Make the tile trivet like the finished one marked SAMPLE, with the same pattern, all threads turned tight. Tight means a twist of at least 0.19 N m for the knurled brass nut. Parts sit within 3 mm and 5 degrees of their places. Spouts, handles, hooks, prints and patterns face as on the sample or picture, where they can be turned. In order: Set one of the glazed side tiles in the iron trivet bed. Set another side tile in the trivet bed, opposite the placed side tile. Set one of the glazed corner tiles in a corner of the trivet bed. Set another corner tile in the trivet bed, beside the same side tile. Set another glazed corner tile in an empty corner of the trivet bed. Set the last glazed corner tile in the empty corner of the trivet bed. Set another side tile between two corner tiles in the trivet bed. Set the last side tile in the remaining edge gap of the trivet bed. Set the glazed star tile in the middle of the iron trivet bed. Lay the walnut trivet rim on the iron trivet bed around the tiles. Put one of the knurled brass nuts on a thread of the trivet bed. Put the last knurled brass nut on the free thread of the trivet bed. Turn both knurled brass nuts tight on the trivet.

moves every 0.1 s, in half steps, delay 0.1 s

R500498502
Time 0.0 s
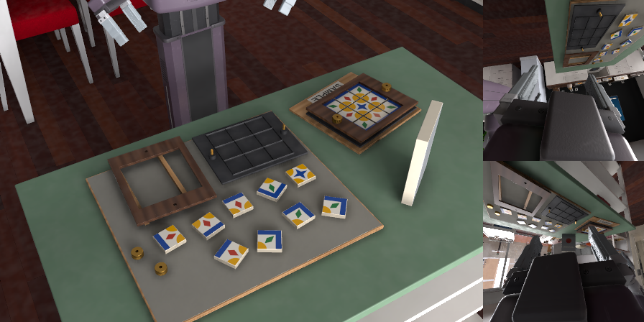C543 R419689574556577469531516594094e407581611 L514686601453576454539471412094e526580653

B502496500
L502498502 B507487500
B513475500
B519463500
B524453501
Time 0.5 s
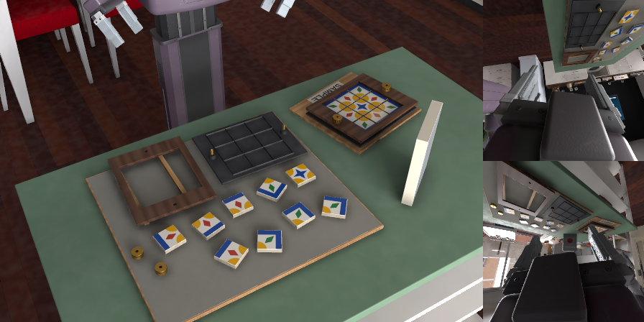C543 R415688567556577468531517594094e401581602 L510686594453575454539471413094e520580644

R495504489 B527446501
R499502494 B528445500
B528446500
B526451500
B522458501
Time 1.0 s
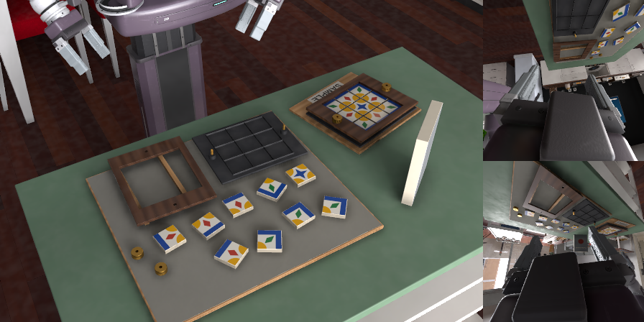C543 R397689537556577469531516594094e385581574 L492686565453576455539471412094e504580617

B516468500
B510481500
hold
L505498511
hold
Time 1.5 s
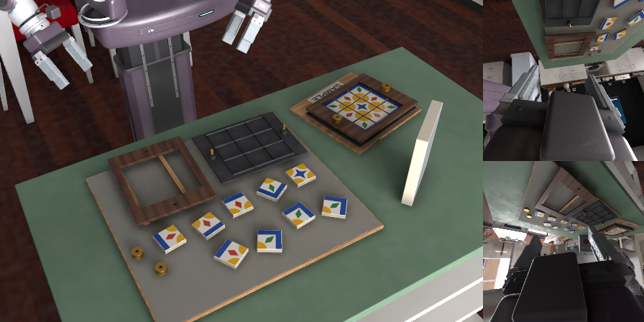C543 R393689529556577469530516594094e380580566 L487686556453576454539471412094e499580608

hold
hold
hold
hold
hold
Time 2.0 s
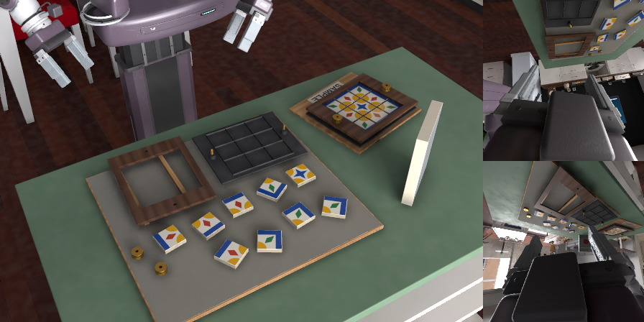C543 R392689529556577469531516594094e380581565 L487686556453576454539471412094e499580608

hold
R502500504 L502500504
R500510502e500510500 L500510502e500510500
R500524500e502526500 L500524500e500526500
R502538500e500540500 L500540500e500540498
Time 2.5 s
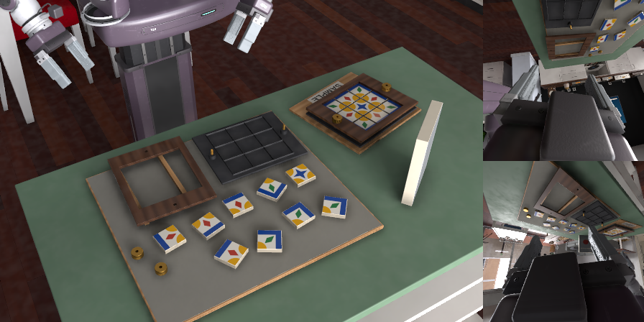C543 R392691529556577469531516594094e380582565 L487688557453576454539471412094e499581608

R502548500e495548495 L502550500e503548494
R502552502e493550493 L502552502e505550495
R500550502e496548498 L502548502e502548496
R500544502e500546500 L500544502e500546500
R500542502e502544502 L500544502e498546502
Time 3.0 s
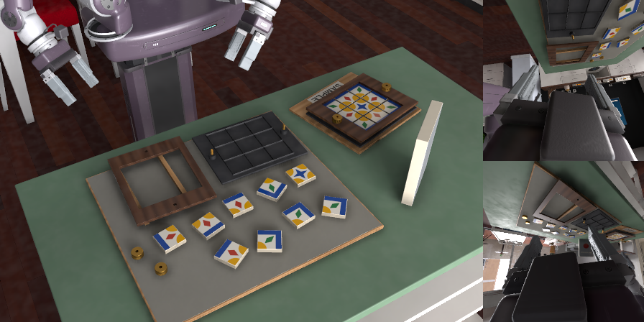C543 R392704529556577469531516594094e379594564 L487701557453576454539471412094e500593607

R502542502e502544502 L500542502e498544502
R502544502e500546500 L502544502e500546500
R502538500e504542502 L502538500e498542504
R500526500e509534509 L500526500e493534509
R500510502 L500512502
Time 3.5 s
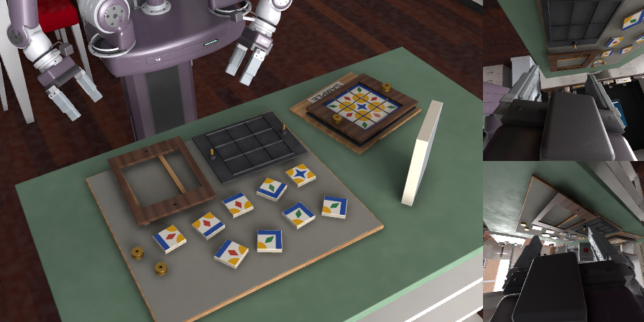C543 R393716529556577469530516594094e380607565 L487713556453576454539471412094e499607608

hold
hold
hold
hold
R500502498500496502500 L503504504502500498500
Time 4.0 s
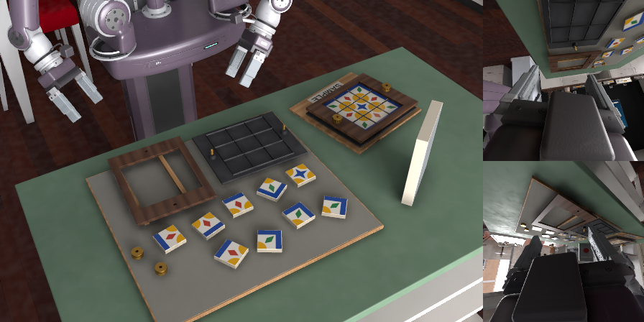C543 R393716529556577469531516594094e380607566 L487713557453576454539471412094e499607608

R500502496500488504500 L511508511505502495500
R504506486499472512500 L525522525510502483500
R503510476496454518500 L541534541517504472500
R503512460495438526500 L566544554523506460500
R504512446492428533472 L587546561524510451500
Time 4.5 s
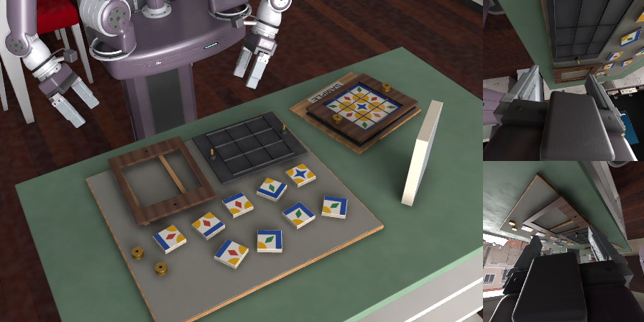C543 R393717525555582482504519598094e381608561 L494718563464586463533474409094e499607609

R510512433488426537500 L605542561523514444500
R514508421486426537500 L622536559521518440500
R519504412482430536500 L633528552518522438500
R526502402477432538500 L640520545514530437500
R533496393473436537500 L643514537510538437500
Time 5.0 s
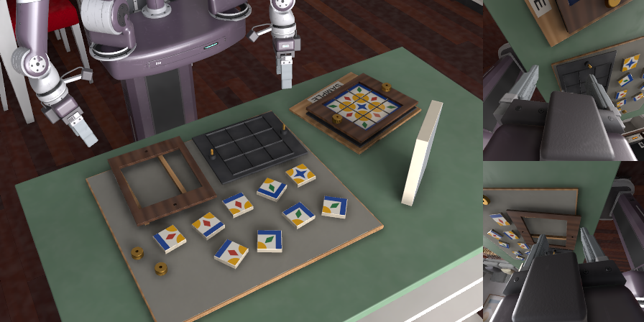C543 R398720502526597500431518570066e393611545 L528728578513598482502482402094e505608608

R542492388471440537500 L640508529508544436500
R550486385468446534500 L629502518505548438500
R561482380464448532500 L614500508503550444500
R571476378460452529500 L587498498502546454500
R579472377456456527500e532508488 L557496495498538466500e525528513
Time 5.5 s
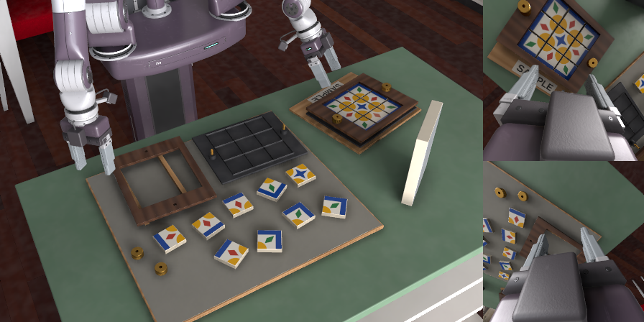C543 R410718474501598481404506527066e404614538 L557729582547584473459494409094e512615611

R587468382453458521500e551522478 L531496496496522479500
R595466385452460516500e549528478 L512496499497510490500
R602464391452460512500
R609466400453462506500 L500498500
R611468413456462501500
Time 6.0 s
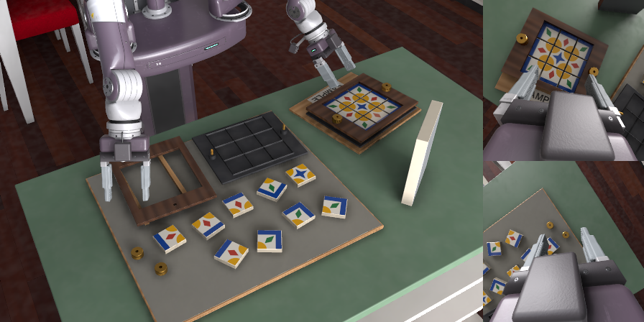C543 R439709441501580440401491487066e420623531 L563729581554577465445500416094e515619613

R614472427458460497500
R612480443462458495500
R610492459469458492500
R604506476477456491500
R596522491485454490500
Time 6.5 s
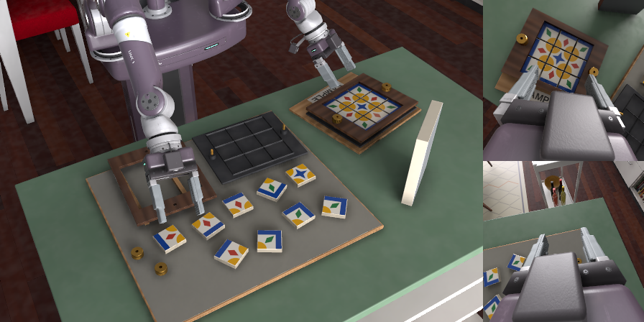C543 R469706427530559425412486454066e427639527 L564729581554577465446500416094e515619613

R584540506495454491500
R570558521503454494500
R552580538510456497500
R534598550518458502500
R513612556523464507500
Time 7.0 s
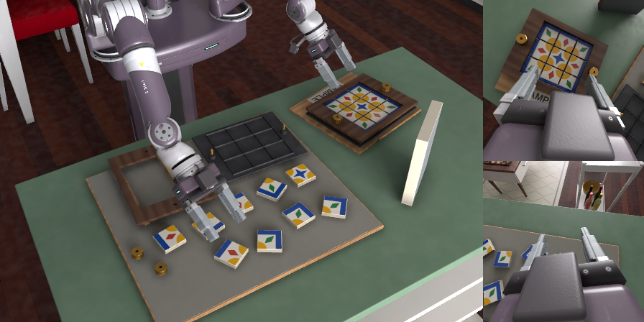C543 R488724434559560446437492423066e430650518 L564729581554577465446500416094e515619613

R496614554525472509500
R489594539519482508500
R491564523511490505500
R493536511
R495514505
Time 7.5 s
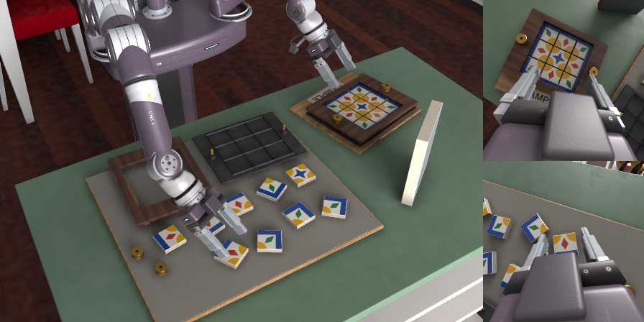C543 R487745442562570464450500413066e430661513 L564729581554577465446500416094e515619613

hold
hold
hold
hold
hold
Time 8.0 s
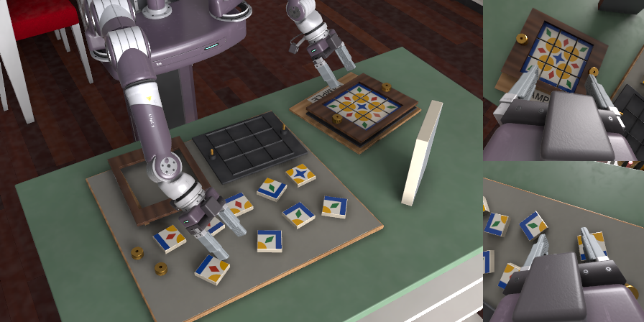C543 R487746442562570464450500413066e430661513 L564729581554577465446500416094e515619613

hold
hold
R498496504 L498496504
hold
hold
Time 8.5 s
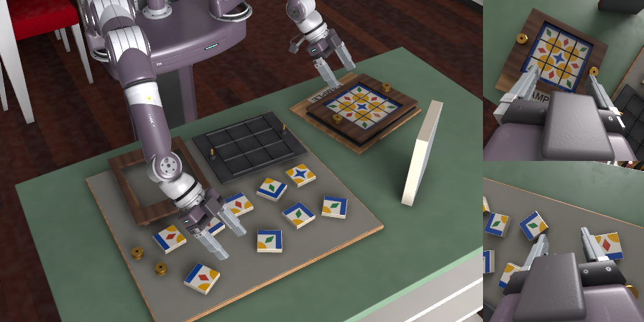C543 R487745442562570464450500413066e430661513 L563729581554577465446500416094e515619613

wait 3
R498498502
R491496495
R480494483498500498500
R458496461497500494500
R438498442495498491500
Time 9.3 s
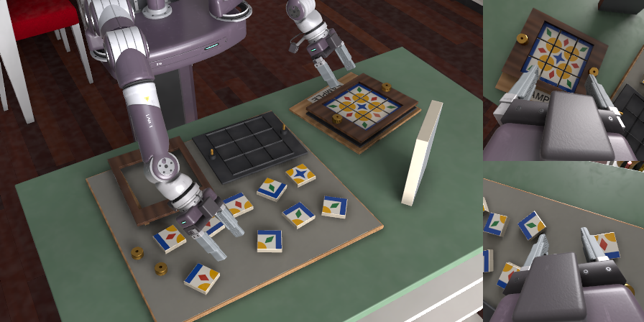C543 R485745441562570464450500413066e429661513 L563729581554577465446500416094e515619613

R433506440495498491500
R442510445497500494500
R466512468
R485510488498500498500
R498504498
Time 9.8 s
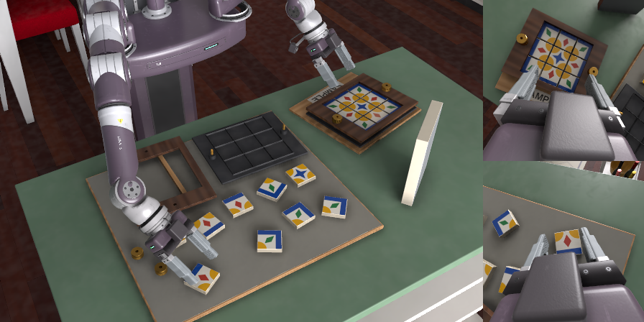C543 R471747427566565463451501413066e419674507 L563729581554577465446500416094e515619613

hold
R500498502
hold
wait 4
R500500504
R498504504498502500500
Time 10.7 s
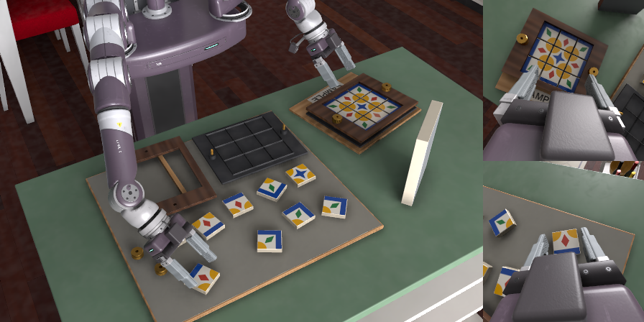C543 R471748427567564463451500413066e419676507 L563729581554577465446500416094e515619613

R498512504
R498516504500502500500
R498512504
R498506502500502500483
hold
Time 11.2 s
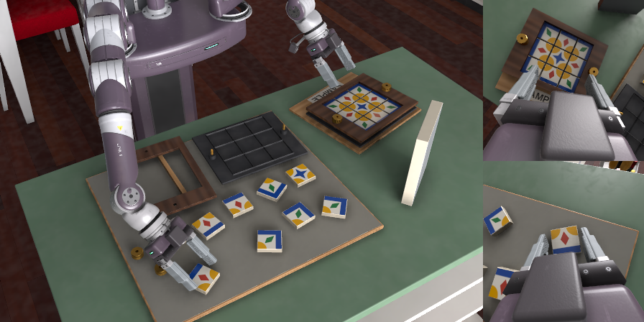C543 R471752427566564461450500414060e419677507 L563729581554577465446500416094e515619613

hold
hold
R500498502
R500490502500500500490
R500480504
R500458514500496500500
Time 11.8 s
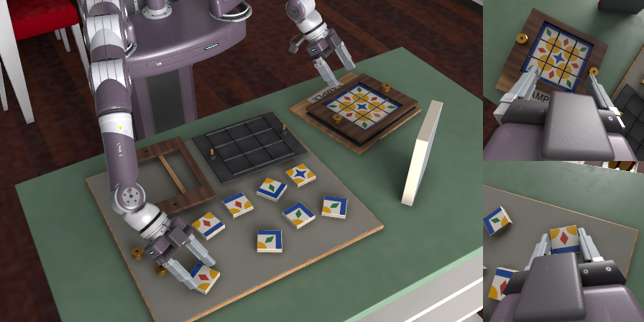C543 R471751427566564461449500414056e419677507 L563729581554577465446500416094e515619613

R502444531500492500500
R506446563500484500500
R513462596500474500500
R516480621500466500500
R516492635502462500500
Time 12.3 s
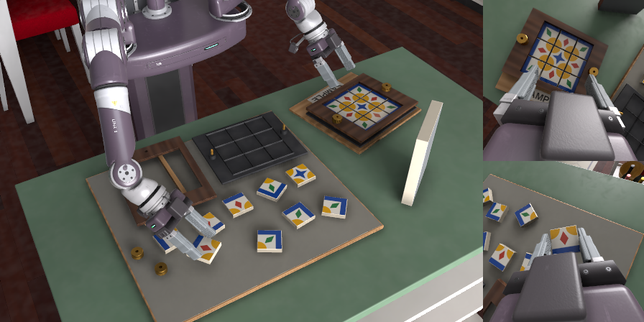C543 R473740445571564472464499407056e419656512 L563729581554577465446500416094e515619613

R517498639502462500500
R517498641502462500500
R515498639502460498500
R515498639502460498500
R515498639500462500500
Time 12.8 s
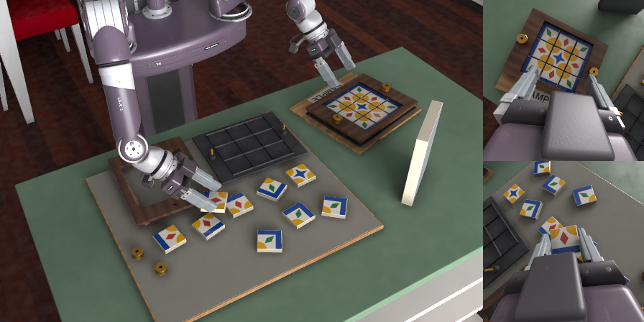C543 R477740477576564495493500400056e420646518 L563729581554577465446500416094e515619613

R515498639500462500500
R513498639502460498500
R513498639502460498500
R514500637502462500500
R512506630500464500500
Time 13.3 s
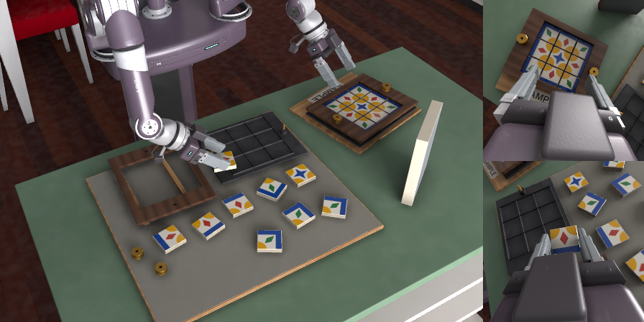C543 R481740516573565522529500404056e427639528 L563729581554577465446500416094e515619613

R510514604500470498500
R505522573502478498500e520518515 Le502500500
R501520540
R498514516500496500500
R498506504
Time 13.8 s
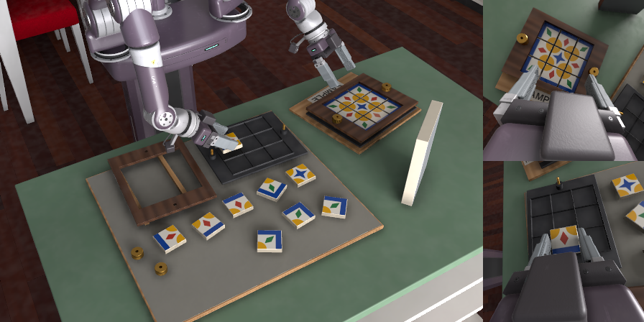C543 R483745532569564534544500410056e432641531 L564729581554577465446500416094e515619613

hold
hold
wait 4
R500498500
R500498498
R500498498
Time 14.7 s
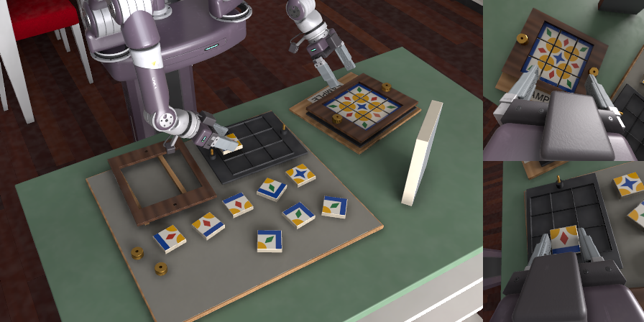C543 R483745532569564534544500410056e432642531 L563729581554577465446500416094e515619613

R498498496
R498500496
R498504496
R498510498
R498516500
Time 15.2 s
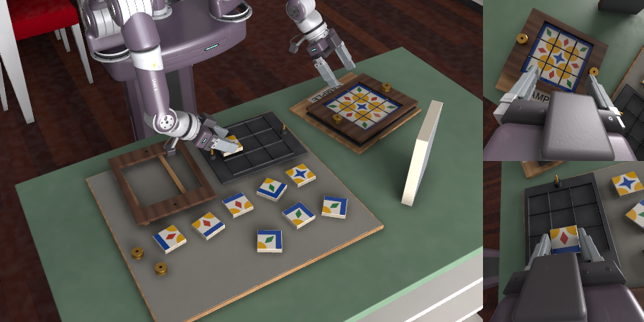C543 R483747531569564534545500410056e432643530 L563729581554577465446500416094e515619613

R500518502
R500514502
R498506502
hold
hold
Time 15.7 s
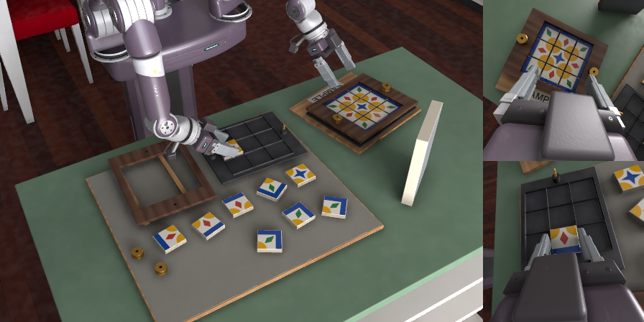C543 R483750531569564534544500410056e433646529 L563729581554577465446500416094e515619613

R500500502500500500510
R500500502500500500506
hold
R498498500
R498494500
R498486502
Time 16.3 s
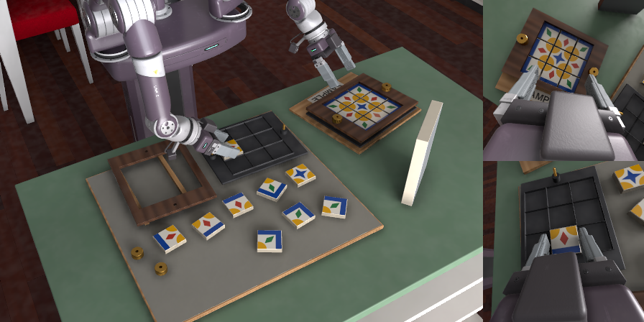C543 R483750531568564534544500410062e433646529 L563729581554577465446500416094e515619613

R498472498500504500500
R497456488500508500500
R493454461500522502500
R489468428500540504500
R484482399499556506505
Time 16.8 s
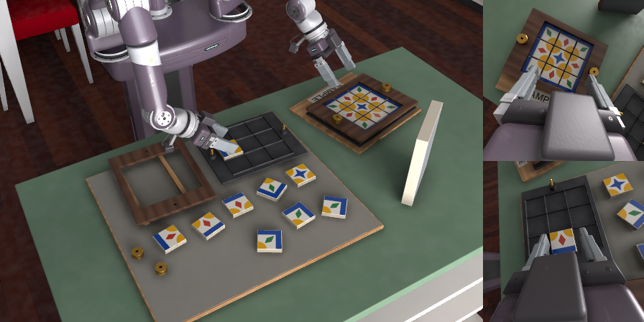C543 R482741525571565525533500406062e428638531 L563729581554577465446500416094e515619613

R482494383499564506500
R479498375499570508500
R477500370499572508500
R477500370499572508500
R477502370501574508500
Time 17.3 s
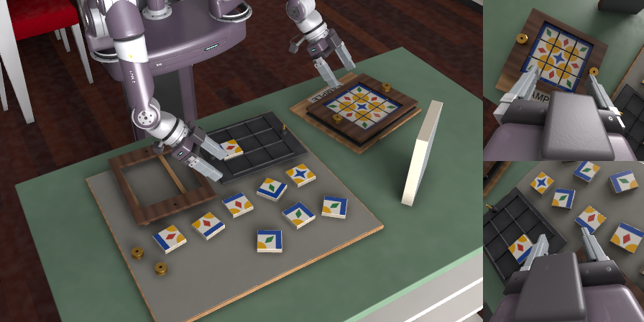C543 R477740493569570482475501403067e425637530 L563729581554577465446500416094e515619613

R477508374503570508500
R477520388503562506500
R482530415501550506500
R490532450500530504500
R494526479498514502500
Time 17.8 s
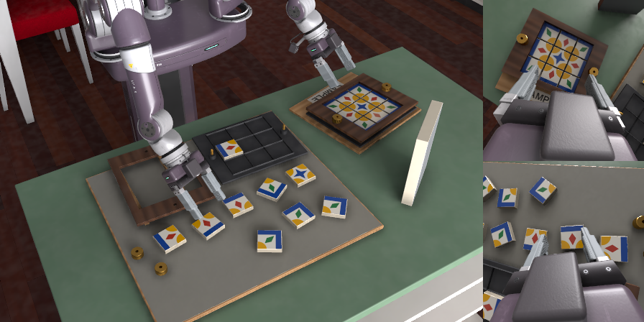C543 R473745465548574453429501430067e429644527 L563729581554577465446500416094e515619613

R497514494
R498504500
hold
hold
hold
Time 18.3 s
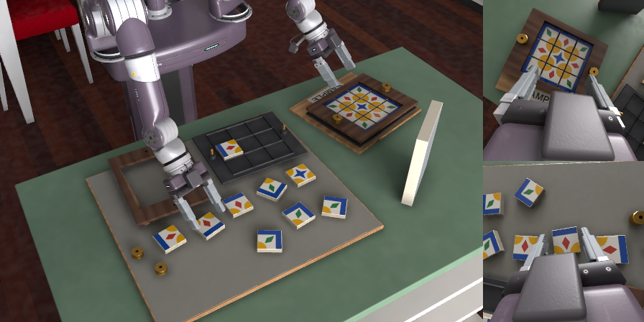C543 R472748464546574451427500432067e429647527 L563729581554577465446500416094e515619613

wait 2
R498502500
R498506500
R500512500
R500518500
R498514502
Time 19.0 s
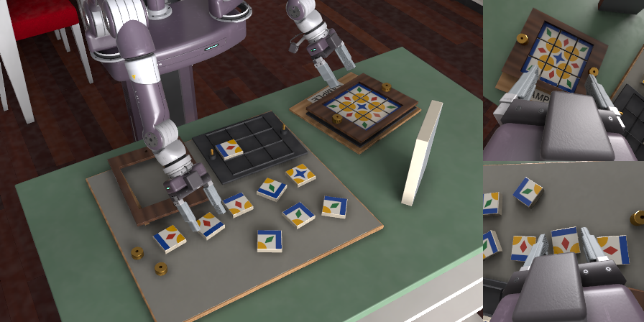C543 R472750463546574451427500432067e430649526 L563729581554577465446500416094e515619613

R498506502500500500482
R498502502
hold
hold
R498500502
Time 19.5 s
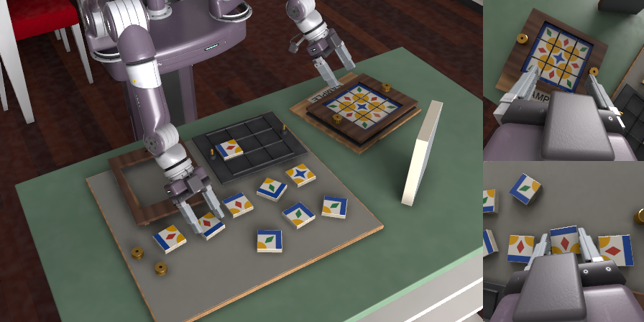C543 R472752463546574451427500432056e430650525 L563729581554577465446500416094e515619613

R498492502500502500490
R500480504500500500500
R505458511500496500500
R511444524500490500500
R526448555500476500500
R542464588500460500500
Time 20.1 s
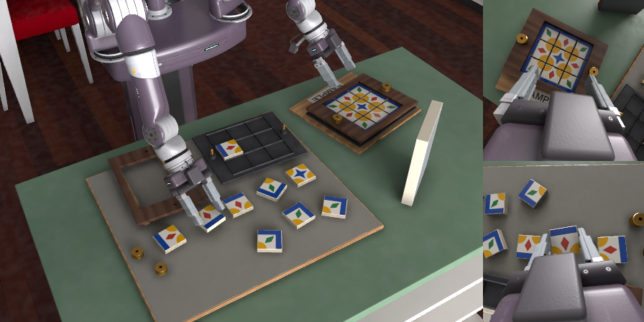C543 R474743467548574453430500429056e429641529 L563729581554577465446500416094e515619613

R553482611500450500500
R558492622502444498500
R559498626502442498500
R559498628502442500500
R559498630502440500500
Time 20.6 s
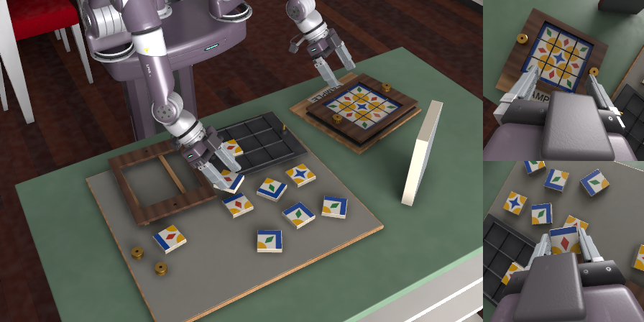C543 R487740492562574475464499407056e433635535 L563729581554577465446500416094e515619613

R557498630502440498500
R555500628502442498500
R555500626500442498500
R554504623500444498500
R548510617502448500500
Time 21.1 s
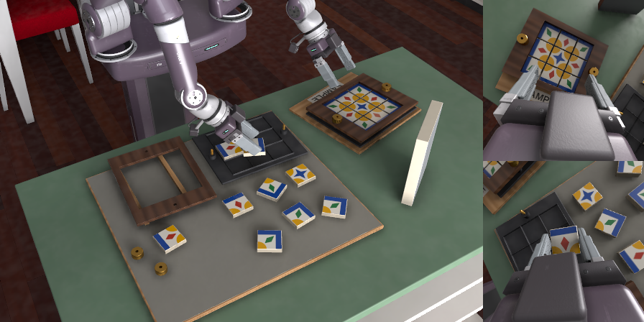C543 R502740525566574510515500401056e443634542 L563729581554577465446500416094e515619613

R536516589502460500500
R521522557500474498500
R509520527500486498500
R499512510
hold
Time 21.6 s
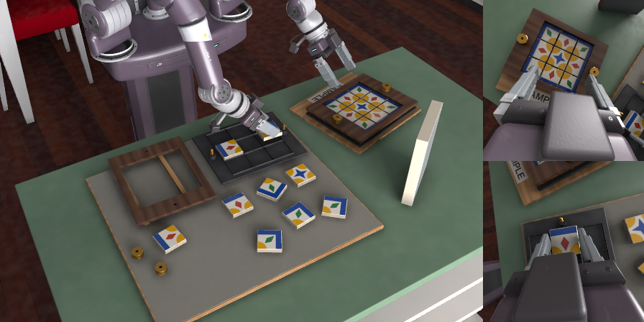C543 R511745545560574530544500410056e452639546 L564729581554577465446500416094e515619613

L498498502
R498498500
hold
hold
hold
R498498502
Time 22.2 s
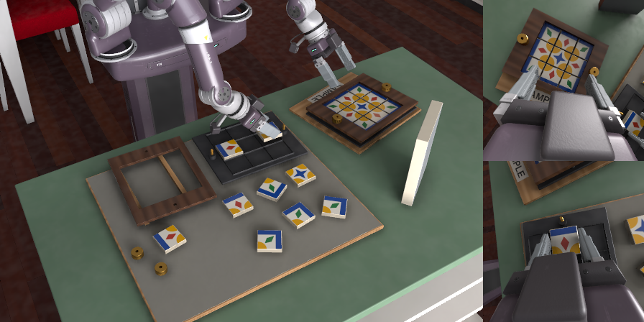C543 R511746545560574530545500411056e452640546 L564729581554577465446500416094e515619613

hold
R498502502
R496506500
R496512500500500498500
R498516500
R498514500500500498500
R498510502
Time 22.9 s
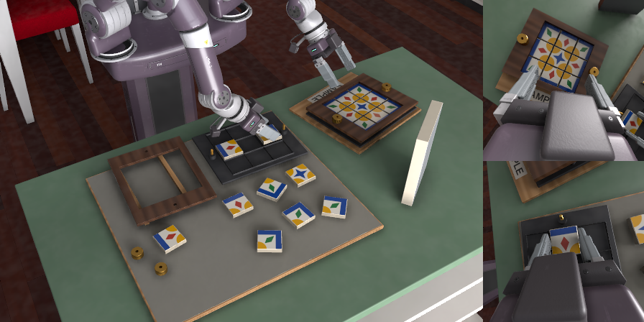C543 R511749545560574530545500411056e453642545 L564729581554577465446500416094e515619613

hold
hold
hold
R498502502500500500510
R498502502500500500506
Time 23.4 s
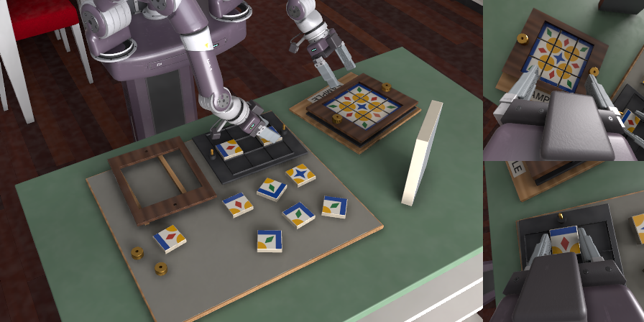C543 R511750545561574530545500411056e453643544 L564729581554577465446500416094e515619613

R498498500
R498490500
R498480500
R501464492500502500500
R511450479500506498500
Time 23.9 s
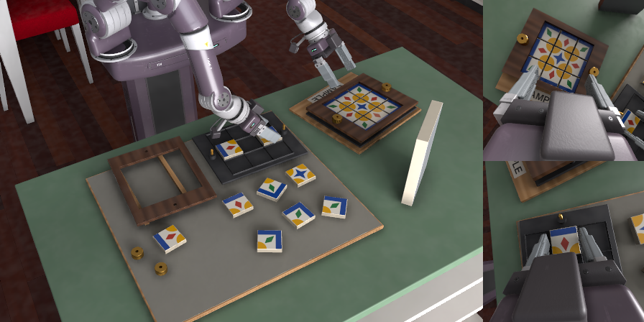C543 R511749545561574530545500411062e453642545 L564729581554577465446500416094e515619613

R528456449502514496500
R546472421502524496505
R558488400503530494500
R564494389501534494500
R566496383501534494500
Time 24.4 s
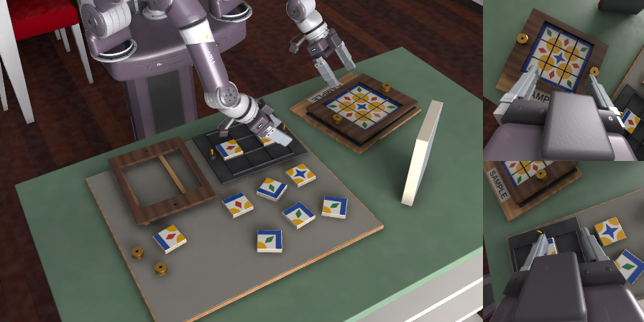C543 R522740526568571520527501404067e453642540 L564729581554577465446500416094e515619613

R566496383499534492500
R567498381499536492500
R566498383499536492500
R566504385499536492500
R562512389497534494500
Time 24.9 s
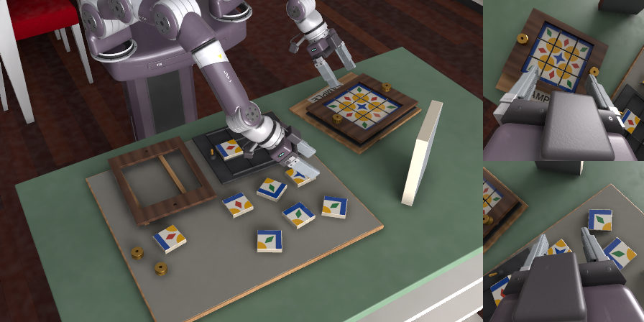C543 R540740496574567498497501400067e458659532 L564729581554577465446500416094e515619613

R549524411497528494500
R534532436497522494500
R518530466
R505520489
R500508498
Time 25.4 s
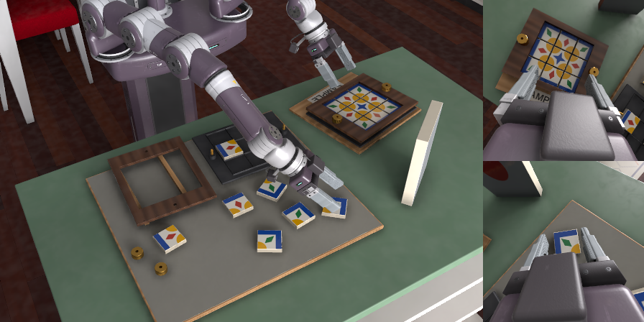C543 R549747479575565485480500402067e460678530 L564729581554577465446500416094e515619613

hold
R498500502500502500500
hold
hold
hold
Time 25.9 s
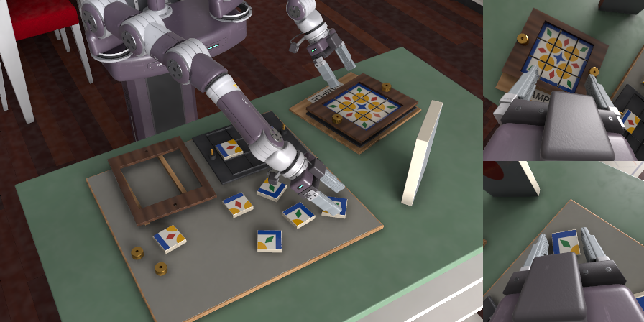C543 R550748478575564484479500402067e460680530 L564729581554577465446500416094e515619613

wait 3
R496496502
hold
hold
R496498502
hold
hold
R496500502
R496504502
R494512503
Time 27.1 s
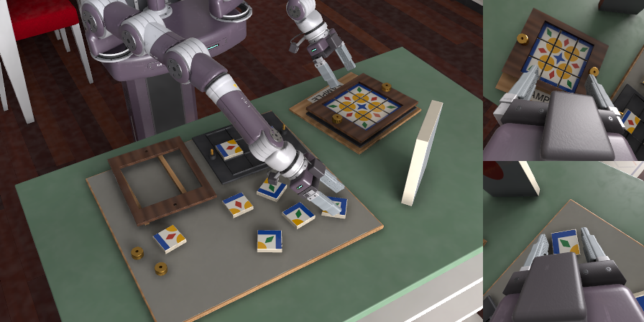C543 R550749478575564484479500402067e460680530 L564729581554577465446500416094e515619613

R494516503
R496514503
R496506502500500500482
hold
hold
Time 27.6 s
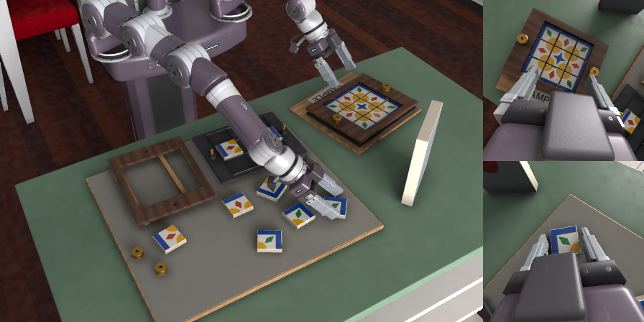C543 R549752479575565484478500402067e460683530 L564729581554577465446500416094e515619613

hold
hold
R498498502
R498496502
R498488502
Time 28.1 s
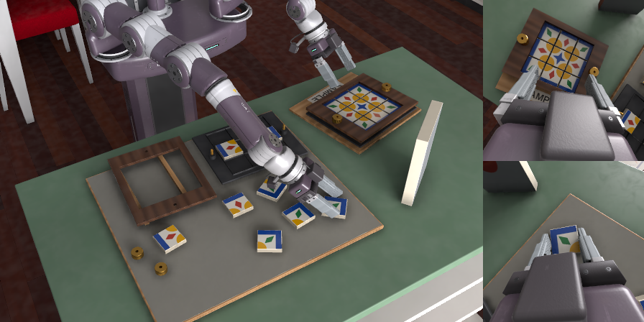C543 R549752478575565484479500402056e460683530 L564729581554577465446500416094e515619613

R496478503498500498490
R491458511498500496500
R483442524499500494500
R470446547499498490500
R457464569497498488500
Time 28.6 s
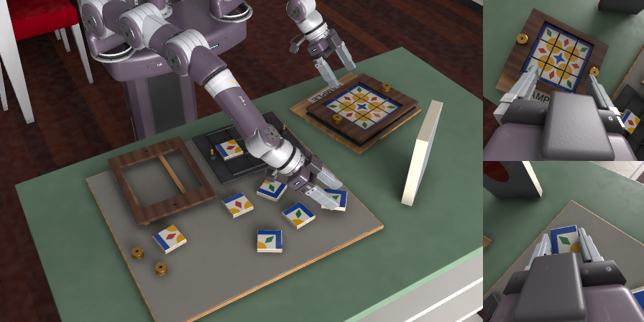C543 R547743481577562483478500402056e459666531 L564729581554577465446500416094e515619613

R445478586498502486500
R435488603497508488500
R430494608497522490500
R433498607499538494500
R435502601500550500500
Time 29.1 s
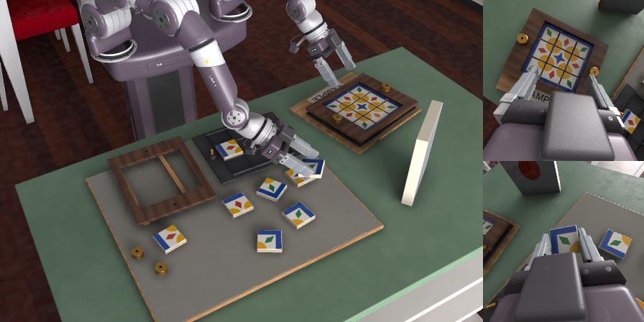C543 R534739503581553475471500404056e454652543 L564729581554577465446500416094e515619613

R438502593502556502500
R439502585503560504500
R448506566507564509500
R460510548511566511500
R479518528513554510500
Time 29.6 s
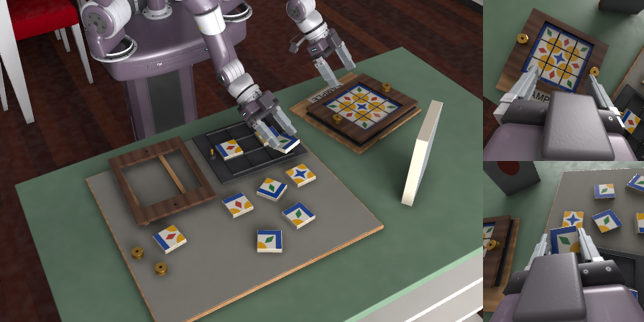C543 R519740525557556440428500431056e457644569 L564729581554577465446500416094e515619613

R488526513513538508500
R496524503507520505500
R498514502
R498504502500502500500
hold
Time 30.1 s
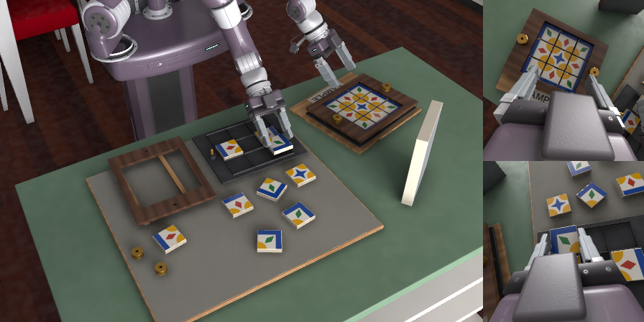C543 R516745529534564431411499455056e464646575 L564729581554577465446500416094e515619613

R498498500
hold
hold
hold
hold
R498498502
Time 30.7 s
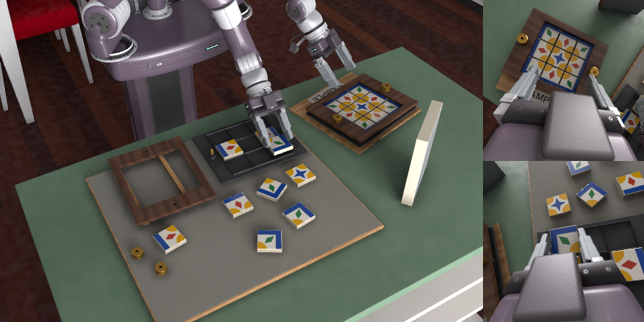C543 R516746529534564431410500456056e464647575 L564729581554577465446500416094e515619613

R498498504
R498498504
R498500504
R498506504
R498514502
R498518502
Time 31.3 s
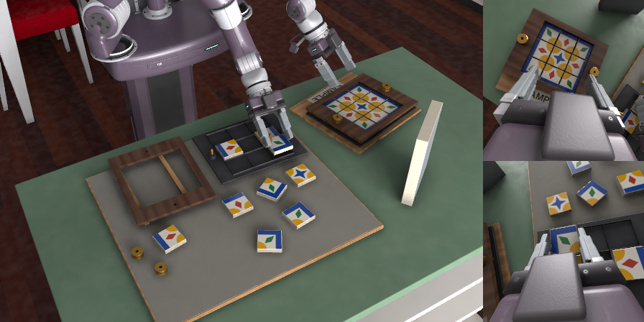C543 R516747530534564431410500456056e465648575 L564729581554577465446500416094e515619613

R498518502
R496512502
hold
hold
R498502500500500500510
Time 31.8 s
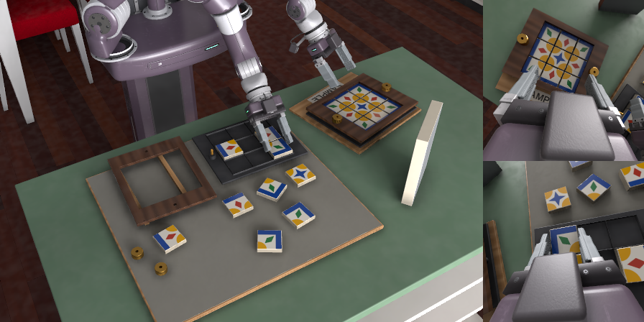C543 R516750530534564431410500456056e465650575 L564729581554577465446500416094e515619613

R498502500500500500506
hold
hold
R498492502
R496484502
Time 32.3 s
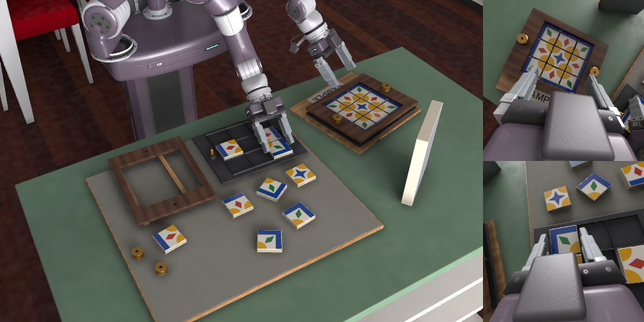C543 R516751530534564431410500456062e465651575 L564729581553577465446500416094e515619613

R496470502
R498454500502498500500
R499452494506494503500
R500466486509488505500
R505482460513482508505
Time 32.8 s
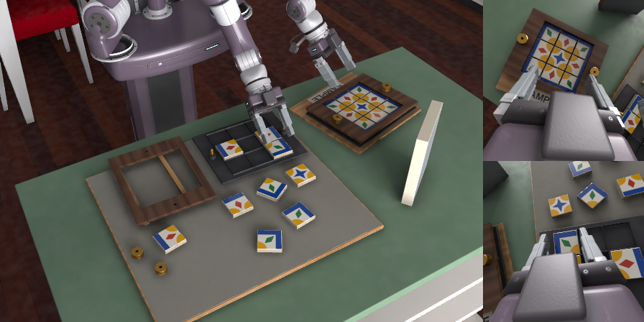C543 R516741529535566434412500453062e461641573 L564729581554577465446500416094e515619613

R513492425513480510500
R517496395511484507500
R519498379505490505500
R520498371502496502500
R520498371
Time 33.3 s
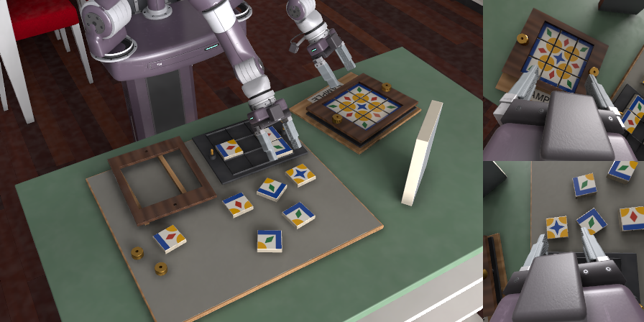C543 R521740505539574446419499441067e460643554 L564729581554577465446500416094e515619613

R517500373
R517510377
R515522395
R513532427
R507530459
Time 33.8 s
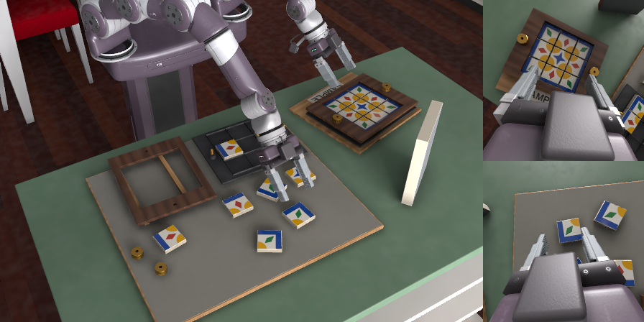C543 R525744474539575446419500441067e462655537 L564729581554577465446500416094e515619613

R502522482
R500510498
R500504502
hold
hold
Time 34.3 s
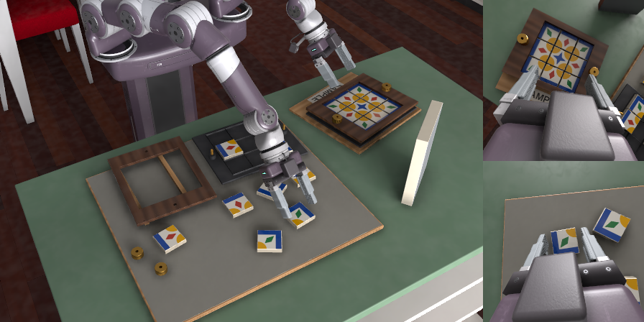C543 R526749471539574446419500441067e462660536 L564729581554577465446500416094e515619613

hold
hold
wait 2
R496502503
R498506504
R498512504500498500500
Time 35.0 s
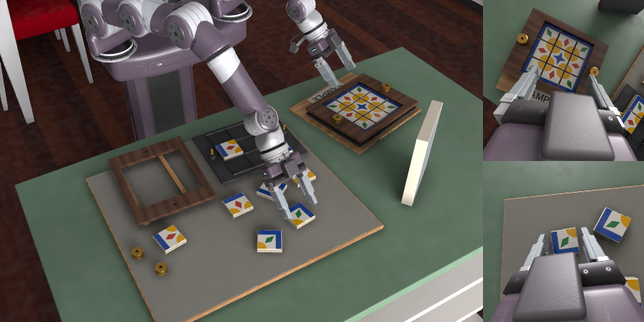C543 R526749471539574445419500441067e462660536 L564729581554577465446500416094e515619613

R498516504
R498512504
R498506502500500498482
R496502502
hold
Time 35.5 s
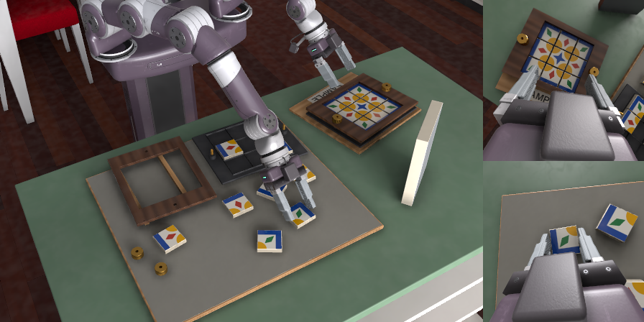C543 R527752471540574446419500441056e463662536 L564729581554577465446500416094e515619613

hold
hold
R496492502500500500490
R496480503
R495456509
R491442525
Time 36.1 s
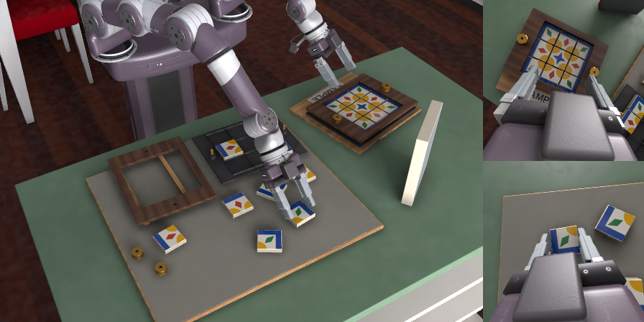C543 R526748472540574446420500441056e462658536 L564729581554577465446500416094e515619613

R481448558500504500500
R471464591500506500500
R464482616500506500500
R460494628502508500500
R458500630502508500500
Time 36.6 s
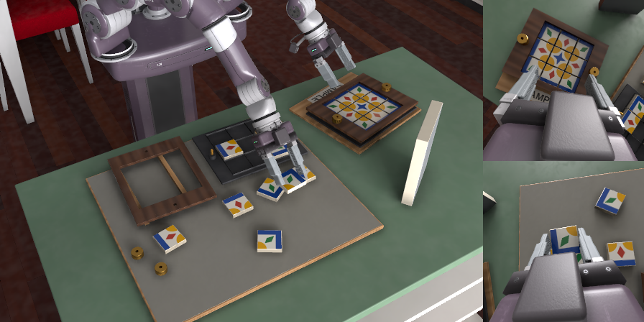C543 R520740495538574444417500444056e460643551 L564729581554577465446500416094e515619613

R460502628502508502500
R461502626500508502500
R460502628500508500500
R460500628500508500500
R460500628502508500500e494486582
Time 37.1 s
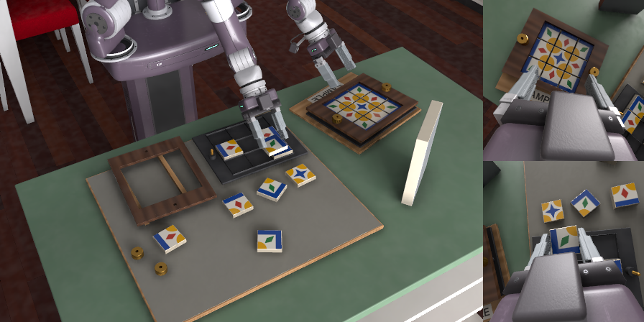C543 R510740529533574441413500450056e459635571 L564729581554577465446500416094e515619613

R463506624502508500500e494494582 Le498502504
R464512615502508500500
R471520587
R481526556500504500500
R489522527
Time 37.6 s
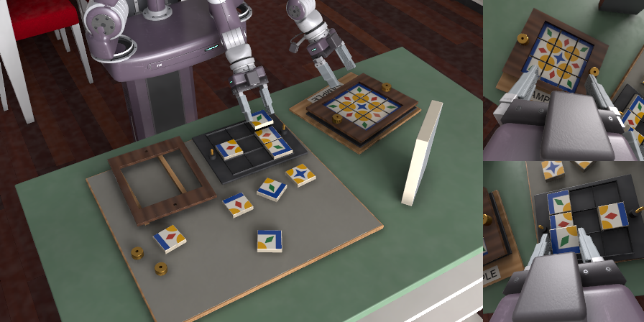C543 R503744555530574440410500455056e459636588 L564729581554577465446500416094e515619613

R495514509
hold
hold
hold
hold
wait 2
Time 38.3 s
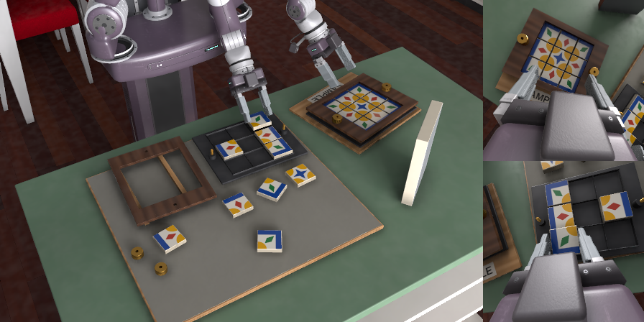C543 R503746556530574440410500456056e460638589 L564729581554577465446500416094e515619613

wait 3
R498500500
hold
R498498500
hold
hold
R498498502
R498498502500498500500
R498498504
R498500504
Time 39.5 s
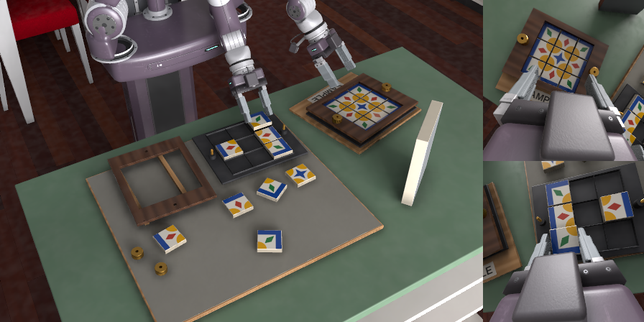C543 R503746556530574440411500455056e460638589 L564729581554577465446500416094e515619613

R498506504
R498514502
R498516502
R498514500
R496510500
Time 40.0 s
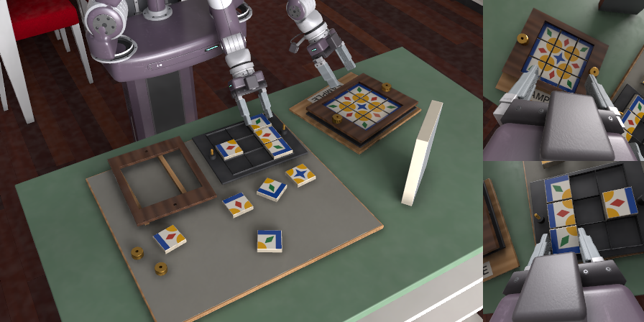C543 R503749556530574440411500455056e461640590 L564729581554577465446500416094e515619613

hold
hold
R498498500
hold
hold
hold
R498498500500500500510
R498498500500500500506
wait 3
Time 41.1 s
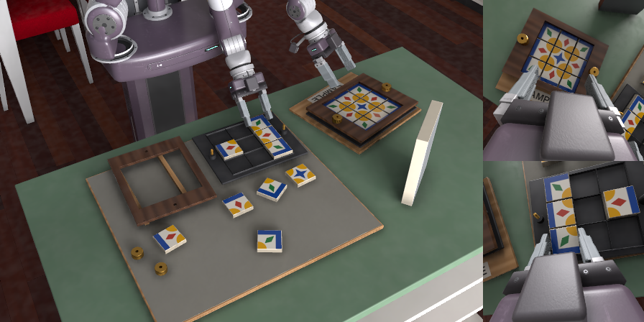C543 R503750556530574440411500455060e462641590 L564729581554577465446500416094e515619613

hold
hold
R496494502
R496488502
R496470502500496500500
R498454500500488500500
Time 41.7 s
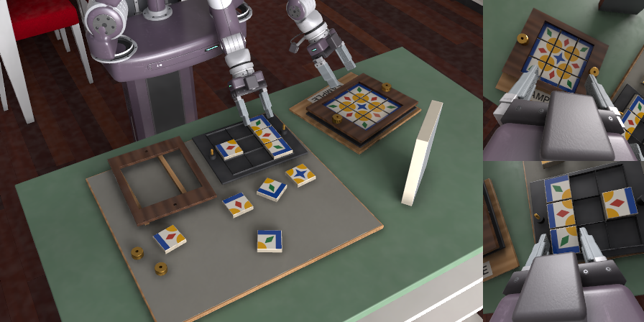C543 R503748556530574440411500455062e461640590 L564729581554577465446500416094e515619613

R501456492500472500500
R504472482500454500505
R508486453500444498500
R513494423500440498500
R515500395500448500500
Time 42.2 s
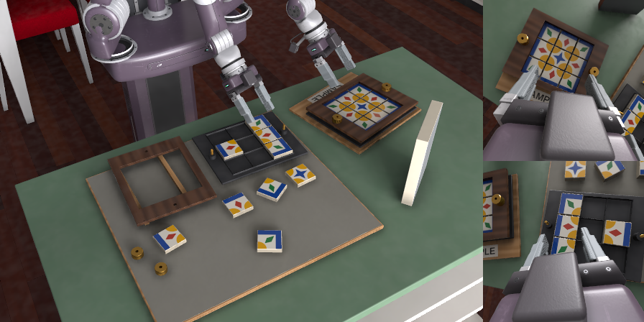C543 R505740547552574458437501423067e450632576 L564729581554577465446499416094e515619613

R513500379498464500500
R511498372498482500500
R512498370
R514500369
R514506369
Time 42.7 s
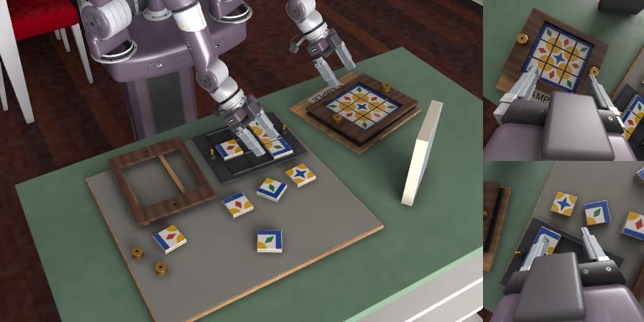C543 R509741514559574467451500413067e446638553 L564729581554577465446500416094e515619613

R512518387
R509530410
R505530444
R503524474
R501514494
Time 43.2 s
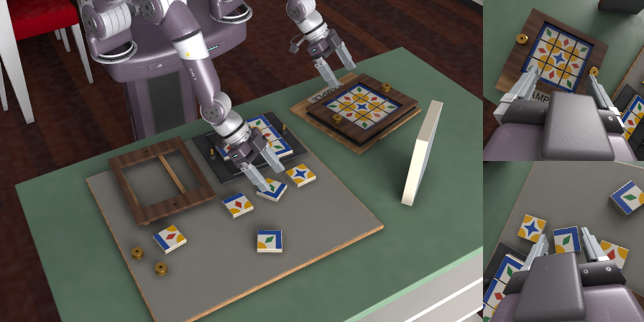C543 R511747494559574467451500413067e448646541 L564729581554577465446500416094e515619613

R500506500
hold
hold
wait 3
R498500502
R498504502
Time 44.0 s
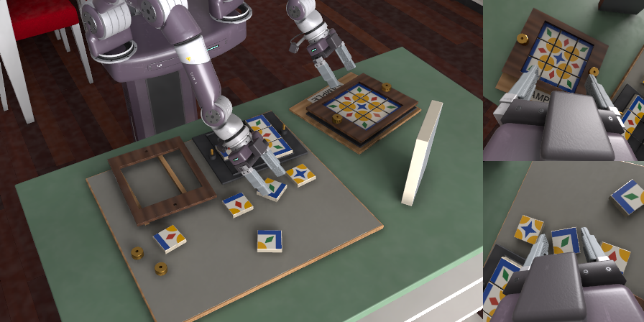C543 R512749493559574467451500413067e449648540 L564729581554577465446500416094e515619613

R498512502
R498516500
R498512500
R498504502
R498500502
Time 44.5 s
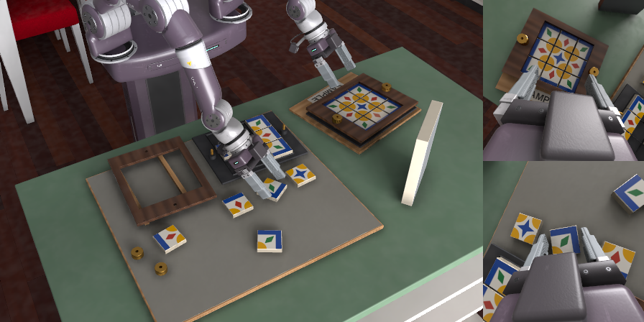C543 R512752493559574467451500413067e449651539 L564729581554577465446500416094e515619613

hold
hold
R498498502500500500482
hold
hold
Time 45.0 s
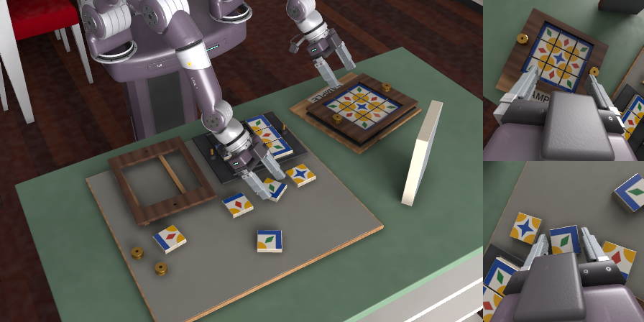C543 R512752493559574467451500413056e449651539 L564729581554577465446500416094e515619613

hold
R498496500
R498490500
R498478502500500500490
R495458505498504496500
R489444511497508494500
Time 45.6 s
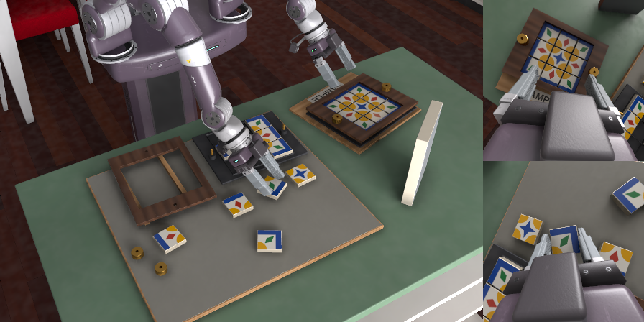C543 R511748494559573466450500414056e448648541 L564729581554577465446500416094e515619613

R479448524493514487500
R467464536490524485500
R457482541490532487500
R453494543493534493500
R452500545496536498500
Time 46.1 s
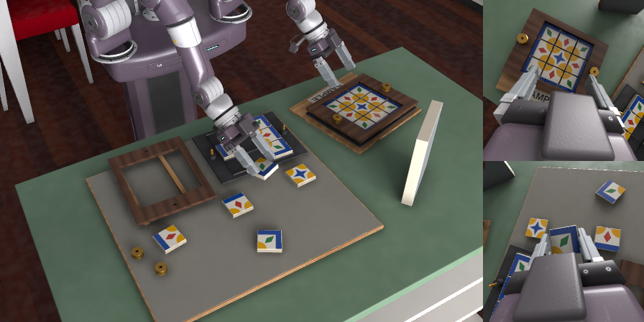C543 R503740502556564448432500427056e444641552 L564729581554577465446500416094e515619613

R452502547500536500500
R450504546505536505500
R453508543511534507500
R464516534515528510500
R475524525515522510500
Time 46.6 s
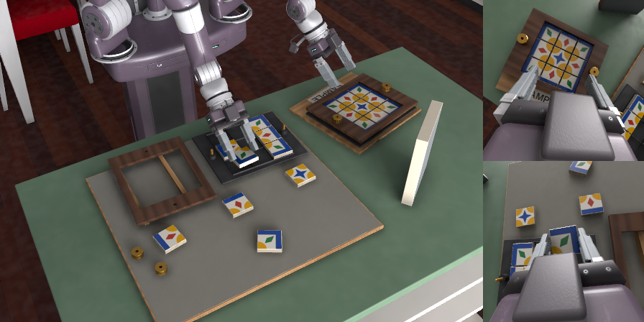C543 R491742513536570438413500450056e447637562 L564729581554577465446500416094e515619613

R486524514511512505500
R493518507
R496510503502502500500
hold
hold
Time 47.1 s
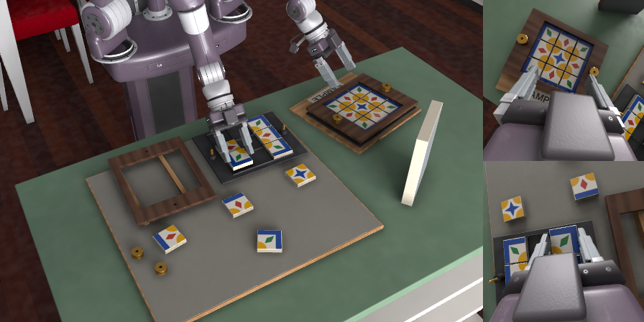C543 R490746515530574440410500456056e449638562 L564729581554577465446500416094e515619613

hold
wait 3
R498500502
R496504502
R496512502500498500500
R498518502
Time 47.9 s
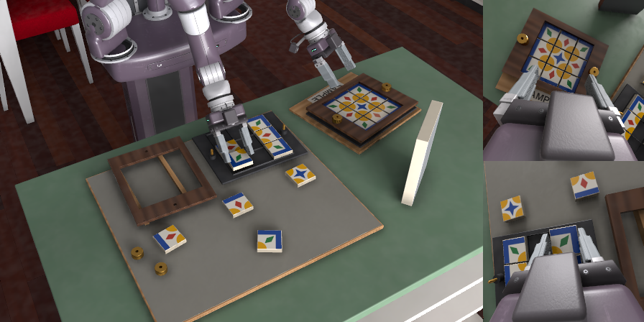C543 R489748515530574440410500456056e450640561 L564729581554577465446500416094e515619613

R498516502
R498510502
hold
hold
hold
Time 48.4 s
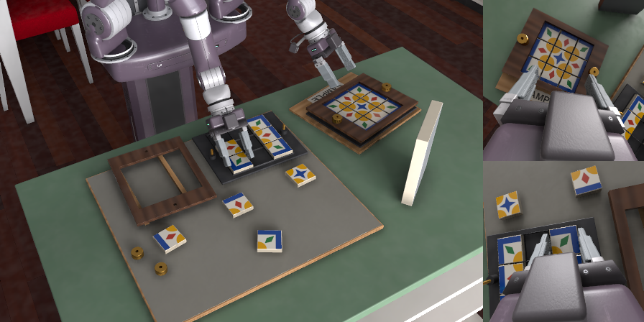C543 R489750516530574440411500455056e451642561 L564729581554577465446500416094e515619613

hold
R498500500500500500510
R498500500500500500506
hold
hold
R496494502
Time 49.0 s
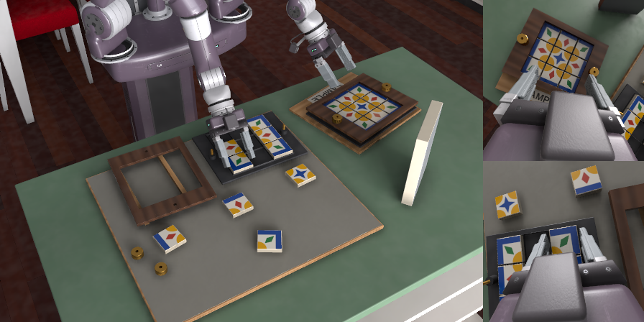C543 R489750515530574440411500455062e451642561 L564729581554577465446500416094e515619613

R496486502
R498472496
R502456486498504498500
R509454463498510498500
R519466428498516500500
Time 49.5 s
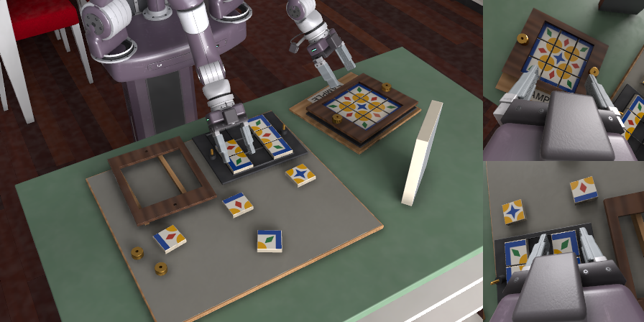C543 R490744513529573439410500457062e449638561 L564729581554577465446500416094e515619613

R526480398498522500505
R531490381496526500500
R533494373496528500500
R533496373496530500500
R531498375494528497500
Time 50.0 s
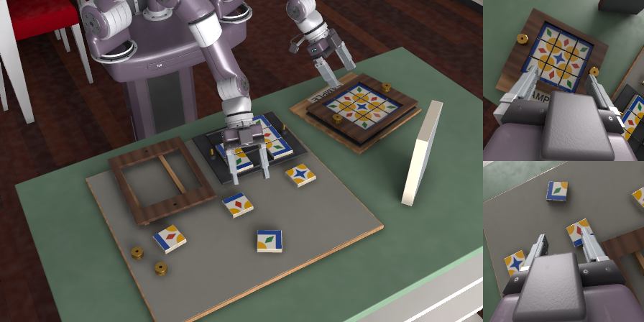C543 R498740484515572433403500477067e454641549 L564729581554577465446500416094e515619613

R533500375494528499500
R531508381494526499500
R527522396496524500500
R519532426496516500500
R509534461496508498500
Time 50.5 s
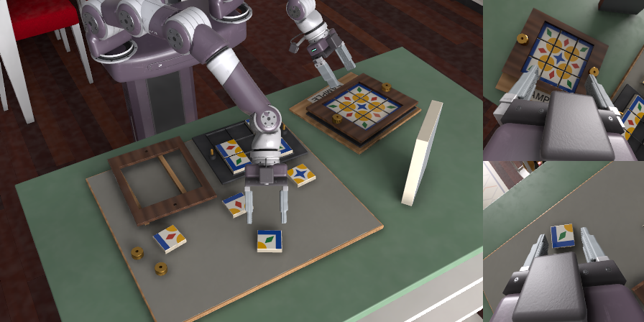C543 R506745453498570429400499502067e462668533 L564729581554577465446500416094e515619613

R502522486
R500510498498500500500
R500502500
hold
hold
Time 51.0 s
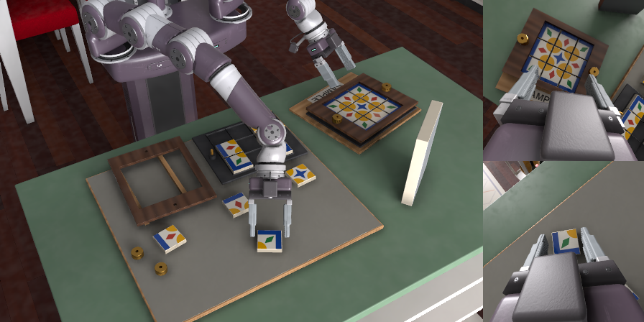C543 R507748451497570428400500503067e462675533 L564729581554577465446500416094e515619613

hold
hold
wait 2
R498502502
R498506504
R498510504
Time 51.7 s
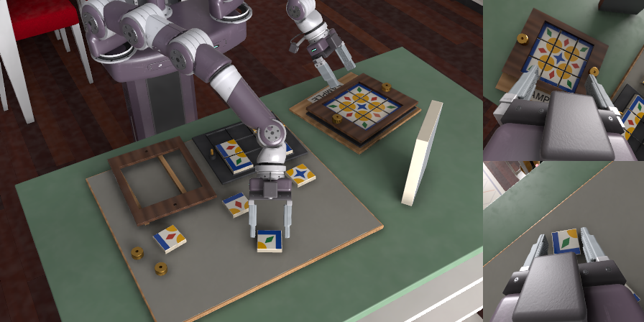C543 R507749451497570428400500503067e462675533 L564729581554577465446500416094e515619613

R498512504
R498510504
R498504504500498500482
R498500502
hold
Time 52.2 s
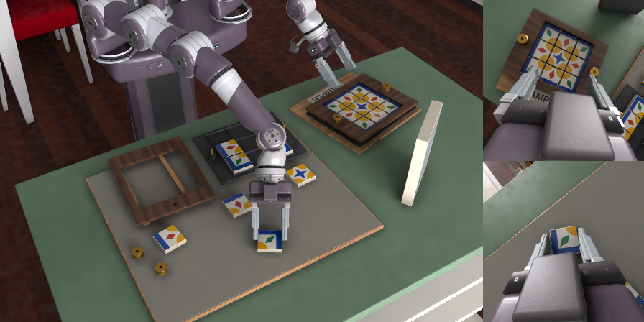C543 R507752452498570428400499502056e462677533 L564729581554577465446500416094e515619613

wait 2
R496490502500500498490
R496478503
R493458511
R489446525
R477450556500496500500
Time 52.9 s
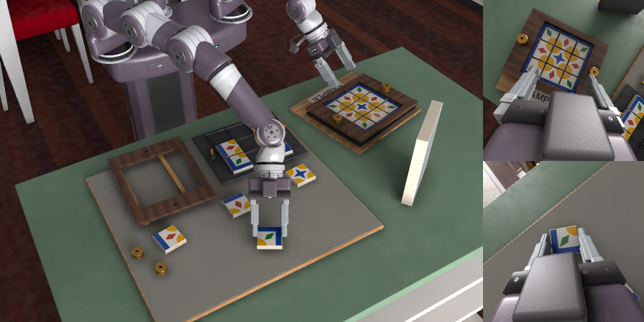C543 R507746453499569428400500502056e462667534 L564729581554577465446500416094e515619613

R467464587500488502500
R459480610500470502500
R457492624500452500500
R454500631502438500500
R454504631504432502500
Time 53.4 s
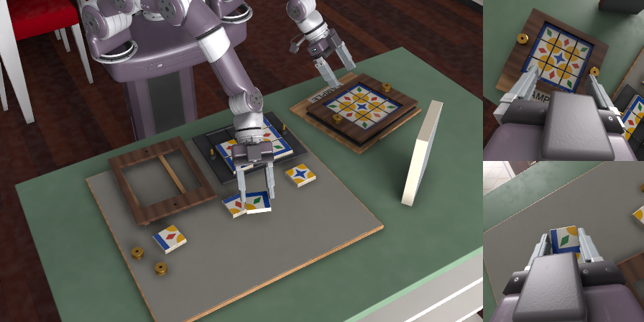C543 R500739475514568428402500481056e456645543 L564729581553577465446500416094e515619613

R456506632504430502500
R456506632502428500500
R456504632502428500500e425482533 Le502500500
R458504634504428500500
R458502634504426500500
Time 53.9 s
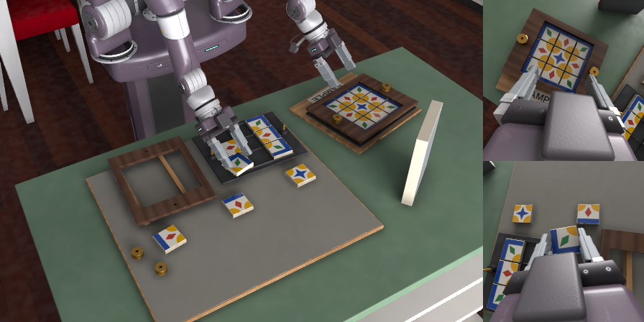C543 R487740512556569454437499422056e435634555 L564729581553577465445500416094e515619613

R458500632502426500500
R462500618502426498500
R468500599502426498500
R480500566502426500500
R490500535502428500500
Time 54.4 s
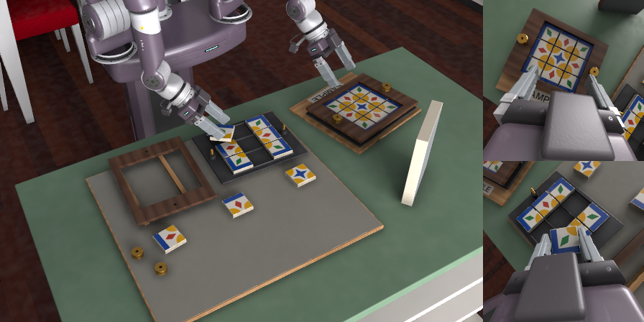C543 R478740542572570498498500400056e428632551 L563729581554577465446500416094e515619613

R494508515502436500500
R495516505500446500500
R496520502500464498500
R496520502500482498500
R498512502
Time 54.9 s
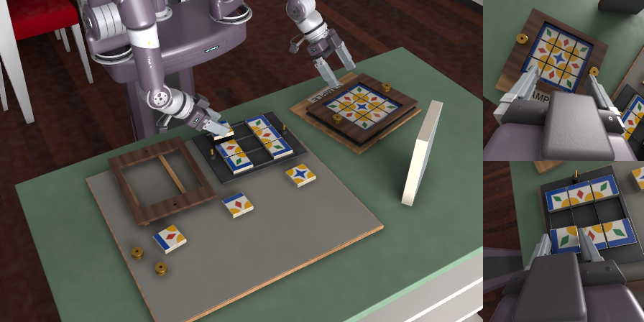C543 R477743544565569531542501409056e430636541 L564729581554577465446500416094e515619613

R498504502
hold
hold
R500498500
hold
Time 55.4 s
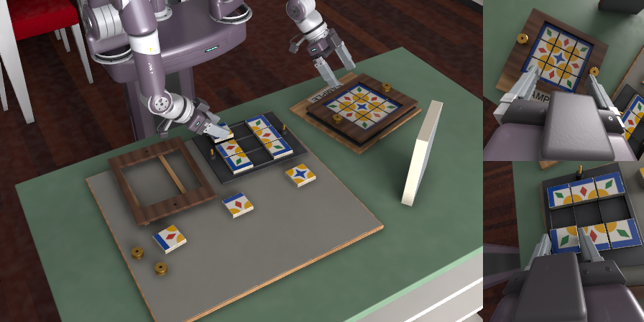C543 R477745544565569532544500410056e430638539 L564729581554577465446500416094e515619613

hold
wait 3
R496498500498500500500
hold
R496500502
R496508502498498498500
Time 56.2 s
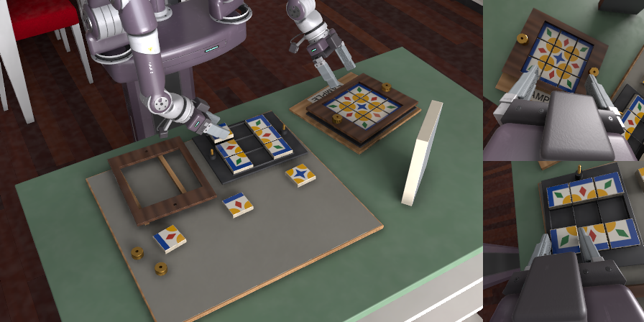C543 R477745544565569531544499410056e430638540 L564729581554577465446500416094e515619613

R498514502
R498514502500500500500
R498510500
R498506502
hold
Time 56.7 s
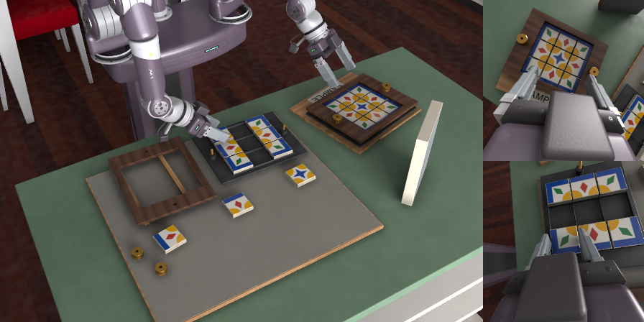C543 R477748544565569532545499411056e431640538 L564729581554577465446500416094e515619613

hold
R498498500
hold
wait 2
R498498502500500500510
R498498502500500500504
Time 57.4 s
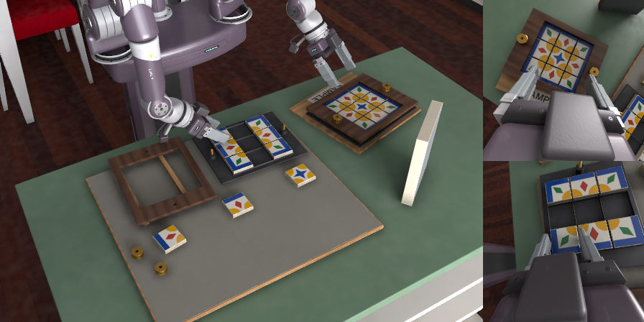C543 R476749544565569531545499411056e431641538 L564729581554577465446500416094e515619613

hold
R500494500
R498484500
R495468493500504500500
R490458479500510500500
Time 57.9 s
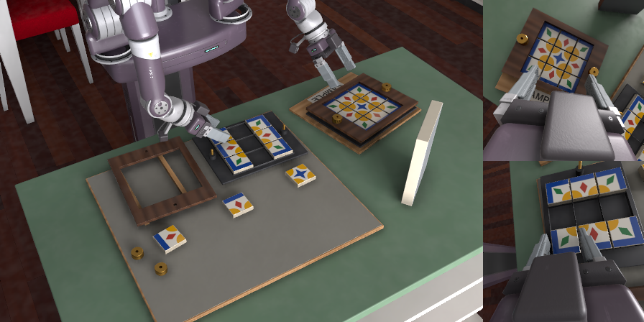C543 R476747544565569531544499410060e429638539 L564729581554577465446500416094e515619613

R484464446500524502500
R477478411500540502507
R468490385500550502500
R463498373500556502500
R463500369500558504500
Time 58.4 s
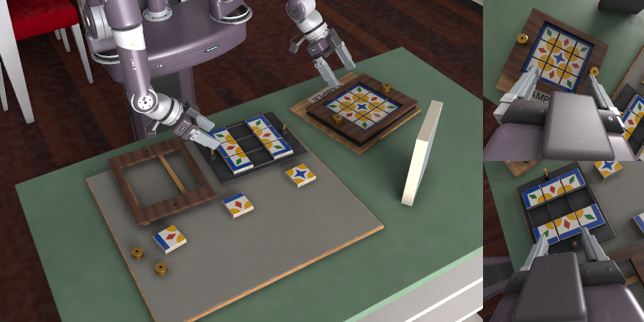C543 R472740526570570513519499402067e422633538 L564729581554577465446500416094e515619613

R461500368500558504500
R460498368500558504500
R460498368500558504500
R460498366500560504500
R460500366500560504500
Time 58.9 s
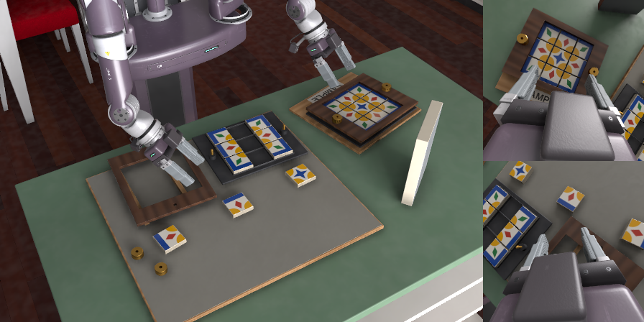C543 R461740488564572475463500407067e415635531 L563729581554577465446500416094e515619613

R459504370500558504500
R459510376500556502500
R464522395500548502500
R473532422500538502500
R485530456500522502500
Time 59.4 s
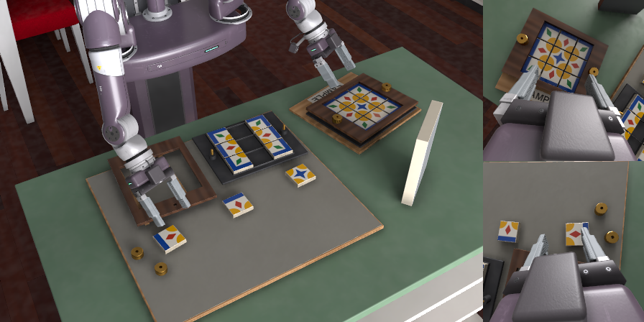C543 R451744457545574450425501434067e416644523 L563729581554577465446500416094e515619613

R494524483500510502500
R498512498
R500504502
hold
hold
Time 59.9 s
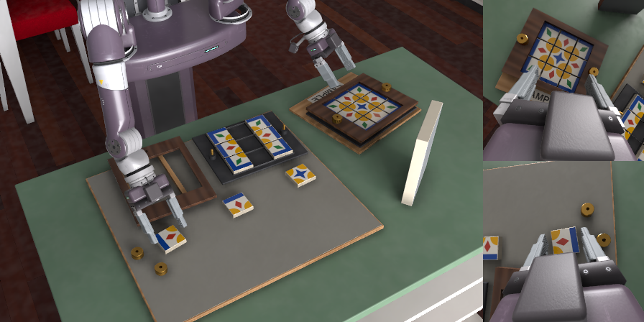C543 R449749453540574447420500439067e417647522 L563729581554577465446500416094e515619613

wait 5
R502498502
hold
R500498504
hold
hold
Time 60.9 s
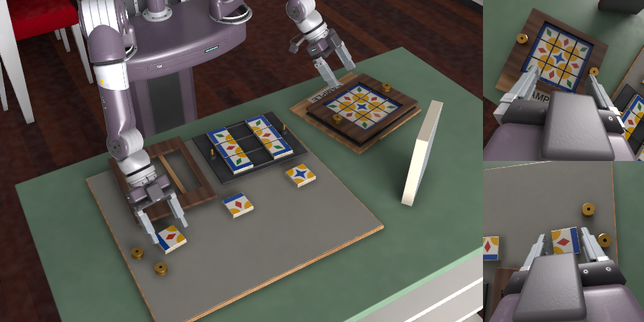C543 R450749453540575447420500439067e417647522 L563729581554577465446500416094e515619613

R500500500
R500504500
R498510502500498500500
R498516504
R498512502
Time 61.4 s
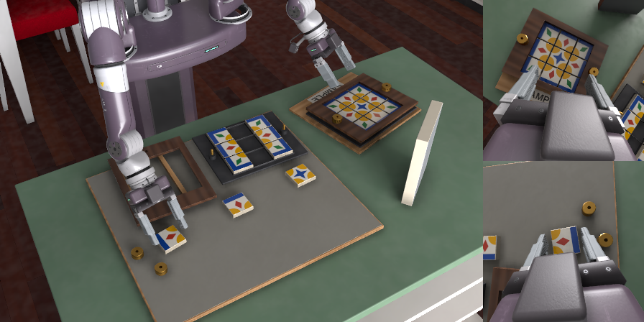C543 R450751453541575447421500439067e417648522 L563729581554577465446500416094e515619613

R500504502500500500482
hold
R500498502
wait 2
R500490502498500500490
R500478502
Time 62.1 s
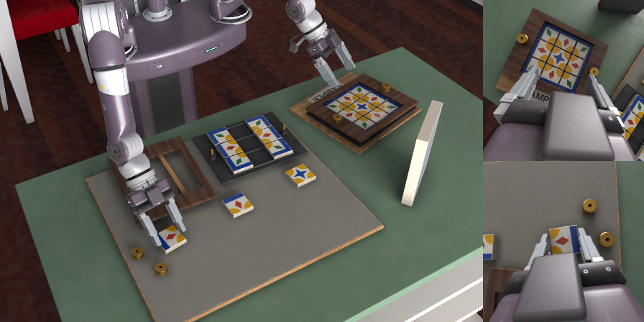C543 R450752454541575447421500439056e417650521 L563729581554577465446500416094e515619613

R507458509500496500500
R515444522500488500500
R536452551500474500500
R559466578500458498500
R575484598502446498500
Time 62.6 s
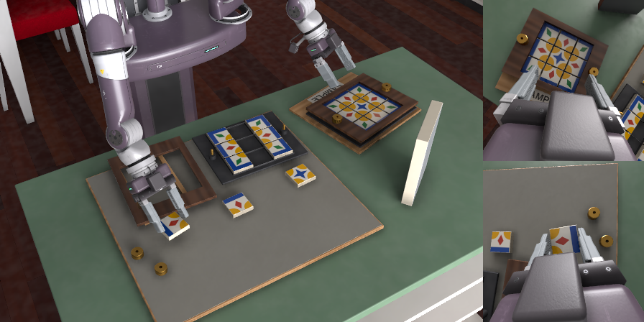C543 R454742458545574451427499432056e417641525 L563729581554577465446500416094e515619613

R582494609502440500500
R583498611502438500500
R583498611500438498500
R583500613500438498500
R581498613502438498500
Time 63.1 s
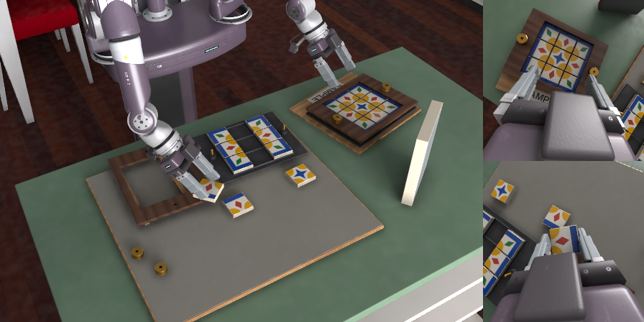C543 R475740485563575480470499405056e424636529 L563729581554577465446500416094e515619613

R581498615502438500500
R579500612502438500500
R576504608500440498500
R569510599500446498500
R551520575500458498500
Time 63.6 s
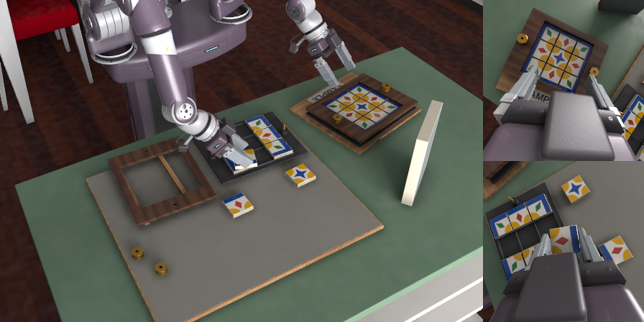C543 R496741514565575516524500403056e438638533 L564729581554577465446500416094e515619613

R531524546502474500500
R512518522500488500500
R501510508
R498504502
hold
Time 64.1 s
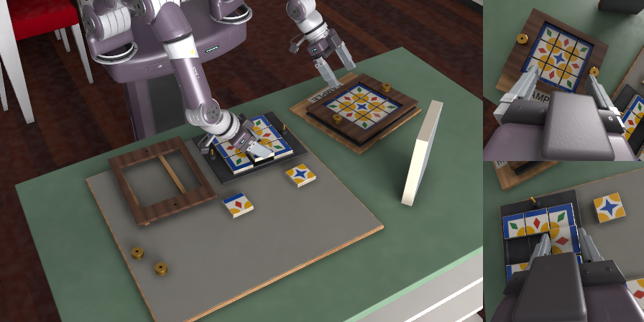C543 R504746525560575529544500410056e445643535 L564729581554577465446500416094e515619613

hold
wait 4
R496498500
hold
hold
hold
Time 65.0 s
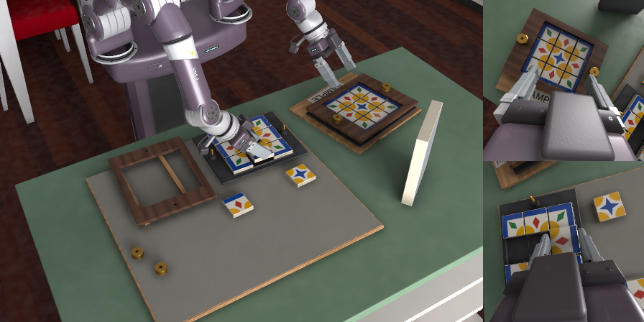C543 R504746524560575529544500410056e445643534 L564729581554577465446500416094e515619613

hold
R496498502
R494498499
R494500499500498498500
R496506500
R498514502
R498516502
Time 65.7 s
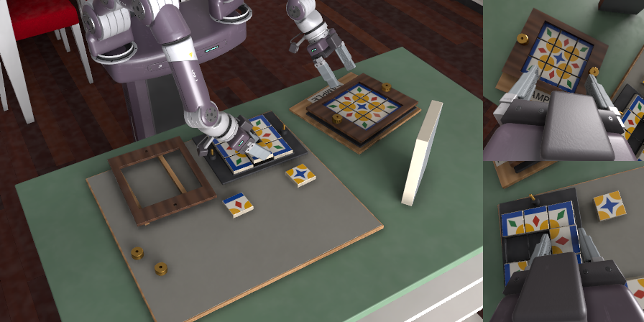C543 R504747524560574530545500411056e445645533 L564729581554577465446500416094e515619613

R498514500
R498506500
hold
hold
R498500502500500502510
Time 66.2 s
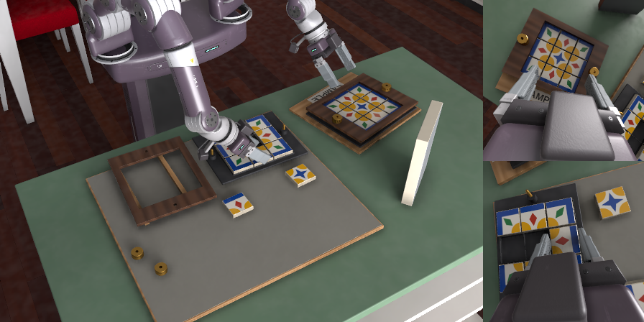C543 R504750524560574530545500411056e446646533 L564729581554577465446500416094e515619613

R498500502500500502506
hold
hold
R498494500
R498486500
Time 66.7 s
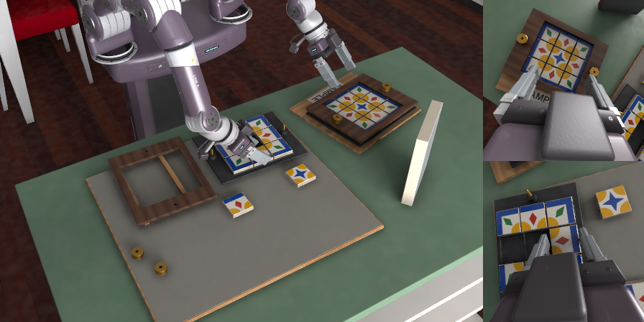C543 R504750524559575530545500411062e446646533 L564729581554577465446500416094e515619613

R497472496
R493458487
R484456464500498500500
R474466430500496500500
R468482401500496500505
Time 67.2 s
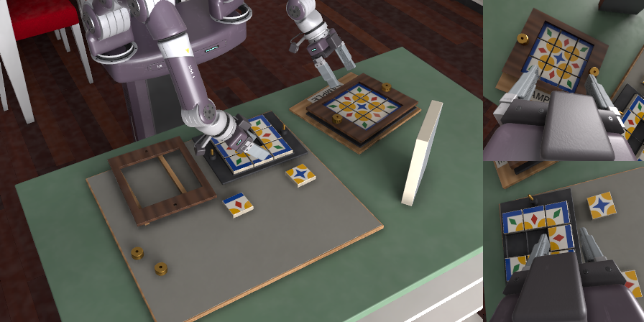C543 R502742519559575530546500411062e443641533 L564729581554577465446500416094e515619613

R462494383500496500500
R460504380500494502500
R462516385
R469526406500496500500
R479534439498498500500
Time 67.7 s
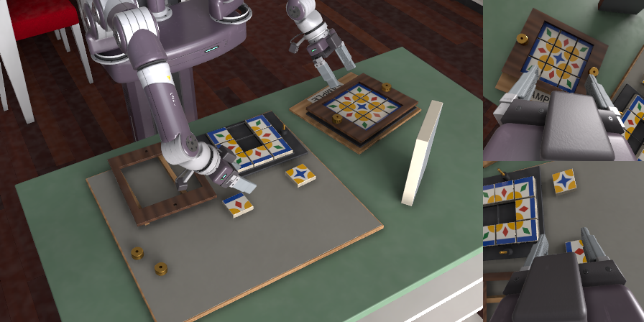C543 R492743489557575533550501413067e435653519 L564729581554577465446500416094e515619613

R490530469498500500500
R497520490
R500510500
hold
hold
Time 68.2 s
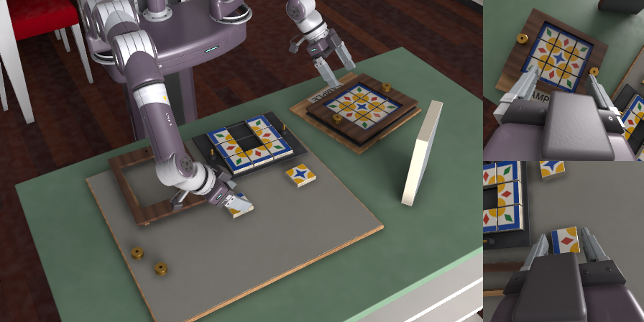C543 R490749482557575534551500414067e433664514 L563729581554577465446500416094e515619613

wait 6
R500498502
hold
hold
hold
R498500502
R500504502
R500512504
R500516504
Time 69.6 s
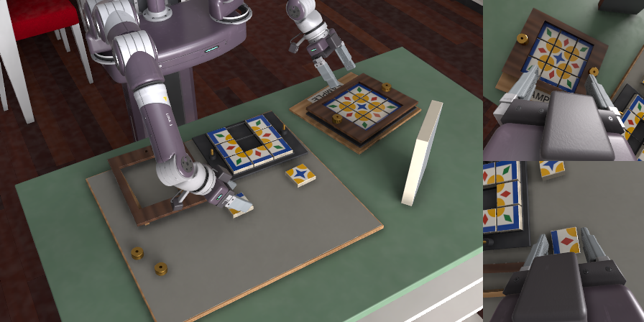C543 R490750482557575533551500414067e434665514 L563729581554577465446500416094e515619613

R498512502
R498504500500500500482
hold
hold
hold
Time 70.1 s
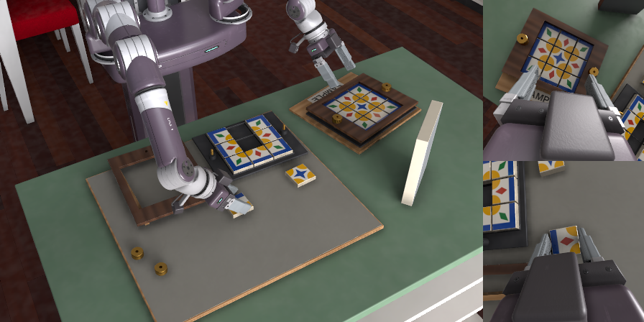C543 R490752482557575534551500414056e434666513 L563729581554577465446500416094e515619613

hold
R500490504500500500490
R500480504
R499458512
R499444526
R499448560
R499466595500502500500
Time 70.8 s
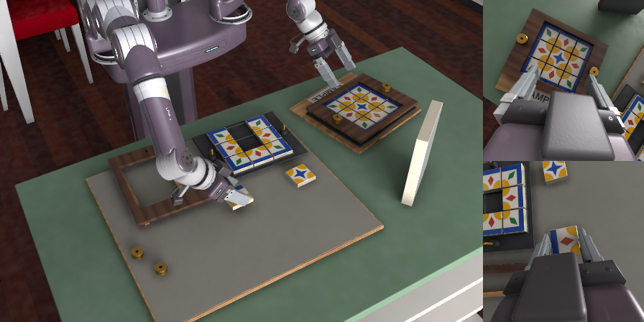C543 R491743486557575533550500413056e434654517 L563729581554577465446500416094e515619613

R500482619
R500492631500502500500
R498496635502502500500
R498498635502504500500
R498500635
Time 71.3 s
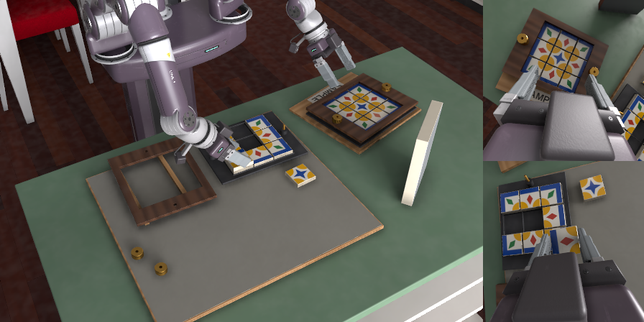C543 R491740514558575531548500412056e436639529 L564729581554577465446500416094e515619613

R498502635502502498500
R497508623502502498500
R497516606500502500500
R497522572
R499524538
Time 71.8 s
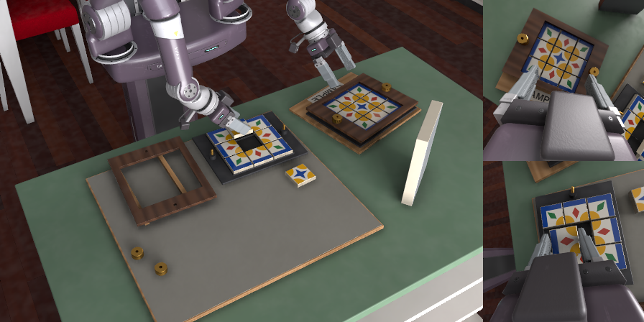C543 R491742547559575529545500411056e441633545 L564729581554577465446500416094e515619613

R498516514
R498506504
hold
hold
R498498502
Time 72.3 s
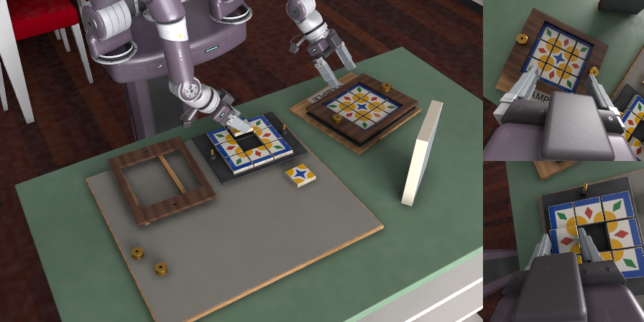C543 R491746551559575529545500411056e443635547 L564729581554577465446500416094e515619613

hold
hold
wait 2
Re487506507
R498498500
hold
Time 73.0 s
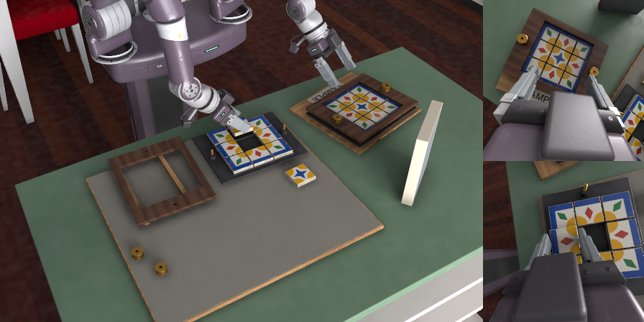C543 R491746552559575529545500411056e442636547 L564729581554577465446500416094e515619613

hold
R496502500
R496506500500502500500
R496512500
R496516502
R496514502
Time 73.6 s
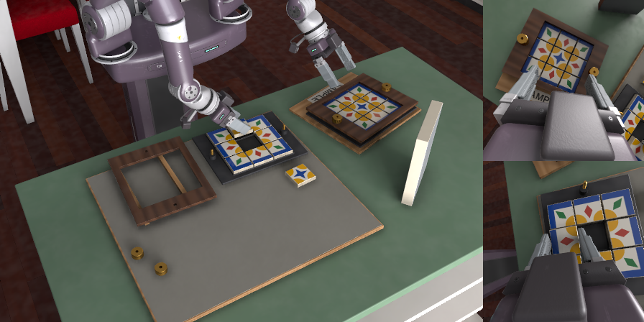C543 R491748551559575529544500410056e443638546 L564729581554577465446500416094e515619613

R498508500
hold
Re494506503
hold
hold
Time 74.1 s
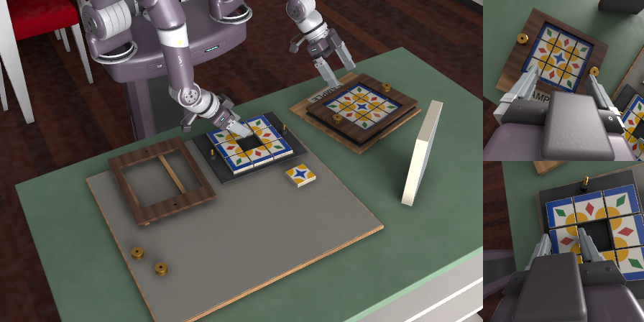C543 R491750551559575529544500410056e443639546 L564729581554577465446500416094e515619613

R498498500500500500500
hold
hold
R498498502
R498498502500500500510
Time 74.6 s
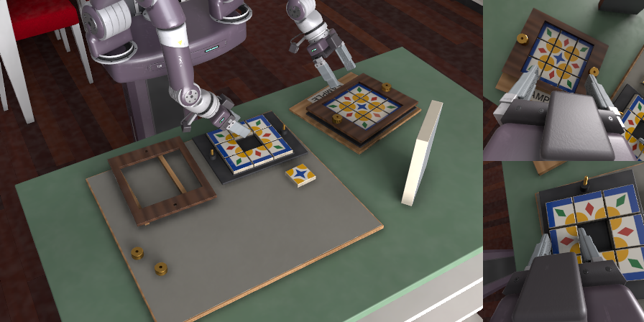C543 R491750551559575530544500410056e443639546 L564729581554577465446500416094e515619613

R498498502500500500506
hold
R498494502
R498486500
R503470494
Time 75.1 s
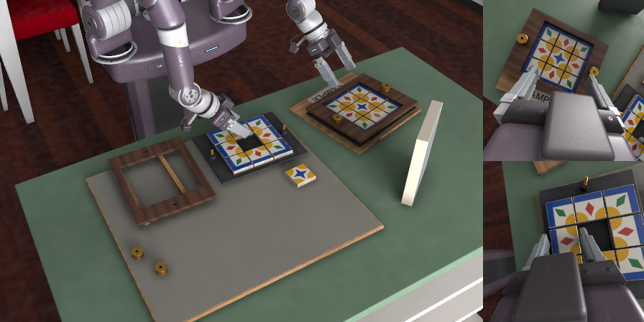C543 R491749551559575529544501410062e442638547 L564729581554577465446500416094e515619613

R510456485500500498500
R533458464500498498500
R556470438500496498505
R574486418500494498500
R584494407500494496500
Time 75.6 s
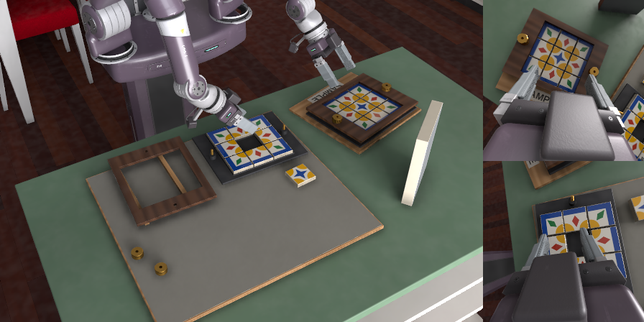C543 R500740541559574531546500411067e444635543 L563729581554577465446500416094e515619613

R586498404500494496500
R586498404500494496500
R584504405500496496500
R581514409500496496500
R563526431
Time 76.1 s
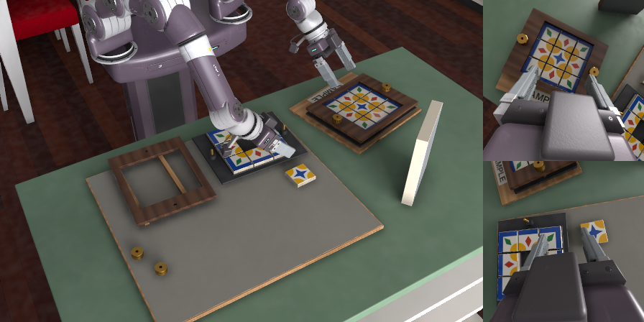C543 R522741516559573536552501414067e453655531 L564729581554577465446500416094e515619613

R542536455500498498500
R521528478
R507518493
hold
R498502502
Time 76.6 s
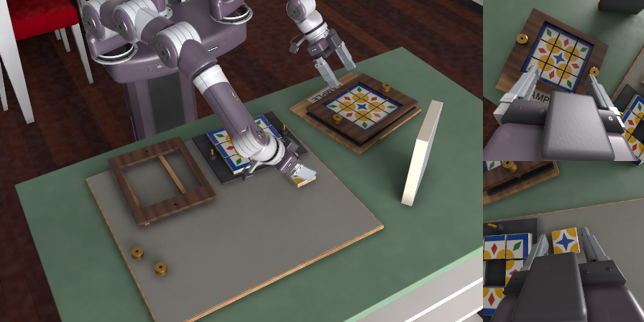C543 R531748508558572538553501415067e456668528 L564729581554577465446500416094e515619613

hold
hold
hold
hold
R498502502
R498506502
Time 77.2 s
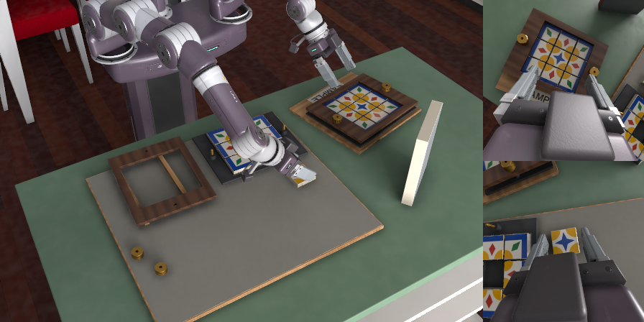C543 R531749508559572537553500415067e456669528 L564729581554577465446500416094e515619613

R498510504
R498512504
R498508502
R498502502500502498482
hold
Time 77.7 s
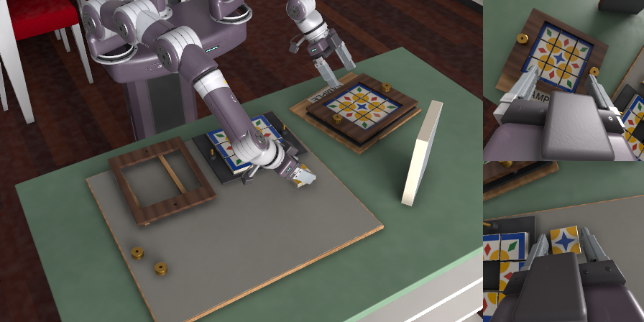C543 R531751508559572537553500415056e456670528 L564729581554577465446500416094e515619613

R496500502498500500500
R498500500
R498498500
R498492500500500500490
R496480502
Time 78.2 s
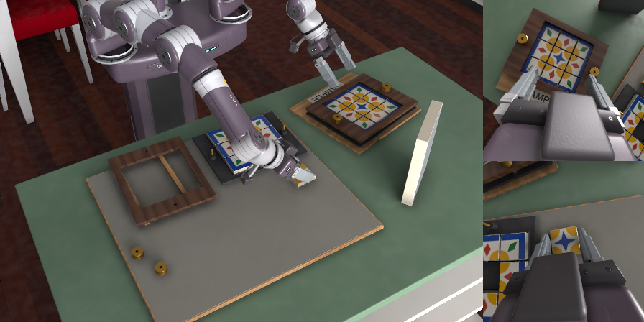C543 R530751508559572537553500415056e456670528 L564729581554577465446500416094e515619613

R491460509
R479446520
R455450541500502500500
R428464564502506500500
R410482582502506500500
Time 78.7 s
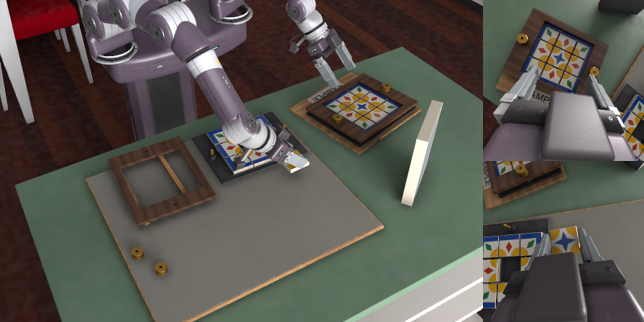C543 R522741515561572534550499413056e452651532 L564729581553577465446500416094e515619613

R403494589502506500500
R403504587502506500500
R410510582502504502500
R432518560502502502500
R457522539502502500500
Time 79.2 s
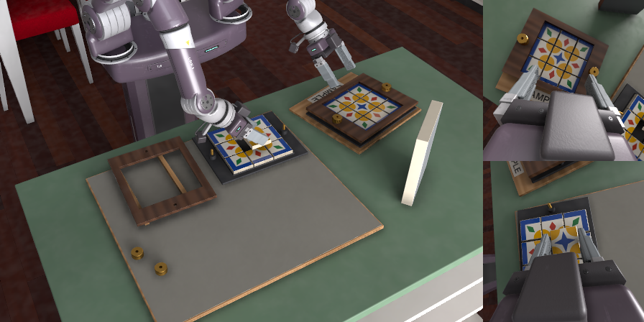C543 R500742536562572531545500411056e443638539 L563729581554577465446500416094e515619613

R480518518
R493510507
hold
hold
hold
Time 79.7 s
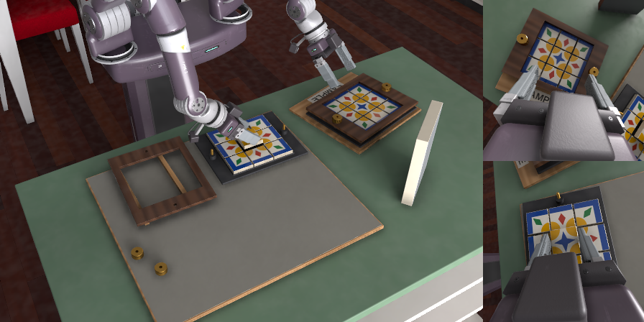C543 R497745538562572531545500411056e443639539 L564729581554577465446500416094e515619613

hold
R498498500
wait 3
R498502502
R498506502
R498512502498502502500
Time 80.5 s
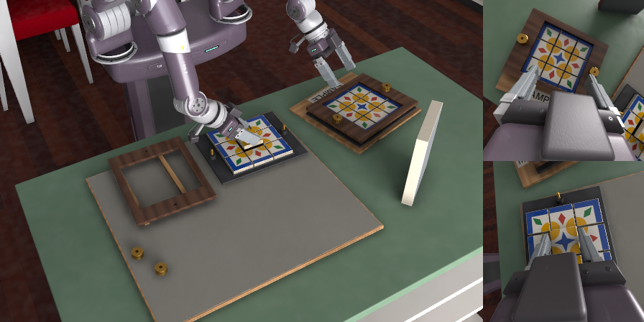C543 R497746538562572531545500411056e443639539 L564729581554577465446500416094e515619613

R498514500
R498512500
R496508500
hold
R498498502
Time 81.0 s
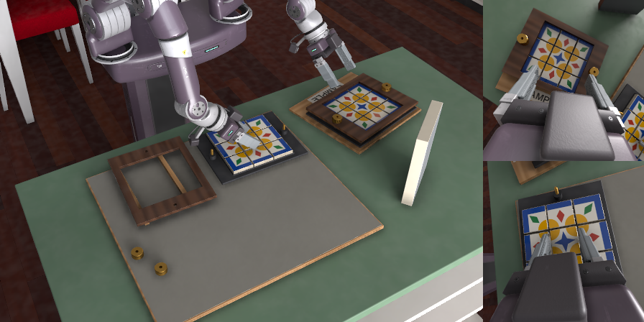C543 R497749538562572530544500410056e444642539 L564729581554577465446500416094e515619613

hold
hold
R498498502500500500510
R498498502500500500504
hold
R498500500
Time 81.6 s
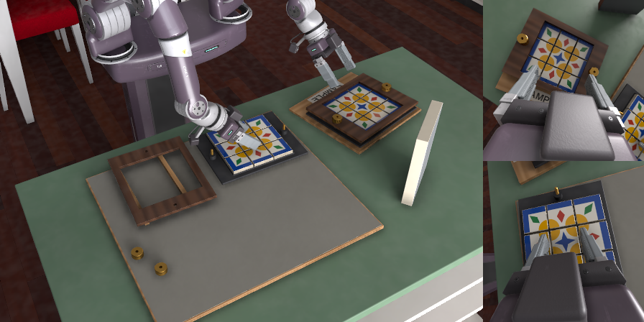C543 R497749538562573530544500410060e444642539 L564729581554577465446500416094e515619613

R498498500
R498494502
R498484500
R493468493
R482458482
R463464457500500502500
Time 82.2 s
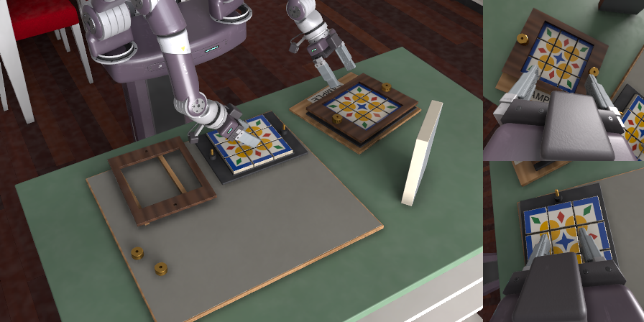C543 R497746537562573530544500410060e443639539 L564729581554577465446500416094e515619613

R442478431500500504500
R426490409498500504500
R419498400497500506500
R418500397497500506500
R417500399497500506500
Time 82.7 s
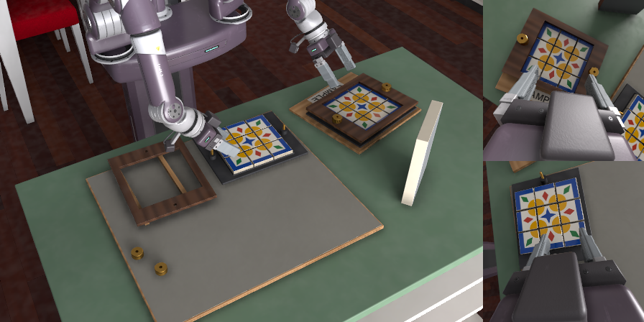C543 R480740515559575529544500410060e428636528 L564729581554577465446500416094e515619613

R415500399497500506500
R416502397497500506500
R419506400497500506500
R426512409497500506500
R444520431497500506500
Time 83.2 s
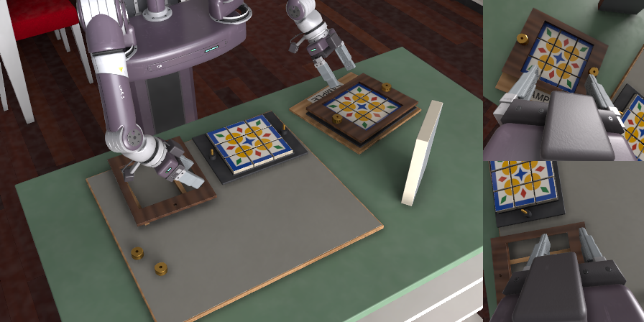C543 R460741491557578528544500410060e417642518 L563729581554577465445500416094e515619613

R465526457
R484522480
R495512493
R500504500
hold
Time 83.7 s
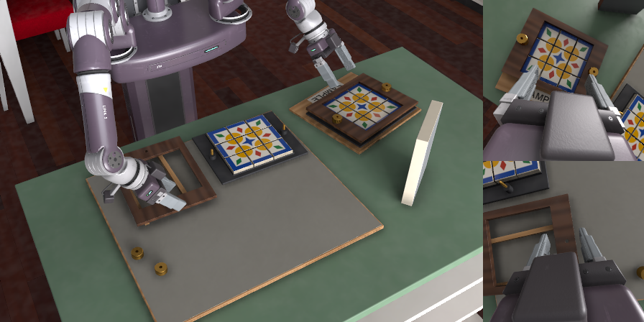C543 R452746480555579528544501410060e412650513 L563729581554577465446500416094e515619613

hold
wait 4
R500498504
hold
hold
hold
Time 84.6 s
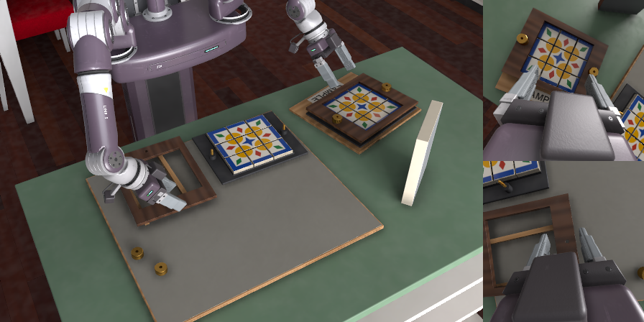C543 R452746481555579527544500410060e412650513 L563729581554577465446500416094e515619613

R500502502
R500506502
R502512502
R502518504
R500514504
R500508502498502500473
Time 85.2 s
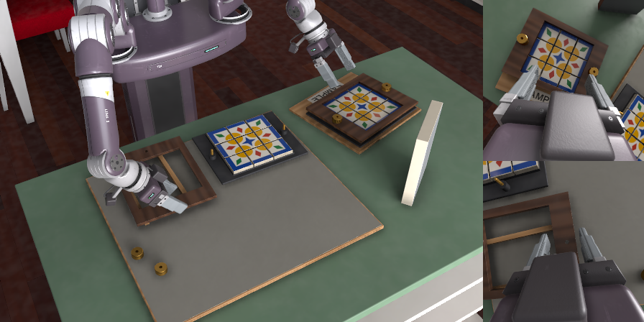C543 R452750481555579527544501410060e413653512 L563729581554577465446500416094e515619613

hold
hold
hold
hold
R500490502
R500480502
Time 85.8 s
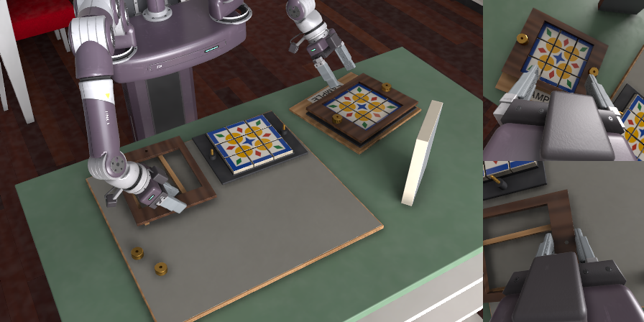C543 R452750481555579526543500410044e413652512 L563729581554577465446500416094e515619613

R503464508
R508452519
R519456543502504500500
R530472566502512500500
R541486581500530498500
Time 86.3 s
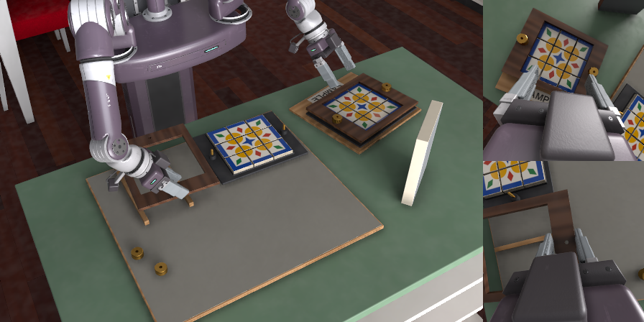C543 R455742487556579524541499409044e414644516 L563729581554577465446500416094e515619613

R544492588500548498500
R544496590502560500500
R544498588504564500500
R542500590504568500500
R538500587502568500500
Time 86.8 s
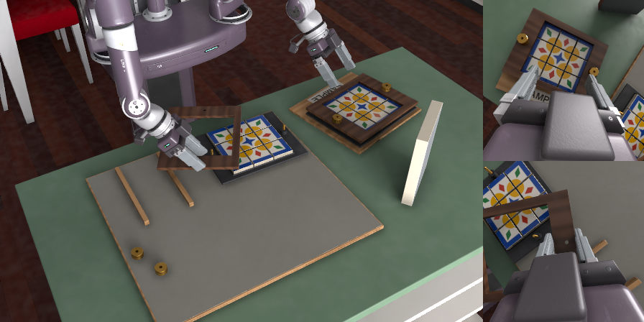C543 R468740511561579490484499401044e423629539 L563729581554577465446500416094e515619613

R529500574502566500500
R521500559502562500500
R512500536502564498500
R500500514502566498500
R496500502502564498500
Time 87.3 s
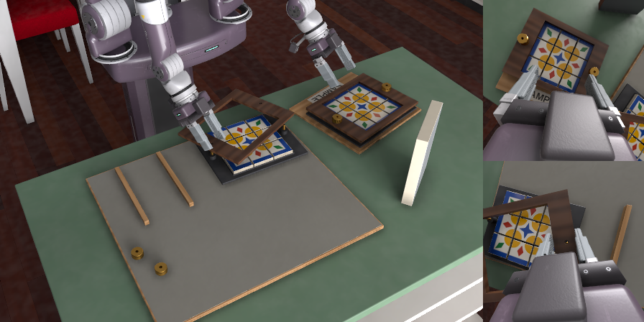C543 R474741523546579459434499425044e429629559 L564729581554577465446500416094e515619613

R494504497502558500500
R494508499502544500500
R494508499500524500500
R496506500500510498500
hold
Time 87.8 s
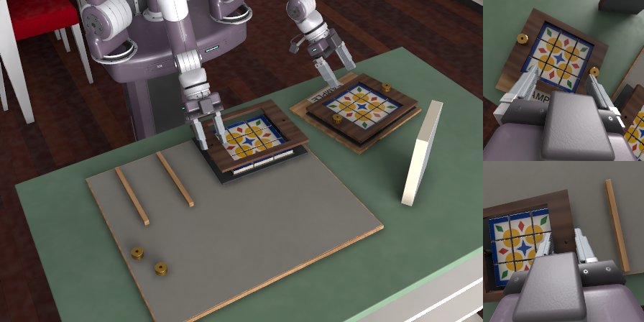C543 R473743523527579445410499456044e440630565 L564729581554577465446500416094e515619613

hold
hold
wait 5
R496498500
hold
hold
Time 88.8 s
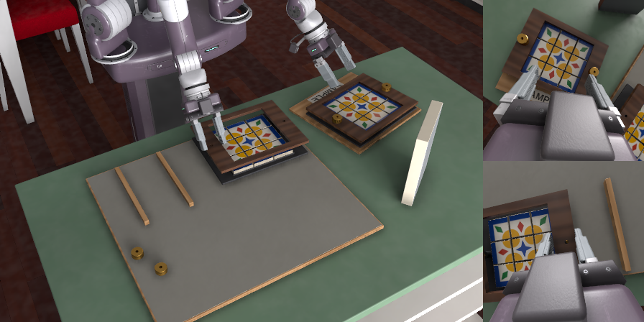C543 R473743523527579445410500455044e439630564 L564729581554577465446500416094e515619613

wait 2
R500500502
R500500502502500498500
hold
R498502500
R498508500
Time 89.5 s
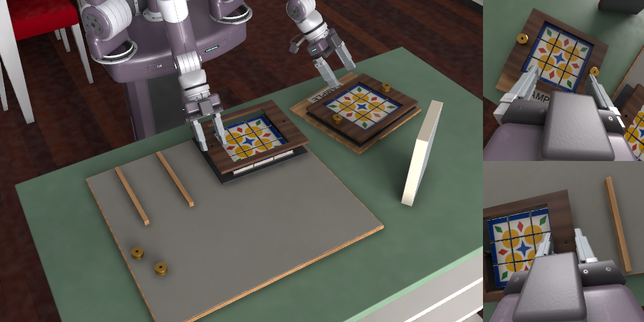C543 R473743523527580446410500455044e439631564 L564729581554577465446500416094e515619613

R500512500
R500514502
R498516502
R498514502
R498508502
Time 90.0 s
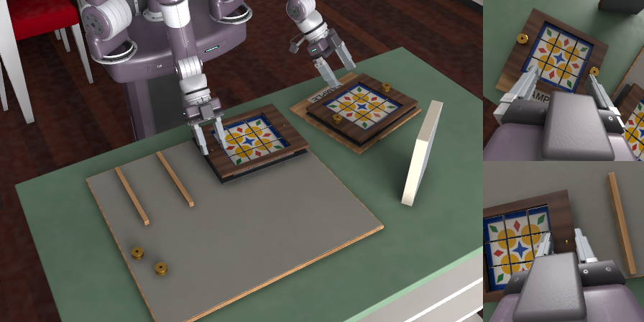C543 R473747523527580446410500456044e441634563 L564729581554577465446500416094e515619613

R498502502
hold
hold
R498500502500502500510
hold
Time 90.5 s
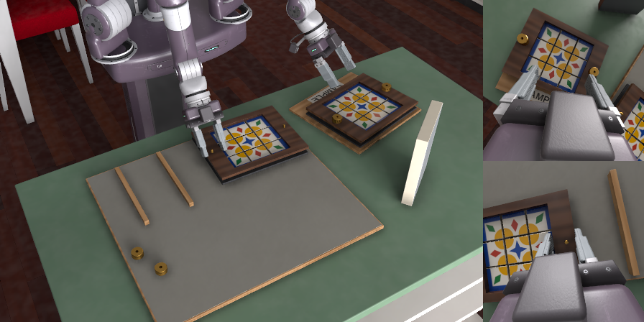C543 R473749523527580446410501456050e442635563 L564729581554577465446500416094e515619613

hold
hold
R498496500
R498492500
R498484500
R495470491500502500500
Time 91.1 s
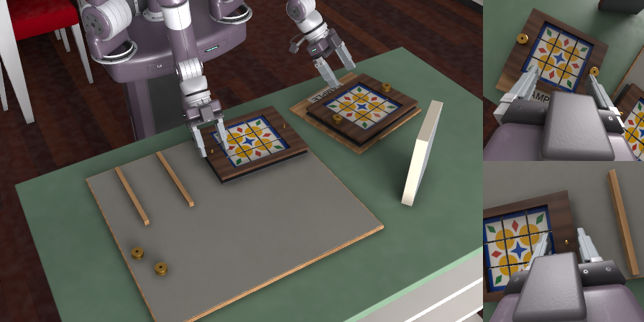C543 R473747523527580446410500456054e441634563 L564729581554577465446500416094e515619613

R491460477500504500500
R480468445498512498500
R472480412494520497491
R465490389492526499500
R462496379492528499500
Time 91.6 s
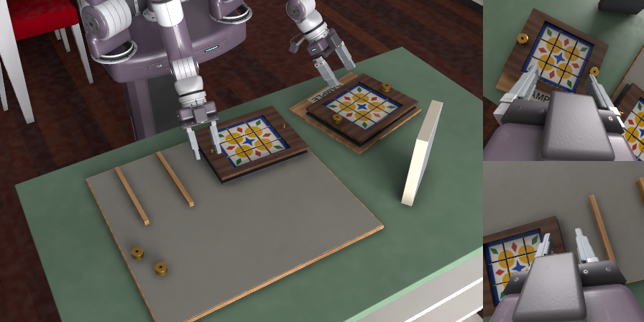C543 R468741505520578441405501468045e437631556 L564729581554577465446500416094e515619613

R461498374492528499500
R459496372492530499500
R457496372490530499500
R459496374490530499500
R461496374490530501500
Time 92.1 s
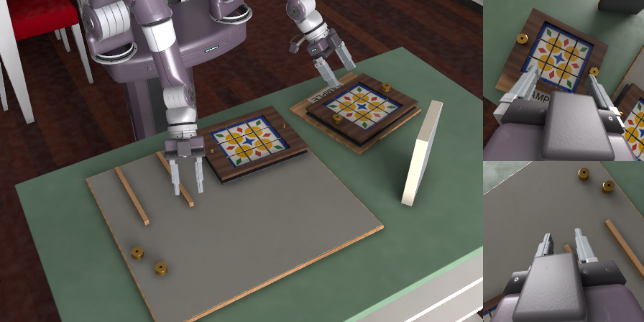C543 R458741472505574433400501494045e435637539 L564729581554577465446500416094e515619613

R461496374492528501500
R459498374492528501500
R461502376490528501500
R467516391492526501500
R474526414494520501500
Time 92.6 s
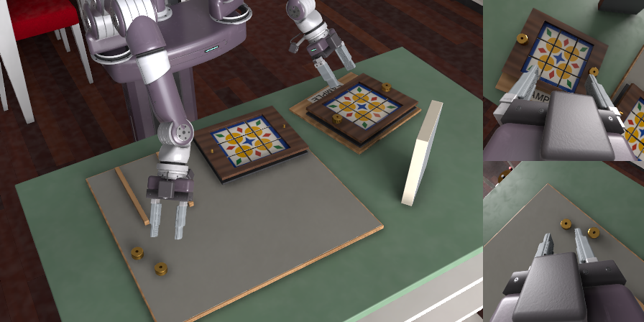C543 R448742439486569429402500519045e434649522 L563729581554577465446500416094e515619613

R484528448496512502500
R491524477496506502500
R497514496
R500508502
hold
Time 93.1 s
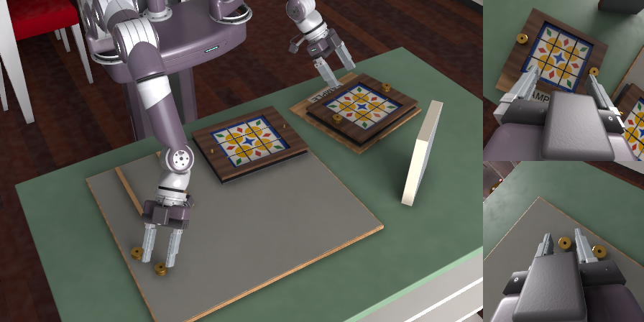C543 R445748432481568429403500525045e435658517 L563729581554577465446500416094e515619613

hold
hold
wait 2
R500500502
R500506502
R500514502
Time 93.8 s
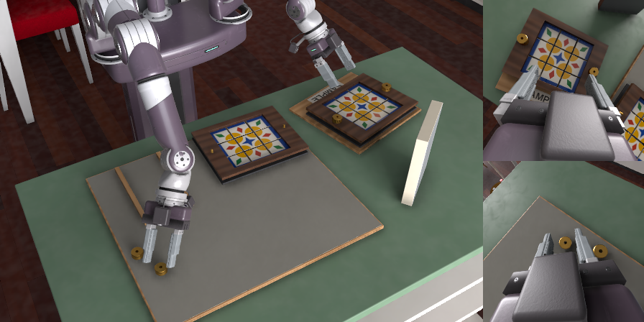C543 R446749432482568429403500525045e435659517 L563729581554577465446500416094e515619613

R500520504
R500518504
R500512502
hold
R498500502500500498476
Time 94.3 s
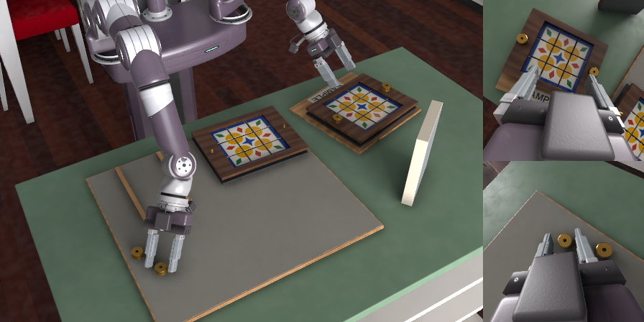C543 R446753432482568429403499525045e436662517 L563729581554577465446500416094e515619613

hold
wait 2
R500496502
R500488502
R500476502500500500490
R503454510500496500500
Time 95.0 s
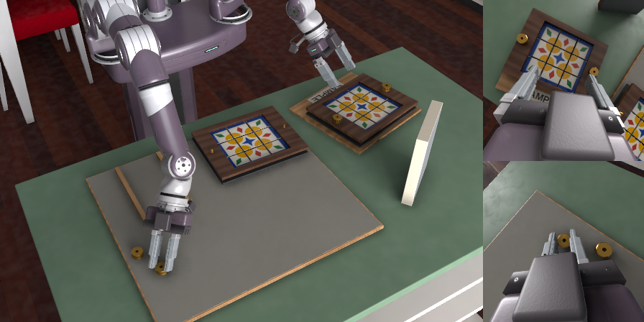C543 R446752432482568429403500525027e435661517 L563729581554577465446500416094e515619613

R511436524500492500500
R530440552500482500500
R551454581500472500500
R564476600500464500500
R569492609500460500500
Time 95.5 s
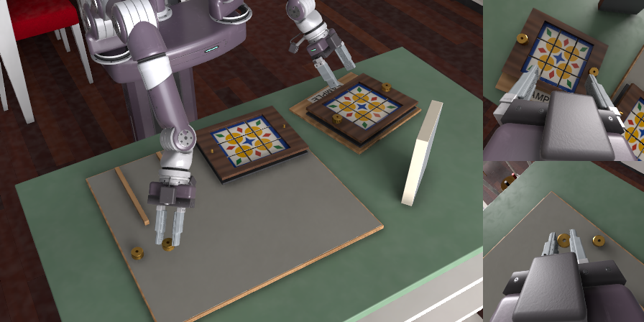C543 R454739444494567426400500509026e436644528 L563729581554577465446500416094e515619613

R573500614500458500500
R575502614502456500500
R575502616502456500500e507486559 Le502500500
R575502616502456500500
R573500616502456500500
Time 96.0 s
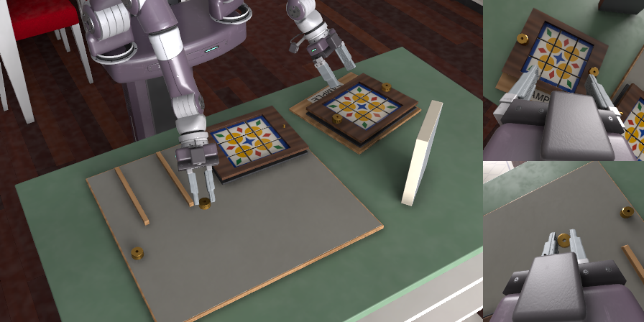C543 R474738474521567429404500471026e439639543 L564729581554577465446500416094e515619613

R573500616502456498500
R573500616500456498500
R575500616500456498500
R575500616502456500500
R572500618502456500500
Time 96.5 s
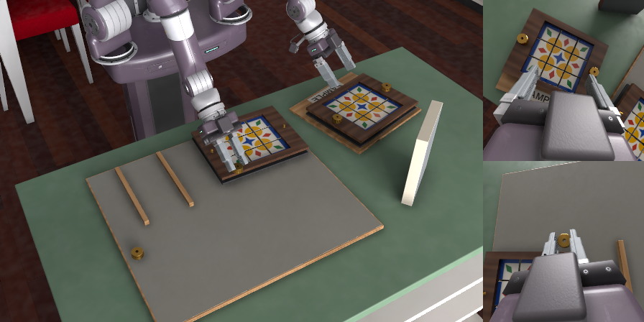C543 R493739504546567442422500437026e443636556 L564729581554577465446500416094e515619613

R573498616500456498500
R572500618500454498500
R572500618502454500500
R569500615502456500500
R562506602502462498500
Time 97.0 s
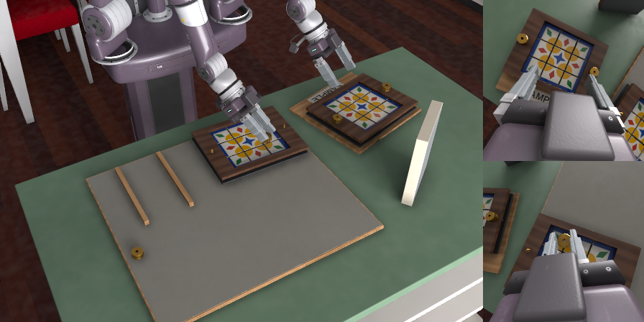C543 R513739534564568464452499412026e448637567 L564729581554577465446500416094e515619613

R548514582502468498500
R530516554500478500500
R511514526500490500500
R501508508
hold
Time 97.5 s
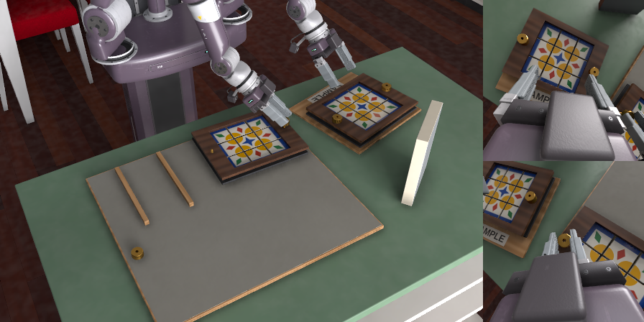C543 R522742549570568478470500405026e452640570 L564729581554577465446500416094e515619613

hold
R498498502
hold
hold
R498498500
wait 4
R496498502500500498500
hold
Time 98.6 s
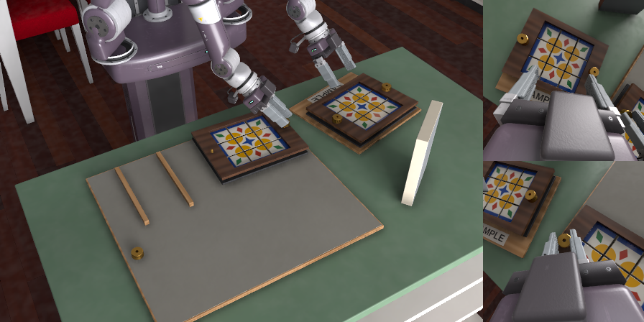C543 R522743549570568478470500405026e452641570 L564729581554577465446500416094e515619613

R496500502
R496502502
R496506502
R496506502
R498506502
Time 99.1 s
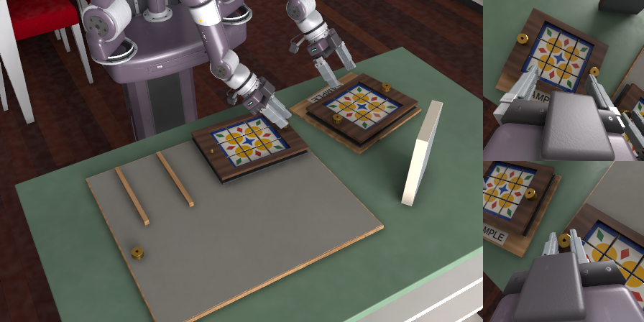C543 R522744549570567478470500405026e453641570 L564729581554577465446500416094e515619613

hold
hold
hold
R498500500500500498511
hold
hold
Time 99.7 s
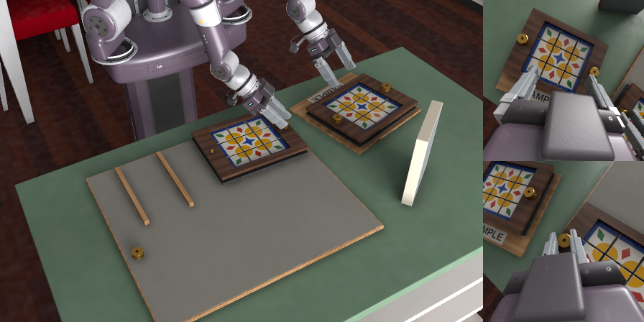C543 R522745549571567478470500405029e453642570 L564729581554577465446500416094e515619613

hold
R496494502
R496490502
R494480497
R489470489498502500500
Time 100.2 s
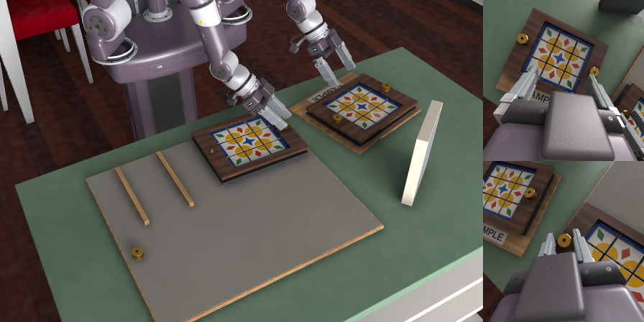C543 R521744549571567478470500405037e452641570 L564729581554577465446500416094e515619613

R472470468500506500500
R449480441500512502500
R429490419500518502508
R417496405500522502500
R413500401502524502500
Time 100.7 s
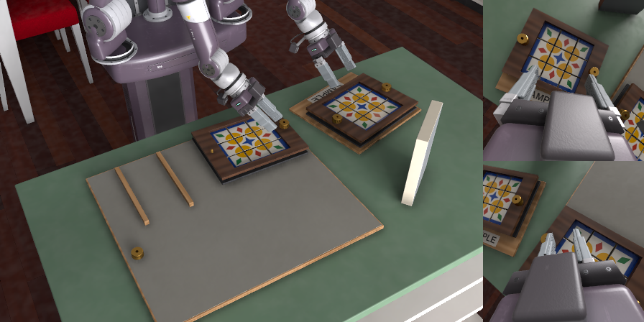C543 R510738535568568471461500408045e444635563 L564729581553577465445500416094e515619613

R412500399502524502500
R412500397500524502500
R412500397500524502500
R412500399500524504500
R412500399502524504500
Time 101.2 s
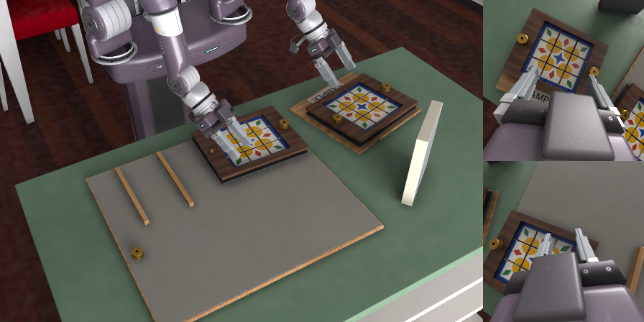C543 R487739508560569459443501418045e433634550 L564729581553577465446500416094e515619613

R412498397502524502500
R410498396500524502500
R410498396500524502500
R412498397500524502500
R412498397502524504500
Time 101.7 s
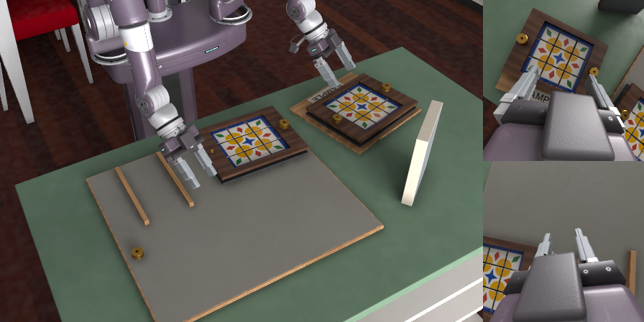C543 R467739484550571450429501430045e424635540 L564729581554577465445500416094e515619613

R412498397502526504500
R410500396500526502500
R410502396500524502500
R417512405502522502500
R427526417500520502500
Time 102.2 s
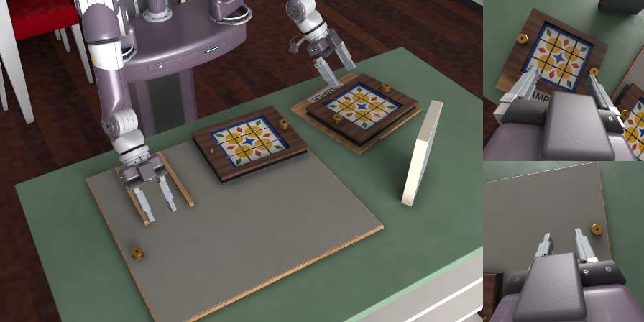C543 R444739457537572442416501446045e414639527 L563729581554577465445500416094e515619613

R445534437500516502500
R470534466
R488524486
R496512498498502500500
hold
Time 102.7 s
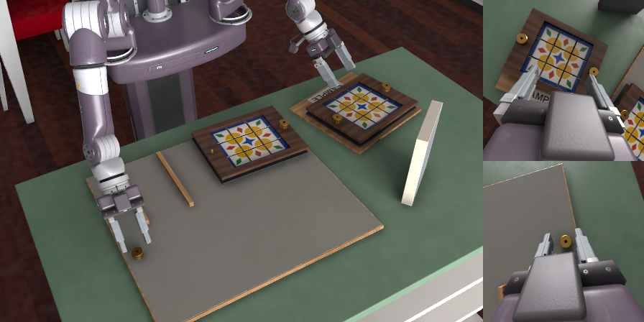C543 R432747443531573439411500455045e409648519 L563729581554577465446500416094e515619613

hold
hold
hold
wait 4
R502498502
hold
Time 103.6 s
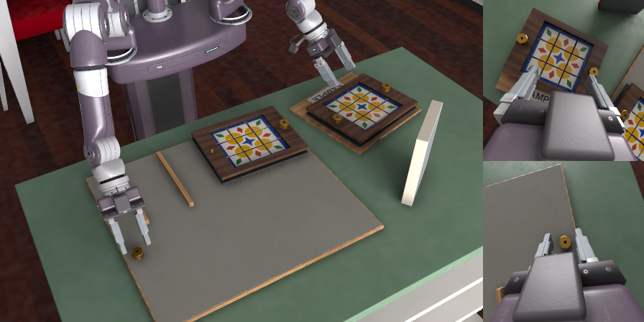C543 R432748443530573439410500456045e409649519 L563729581554577465446500416094e515619613

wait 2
R500500504
R500506504
R500514504
R500518502
R500516502
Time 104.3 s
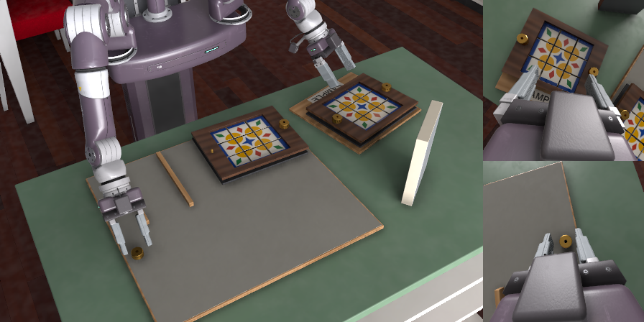C543 R432750443530573439410500456045e410651518 L563729581554577465446500416094e515619613

R500510502500500500475
hold
R500500502
hold
R498498502
R498490502
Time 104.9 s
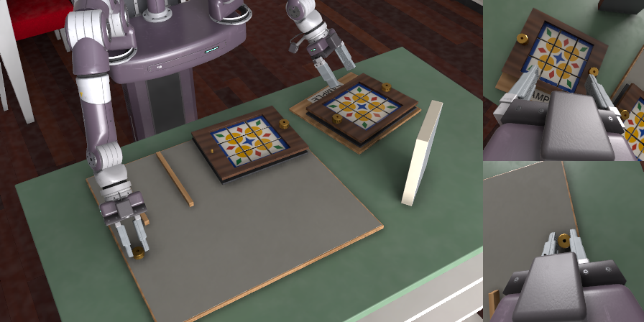C543 R432752443530573439410500456026e410652518 L563729581554577465446500416094e515619613

R500478504500500500490
R505454511
R511436526500498500500
R526440555500492500500
R542456586500488500500
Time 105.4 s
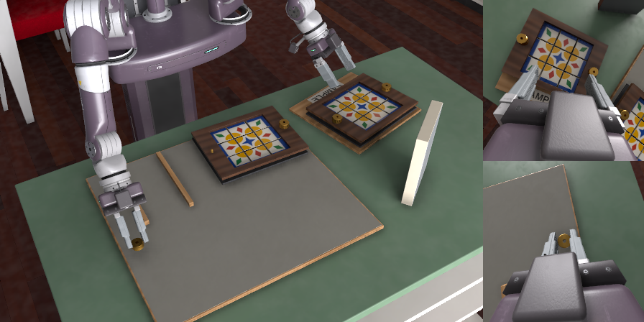C543 R433744445530573439410500456026e410645521 L563729581554577465446500416094e515619613

R556476607500484500500
R561492616500482500500
R562500620500482498500
R562502622502482498500
R560500624502482500500
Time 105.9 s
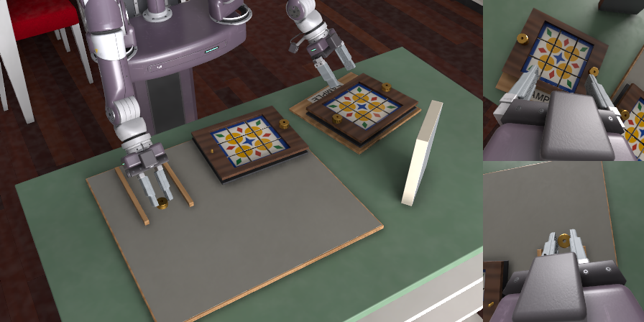C543 R448739475539573443418500443026e417633538 L563729581554577465446500416094e515619613

R560500622500482500500
R560500622500482498500
R560500622500482498500
R558502620502482498500
R553506613502482500500
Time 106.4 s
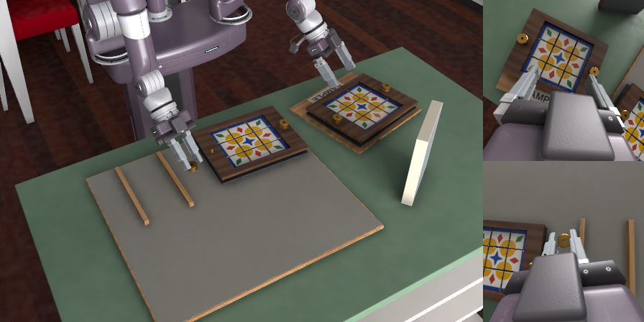C543 R463739503546573449426499433026e424630550 L564729581554577465446500416094e515619613

R542512588500486500500
R527516558500490498500
R513514530
R503508510
R500504504500498500500
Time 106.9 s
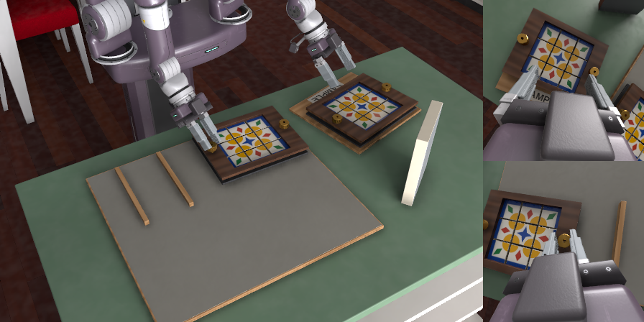C543 R472742523551573454433500426026e432632559 L564729581554577465446500416094e515619613

hold
hold
hold
hold
R498498500
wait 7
R496498502
hold
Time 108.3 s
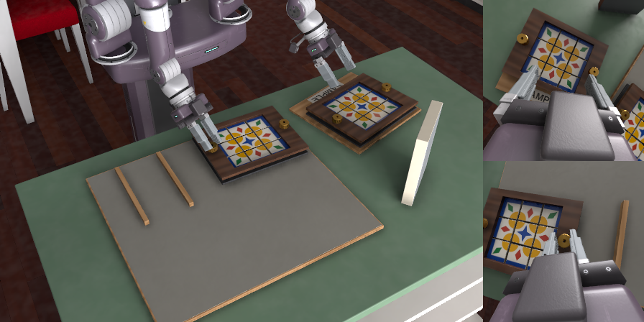C543 R472742523551573454434500425026e432632558 L564729581554577465446500416094e515619613

R496500502498500498500
Re490510513
R498504502498500500500e491510511 Le502500500
R498506502498500500500
R498508502
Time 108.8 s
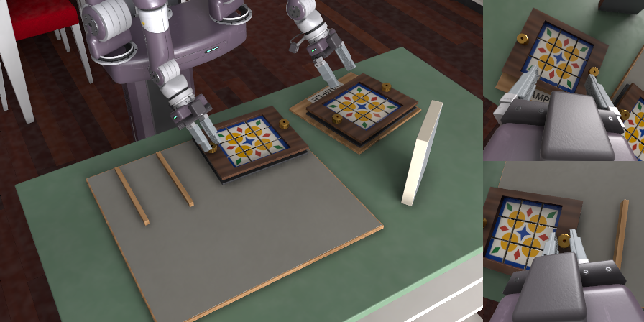C543 R472743523551572454434499425026e431633559 L564729581554577465446500416094e515619613

R498504500
R498502500
hold
hold
R498498500
hold
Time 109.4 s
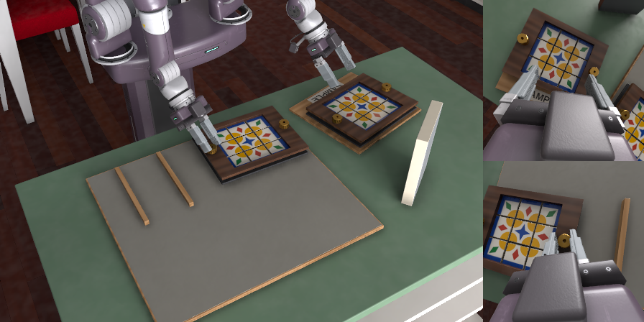C543 R472744523551572453434499425026e432635559 L564729581554577465446500416094e515619613

hold
hold
R498500500500500500511
hold
hold
hold
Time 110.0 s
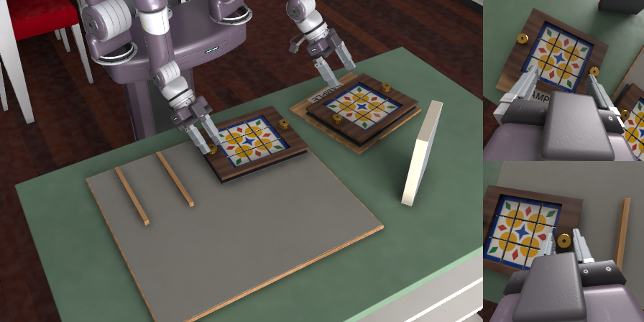C543 R472744523551572454434499425037e432635559 L564729581554577465446500416094e515619613

hold
R498494502 L490498497494502503500
R498488502 L481498490487502510500
R498474502 L457498471473502525500
R498462502498500502500 L429498451461502542500
R496468502486496514500e508470517 L407498436461502558500e508498501
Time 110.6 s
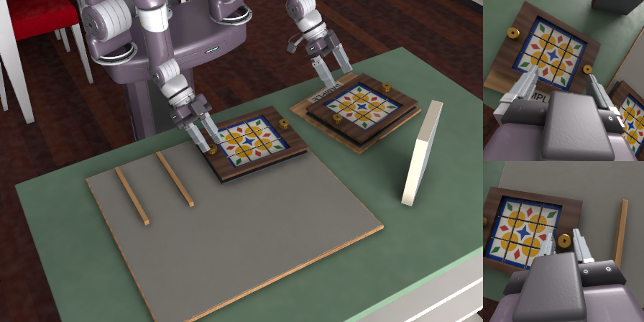C543 R472741523551572453434499425037e429630561 L557729577543577453446481418094e516618614

R496480502470492531503 L394498429468504569460
R496492503460482550500 L390498426483498560460
R496496503458474565500 L390502426501490544461
R494498503463468572500 L399500431519480526500
R494498501473466573500 L414498441531470514500
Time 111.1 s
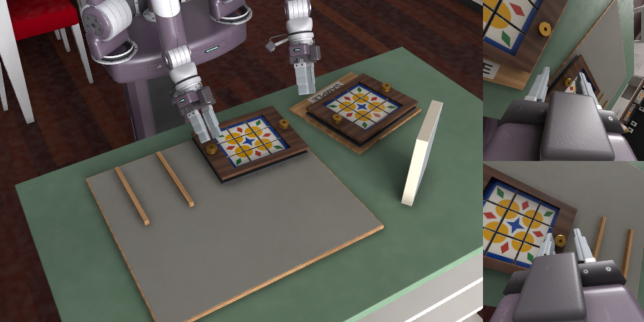C543 R471737524534572440450459423040e438627566 L533729560510580441466447423054e513617607

R496500502493456560500 L440498461537458511500
R498500502515444542500 L466502480539446513500
R500500502531436526500 L485514494538440517500e476518467
R500498502540432519500 L490528501536438520500e501532456
R498498502542432521500 L494540501533442526500
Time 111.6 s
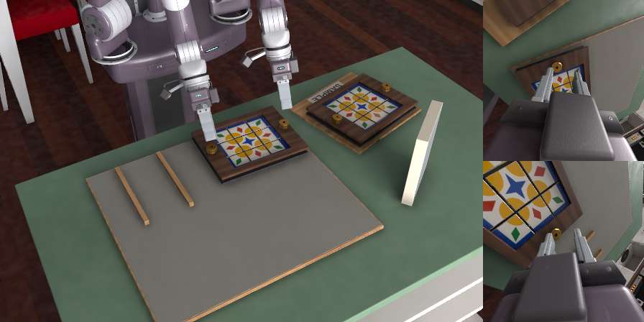C543 R471737525526586457517452414040e436621561 L520731550514597479515477404040e498617594

R494498499539432529500 L498542502529448528500
R494500499532434536500 L500540502520464521500
R498500500523438539500 L500534502509482511500
R498508502516452536500 L500522504503494504500
R496516502509468529500 L500510504
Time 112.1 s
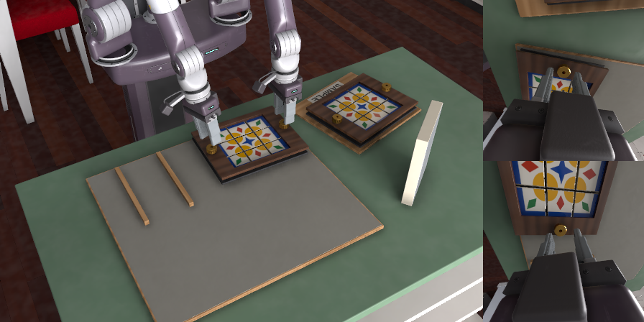C543 R471738524514599495570487429040e434623554 L520741550501600500548500412040e504625585

R498518502502484518500
R500516502499494506500
R500510502
hold
R498500502
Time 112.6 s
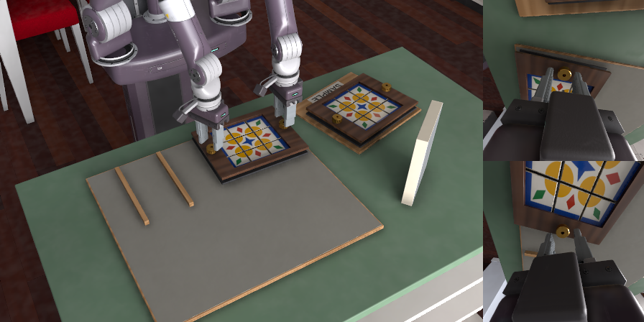C543 R471742524500600500581500441040e440627551 L520742550500600501549500413040e504626584

hold
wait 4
R500500502
R500504504 L498504500
R499510506 L498508498
R500514504 L498512498
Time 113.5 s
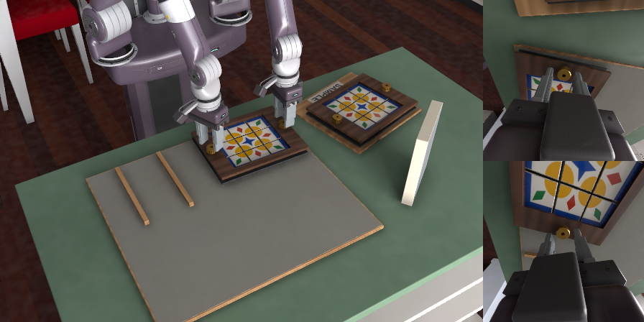C543 R471743525500600500581500441040e440628551 L520743550500600501549500413040e504627584

R500516502 L500514500
R498518502 L500516502
R498518502 L498514502
R500512502 L498508502
R500504502 L498504502
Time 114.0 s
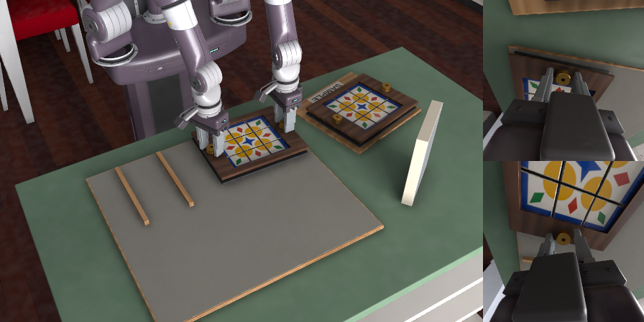C543 R471748525500600500581500441040e442631550 L520747550500600501549500413040e505630581

hold
R498500502
R498500502500500500484 L500500502500500500484
hold
hold
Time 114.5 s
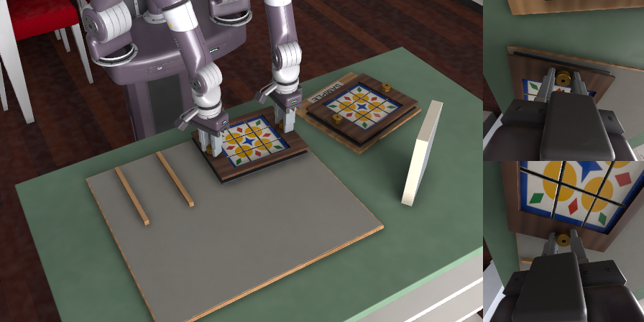C543 R471748525500600500581500441027e442631550 L520748550500600500549500413027e505630581

hold
R500498502500506500495 L498498502500504500500
R500498502500530500500 L498498502500530500495
R500498502500560500500 L498498502500560502500
R500498500500584500500 L498498502500584502500
R500498500500598500500 L498498502500600502500
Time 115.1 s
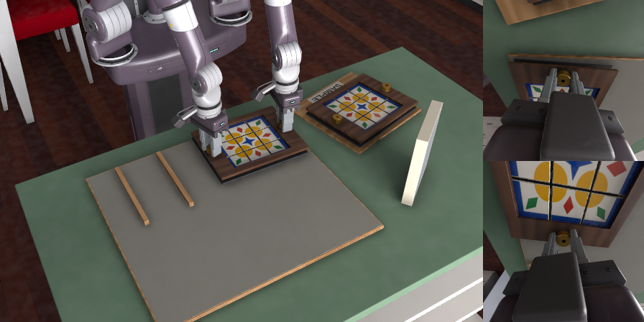C543 R471748525500600500566500425027e442631550 L520748550500600500529500404027e505630581

R500498500500606500500 L498498504500606502500
R500498500500606500500 L498498504500606502500
R500498500500606500500 L498498504500606502500
R500498500500606500500 L498498504500606502500
R500498500498608500500 L498498504500606502500
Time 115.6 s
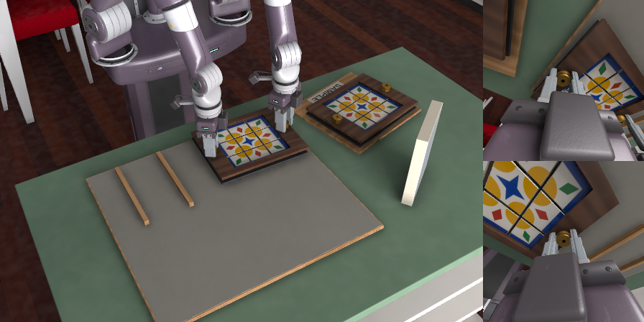C543 R471748525500600500478500402027e442631549 L520748549501600500439500421027e505630581

R500498500498608500500 L500498504500606502500
R500498500500606500500 L500498504502606502500
R500498500498606500500 L500498504502606502500
R500498500498606500500 L500498504502606502500
R500498500498606500500 L500498504502606502500
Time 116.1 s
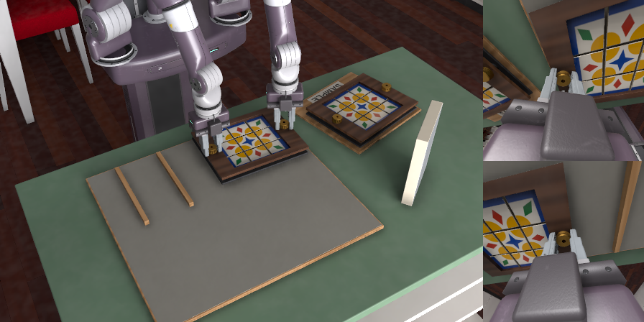C543 R471748525500600500407500464027e443631549 L520748549501600500400501506027e505630581

R500498500498606500500 L500498504500606502500
R500498500498608500500 L500498504500606502500
R500498500498608500500 L502498504502606502500
R500498500498606500500 L502498504502606502500
R500498500498606500500 L502498504502606502500
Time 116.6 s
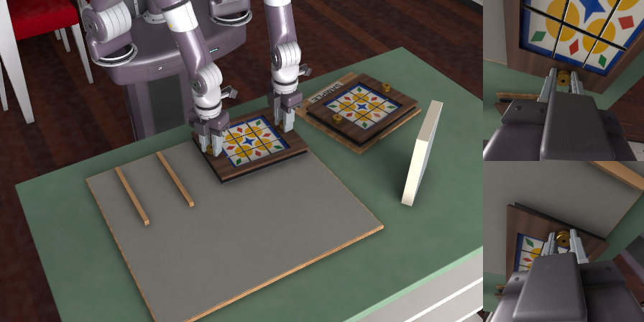C543 R471748525500600501424500565027e442631549 L519748550500600500458500591027e505630582

R498498500498606500500 L502498504502606500500
R498498500498606500500 L502498504500606500500
R498498500500604500500 L502498502500604500500
R498498500500592500500 L502498502502594500500
R498498500498576502500 L502498502500578500500
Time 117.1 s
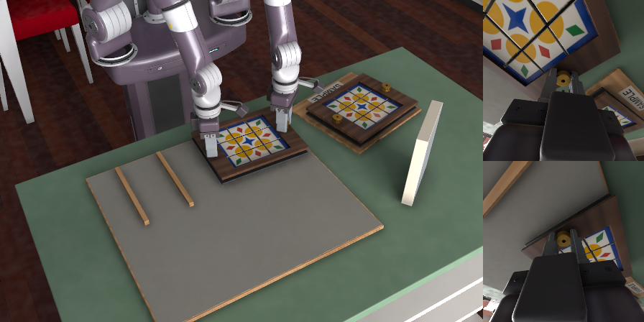C543 R471748525501600500509499600027e442631549 L519748550500600500550500587027e505630582

R500498500498546502500 L502498502500546500500
hold
R500498500500502500500
hold
hold
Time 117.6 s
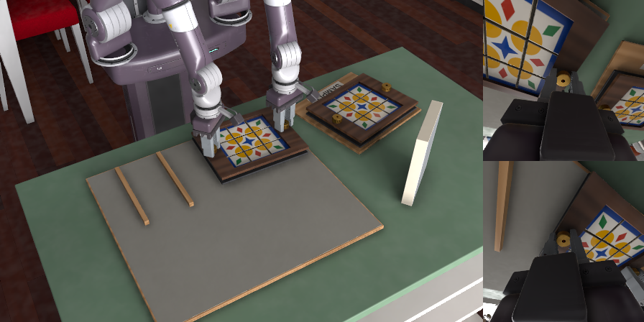C543 R471748525500600500537499593027e442632549 L519748550500600500573500569027e505630582

L500498502500500500500
hold
hold
hold
L500498502500500500500
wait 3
R500498500498498500510 L500498502500498500510
R500498500498498500507 L500498502500498500507
hold
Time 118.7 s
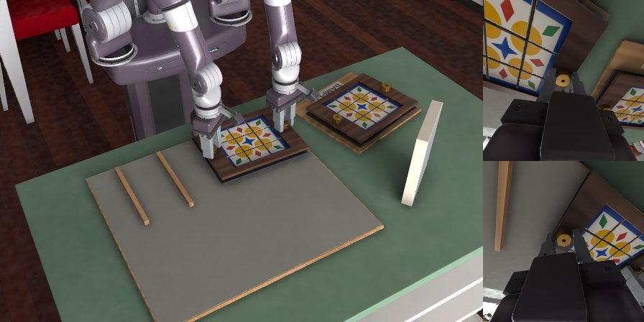C543 R471748525500600500537500593034e442631550 L519748550500600500573500568034e505630582

hold
hold
R498498504500480500500 L498498500500478500500
R498498502500448500500 L500498500500446500500
R498498502500418500500 L500498502500418500500
R498498502500400502500 L500498502500398498500
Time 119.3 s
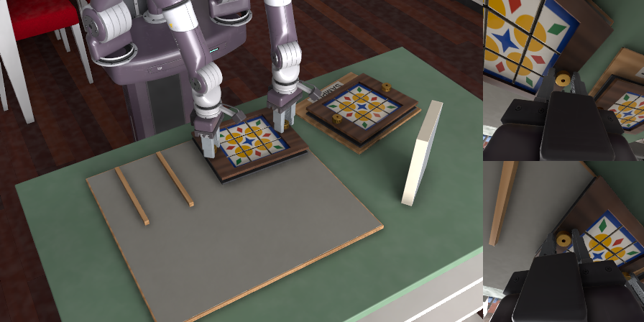C543 R471748525500600500512500599034e442631550 L520748550500600500553500585034e505630582

R500498502500390502500 L500498502500390498500
R500500502500386500500 L498498502500386500500
R498500502502386500500 L498498502500384500500
R498498500502386500500 L498498502500386500500
R500498500500386500500 L500498502500388500500
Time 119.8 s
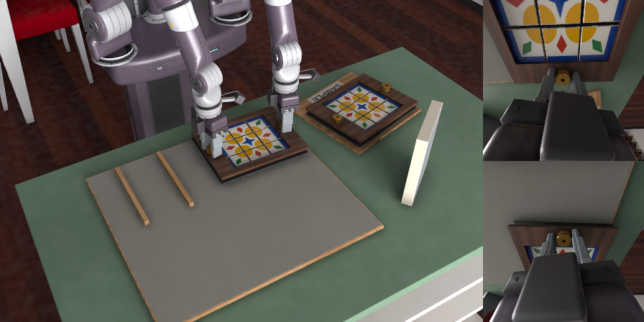C543 R471748525500600500422500563034e443631549 L520748550500600500455500589034e505630582

R500498502500386500500 L500500502502386500500
R498498502500386500500 L498498502502386498500
R498498502500386500500 L498498502500386498500
R498498502500386500500 L498498502500386498500
R500498502500386500500 L500498502500386500500
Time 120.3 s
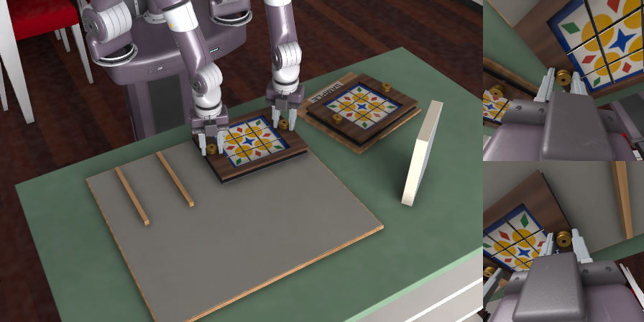C543 R471748525500600500407500464034e442631549 L520748550500600500400500507034e505630582

R500498500500386500500 L500498502500386500500
R498498502500386500500 L500498502500386500500
R498498502500386500500 L498498502500386500500
R498498502500386500500 L498498500500386498500
R500498502500388502500 L498498500500386498500
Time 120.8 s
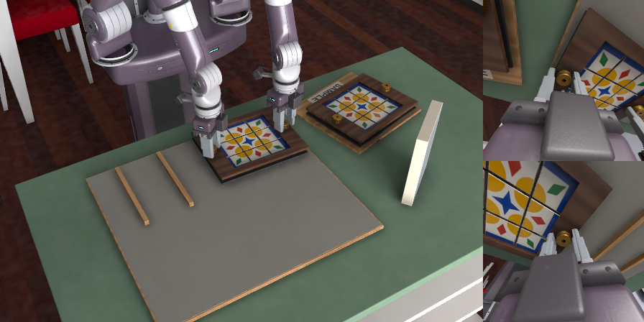C543 R471748525500600500484500401034e442631549 L520748550500600500444500417034e505630582

R500498502500386500500 L498498502500386500500
R500498500500386500500 L500498502500386500500
R498498500498386500500 L500498502500386498500
R498498502498386500500 L498498500500386498500
R498498502500386500500 L498498500500386498500
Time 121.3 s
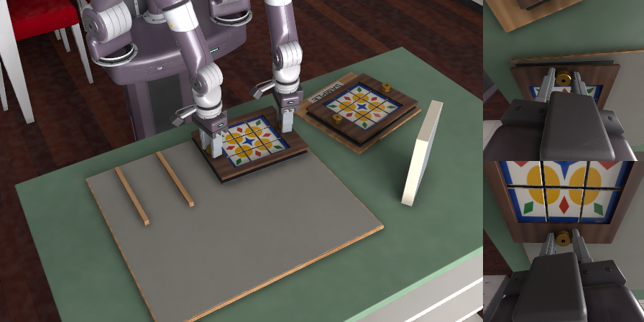C543 R471748525500600500578500437034e442631550 L520748550500600501544501410034e505631582

R498498502500386500500 L500498502500386498500
R498498502500386500500 L500498502498388498500
R500498502500394500500 L500498502498396498500
R500498502500410500500 L498498502500408500500
R498500502500438500500 L498498502500436500500
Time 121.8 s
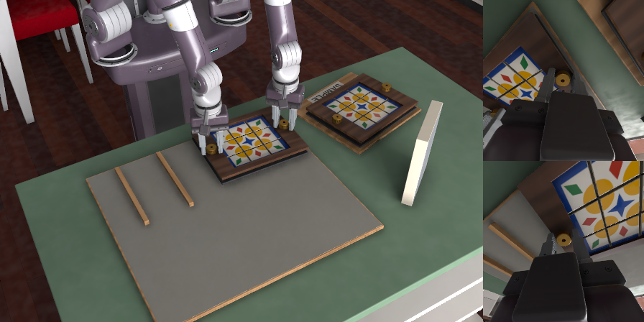C543 R471748525500600500595500531034e443631549 L520748550500600500599500488034e505631582

R498500502500472500500 L498498500500472500500
hold
R500498502500500500490 L500498502500500500490
L500498502
hold
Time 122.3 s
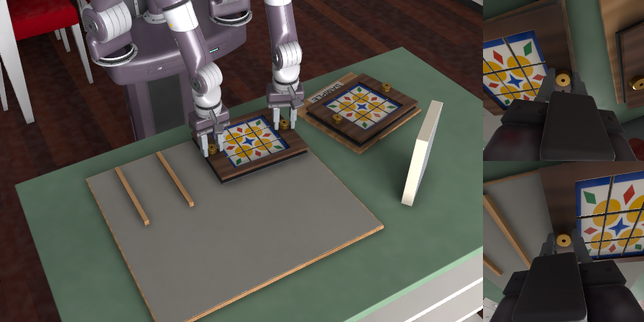C543 R471748525500600500587500550027e443631549 L520747550500600500600500509027e505631582

hold
R498498502500500500496
R498498502500520500500 L500498502500520500496
R498498502500552500500 L500498502500552500500
R498498502500582500500 L500498502500582500500
R500498502500602500500 L500498502500602500500
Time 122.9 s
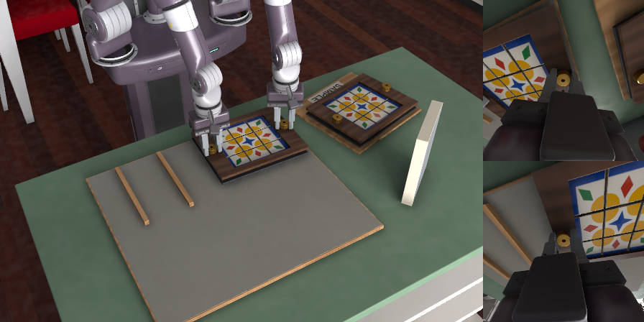C543 R471748525500600500594500534027e443631549 L520747550500600500600500492027e505631582

R500498502500610500500 L500498502500612502500
R500498502500614500500 L498498502500614502500
R500498502500614500500 L498498502500612502500
R500498502498614500500 L498498502500614502500
R500498500498612500500 L498498502500614502500
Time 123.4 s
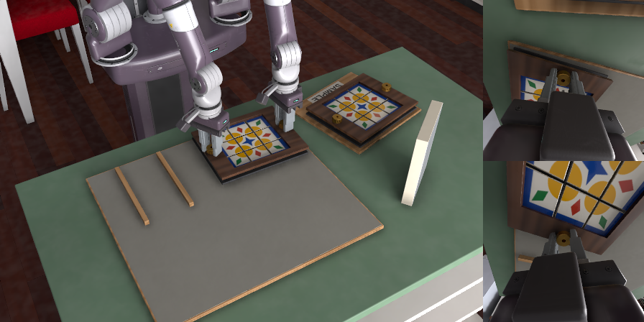C543 R471748525500600500580500439027e443631549 L520748550501600500547500412027e505631582

R500498500500614500500 L498498502500614502500
R500498500500614500500 L498500504502614502500
R500498500498614500500 L498500504502612502500
R500498500498614500500 L498500504502614502500
R500498500498614500500 L498500504502614502500
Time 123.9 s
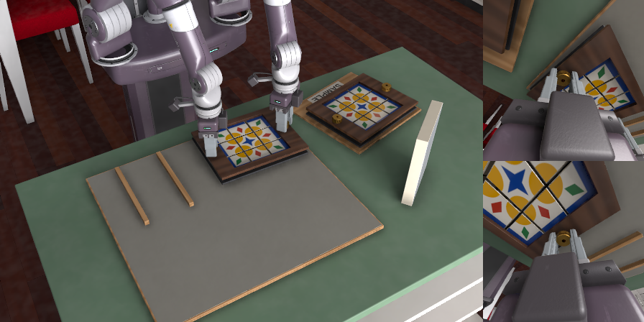C543 R471748525500600500477500403027e443631549 L520748549501600499439500421027e505631582

R500498500498614500500 L498500504502614502500
R500498500498614500500 L500500504502614502500
R500498500498614500500 L500500504500614500500
R500498500498614500500 L500500504500614500500
R500498500500614500500 L500500504500614502500
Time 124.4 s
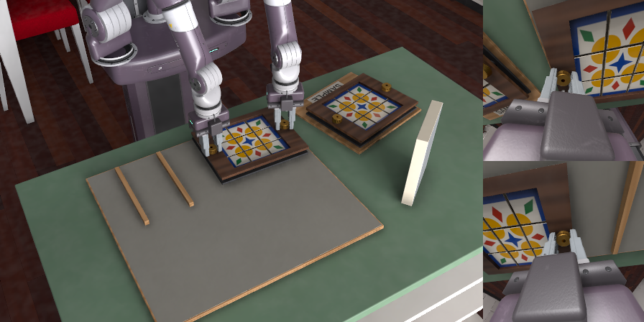C543 R471748525500600500405500470027e443631549 L520748549500600500401500513027e505631582

R500498500500614500500 L500500504500614502500
R498498500500614500500 L500500504502614500500
R498498500500614500500 L500500504502614500500
R498498500500614500500 L502500504500614500500
R498498500500614500500 L502500504500614502500
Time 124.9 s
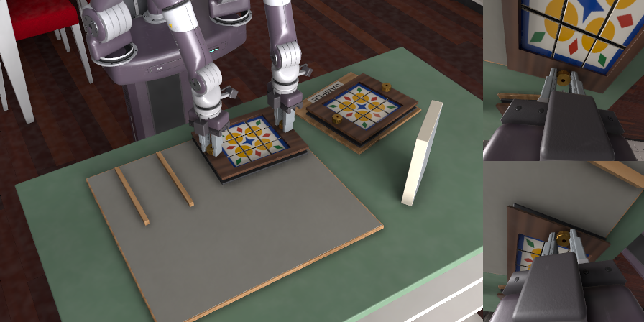C543 R471748525500600500426500568027e443631549 L519748550500600500461500592027e505631582

R498498500500614500500 L502500504502614502500
R498498500500614500500 L502500504500614500500
R498498500500606500500 L502500502500606500500
R498498500500592500500 L502500502500592500500
R498498500500562500500 L502500502500564500500
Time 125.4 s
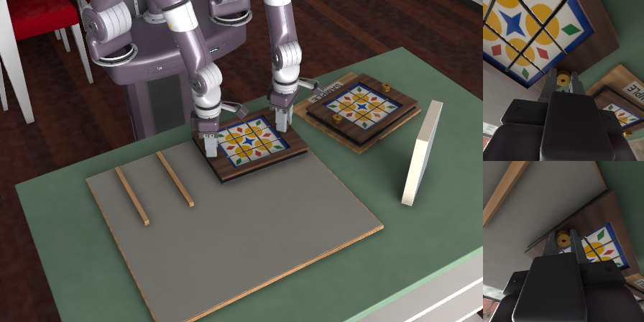C543 R471748525500600500517500598027e443631549 L519748550500600500557500582027e505631582

R498498500500528500500 L500500502500528500500
hold
L500500502500500500500
R498498502500500500500
hold
hold
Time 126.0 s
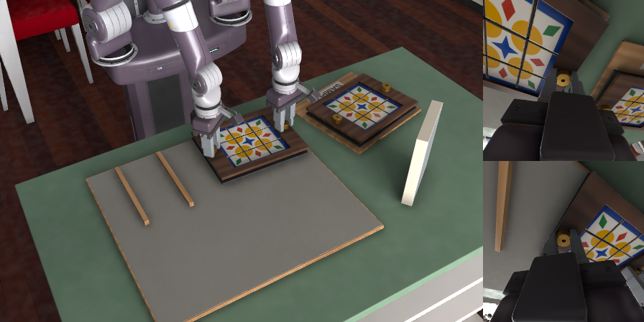C543 R471748525500600500537500593027e443631549 L519748550500600500572500569027e505631582

hold
hold
R500498502500500500500
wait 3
R498498502500500500510 L500500502500500500510
R498498502500500500508 L500500502500500500507
hold
hold
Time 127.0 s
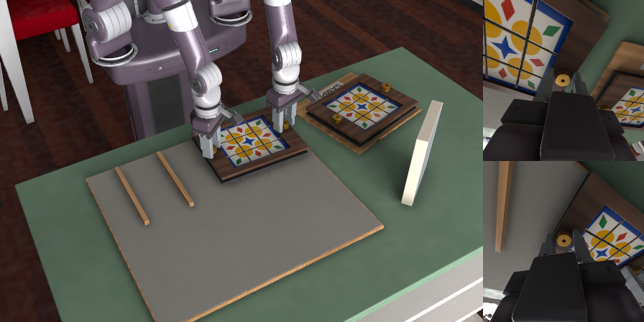C543 R471748525500600500537500593035e442631549 L520748550500600500572500569034e505631582

R500498502500490500500 L500496500500490500500
R500498502500460500500 L500496500500460500500
R498498500500428500500 L498498502500430498500
R498500500500404500500 L498500502500406498500
R498500502500392500500 L498498502500394498500
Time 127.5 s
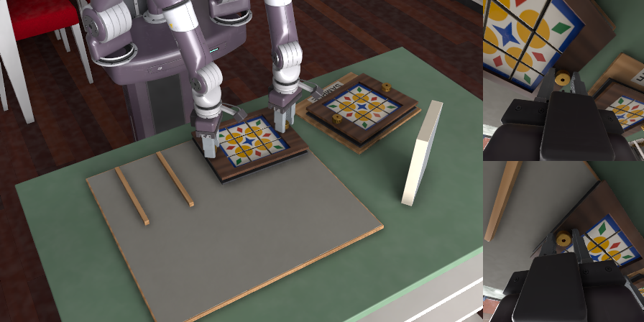C543 R471748525500600500510500599035e443631549 L520748550500600500551500586034e505631582

R500498502500388500500 L500498502500386500500
R500498502500386500500 L500498502500386500500
R500498502500386500500 L500498502500386498500
R498498502500386500500 L498498502500386498500
R498498500500386500500 L498498502500386500500
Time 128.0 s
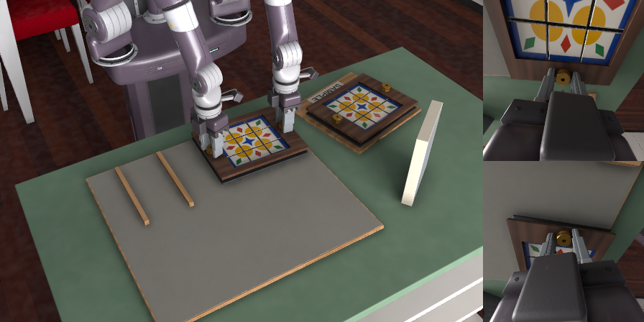C543 R471748525500600500415500553035e443631549 L520748550500600500445500583034e505631583

R498498502500386500500 L498498502500386500500
R498498502500386500500 L500498500500386498500
R500498502500386500500 L498498500500386498500
R500498502500386502500 L498498502500388500500
R498498502500386502500 L500498502500386500500
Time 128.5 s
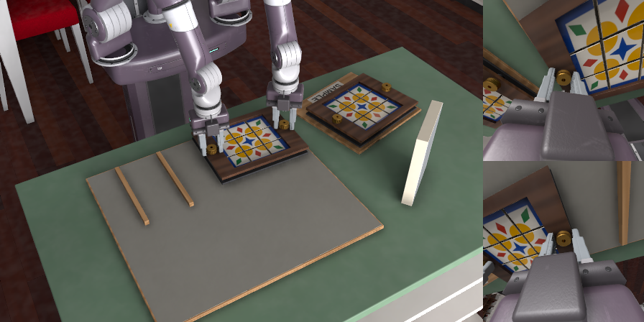C543 R471748525500600500407500462035e442631549 L520748550500600500400500504034e505631583

R498498502500386500500 L500498502500386500500
R498498500500386500500 L498498502500386500500
R498498500500386500500 L498498502500386500500
R500498502500386500500 L500498502500386498500
R500500502500386500500 L500498500500386498500
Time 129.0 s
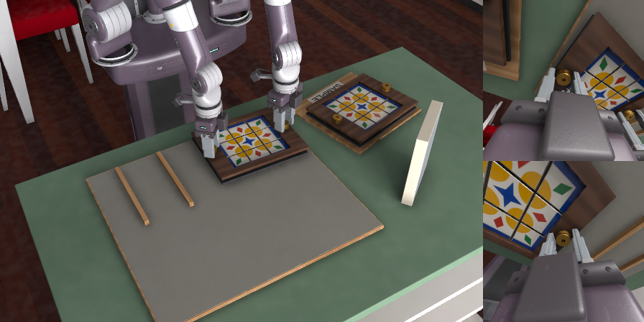C543 R471748525500600500497500400035e443631549 L520748550500600500455500411034e505631583

R498498502500386500500 L498498500500386500500
R498498502500388500500 L498498502500388500500
R500498502500388500500 L498498502500388498500
R500498502500386500500 L498498502500386498500
R498498502500386500500 L500498502500386500500
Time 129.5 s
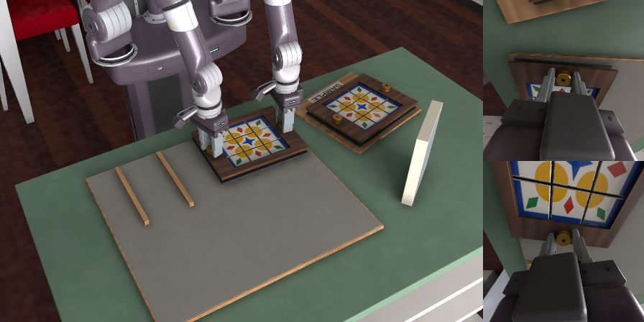C543 R471748525500600500585500447035e443631549 L520747550500600500554500416034e505631583

R498498502500386500500 L500498502500386500500
R498498502500390500500 L500498502500390498500
R500498500500402500500 L498498502500402498500
R500498500500424500500 L498498502500424498500
R498498502500458500500 L498498502500460500500
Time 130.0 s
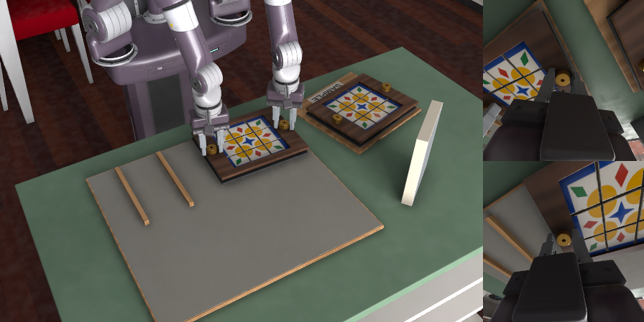C543 R471748525500600500592500540035e443631549 L520747550500600500600500497034e505631583

R498498502
L500498500500498500500
R500500502498502498490 L500498500500500500490
hold
R498498502500500500500
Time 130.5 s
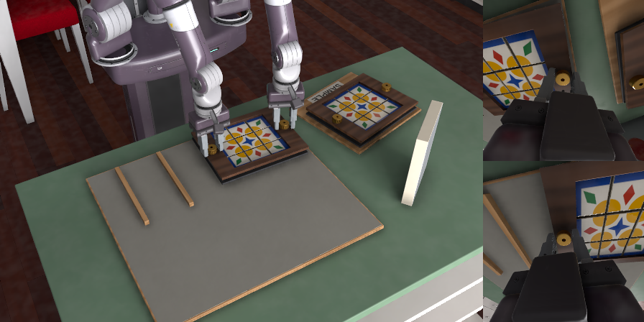C543 R471748525500600500587500550032e443631549 L520747550500600500600500509031e505631583

R498498502500500500495
hold
L500500502498500498496
R498498502500510500500 L500500502498510498500
R498498502500538500500 L500500502500538500500
R498498502500570500500 L500500502500570500500
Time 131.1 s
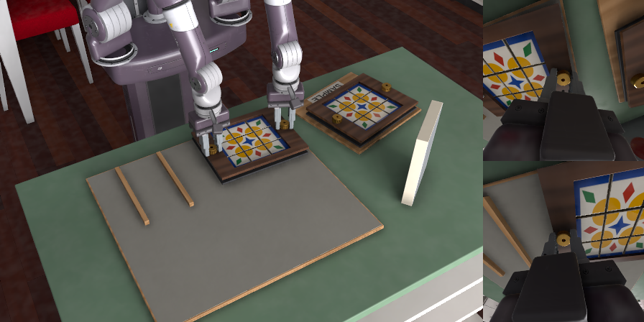C543 R471748525500600500592500539027e443631549 L520747550500600500600500497027e505631583

R498498502500594500500 L500500502498594500500
R498498502500608500500 L500500502498608500500
R498498502500612500500 L498500502500614500500
R500498502500614500500 L498500502500614502500
R500498502500614500500 L498500502500614502500
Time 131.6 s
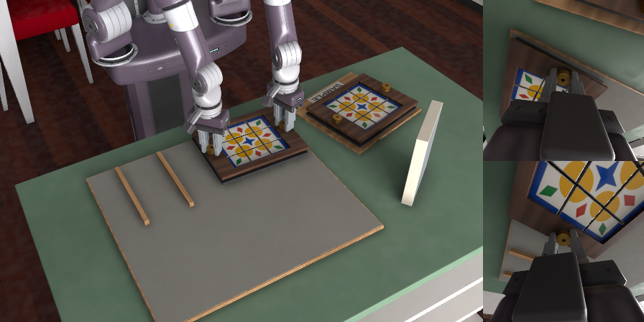C543 R471748525500600500585500447027e443631549 L520747550500600500555500416027e505631583

R500498502500614500500 L498500502500614502500
R500498502500614500500 L498500502500616502500
R500498502500614500500 L498500504500614502500
R500498500498614500500 L498500504500614502500
R500498500498614500500 L498500504502614502500
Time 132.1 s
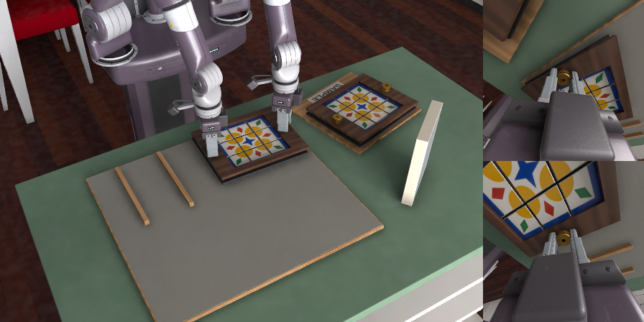C543 R471748525500600500496500400027e443631549 L520747550501600500454500411026e505631583

R500498500498612500500 L498500504502612502500
R500498500498614500500 L498500504502614502500
R500498500498614500500 L498500504502614502500
R500498500498614500500 L498500504502614502500
R500498500498614500500 L500500504502614502500
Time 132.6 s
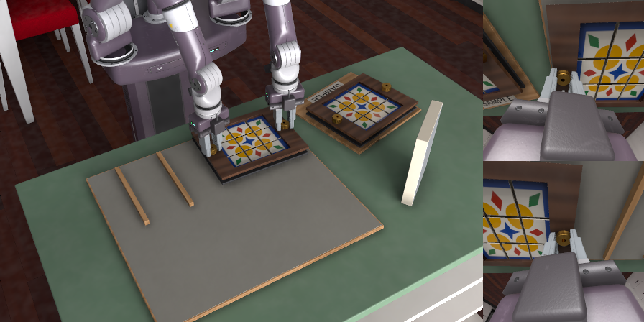C543 R471748525500600501412500453027e443631549 L520748549501600499400501494026e505631583

R498498500498614500500 L500500504502614502500
R498498500498614500500 L500500504502614502500
R498498500498614500500 L500500504502614502500
R498498500498614502500 L500500504502614500500
R498498500498614502500 L500500504502612500500
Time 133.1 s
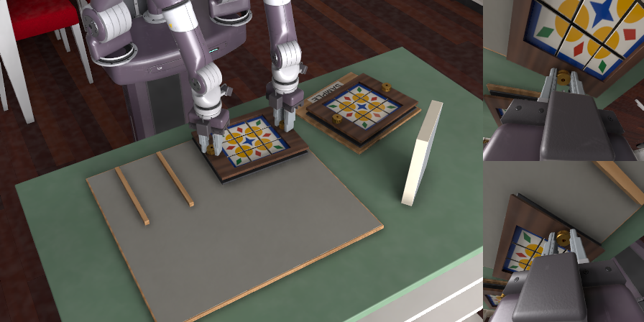C543 R471748525500600500415500553027e443631549 L520748550500600499446501584026e505631583

R498498500500612500500 L500500504502612500500
R498498500500614500500 L500500504502614500500
R498498500500614500500 L500500504502614500500
R498498500500610500500 L500500504502610500500
R498498500500598500500 L500500504502598500500
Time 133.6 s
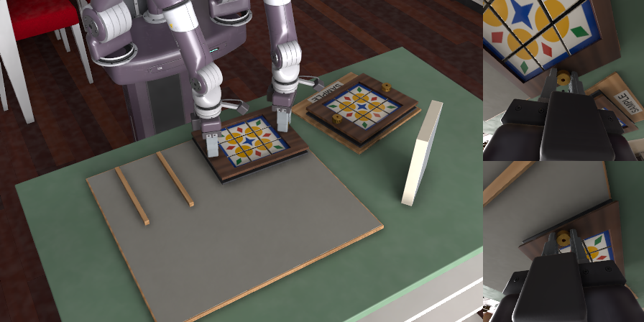C543 R471748525500600500502500600027e443631549 L520748550500600499544501590026e505631583

R498498500500576500500 L500500502502576500500
R498498500500540500500 L500500502502540500500
R498498502500514500500
L500500502502502500500
hold
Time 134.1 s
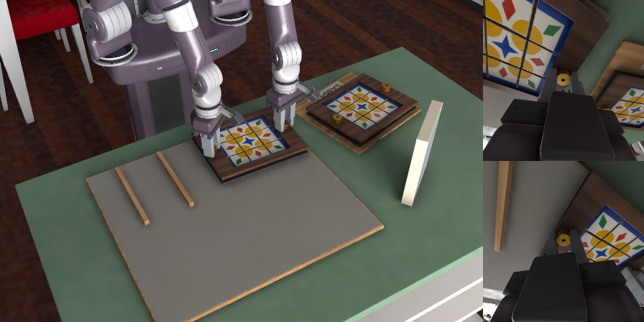C543 R471748525500600500537500593027e443631549 L520748550500600500572500569026e505631583

hold
R498498502500498500510 L500500502500498500510
R498498502500498500507 L500500502500498500508
hold
hold
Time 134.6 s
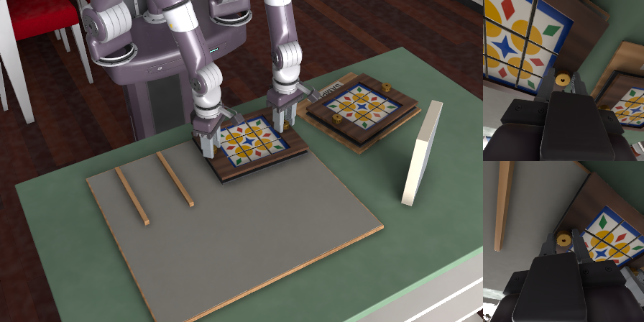C543 R471748525500600500536500593034e443631549 L520748550500600500572501569034e505631583

R498498502500492500500 L498498502500490498500
R500498500500462500500 L498498502500462498500
R500500500500430500500 L500498502500430500500
R498500502500406500500 L500498502500406500500
R498498502500392500500 L500498502500392500500
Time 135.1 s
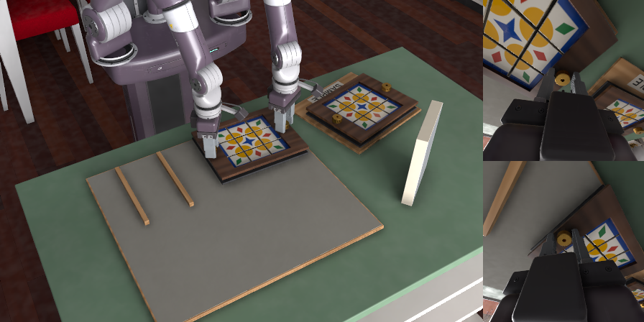C543 R471749525500600500502500600034e443631549 L520748550500600500544500590034e505631583

R500498502500386500500 L498498502500386498500
R500498502500386500500 L498498502502386498500
R498498502500386500500 L498498500500386500500
R498498502500386500500 L500498500500386500500
R498498502500386500500 L500498502500386500500
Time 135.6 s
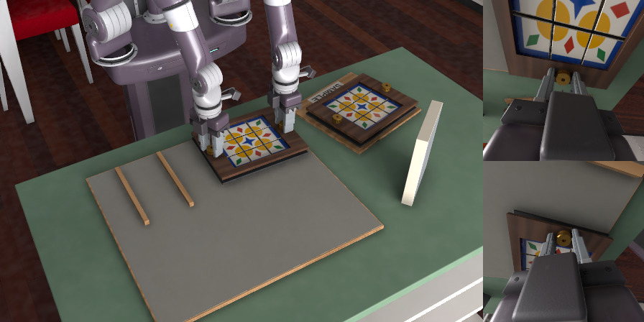C543 R471748525500600500415500552034e443631549 L520748550500600500445500583034e505631583

R500498502500386500500 L498498502500386498500
R500498500500388500500 L498498502500386498500
R498498500500386500500 L498498502500386500500
R498498502500386500500 L500498502500388500500
R498498502500386500500 L500498502500386500500
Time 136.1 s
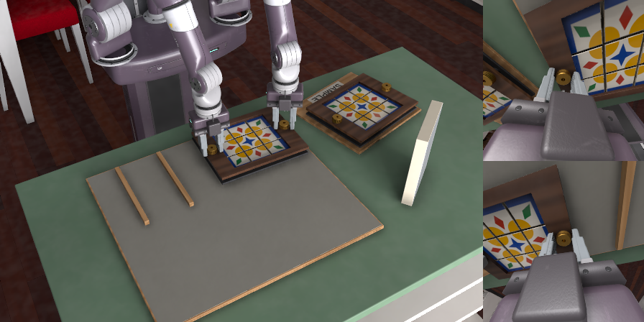C543 R471748525500600500412500452034e443631549 L520748550500600500400500493034e505631583

R500500502500388502500 L498498502500386500500
R500500502500386502500 L498498502500386500500
R498498502500386500500 L498498500500386498500
R498496502500386500500 L500498500500386498500
R498498502500386500500 L498498502500386500500
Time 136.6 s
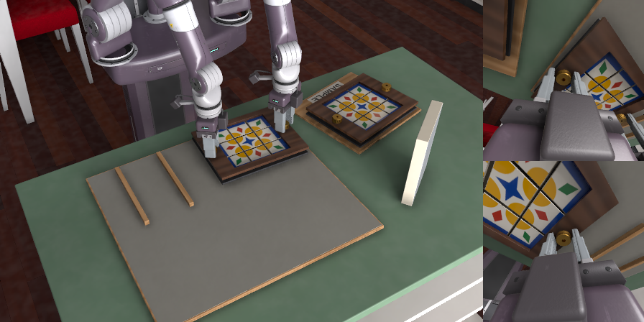C543 R471748525500600500507500400034e443631549 L520748550500600500465500406034e505631583

R500498502500386500500 L500498502500386500500
R500498502500386500500 L500498502500386500500
R498498500500386500500 L498498502500386498500
R498498500500386500500 L498498502500386498500
R498498502500386500500 L498498502500386500500
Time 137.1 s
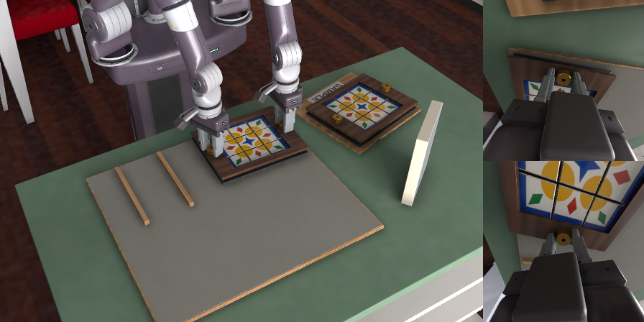C543 R471748525500600500585500447034e443631549 L520748550500600500555500417034e505631583

R500498502500386500500 L500498502500386500500
R500498502500392500500 L500498502500390498500
R500498502500402500500 L500498500500402498500
R498498502500424500500 L498498500500424498500
R498498502500458500500 L498498502500460500500
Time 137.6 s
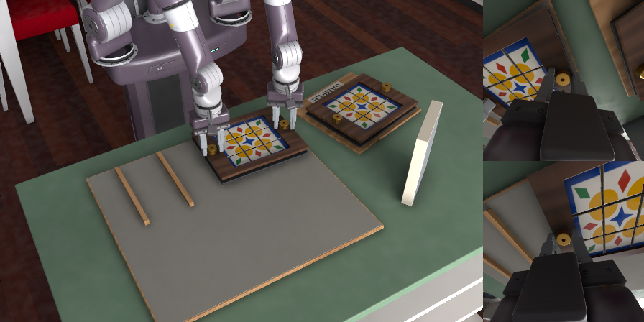C543 R471748525500600500590500544034e443631549 L520747550500600500600500503034e505631583

L498498502500486500500
hold
R500500500498502500490 L500500502500502500490
hold
R498498502 L500498502500500500495
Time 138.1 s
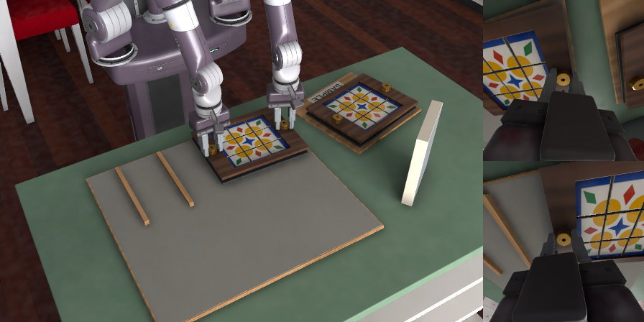C543 R471748525500600500587500550027e443631549 L520747550500600500600500509027e505631583

hold
R498498502500510500500 L500498502498510500500
R498498502500538500495 L500498502498540500500
R498498502500570498500 L500498502500570500500
R498498502500594498500 L500498502500594500500
R498498502500608500500 L498498502500608500500
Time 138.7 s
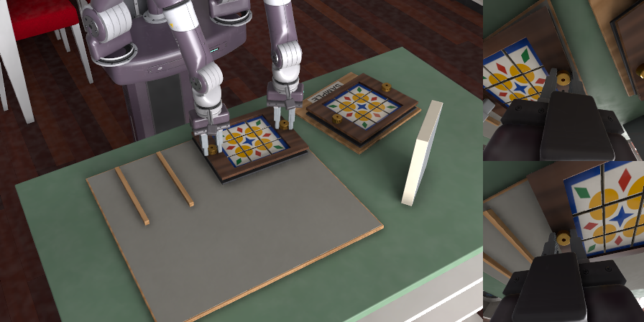C543 R471748525500600500599500516027e443631549 L520747550500600500597500474027e505631583

R498498502500614500500 L498498502500614502500
R500498502500614498500 L498498502500614502500
R500498502498612500500 L498500502500614502500
R500498502498614500500 L498500502500614502500
R500498502498614498500 L498500502500614502500
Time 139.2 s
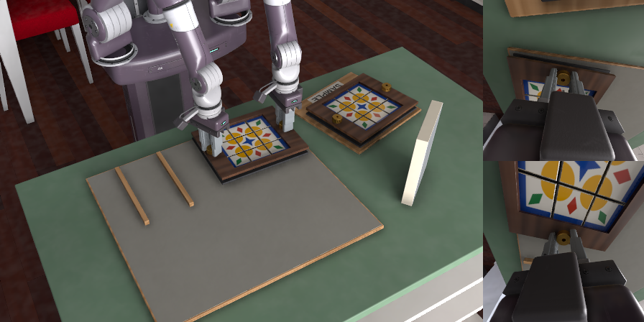C543 R471748525499600500564500424027e443631549 L520748550501600500526500404027e505631583

R500498502498614498500 L498500504500614502500
R500498500498614498500 L498500504502612502500
R500498500498612498500 L498500504502612502500
R500498500498612500500 L498500504502614502500
R500498500498614500500 L498500504502614502500
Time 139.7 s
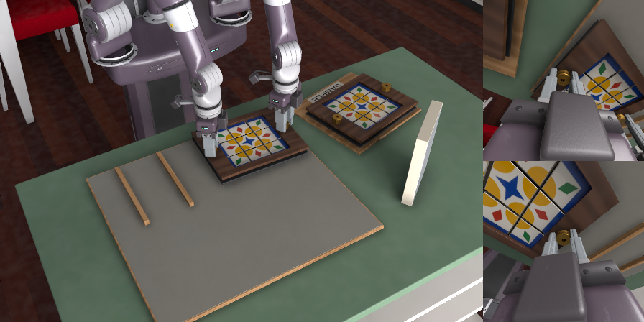C543 R471748525500600501476500403027e443631549 L520748549501600500438500422027e505631583

R500498500498614500500 L498500504502614502500
R500498500498614500500 L498500504502614502500
R500498500498614500500 L497500506502614502500
R500500500498614500500 L499500506502614502500
R498500500498614500500 L499500506502614502500
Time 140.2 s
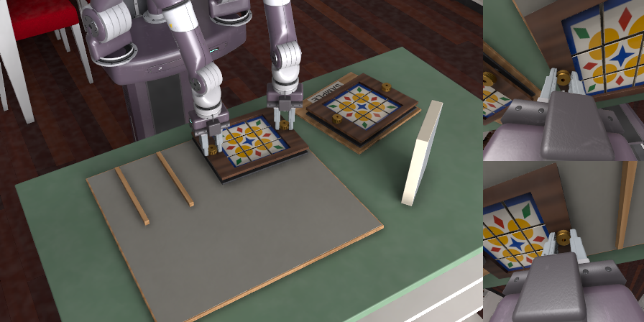C543 R471748525500600501404500472027e443631549 L520748549501600500401501515027e504631583

R498500500498614502500 L500500504502614502500
R498500500498614502500 L500500504502614502500
R498500500498614502500 L500500504502614502500
R498500500500614500500 L502500504502614500500
R498500500500614500500 L502500504502614500500
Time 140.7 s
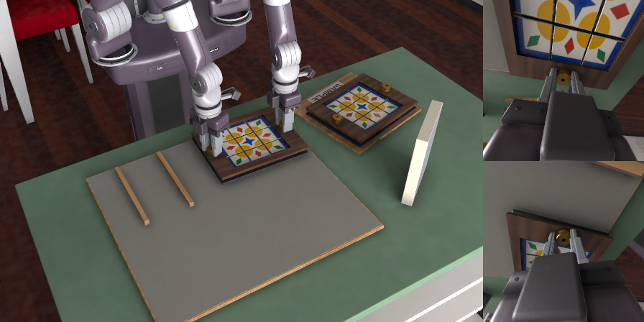C543 R471748525500600500435500576027e443631549 L519748550500600500473500596027e505631583

R498500500500614500500 L502500504502612500500
R498500500500610500500 L502500504502610500500
R498500500500598500500 L502500502502598500500
R498500500500576500500 L500500502502576500500
R498500502500542500500 L500500502500542500500
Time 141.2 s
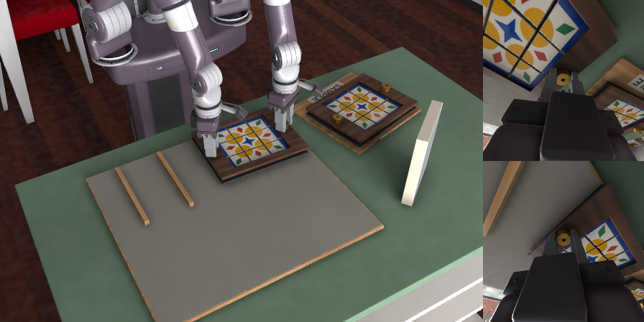C543 R471748525500600500525500597027e443631549 L519748550500600500563500577027e505631583

hold
hold
R498498502500500500510 L500500502500498500510
R498498502500500500507 L500500502500498500507
hold
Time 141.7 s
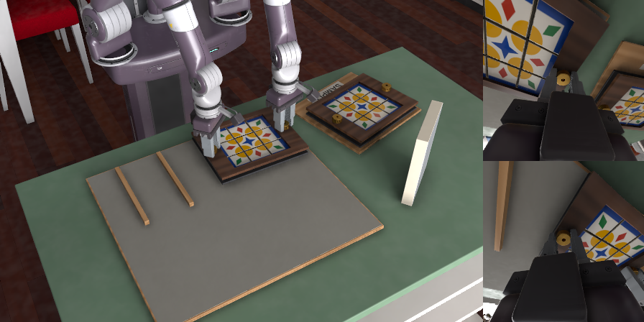C543 R471748525500600500537500593037e443631549 L520748550500600500572500569027e505631583

hold
hold
hold
R498500502500498500500
R498500502500476500500 L500498502500476500500
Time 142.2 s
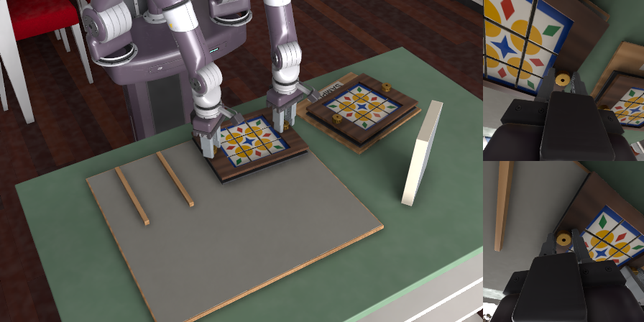C543 R471748525500600500536500593034e443631549 L520748550500600500572500570034e505631583

R498498500500446500500 L500498500500444500500
R500498500500416500500 L498498500500416500500
R500498502500396500500 L498498502500398498500
R500498502500388500500 L498498502500390498500
R498498502500388500500 L500498502500386500500
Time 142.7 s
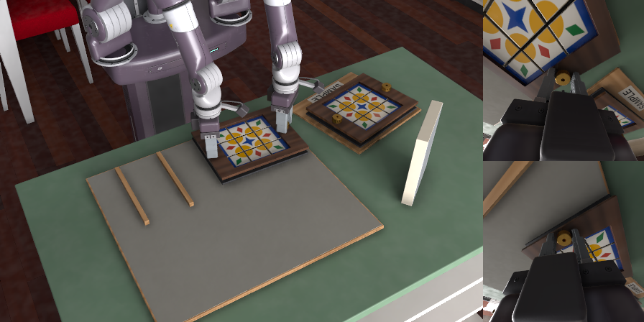C543 R471748525500600500471500596034e443631549 L520748550500600500514500599034e505631583

R498498502500386500500 L500498502500384500500
R498498502500386500500 L500498502500386500500
R500498502500386500500 L498498502500386498500
R500498502500386500500e502502502 L498498502502388498500e503498492
R498498502500386500500 L498498500500388500500
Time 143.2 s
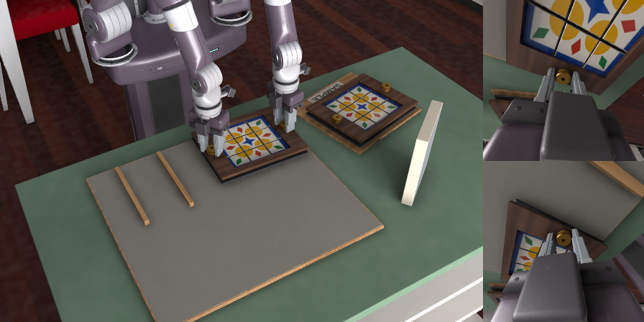C543 R471748525500600500406500534034e443631549 L520748550500600500428500569034e505631583

R498498500500388500500 L498498500500386500500
R498500502500386500500 L500498502500386500500
R500498502500386500500 L500498502500386498500
R500498502500386500500 L498498502500386498500
R498498500500388500500 L498498502500388500500
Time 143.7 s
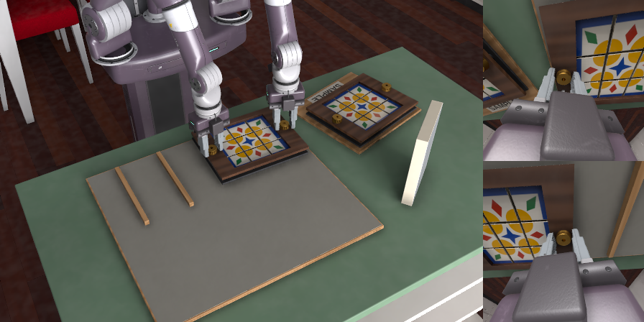C543 R471748525500600500431500428034e442631549 L520748550500600500407500463034e505631583

R498500500500386500500 L500498502500386500500
R498498502500386502500 L500498502500386500500
R500498502500386502500 L498498502500386498500
R500498502500386500500 L498498502500386498500
R498498502500386500500 L498498502500386500500
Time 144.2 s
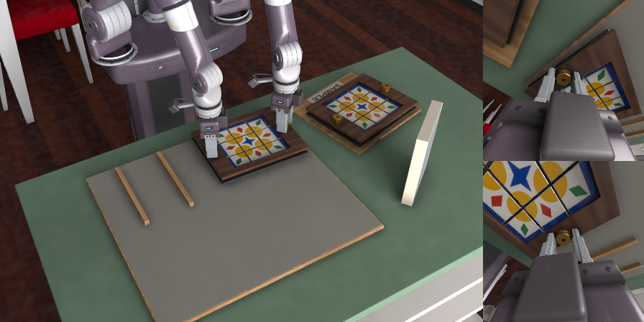C543 R471748525500600500528500404034e443631549 L520748550500600500485500401034e505631583

R498498502500386500500 L500498502500386500500
R500498502500388500500 L500498502500388498500
R500498502500386500500 L498498500500386498500
R498498502500386500500 L498498500500386498500
R498498500500388500500 L498498502500388498500
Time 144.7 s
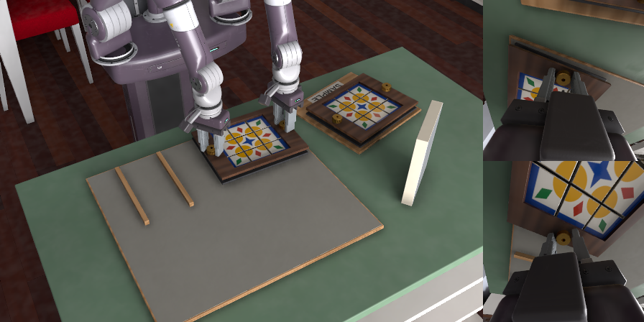C543 R471748525500600500594500466034e443631549 L520748550500600500571500430034e505631583

R498498500500396500500 L498498502500396498500
R500498502500410500500 L500498502500410500500
R500498502500440498500 L500498502498442500500
L500498502498476500500
R498500502500496500500 L498498502500494500500
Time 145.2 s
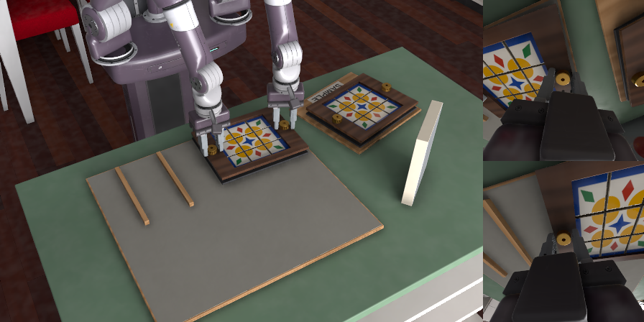C543 R471748525500600500587500549034e443631549 L520747550500600500600500508034e505631583

R498500502500500500466 L498498502500500500466
hold
hold
hold
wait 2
R498498500500532500500 L500500500500532500500
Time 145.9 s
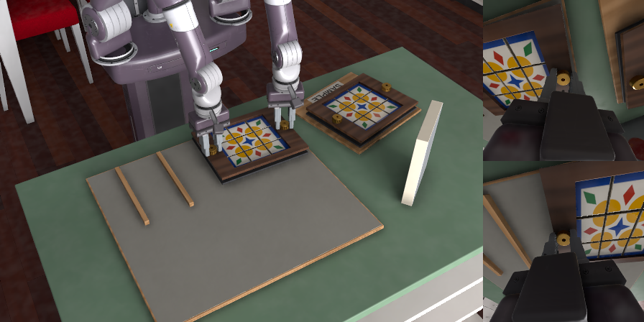C543 R471748525500600500587500550026e443631549 L520747550500600500600500508027e505631583

R498498500500566500500 L500500500500564500500
R498498500500590500500 L500500500500590500500
R498498500500604500500 L498500500500604500500
R498498500500610500500 L498500502500610500500
R498498500500610500500 L498500502500610500500
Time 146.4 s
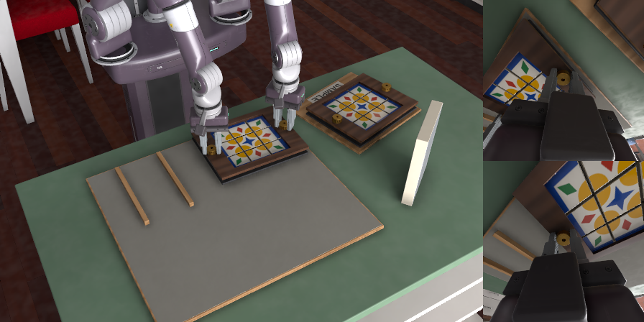C543 R471748525500600500600500492026e443631549 L520747550500600500587500451027e505631583

R498498500500610500500 L498500502500610502500
R498498500498610500500 L498500502500610502500
R498498500498610500500 L498500502500610502500
R498498500500606500500 L496500503500606502500
R498498500500582500500 L496500503500582502500
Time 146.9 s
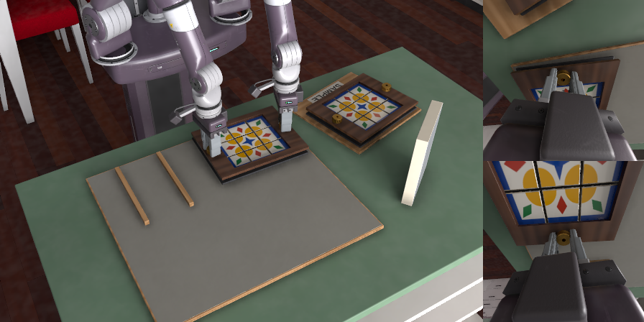C543 R471748525500600500547500411026e443631549 L520747550500600500505500400027e505631583

R498498500500554500500 L496500503500554500500
R498498502500500500500 L498498502500500500500
hold
hold
hold
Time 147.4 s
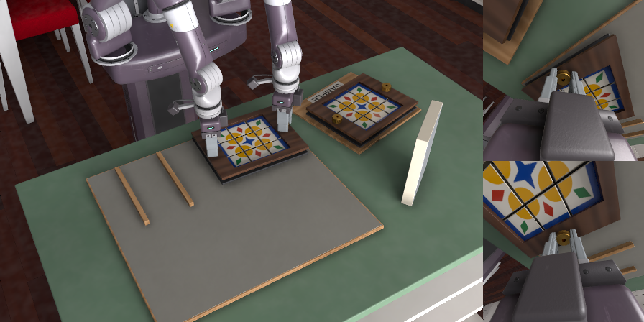C543 R471748525500600500515500401026e443631549 L520747549500600500473500404027e505631583

hold
R498498502500500500500 L498498502500500500500
R498498502500510500500 L498498502500510500500
R498498502500522500500 L498498502500522500500
R498498502500532500500 L498498502500530500500
R498498502500534500500 L498498502500532500500
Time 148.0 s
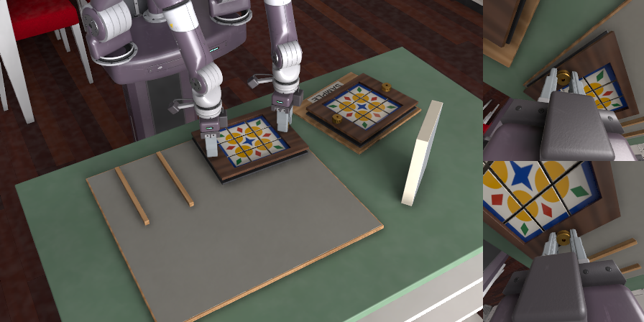C543 R471748525500600500503500400026e443631549 L520747549500600499462500408027e505631583

R498498502500526500500 L498498502500528500500
R498498502500518500500 L498498502500520500500
R498498502500512500500 L498498502500512500500
hold
hold
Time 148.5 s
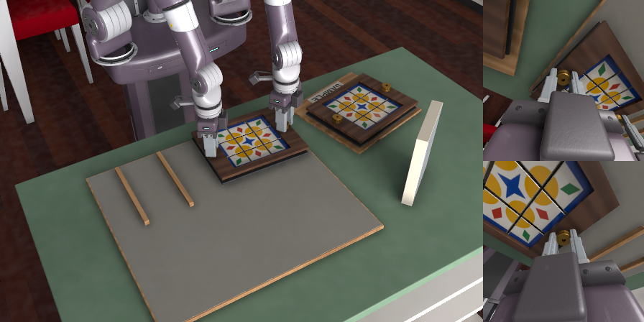C543 R471748525500600500490500401026e443631549 L520747549500600499449500414027e505631583

R498498502500502500516 L498498502500502500515
hold
hold
hold
hold
R500492500 L500492502
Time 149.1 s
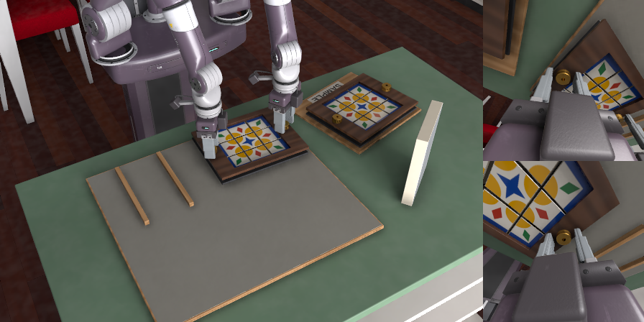C543 R471748525500600500489500401042e443631549 L520747550500600500448500414042e505631583

R500484502 L500484502
R498466502 L498466502
R496450502500500500540 L498450504500500500540
R489440505500500500540 L501438510500500500540
R481438506500500500540 L504436519500500500537
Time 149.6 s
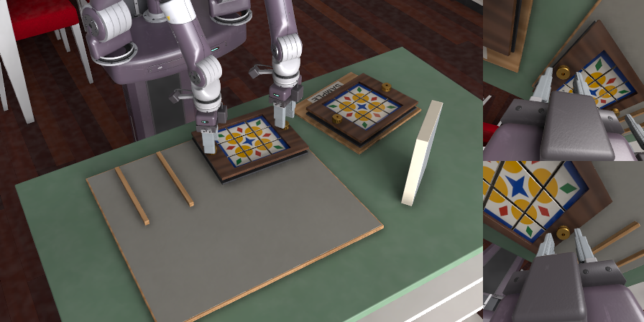C543 R471742525500600500489500401048e440627551 L520741550500600499448500414057e503627586

R467446510500500500515 L506446533
R452458512 L511458546
R446476514 L512476554
R448492516 L510490552
R460498511 L509498539
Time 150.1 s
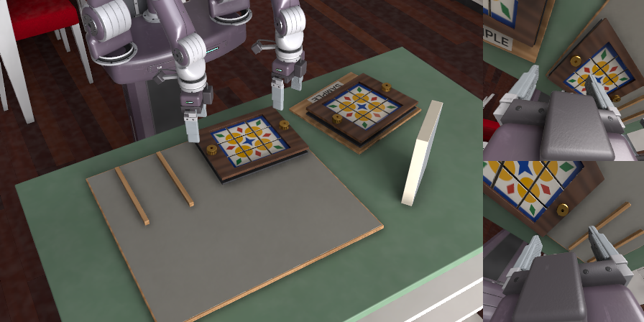C543 R461730527501600500489500401094e430617558 L522729559500600499448499414094e502617598

R473498507 L507498527
R485500504
hold
L500500502
hold
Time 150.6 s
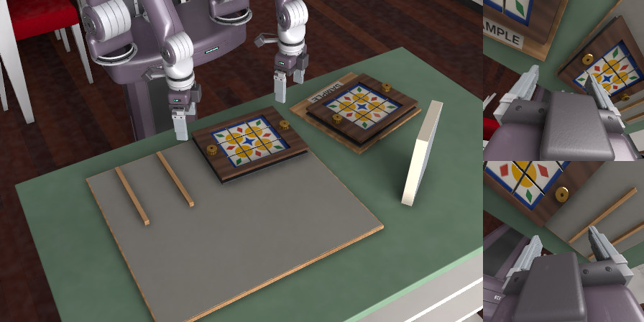C543 R455730529500600500489500401094e426616559 L524729565500600499448499414094e502616601

hold
L498498502
hold
hold
hold
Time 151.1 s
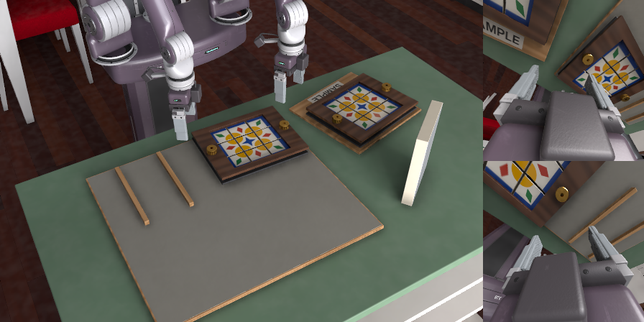C543 R455730529500600500489500401094e426616559 L524729565500600499448500414094e502616601

hold
hold
hold
hold
hold
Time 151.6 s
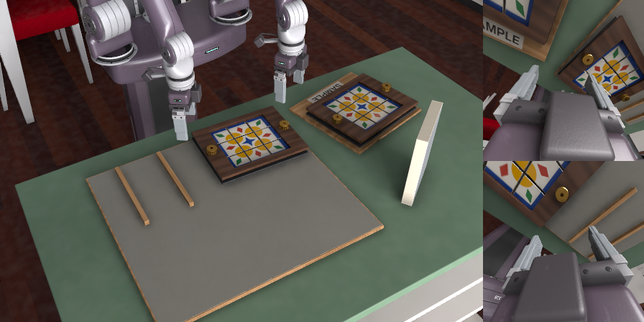C543 R455730529500600500489500401094e426616559 L524729565500600499448500414094e502616601

done
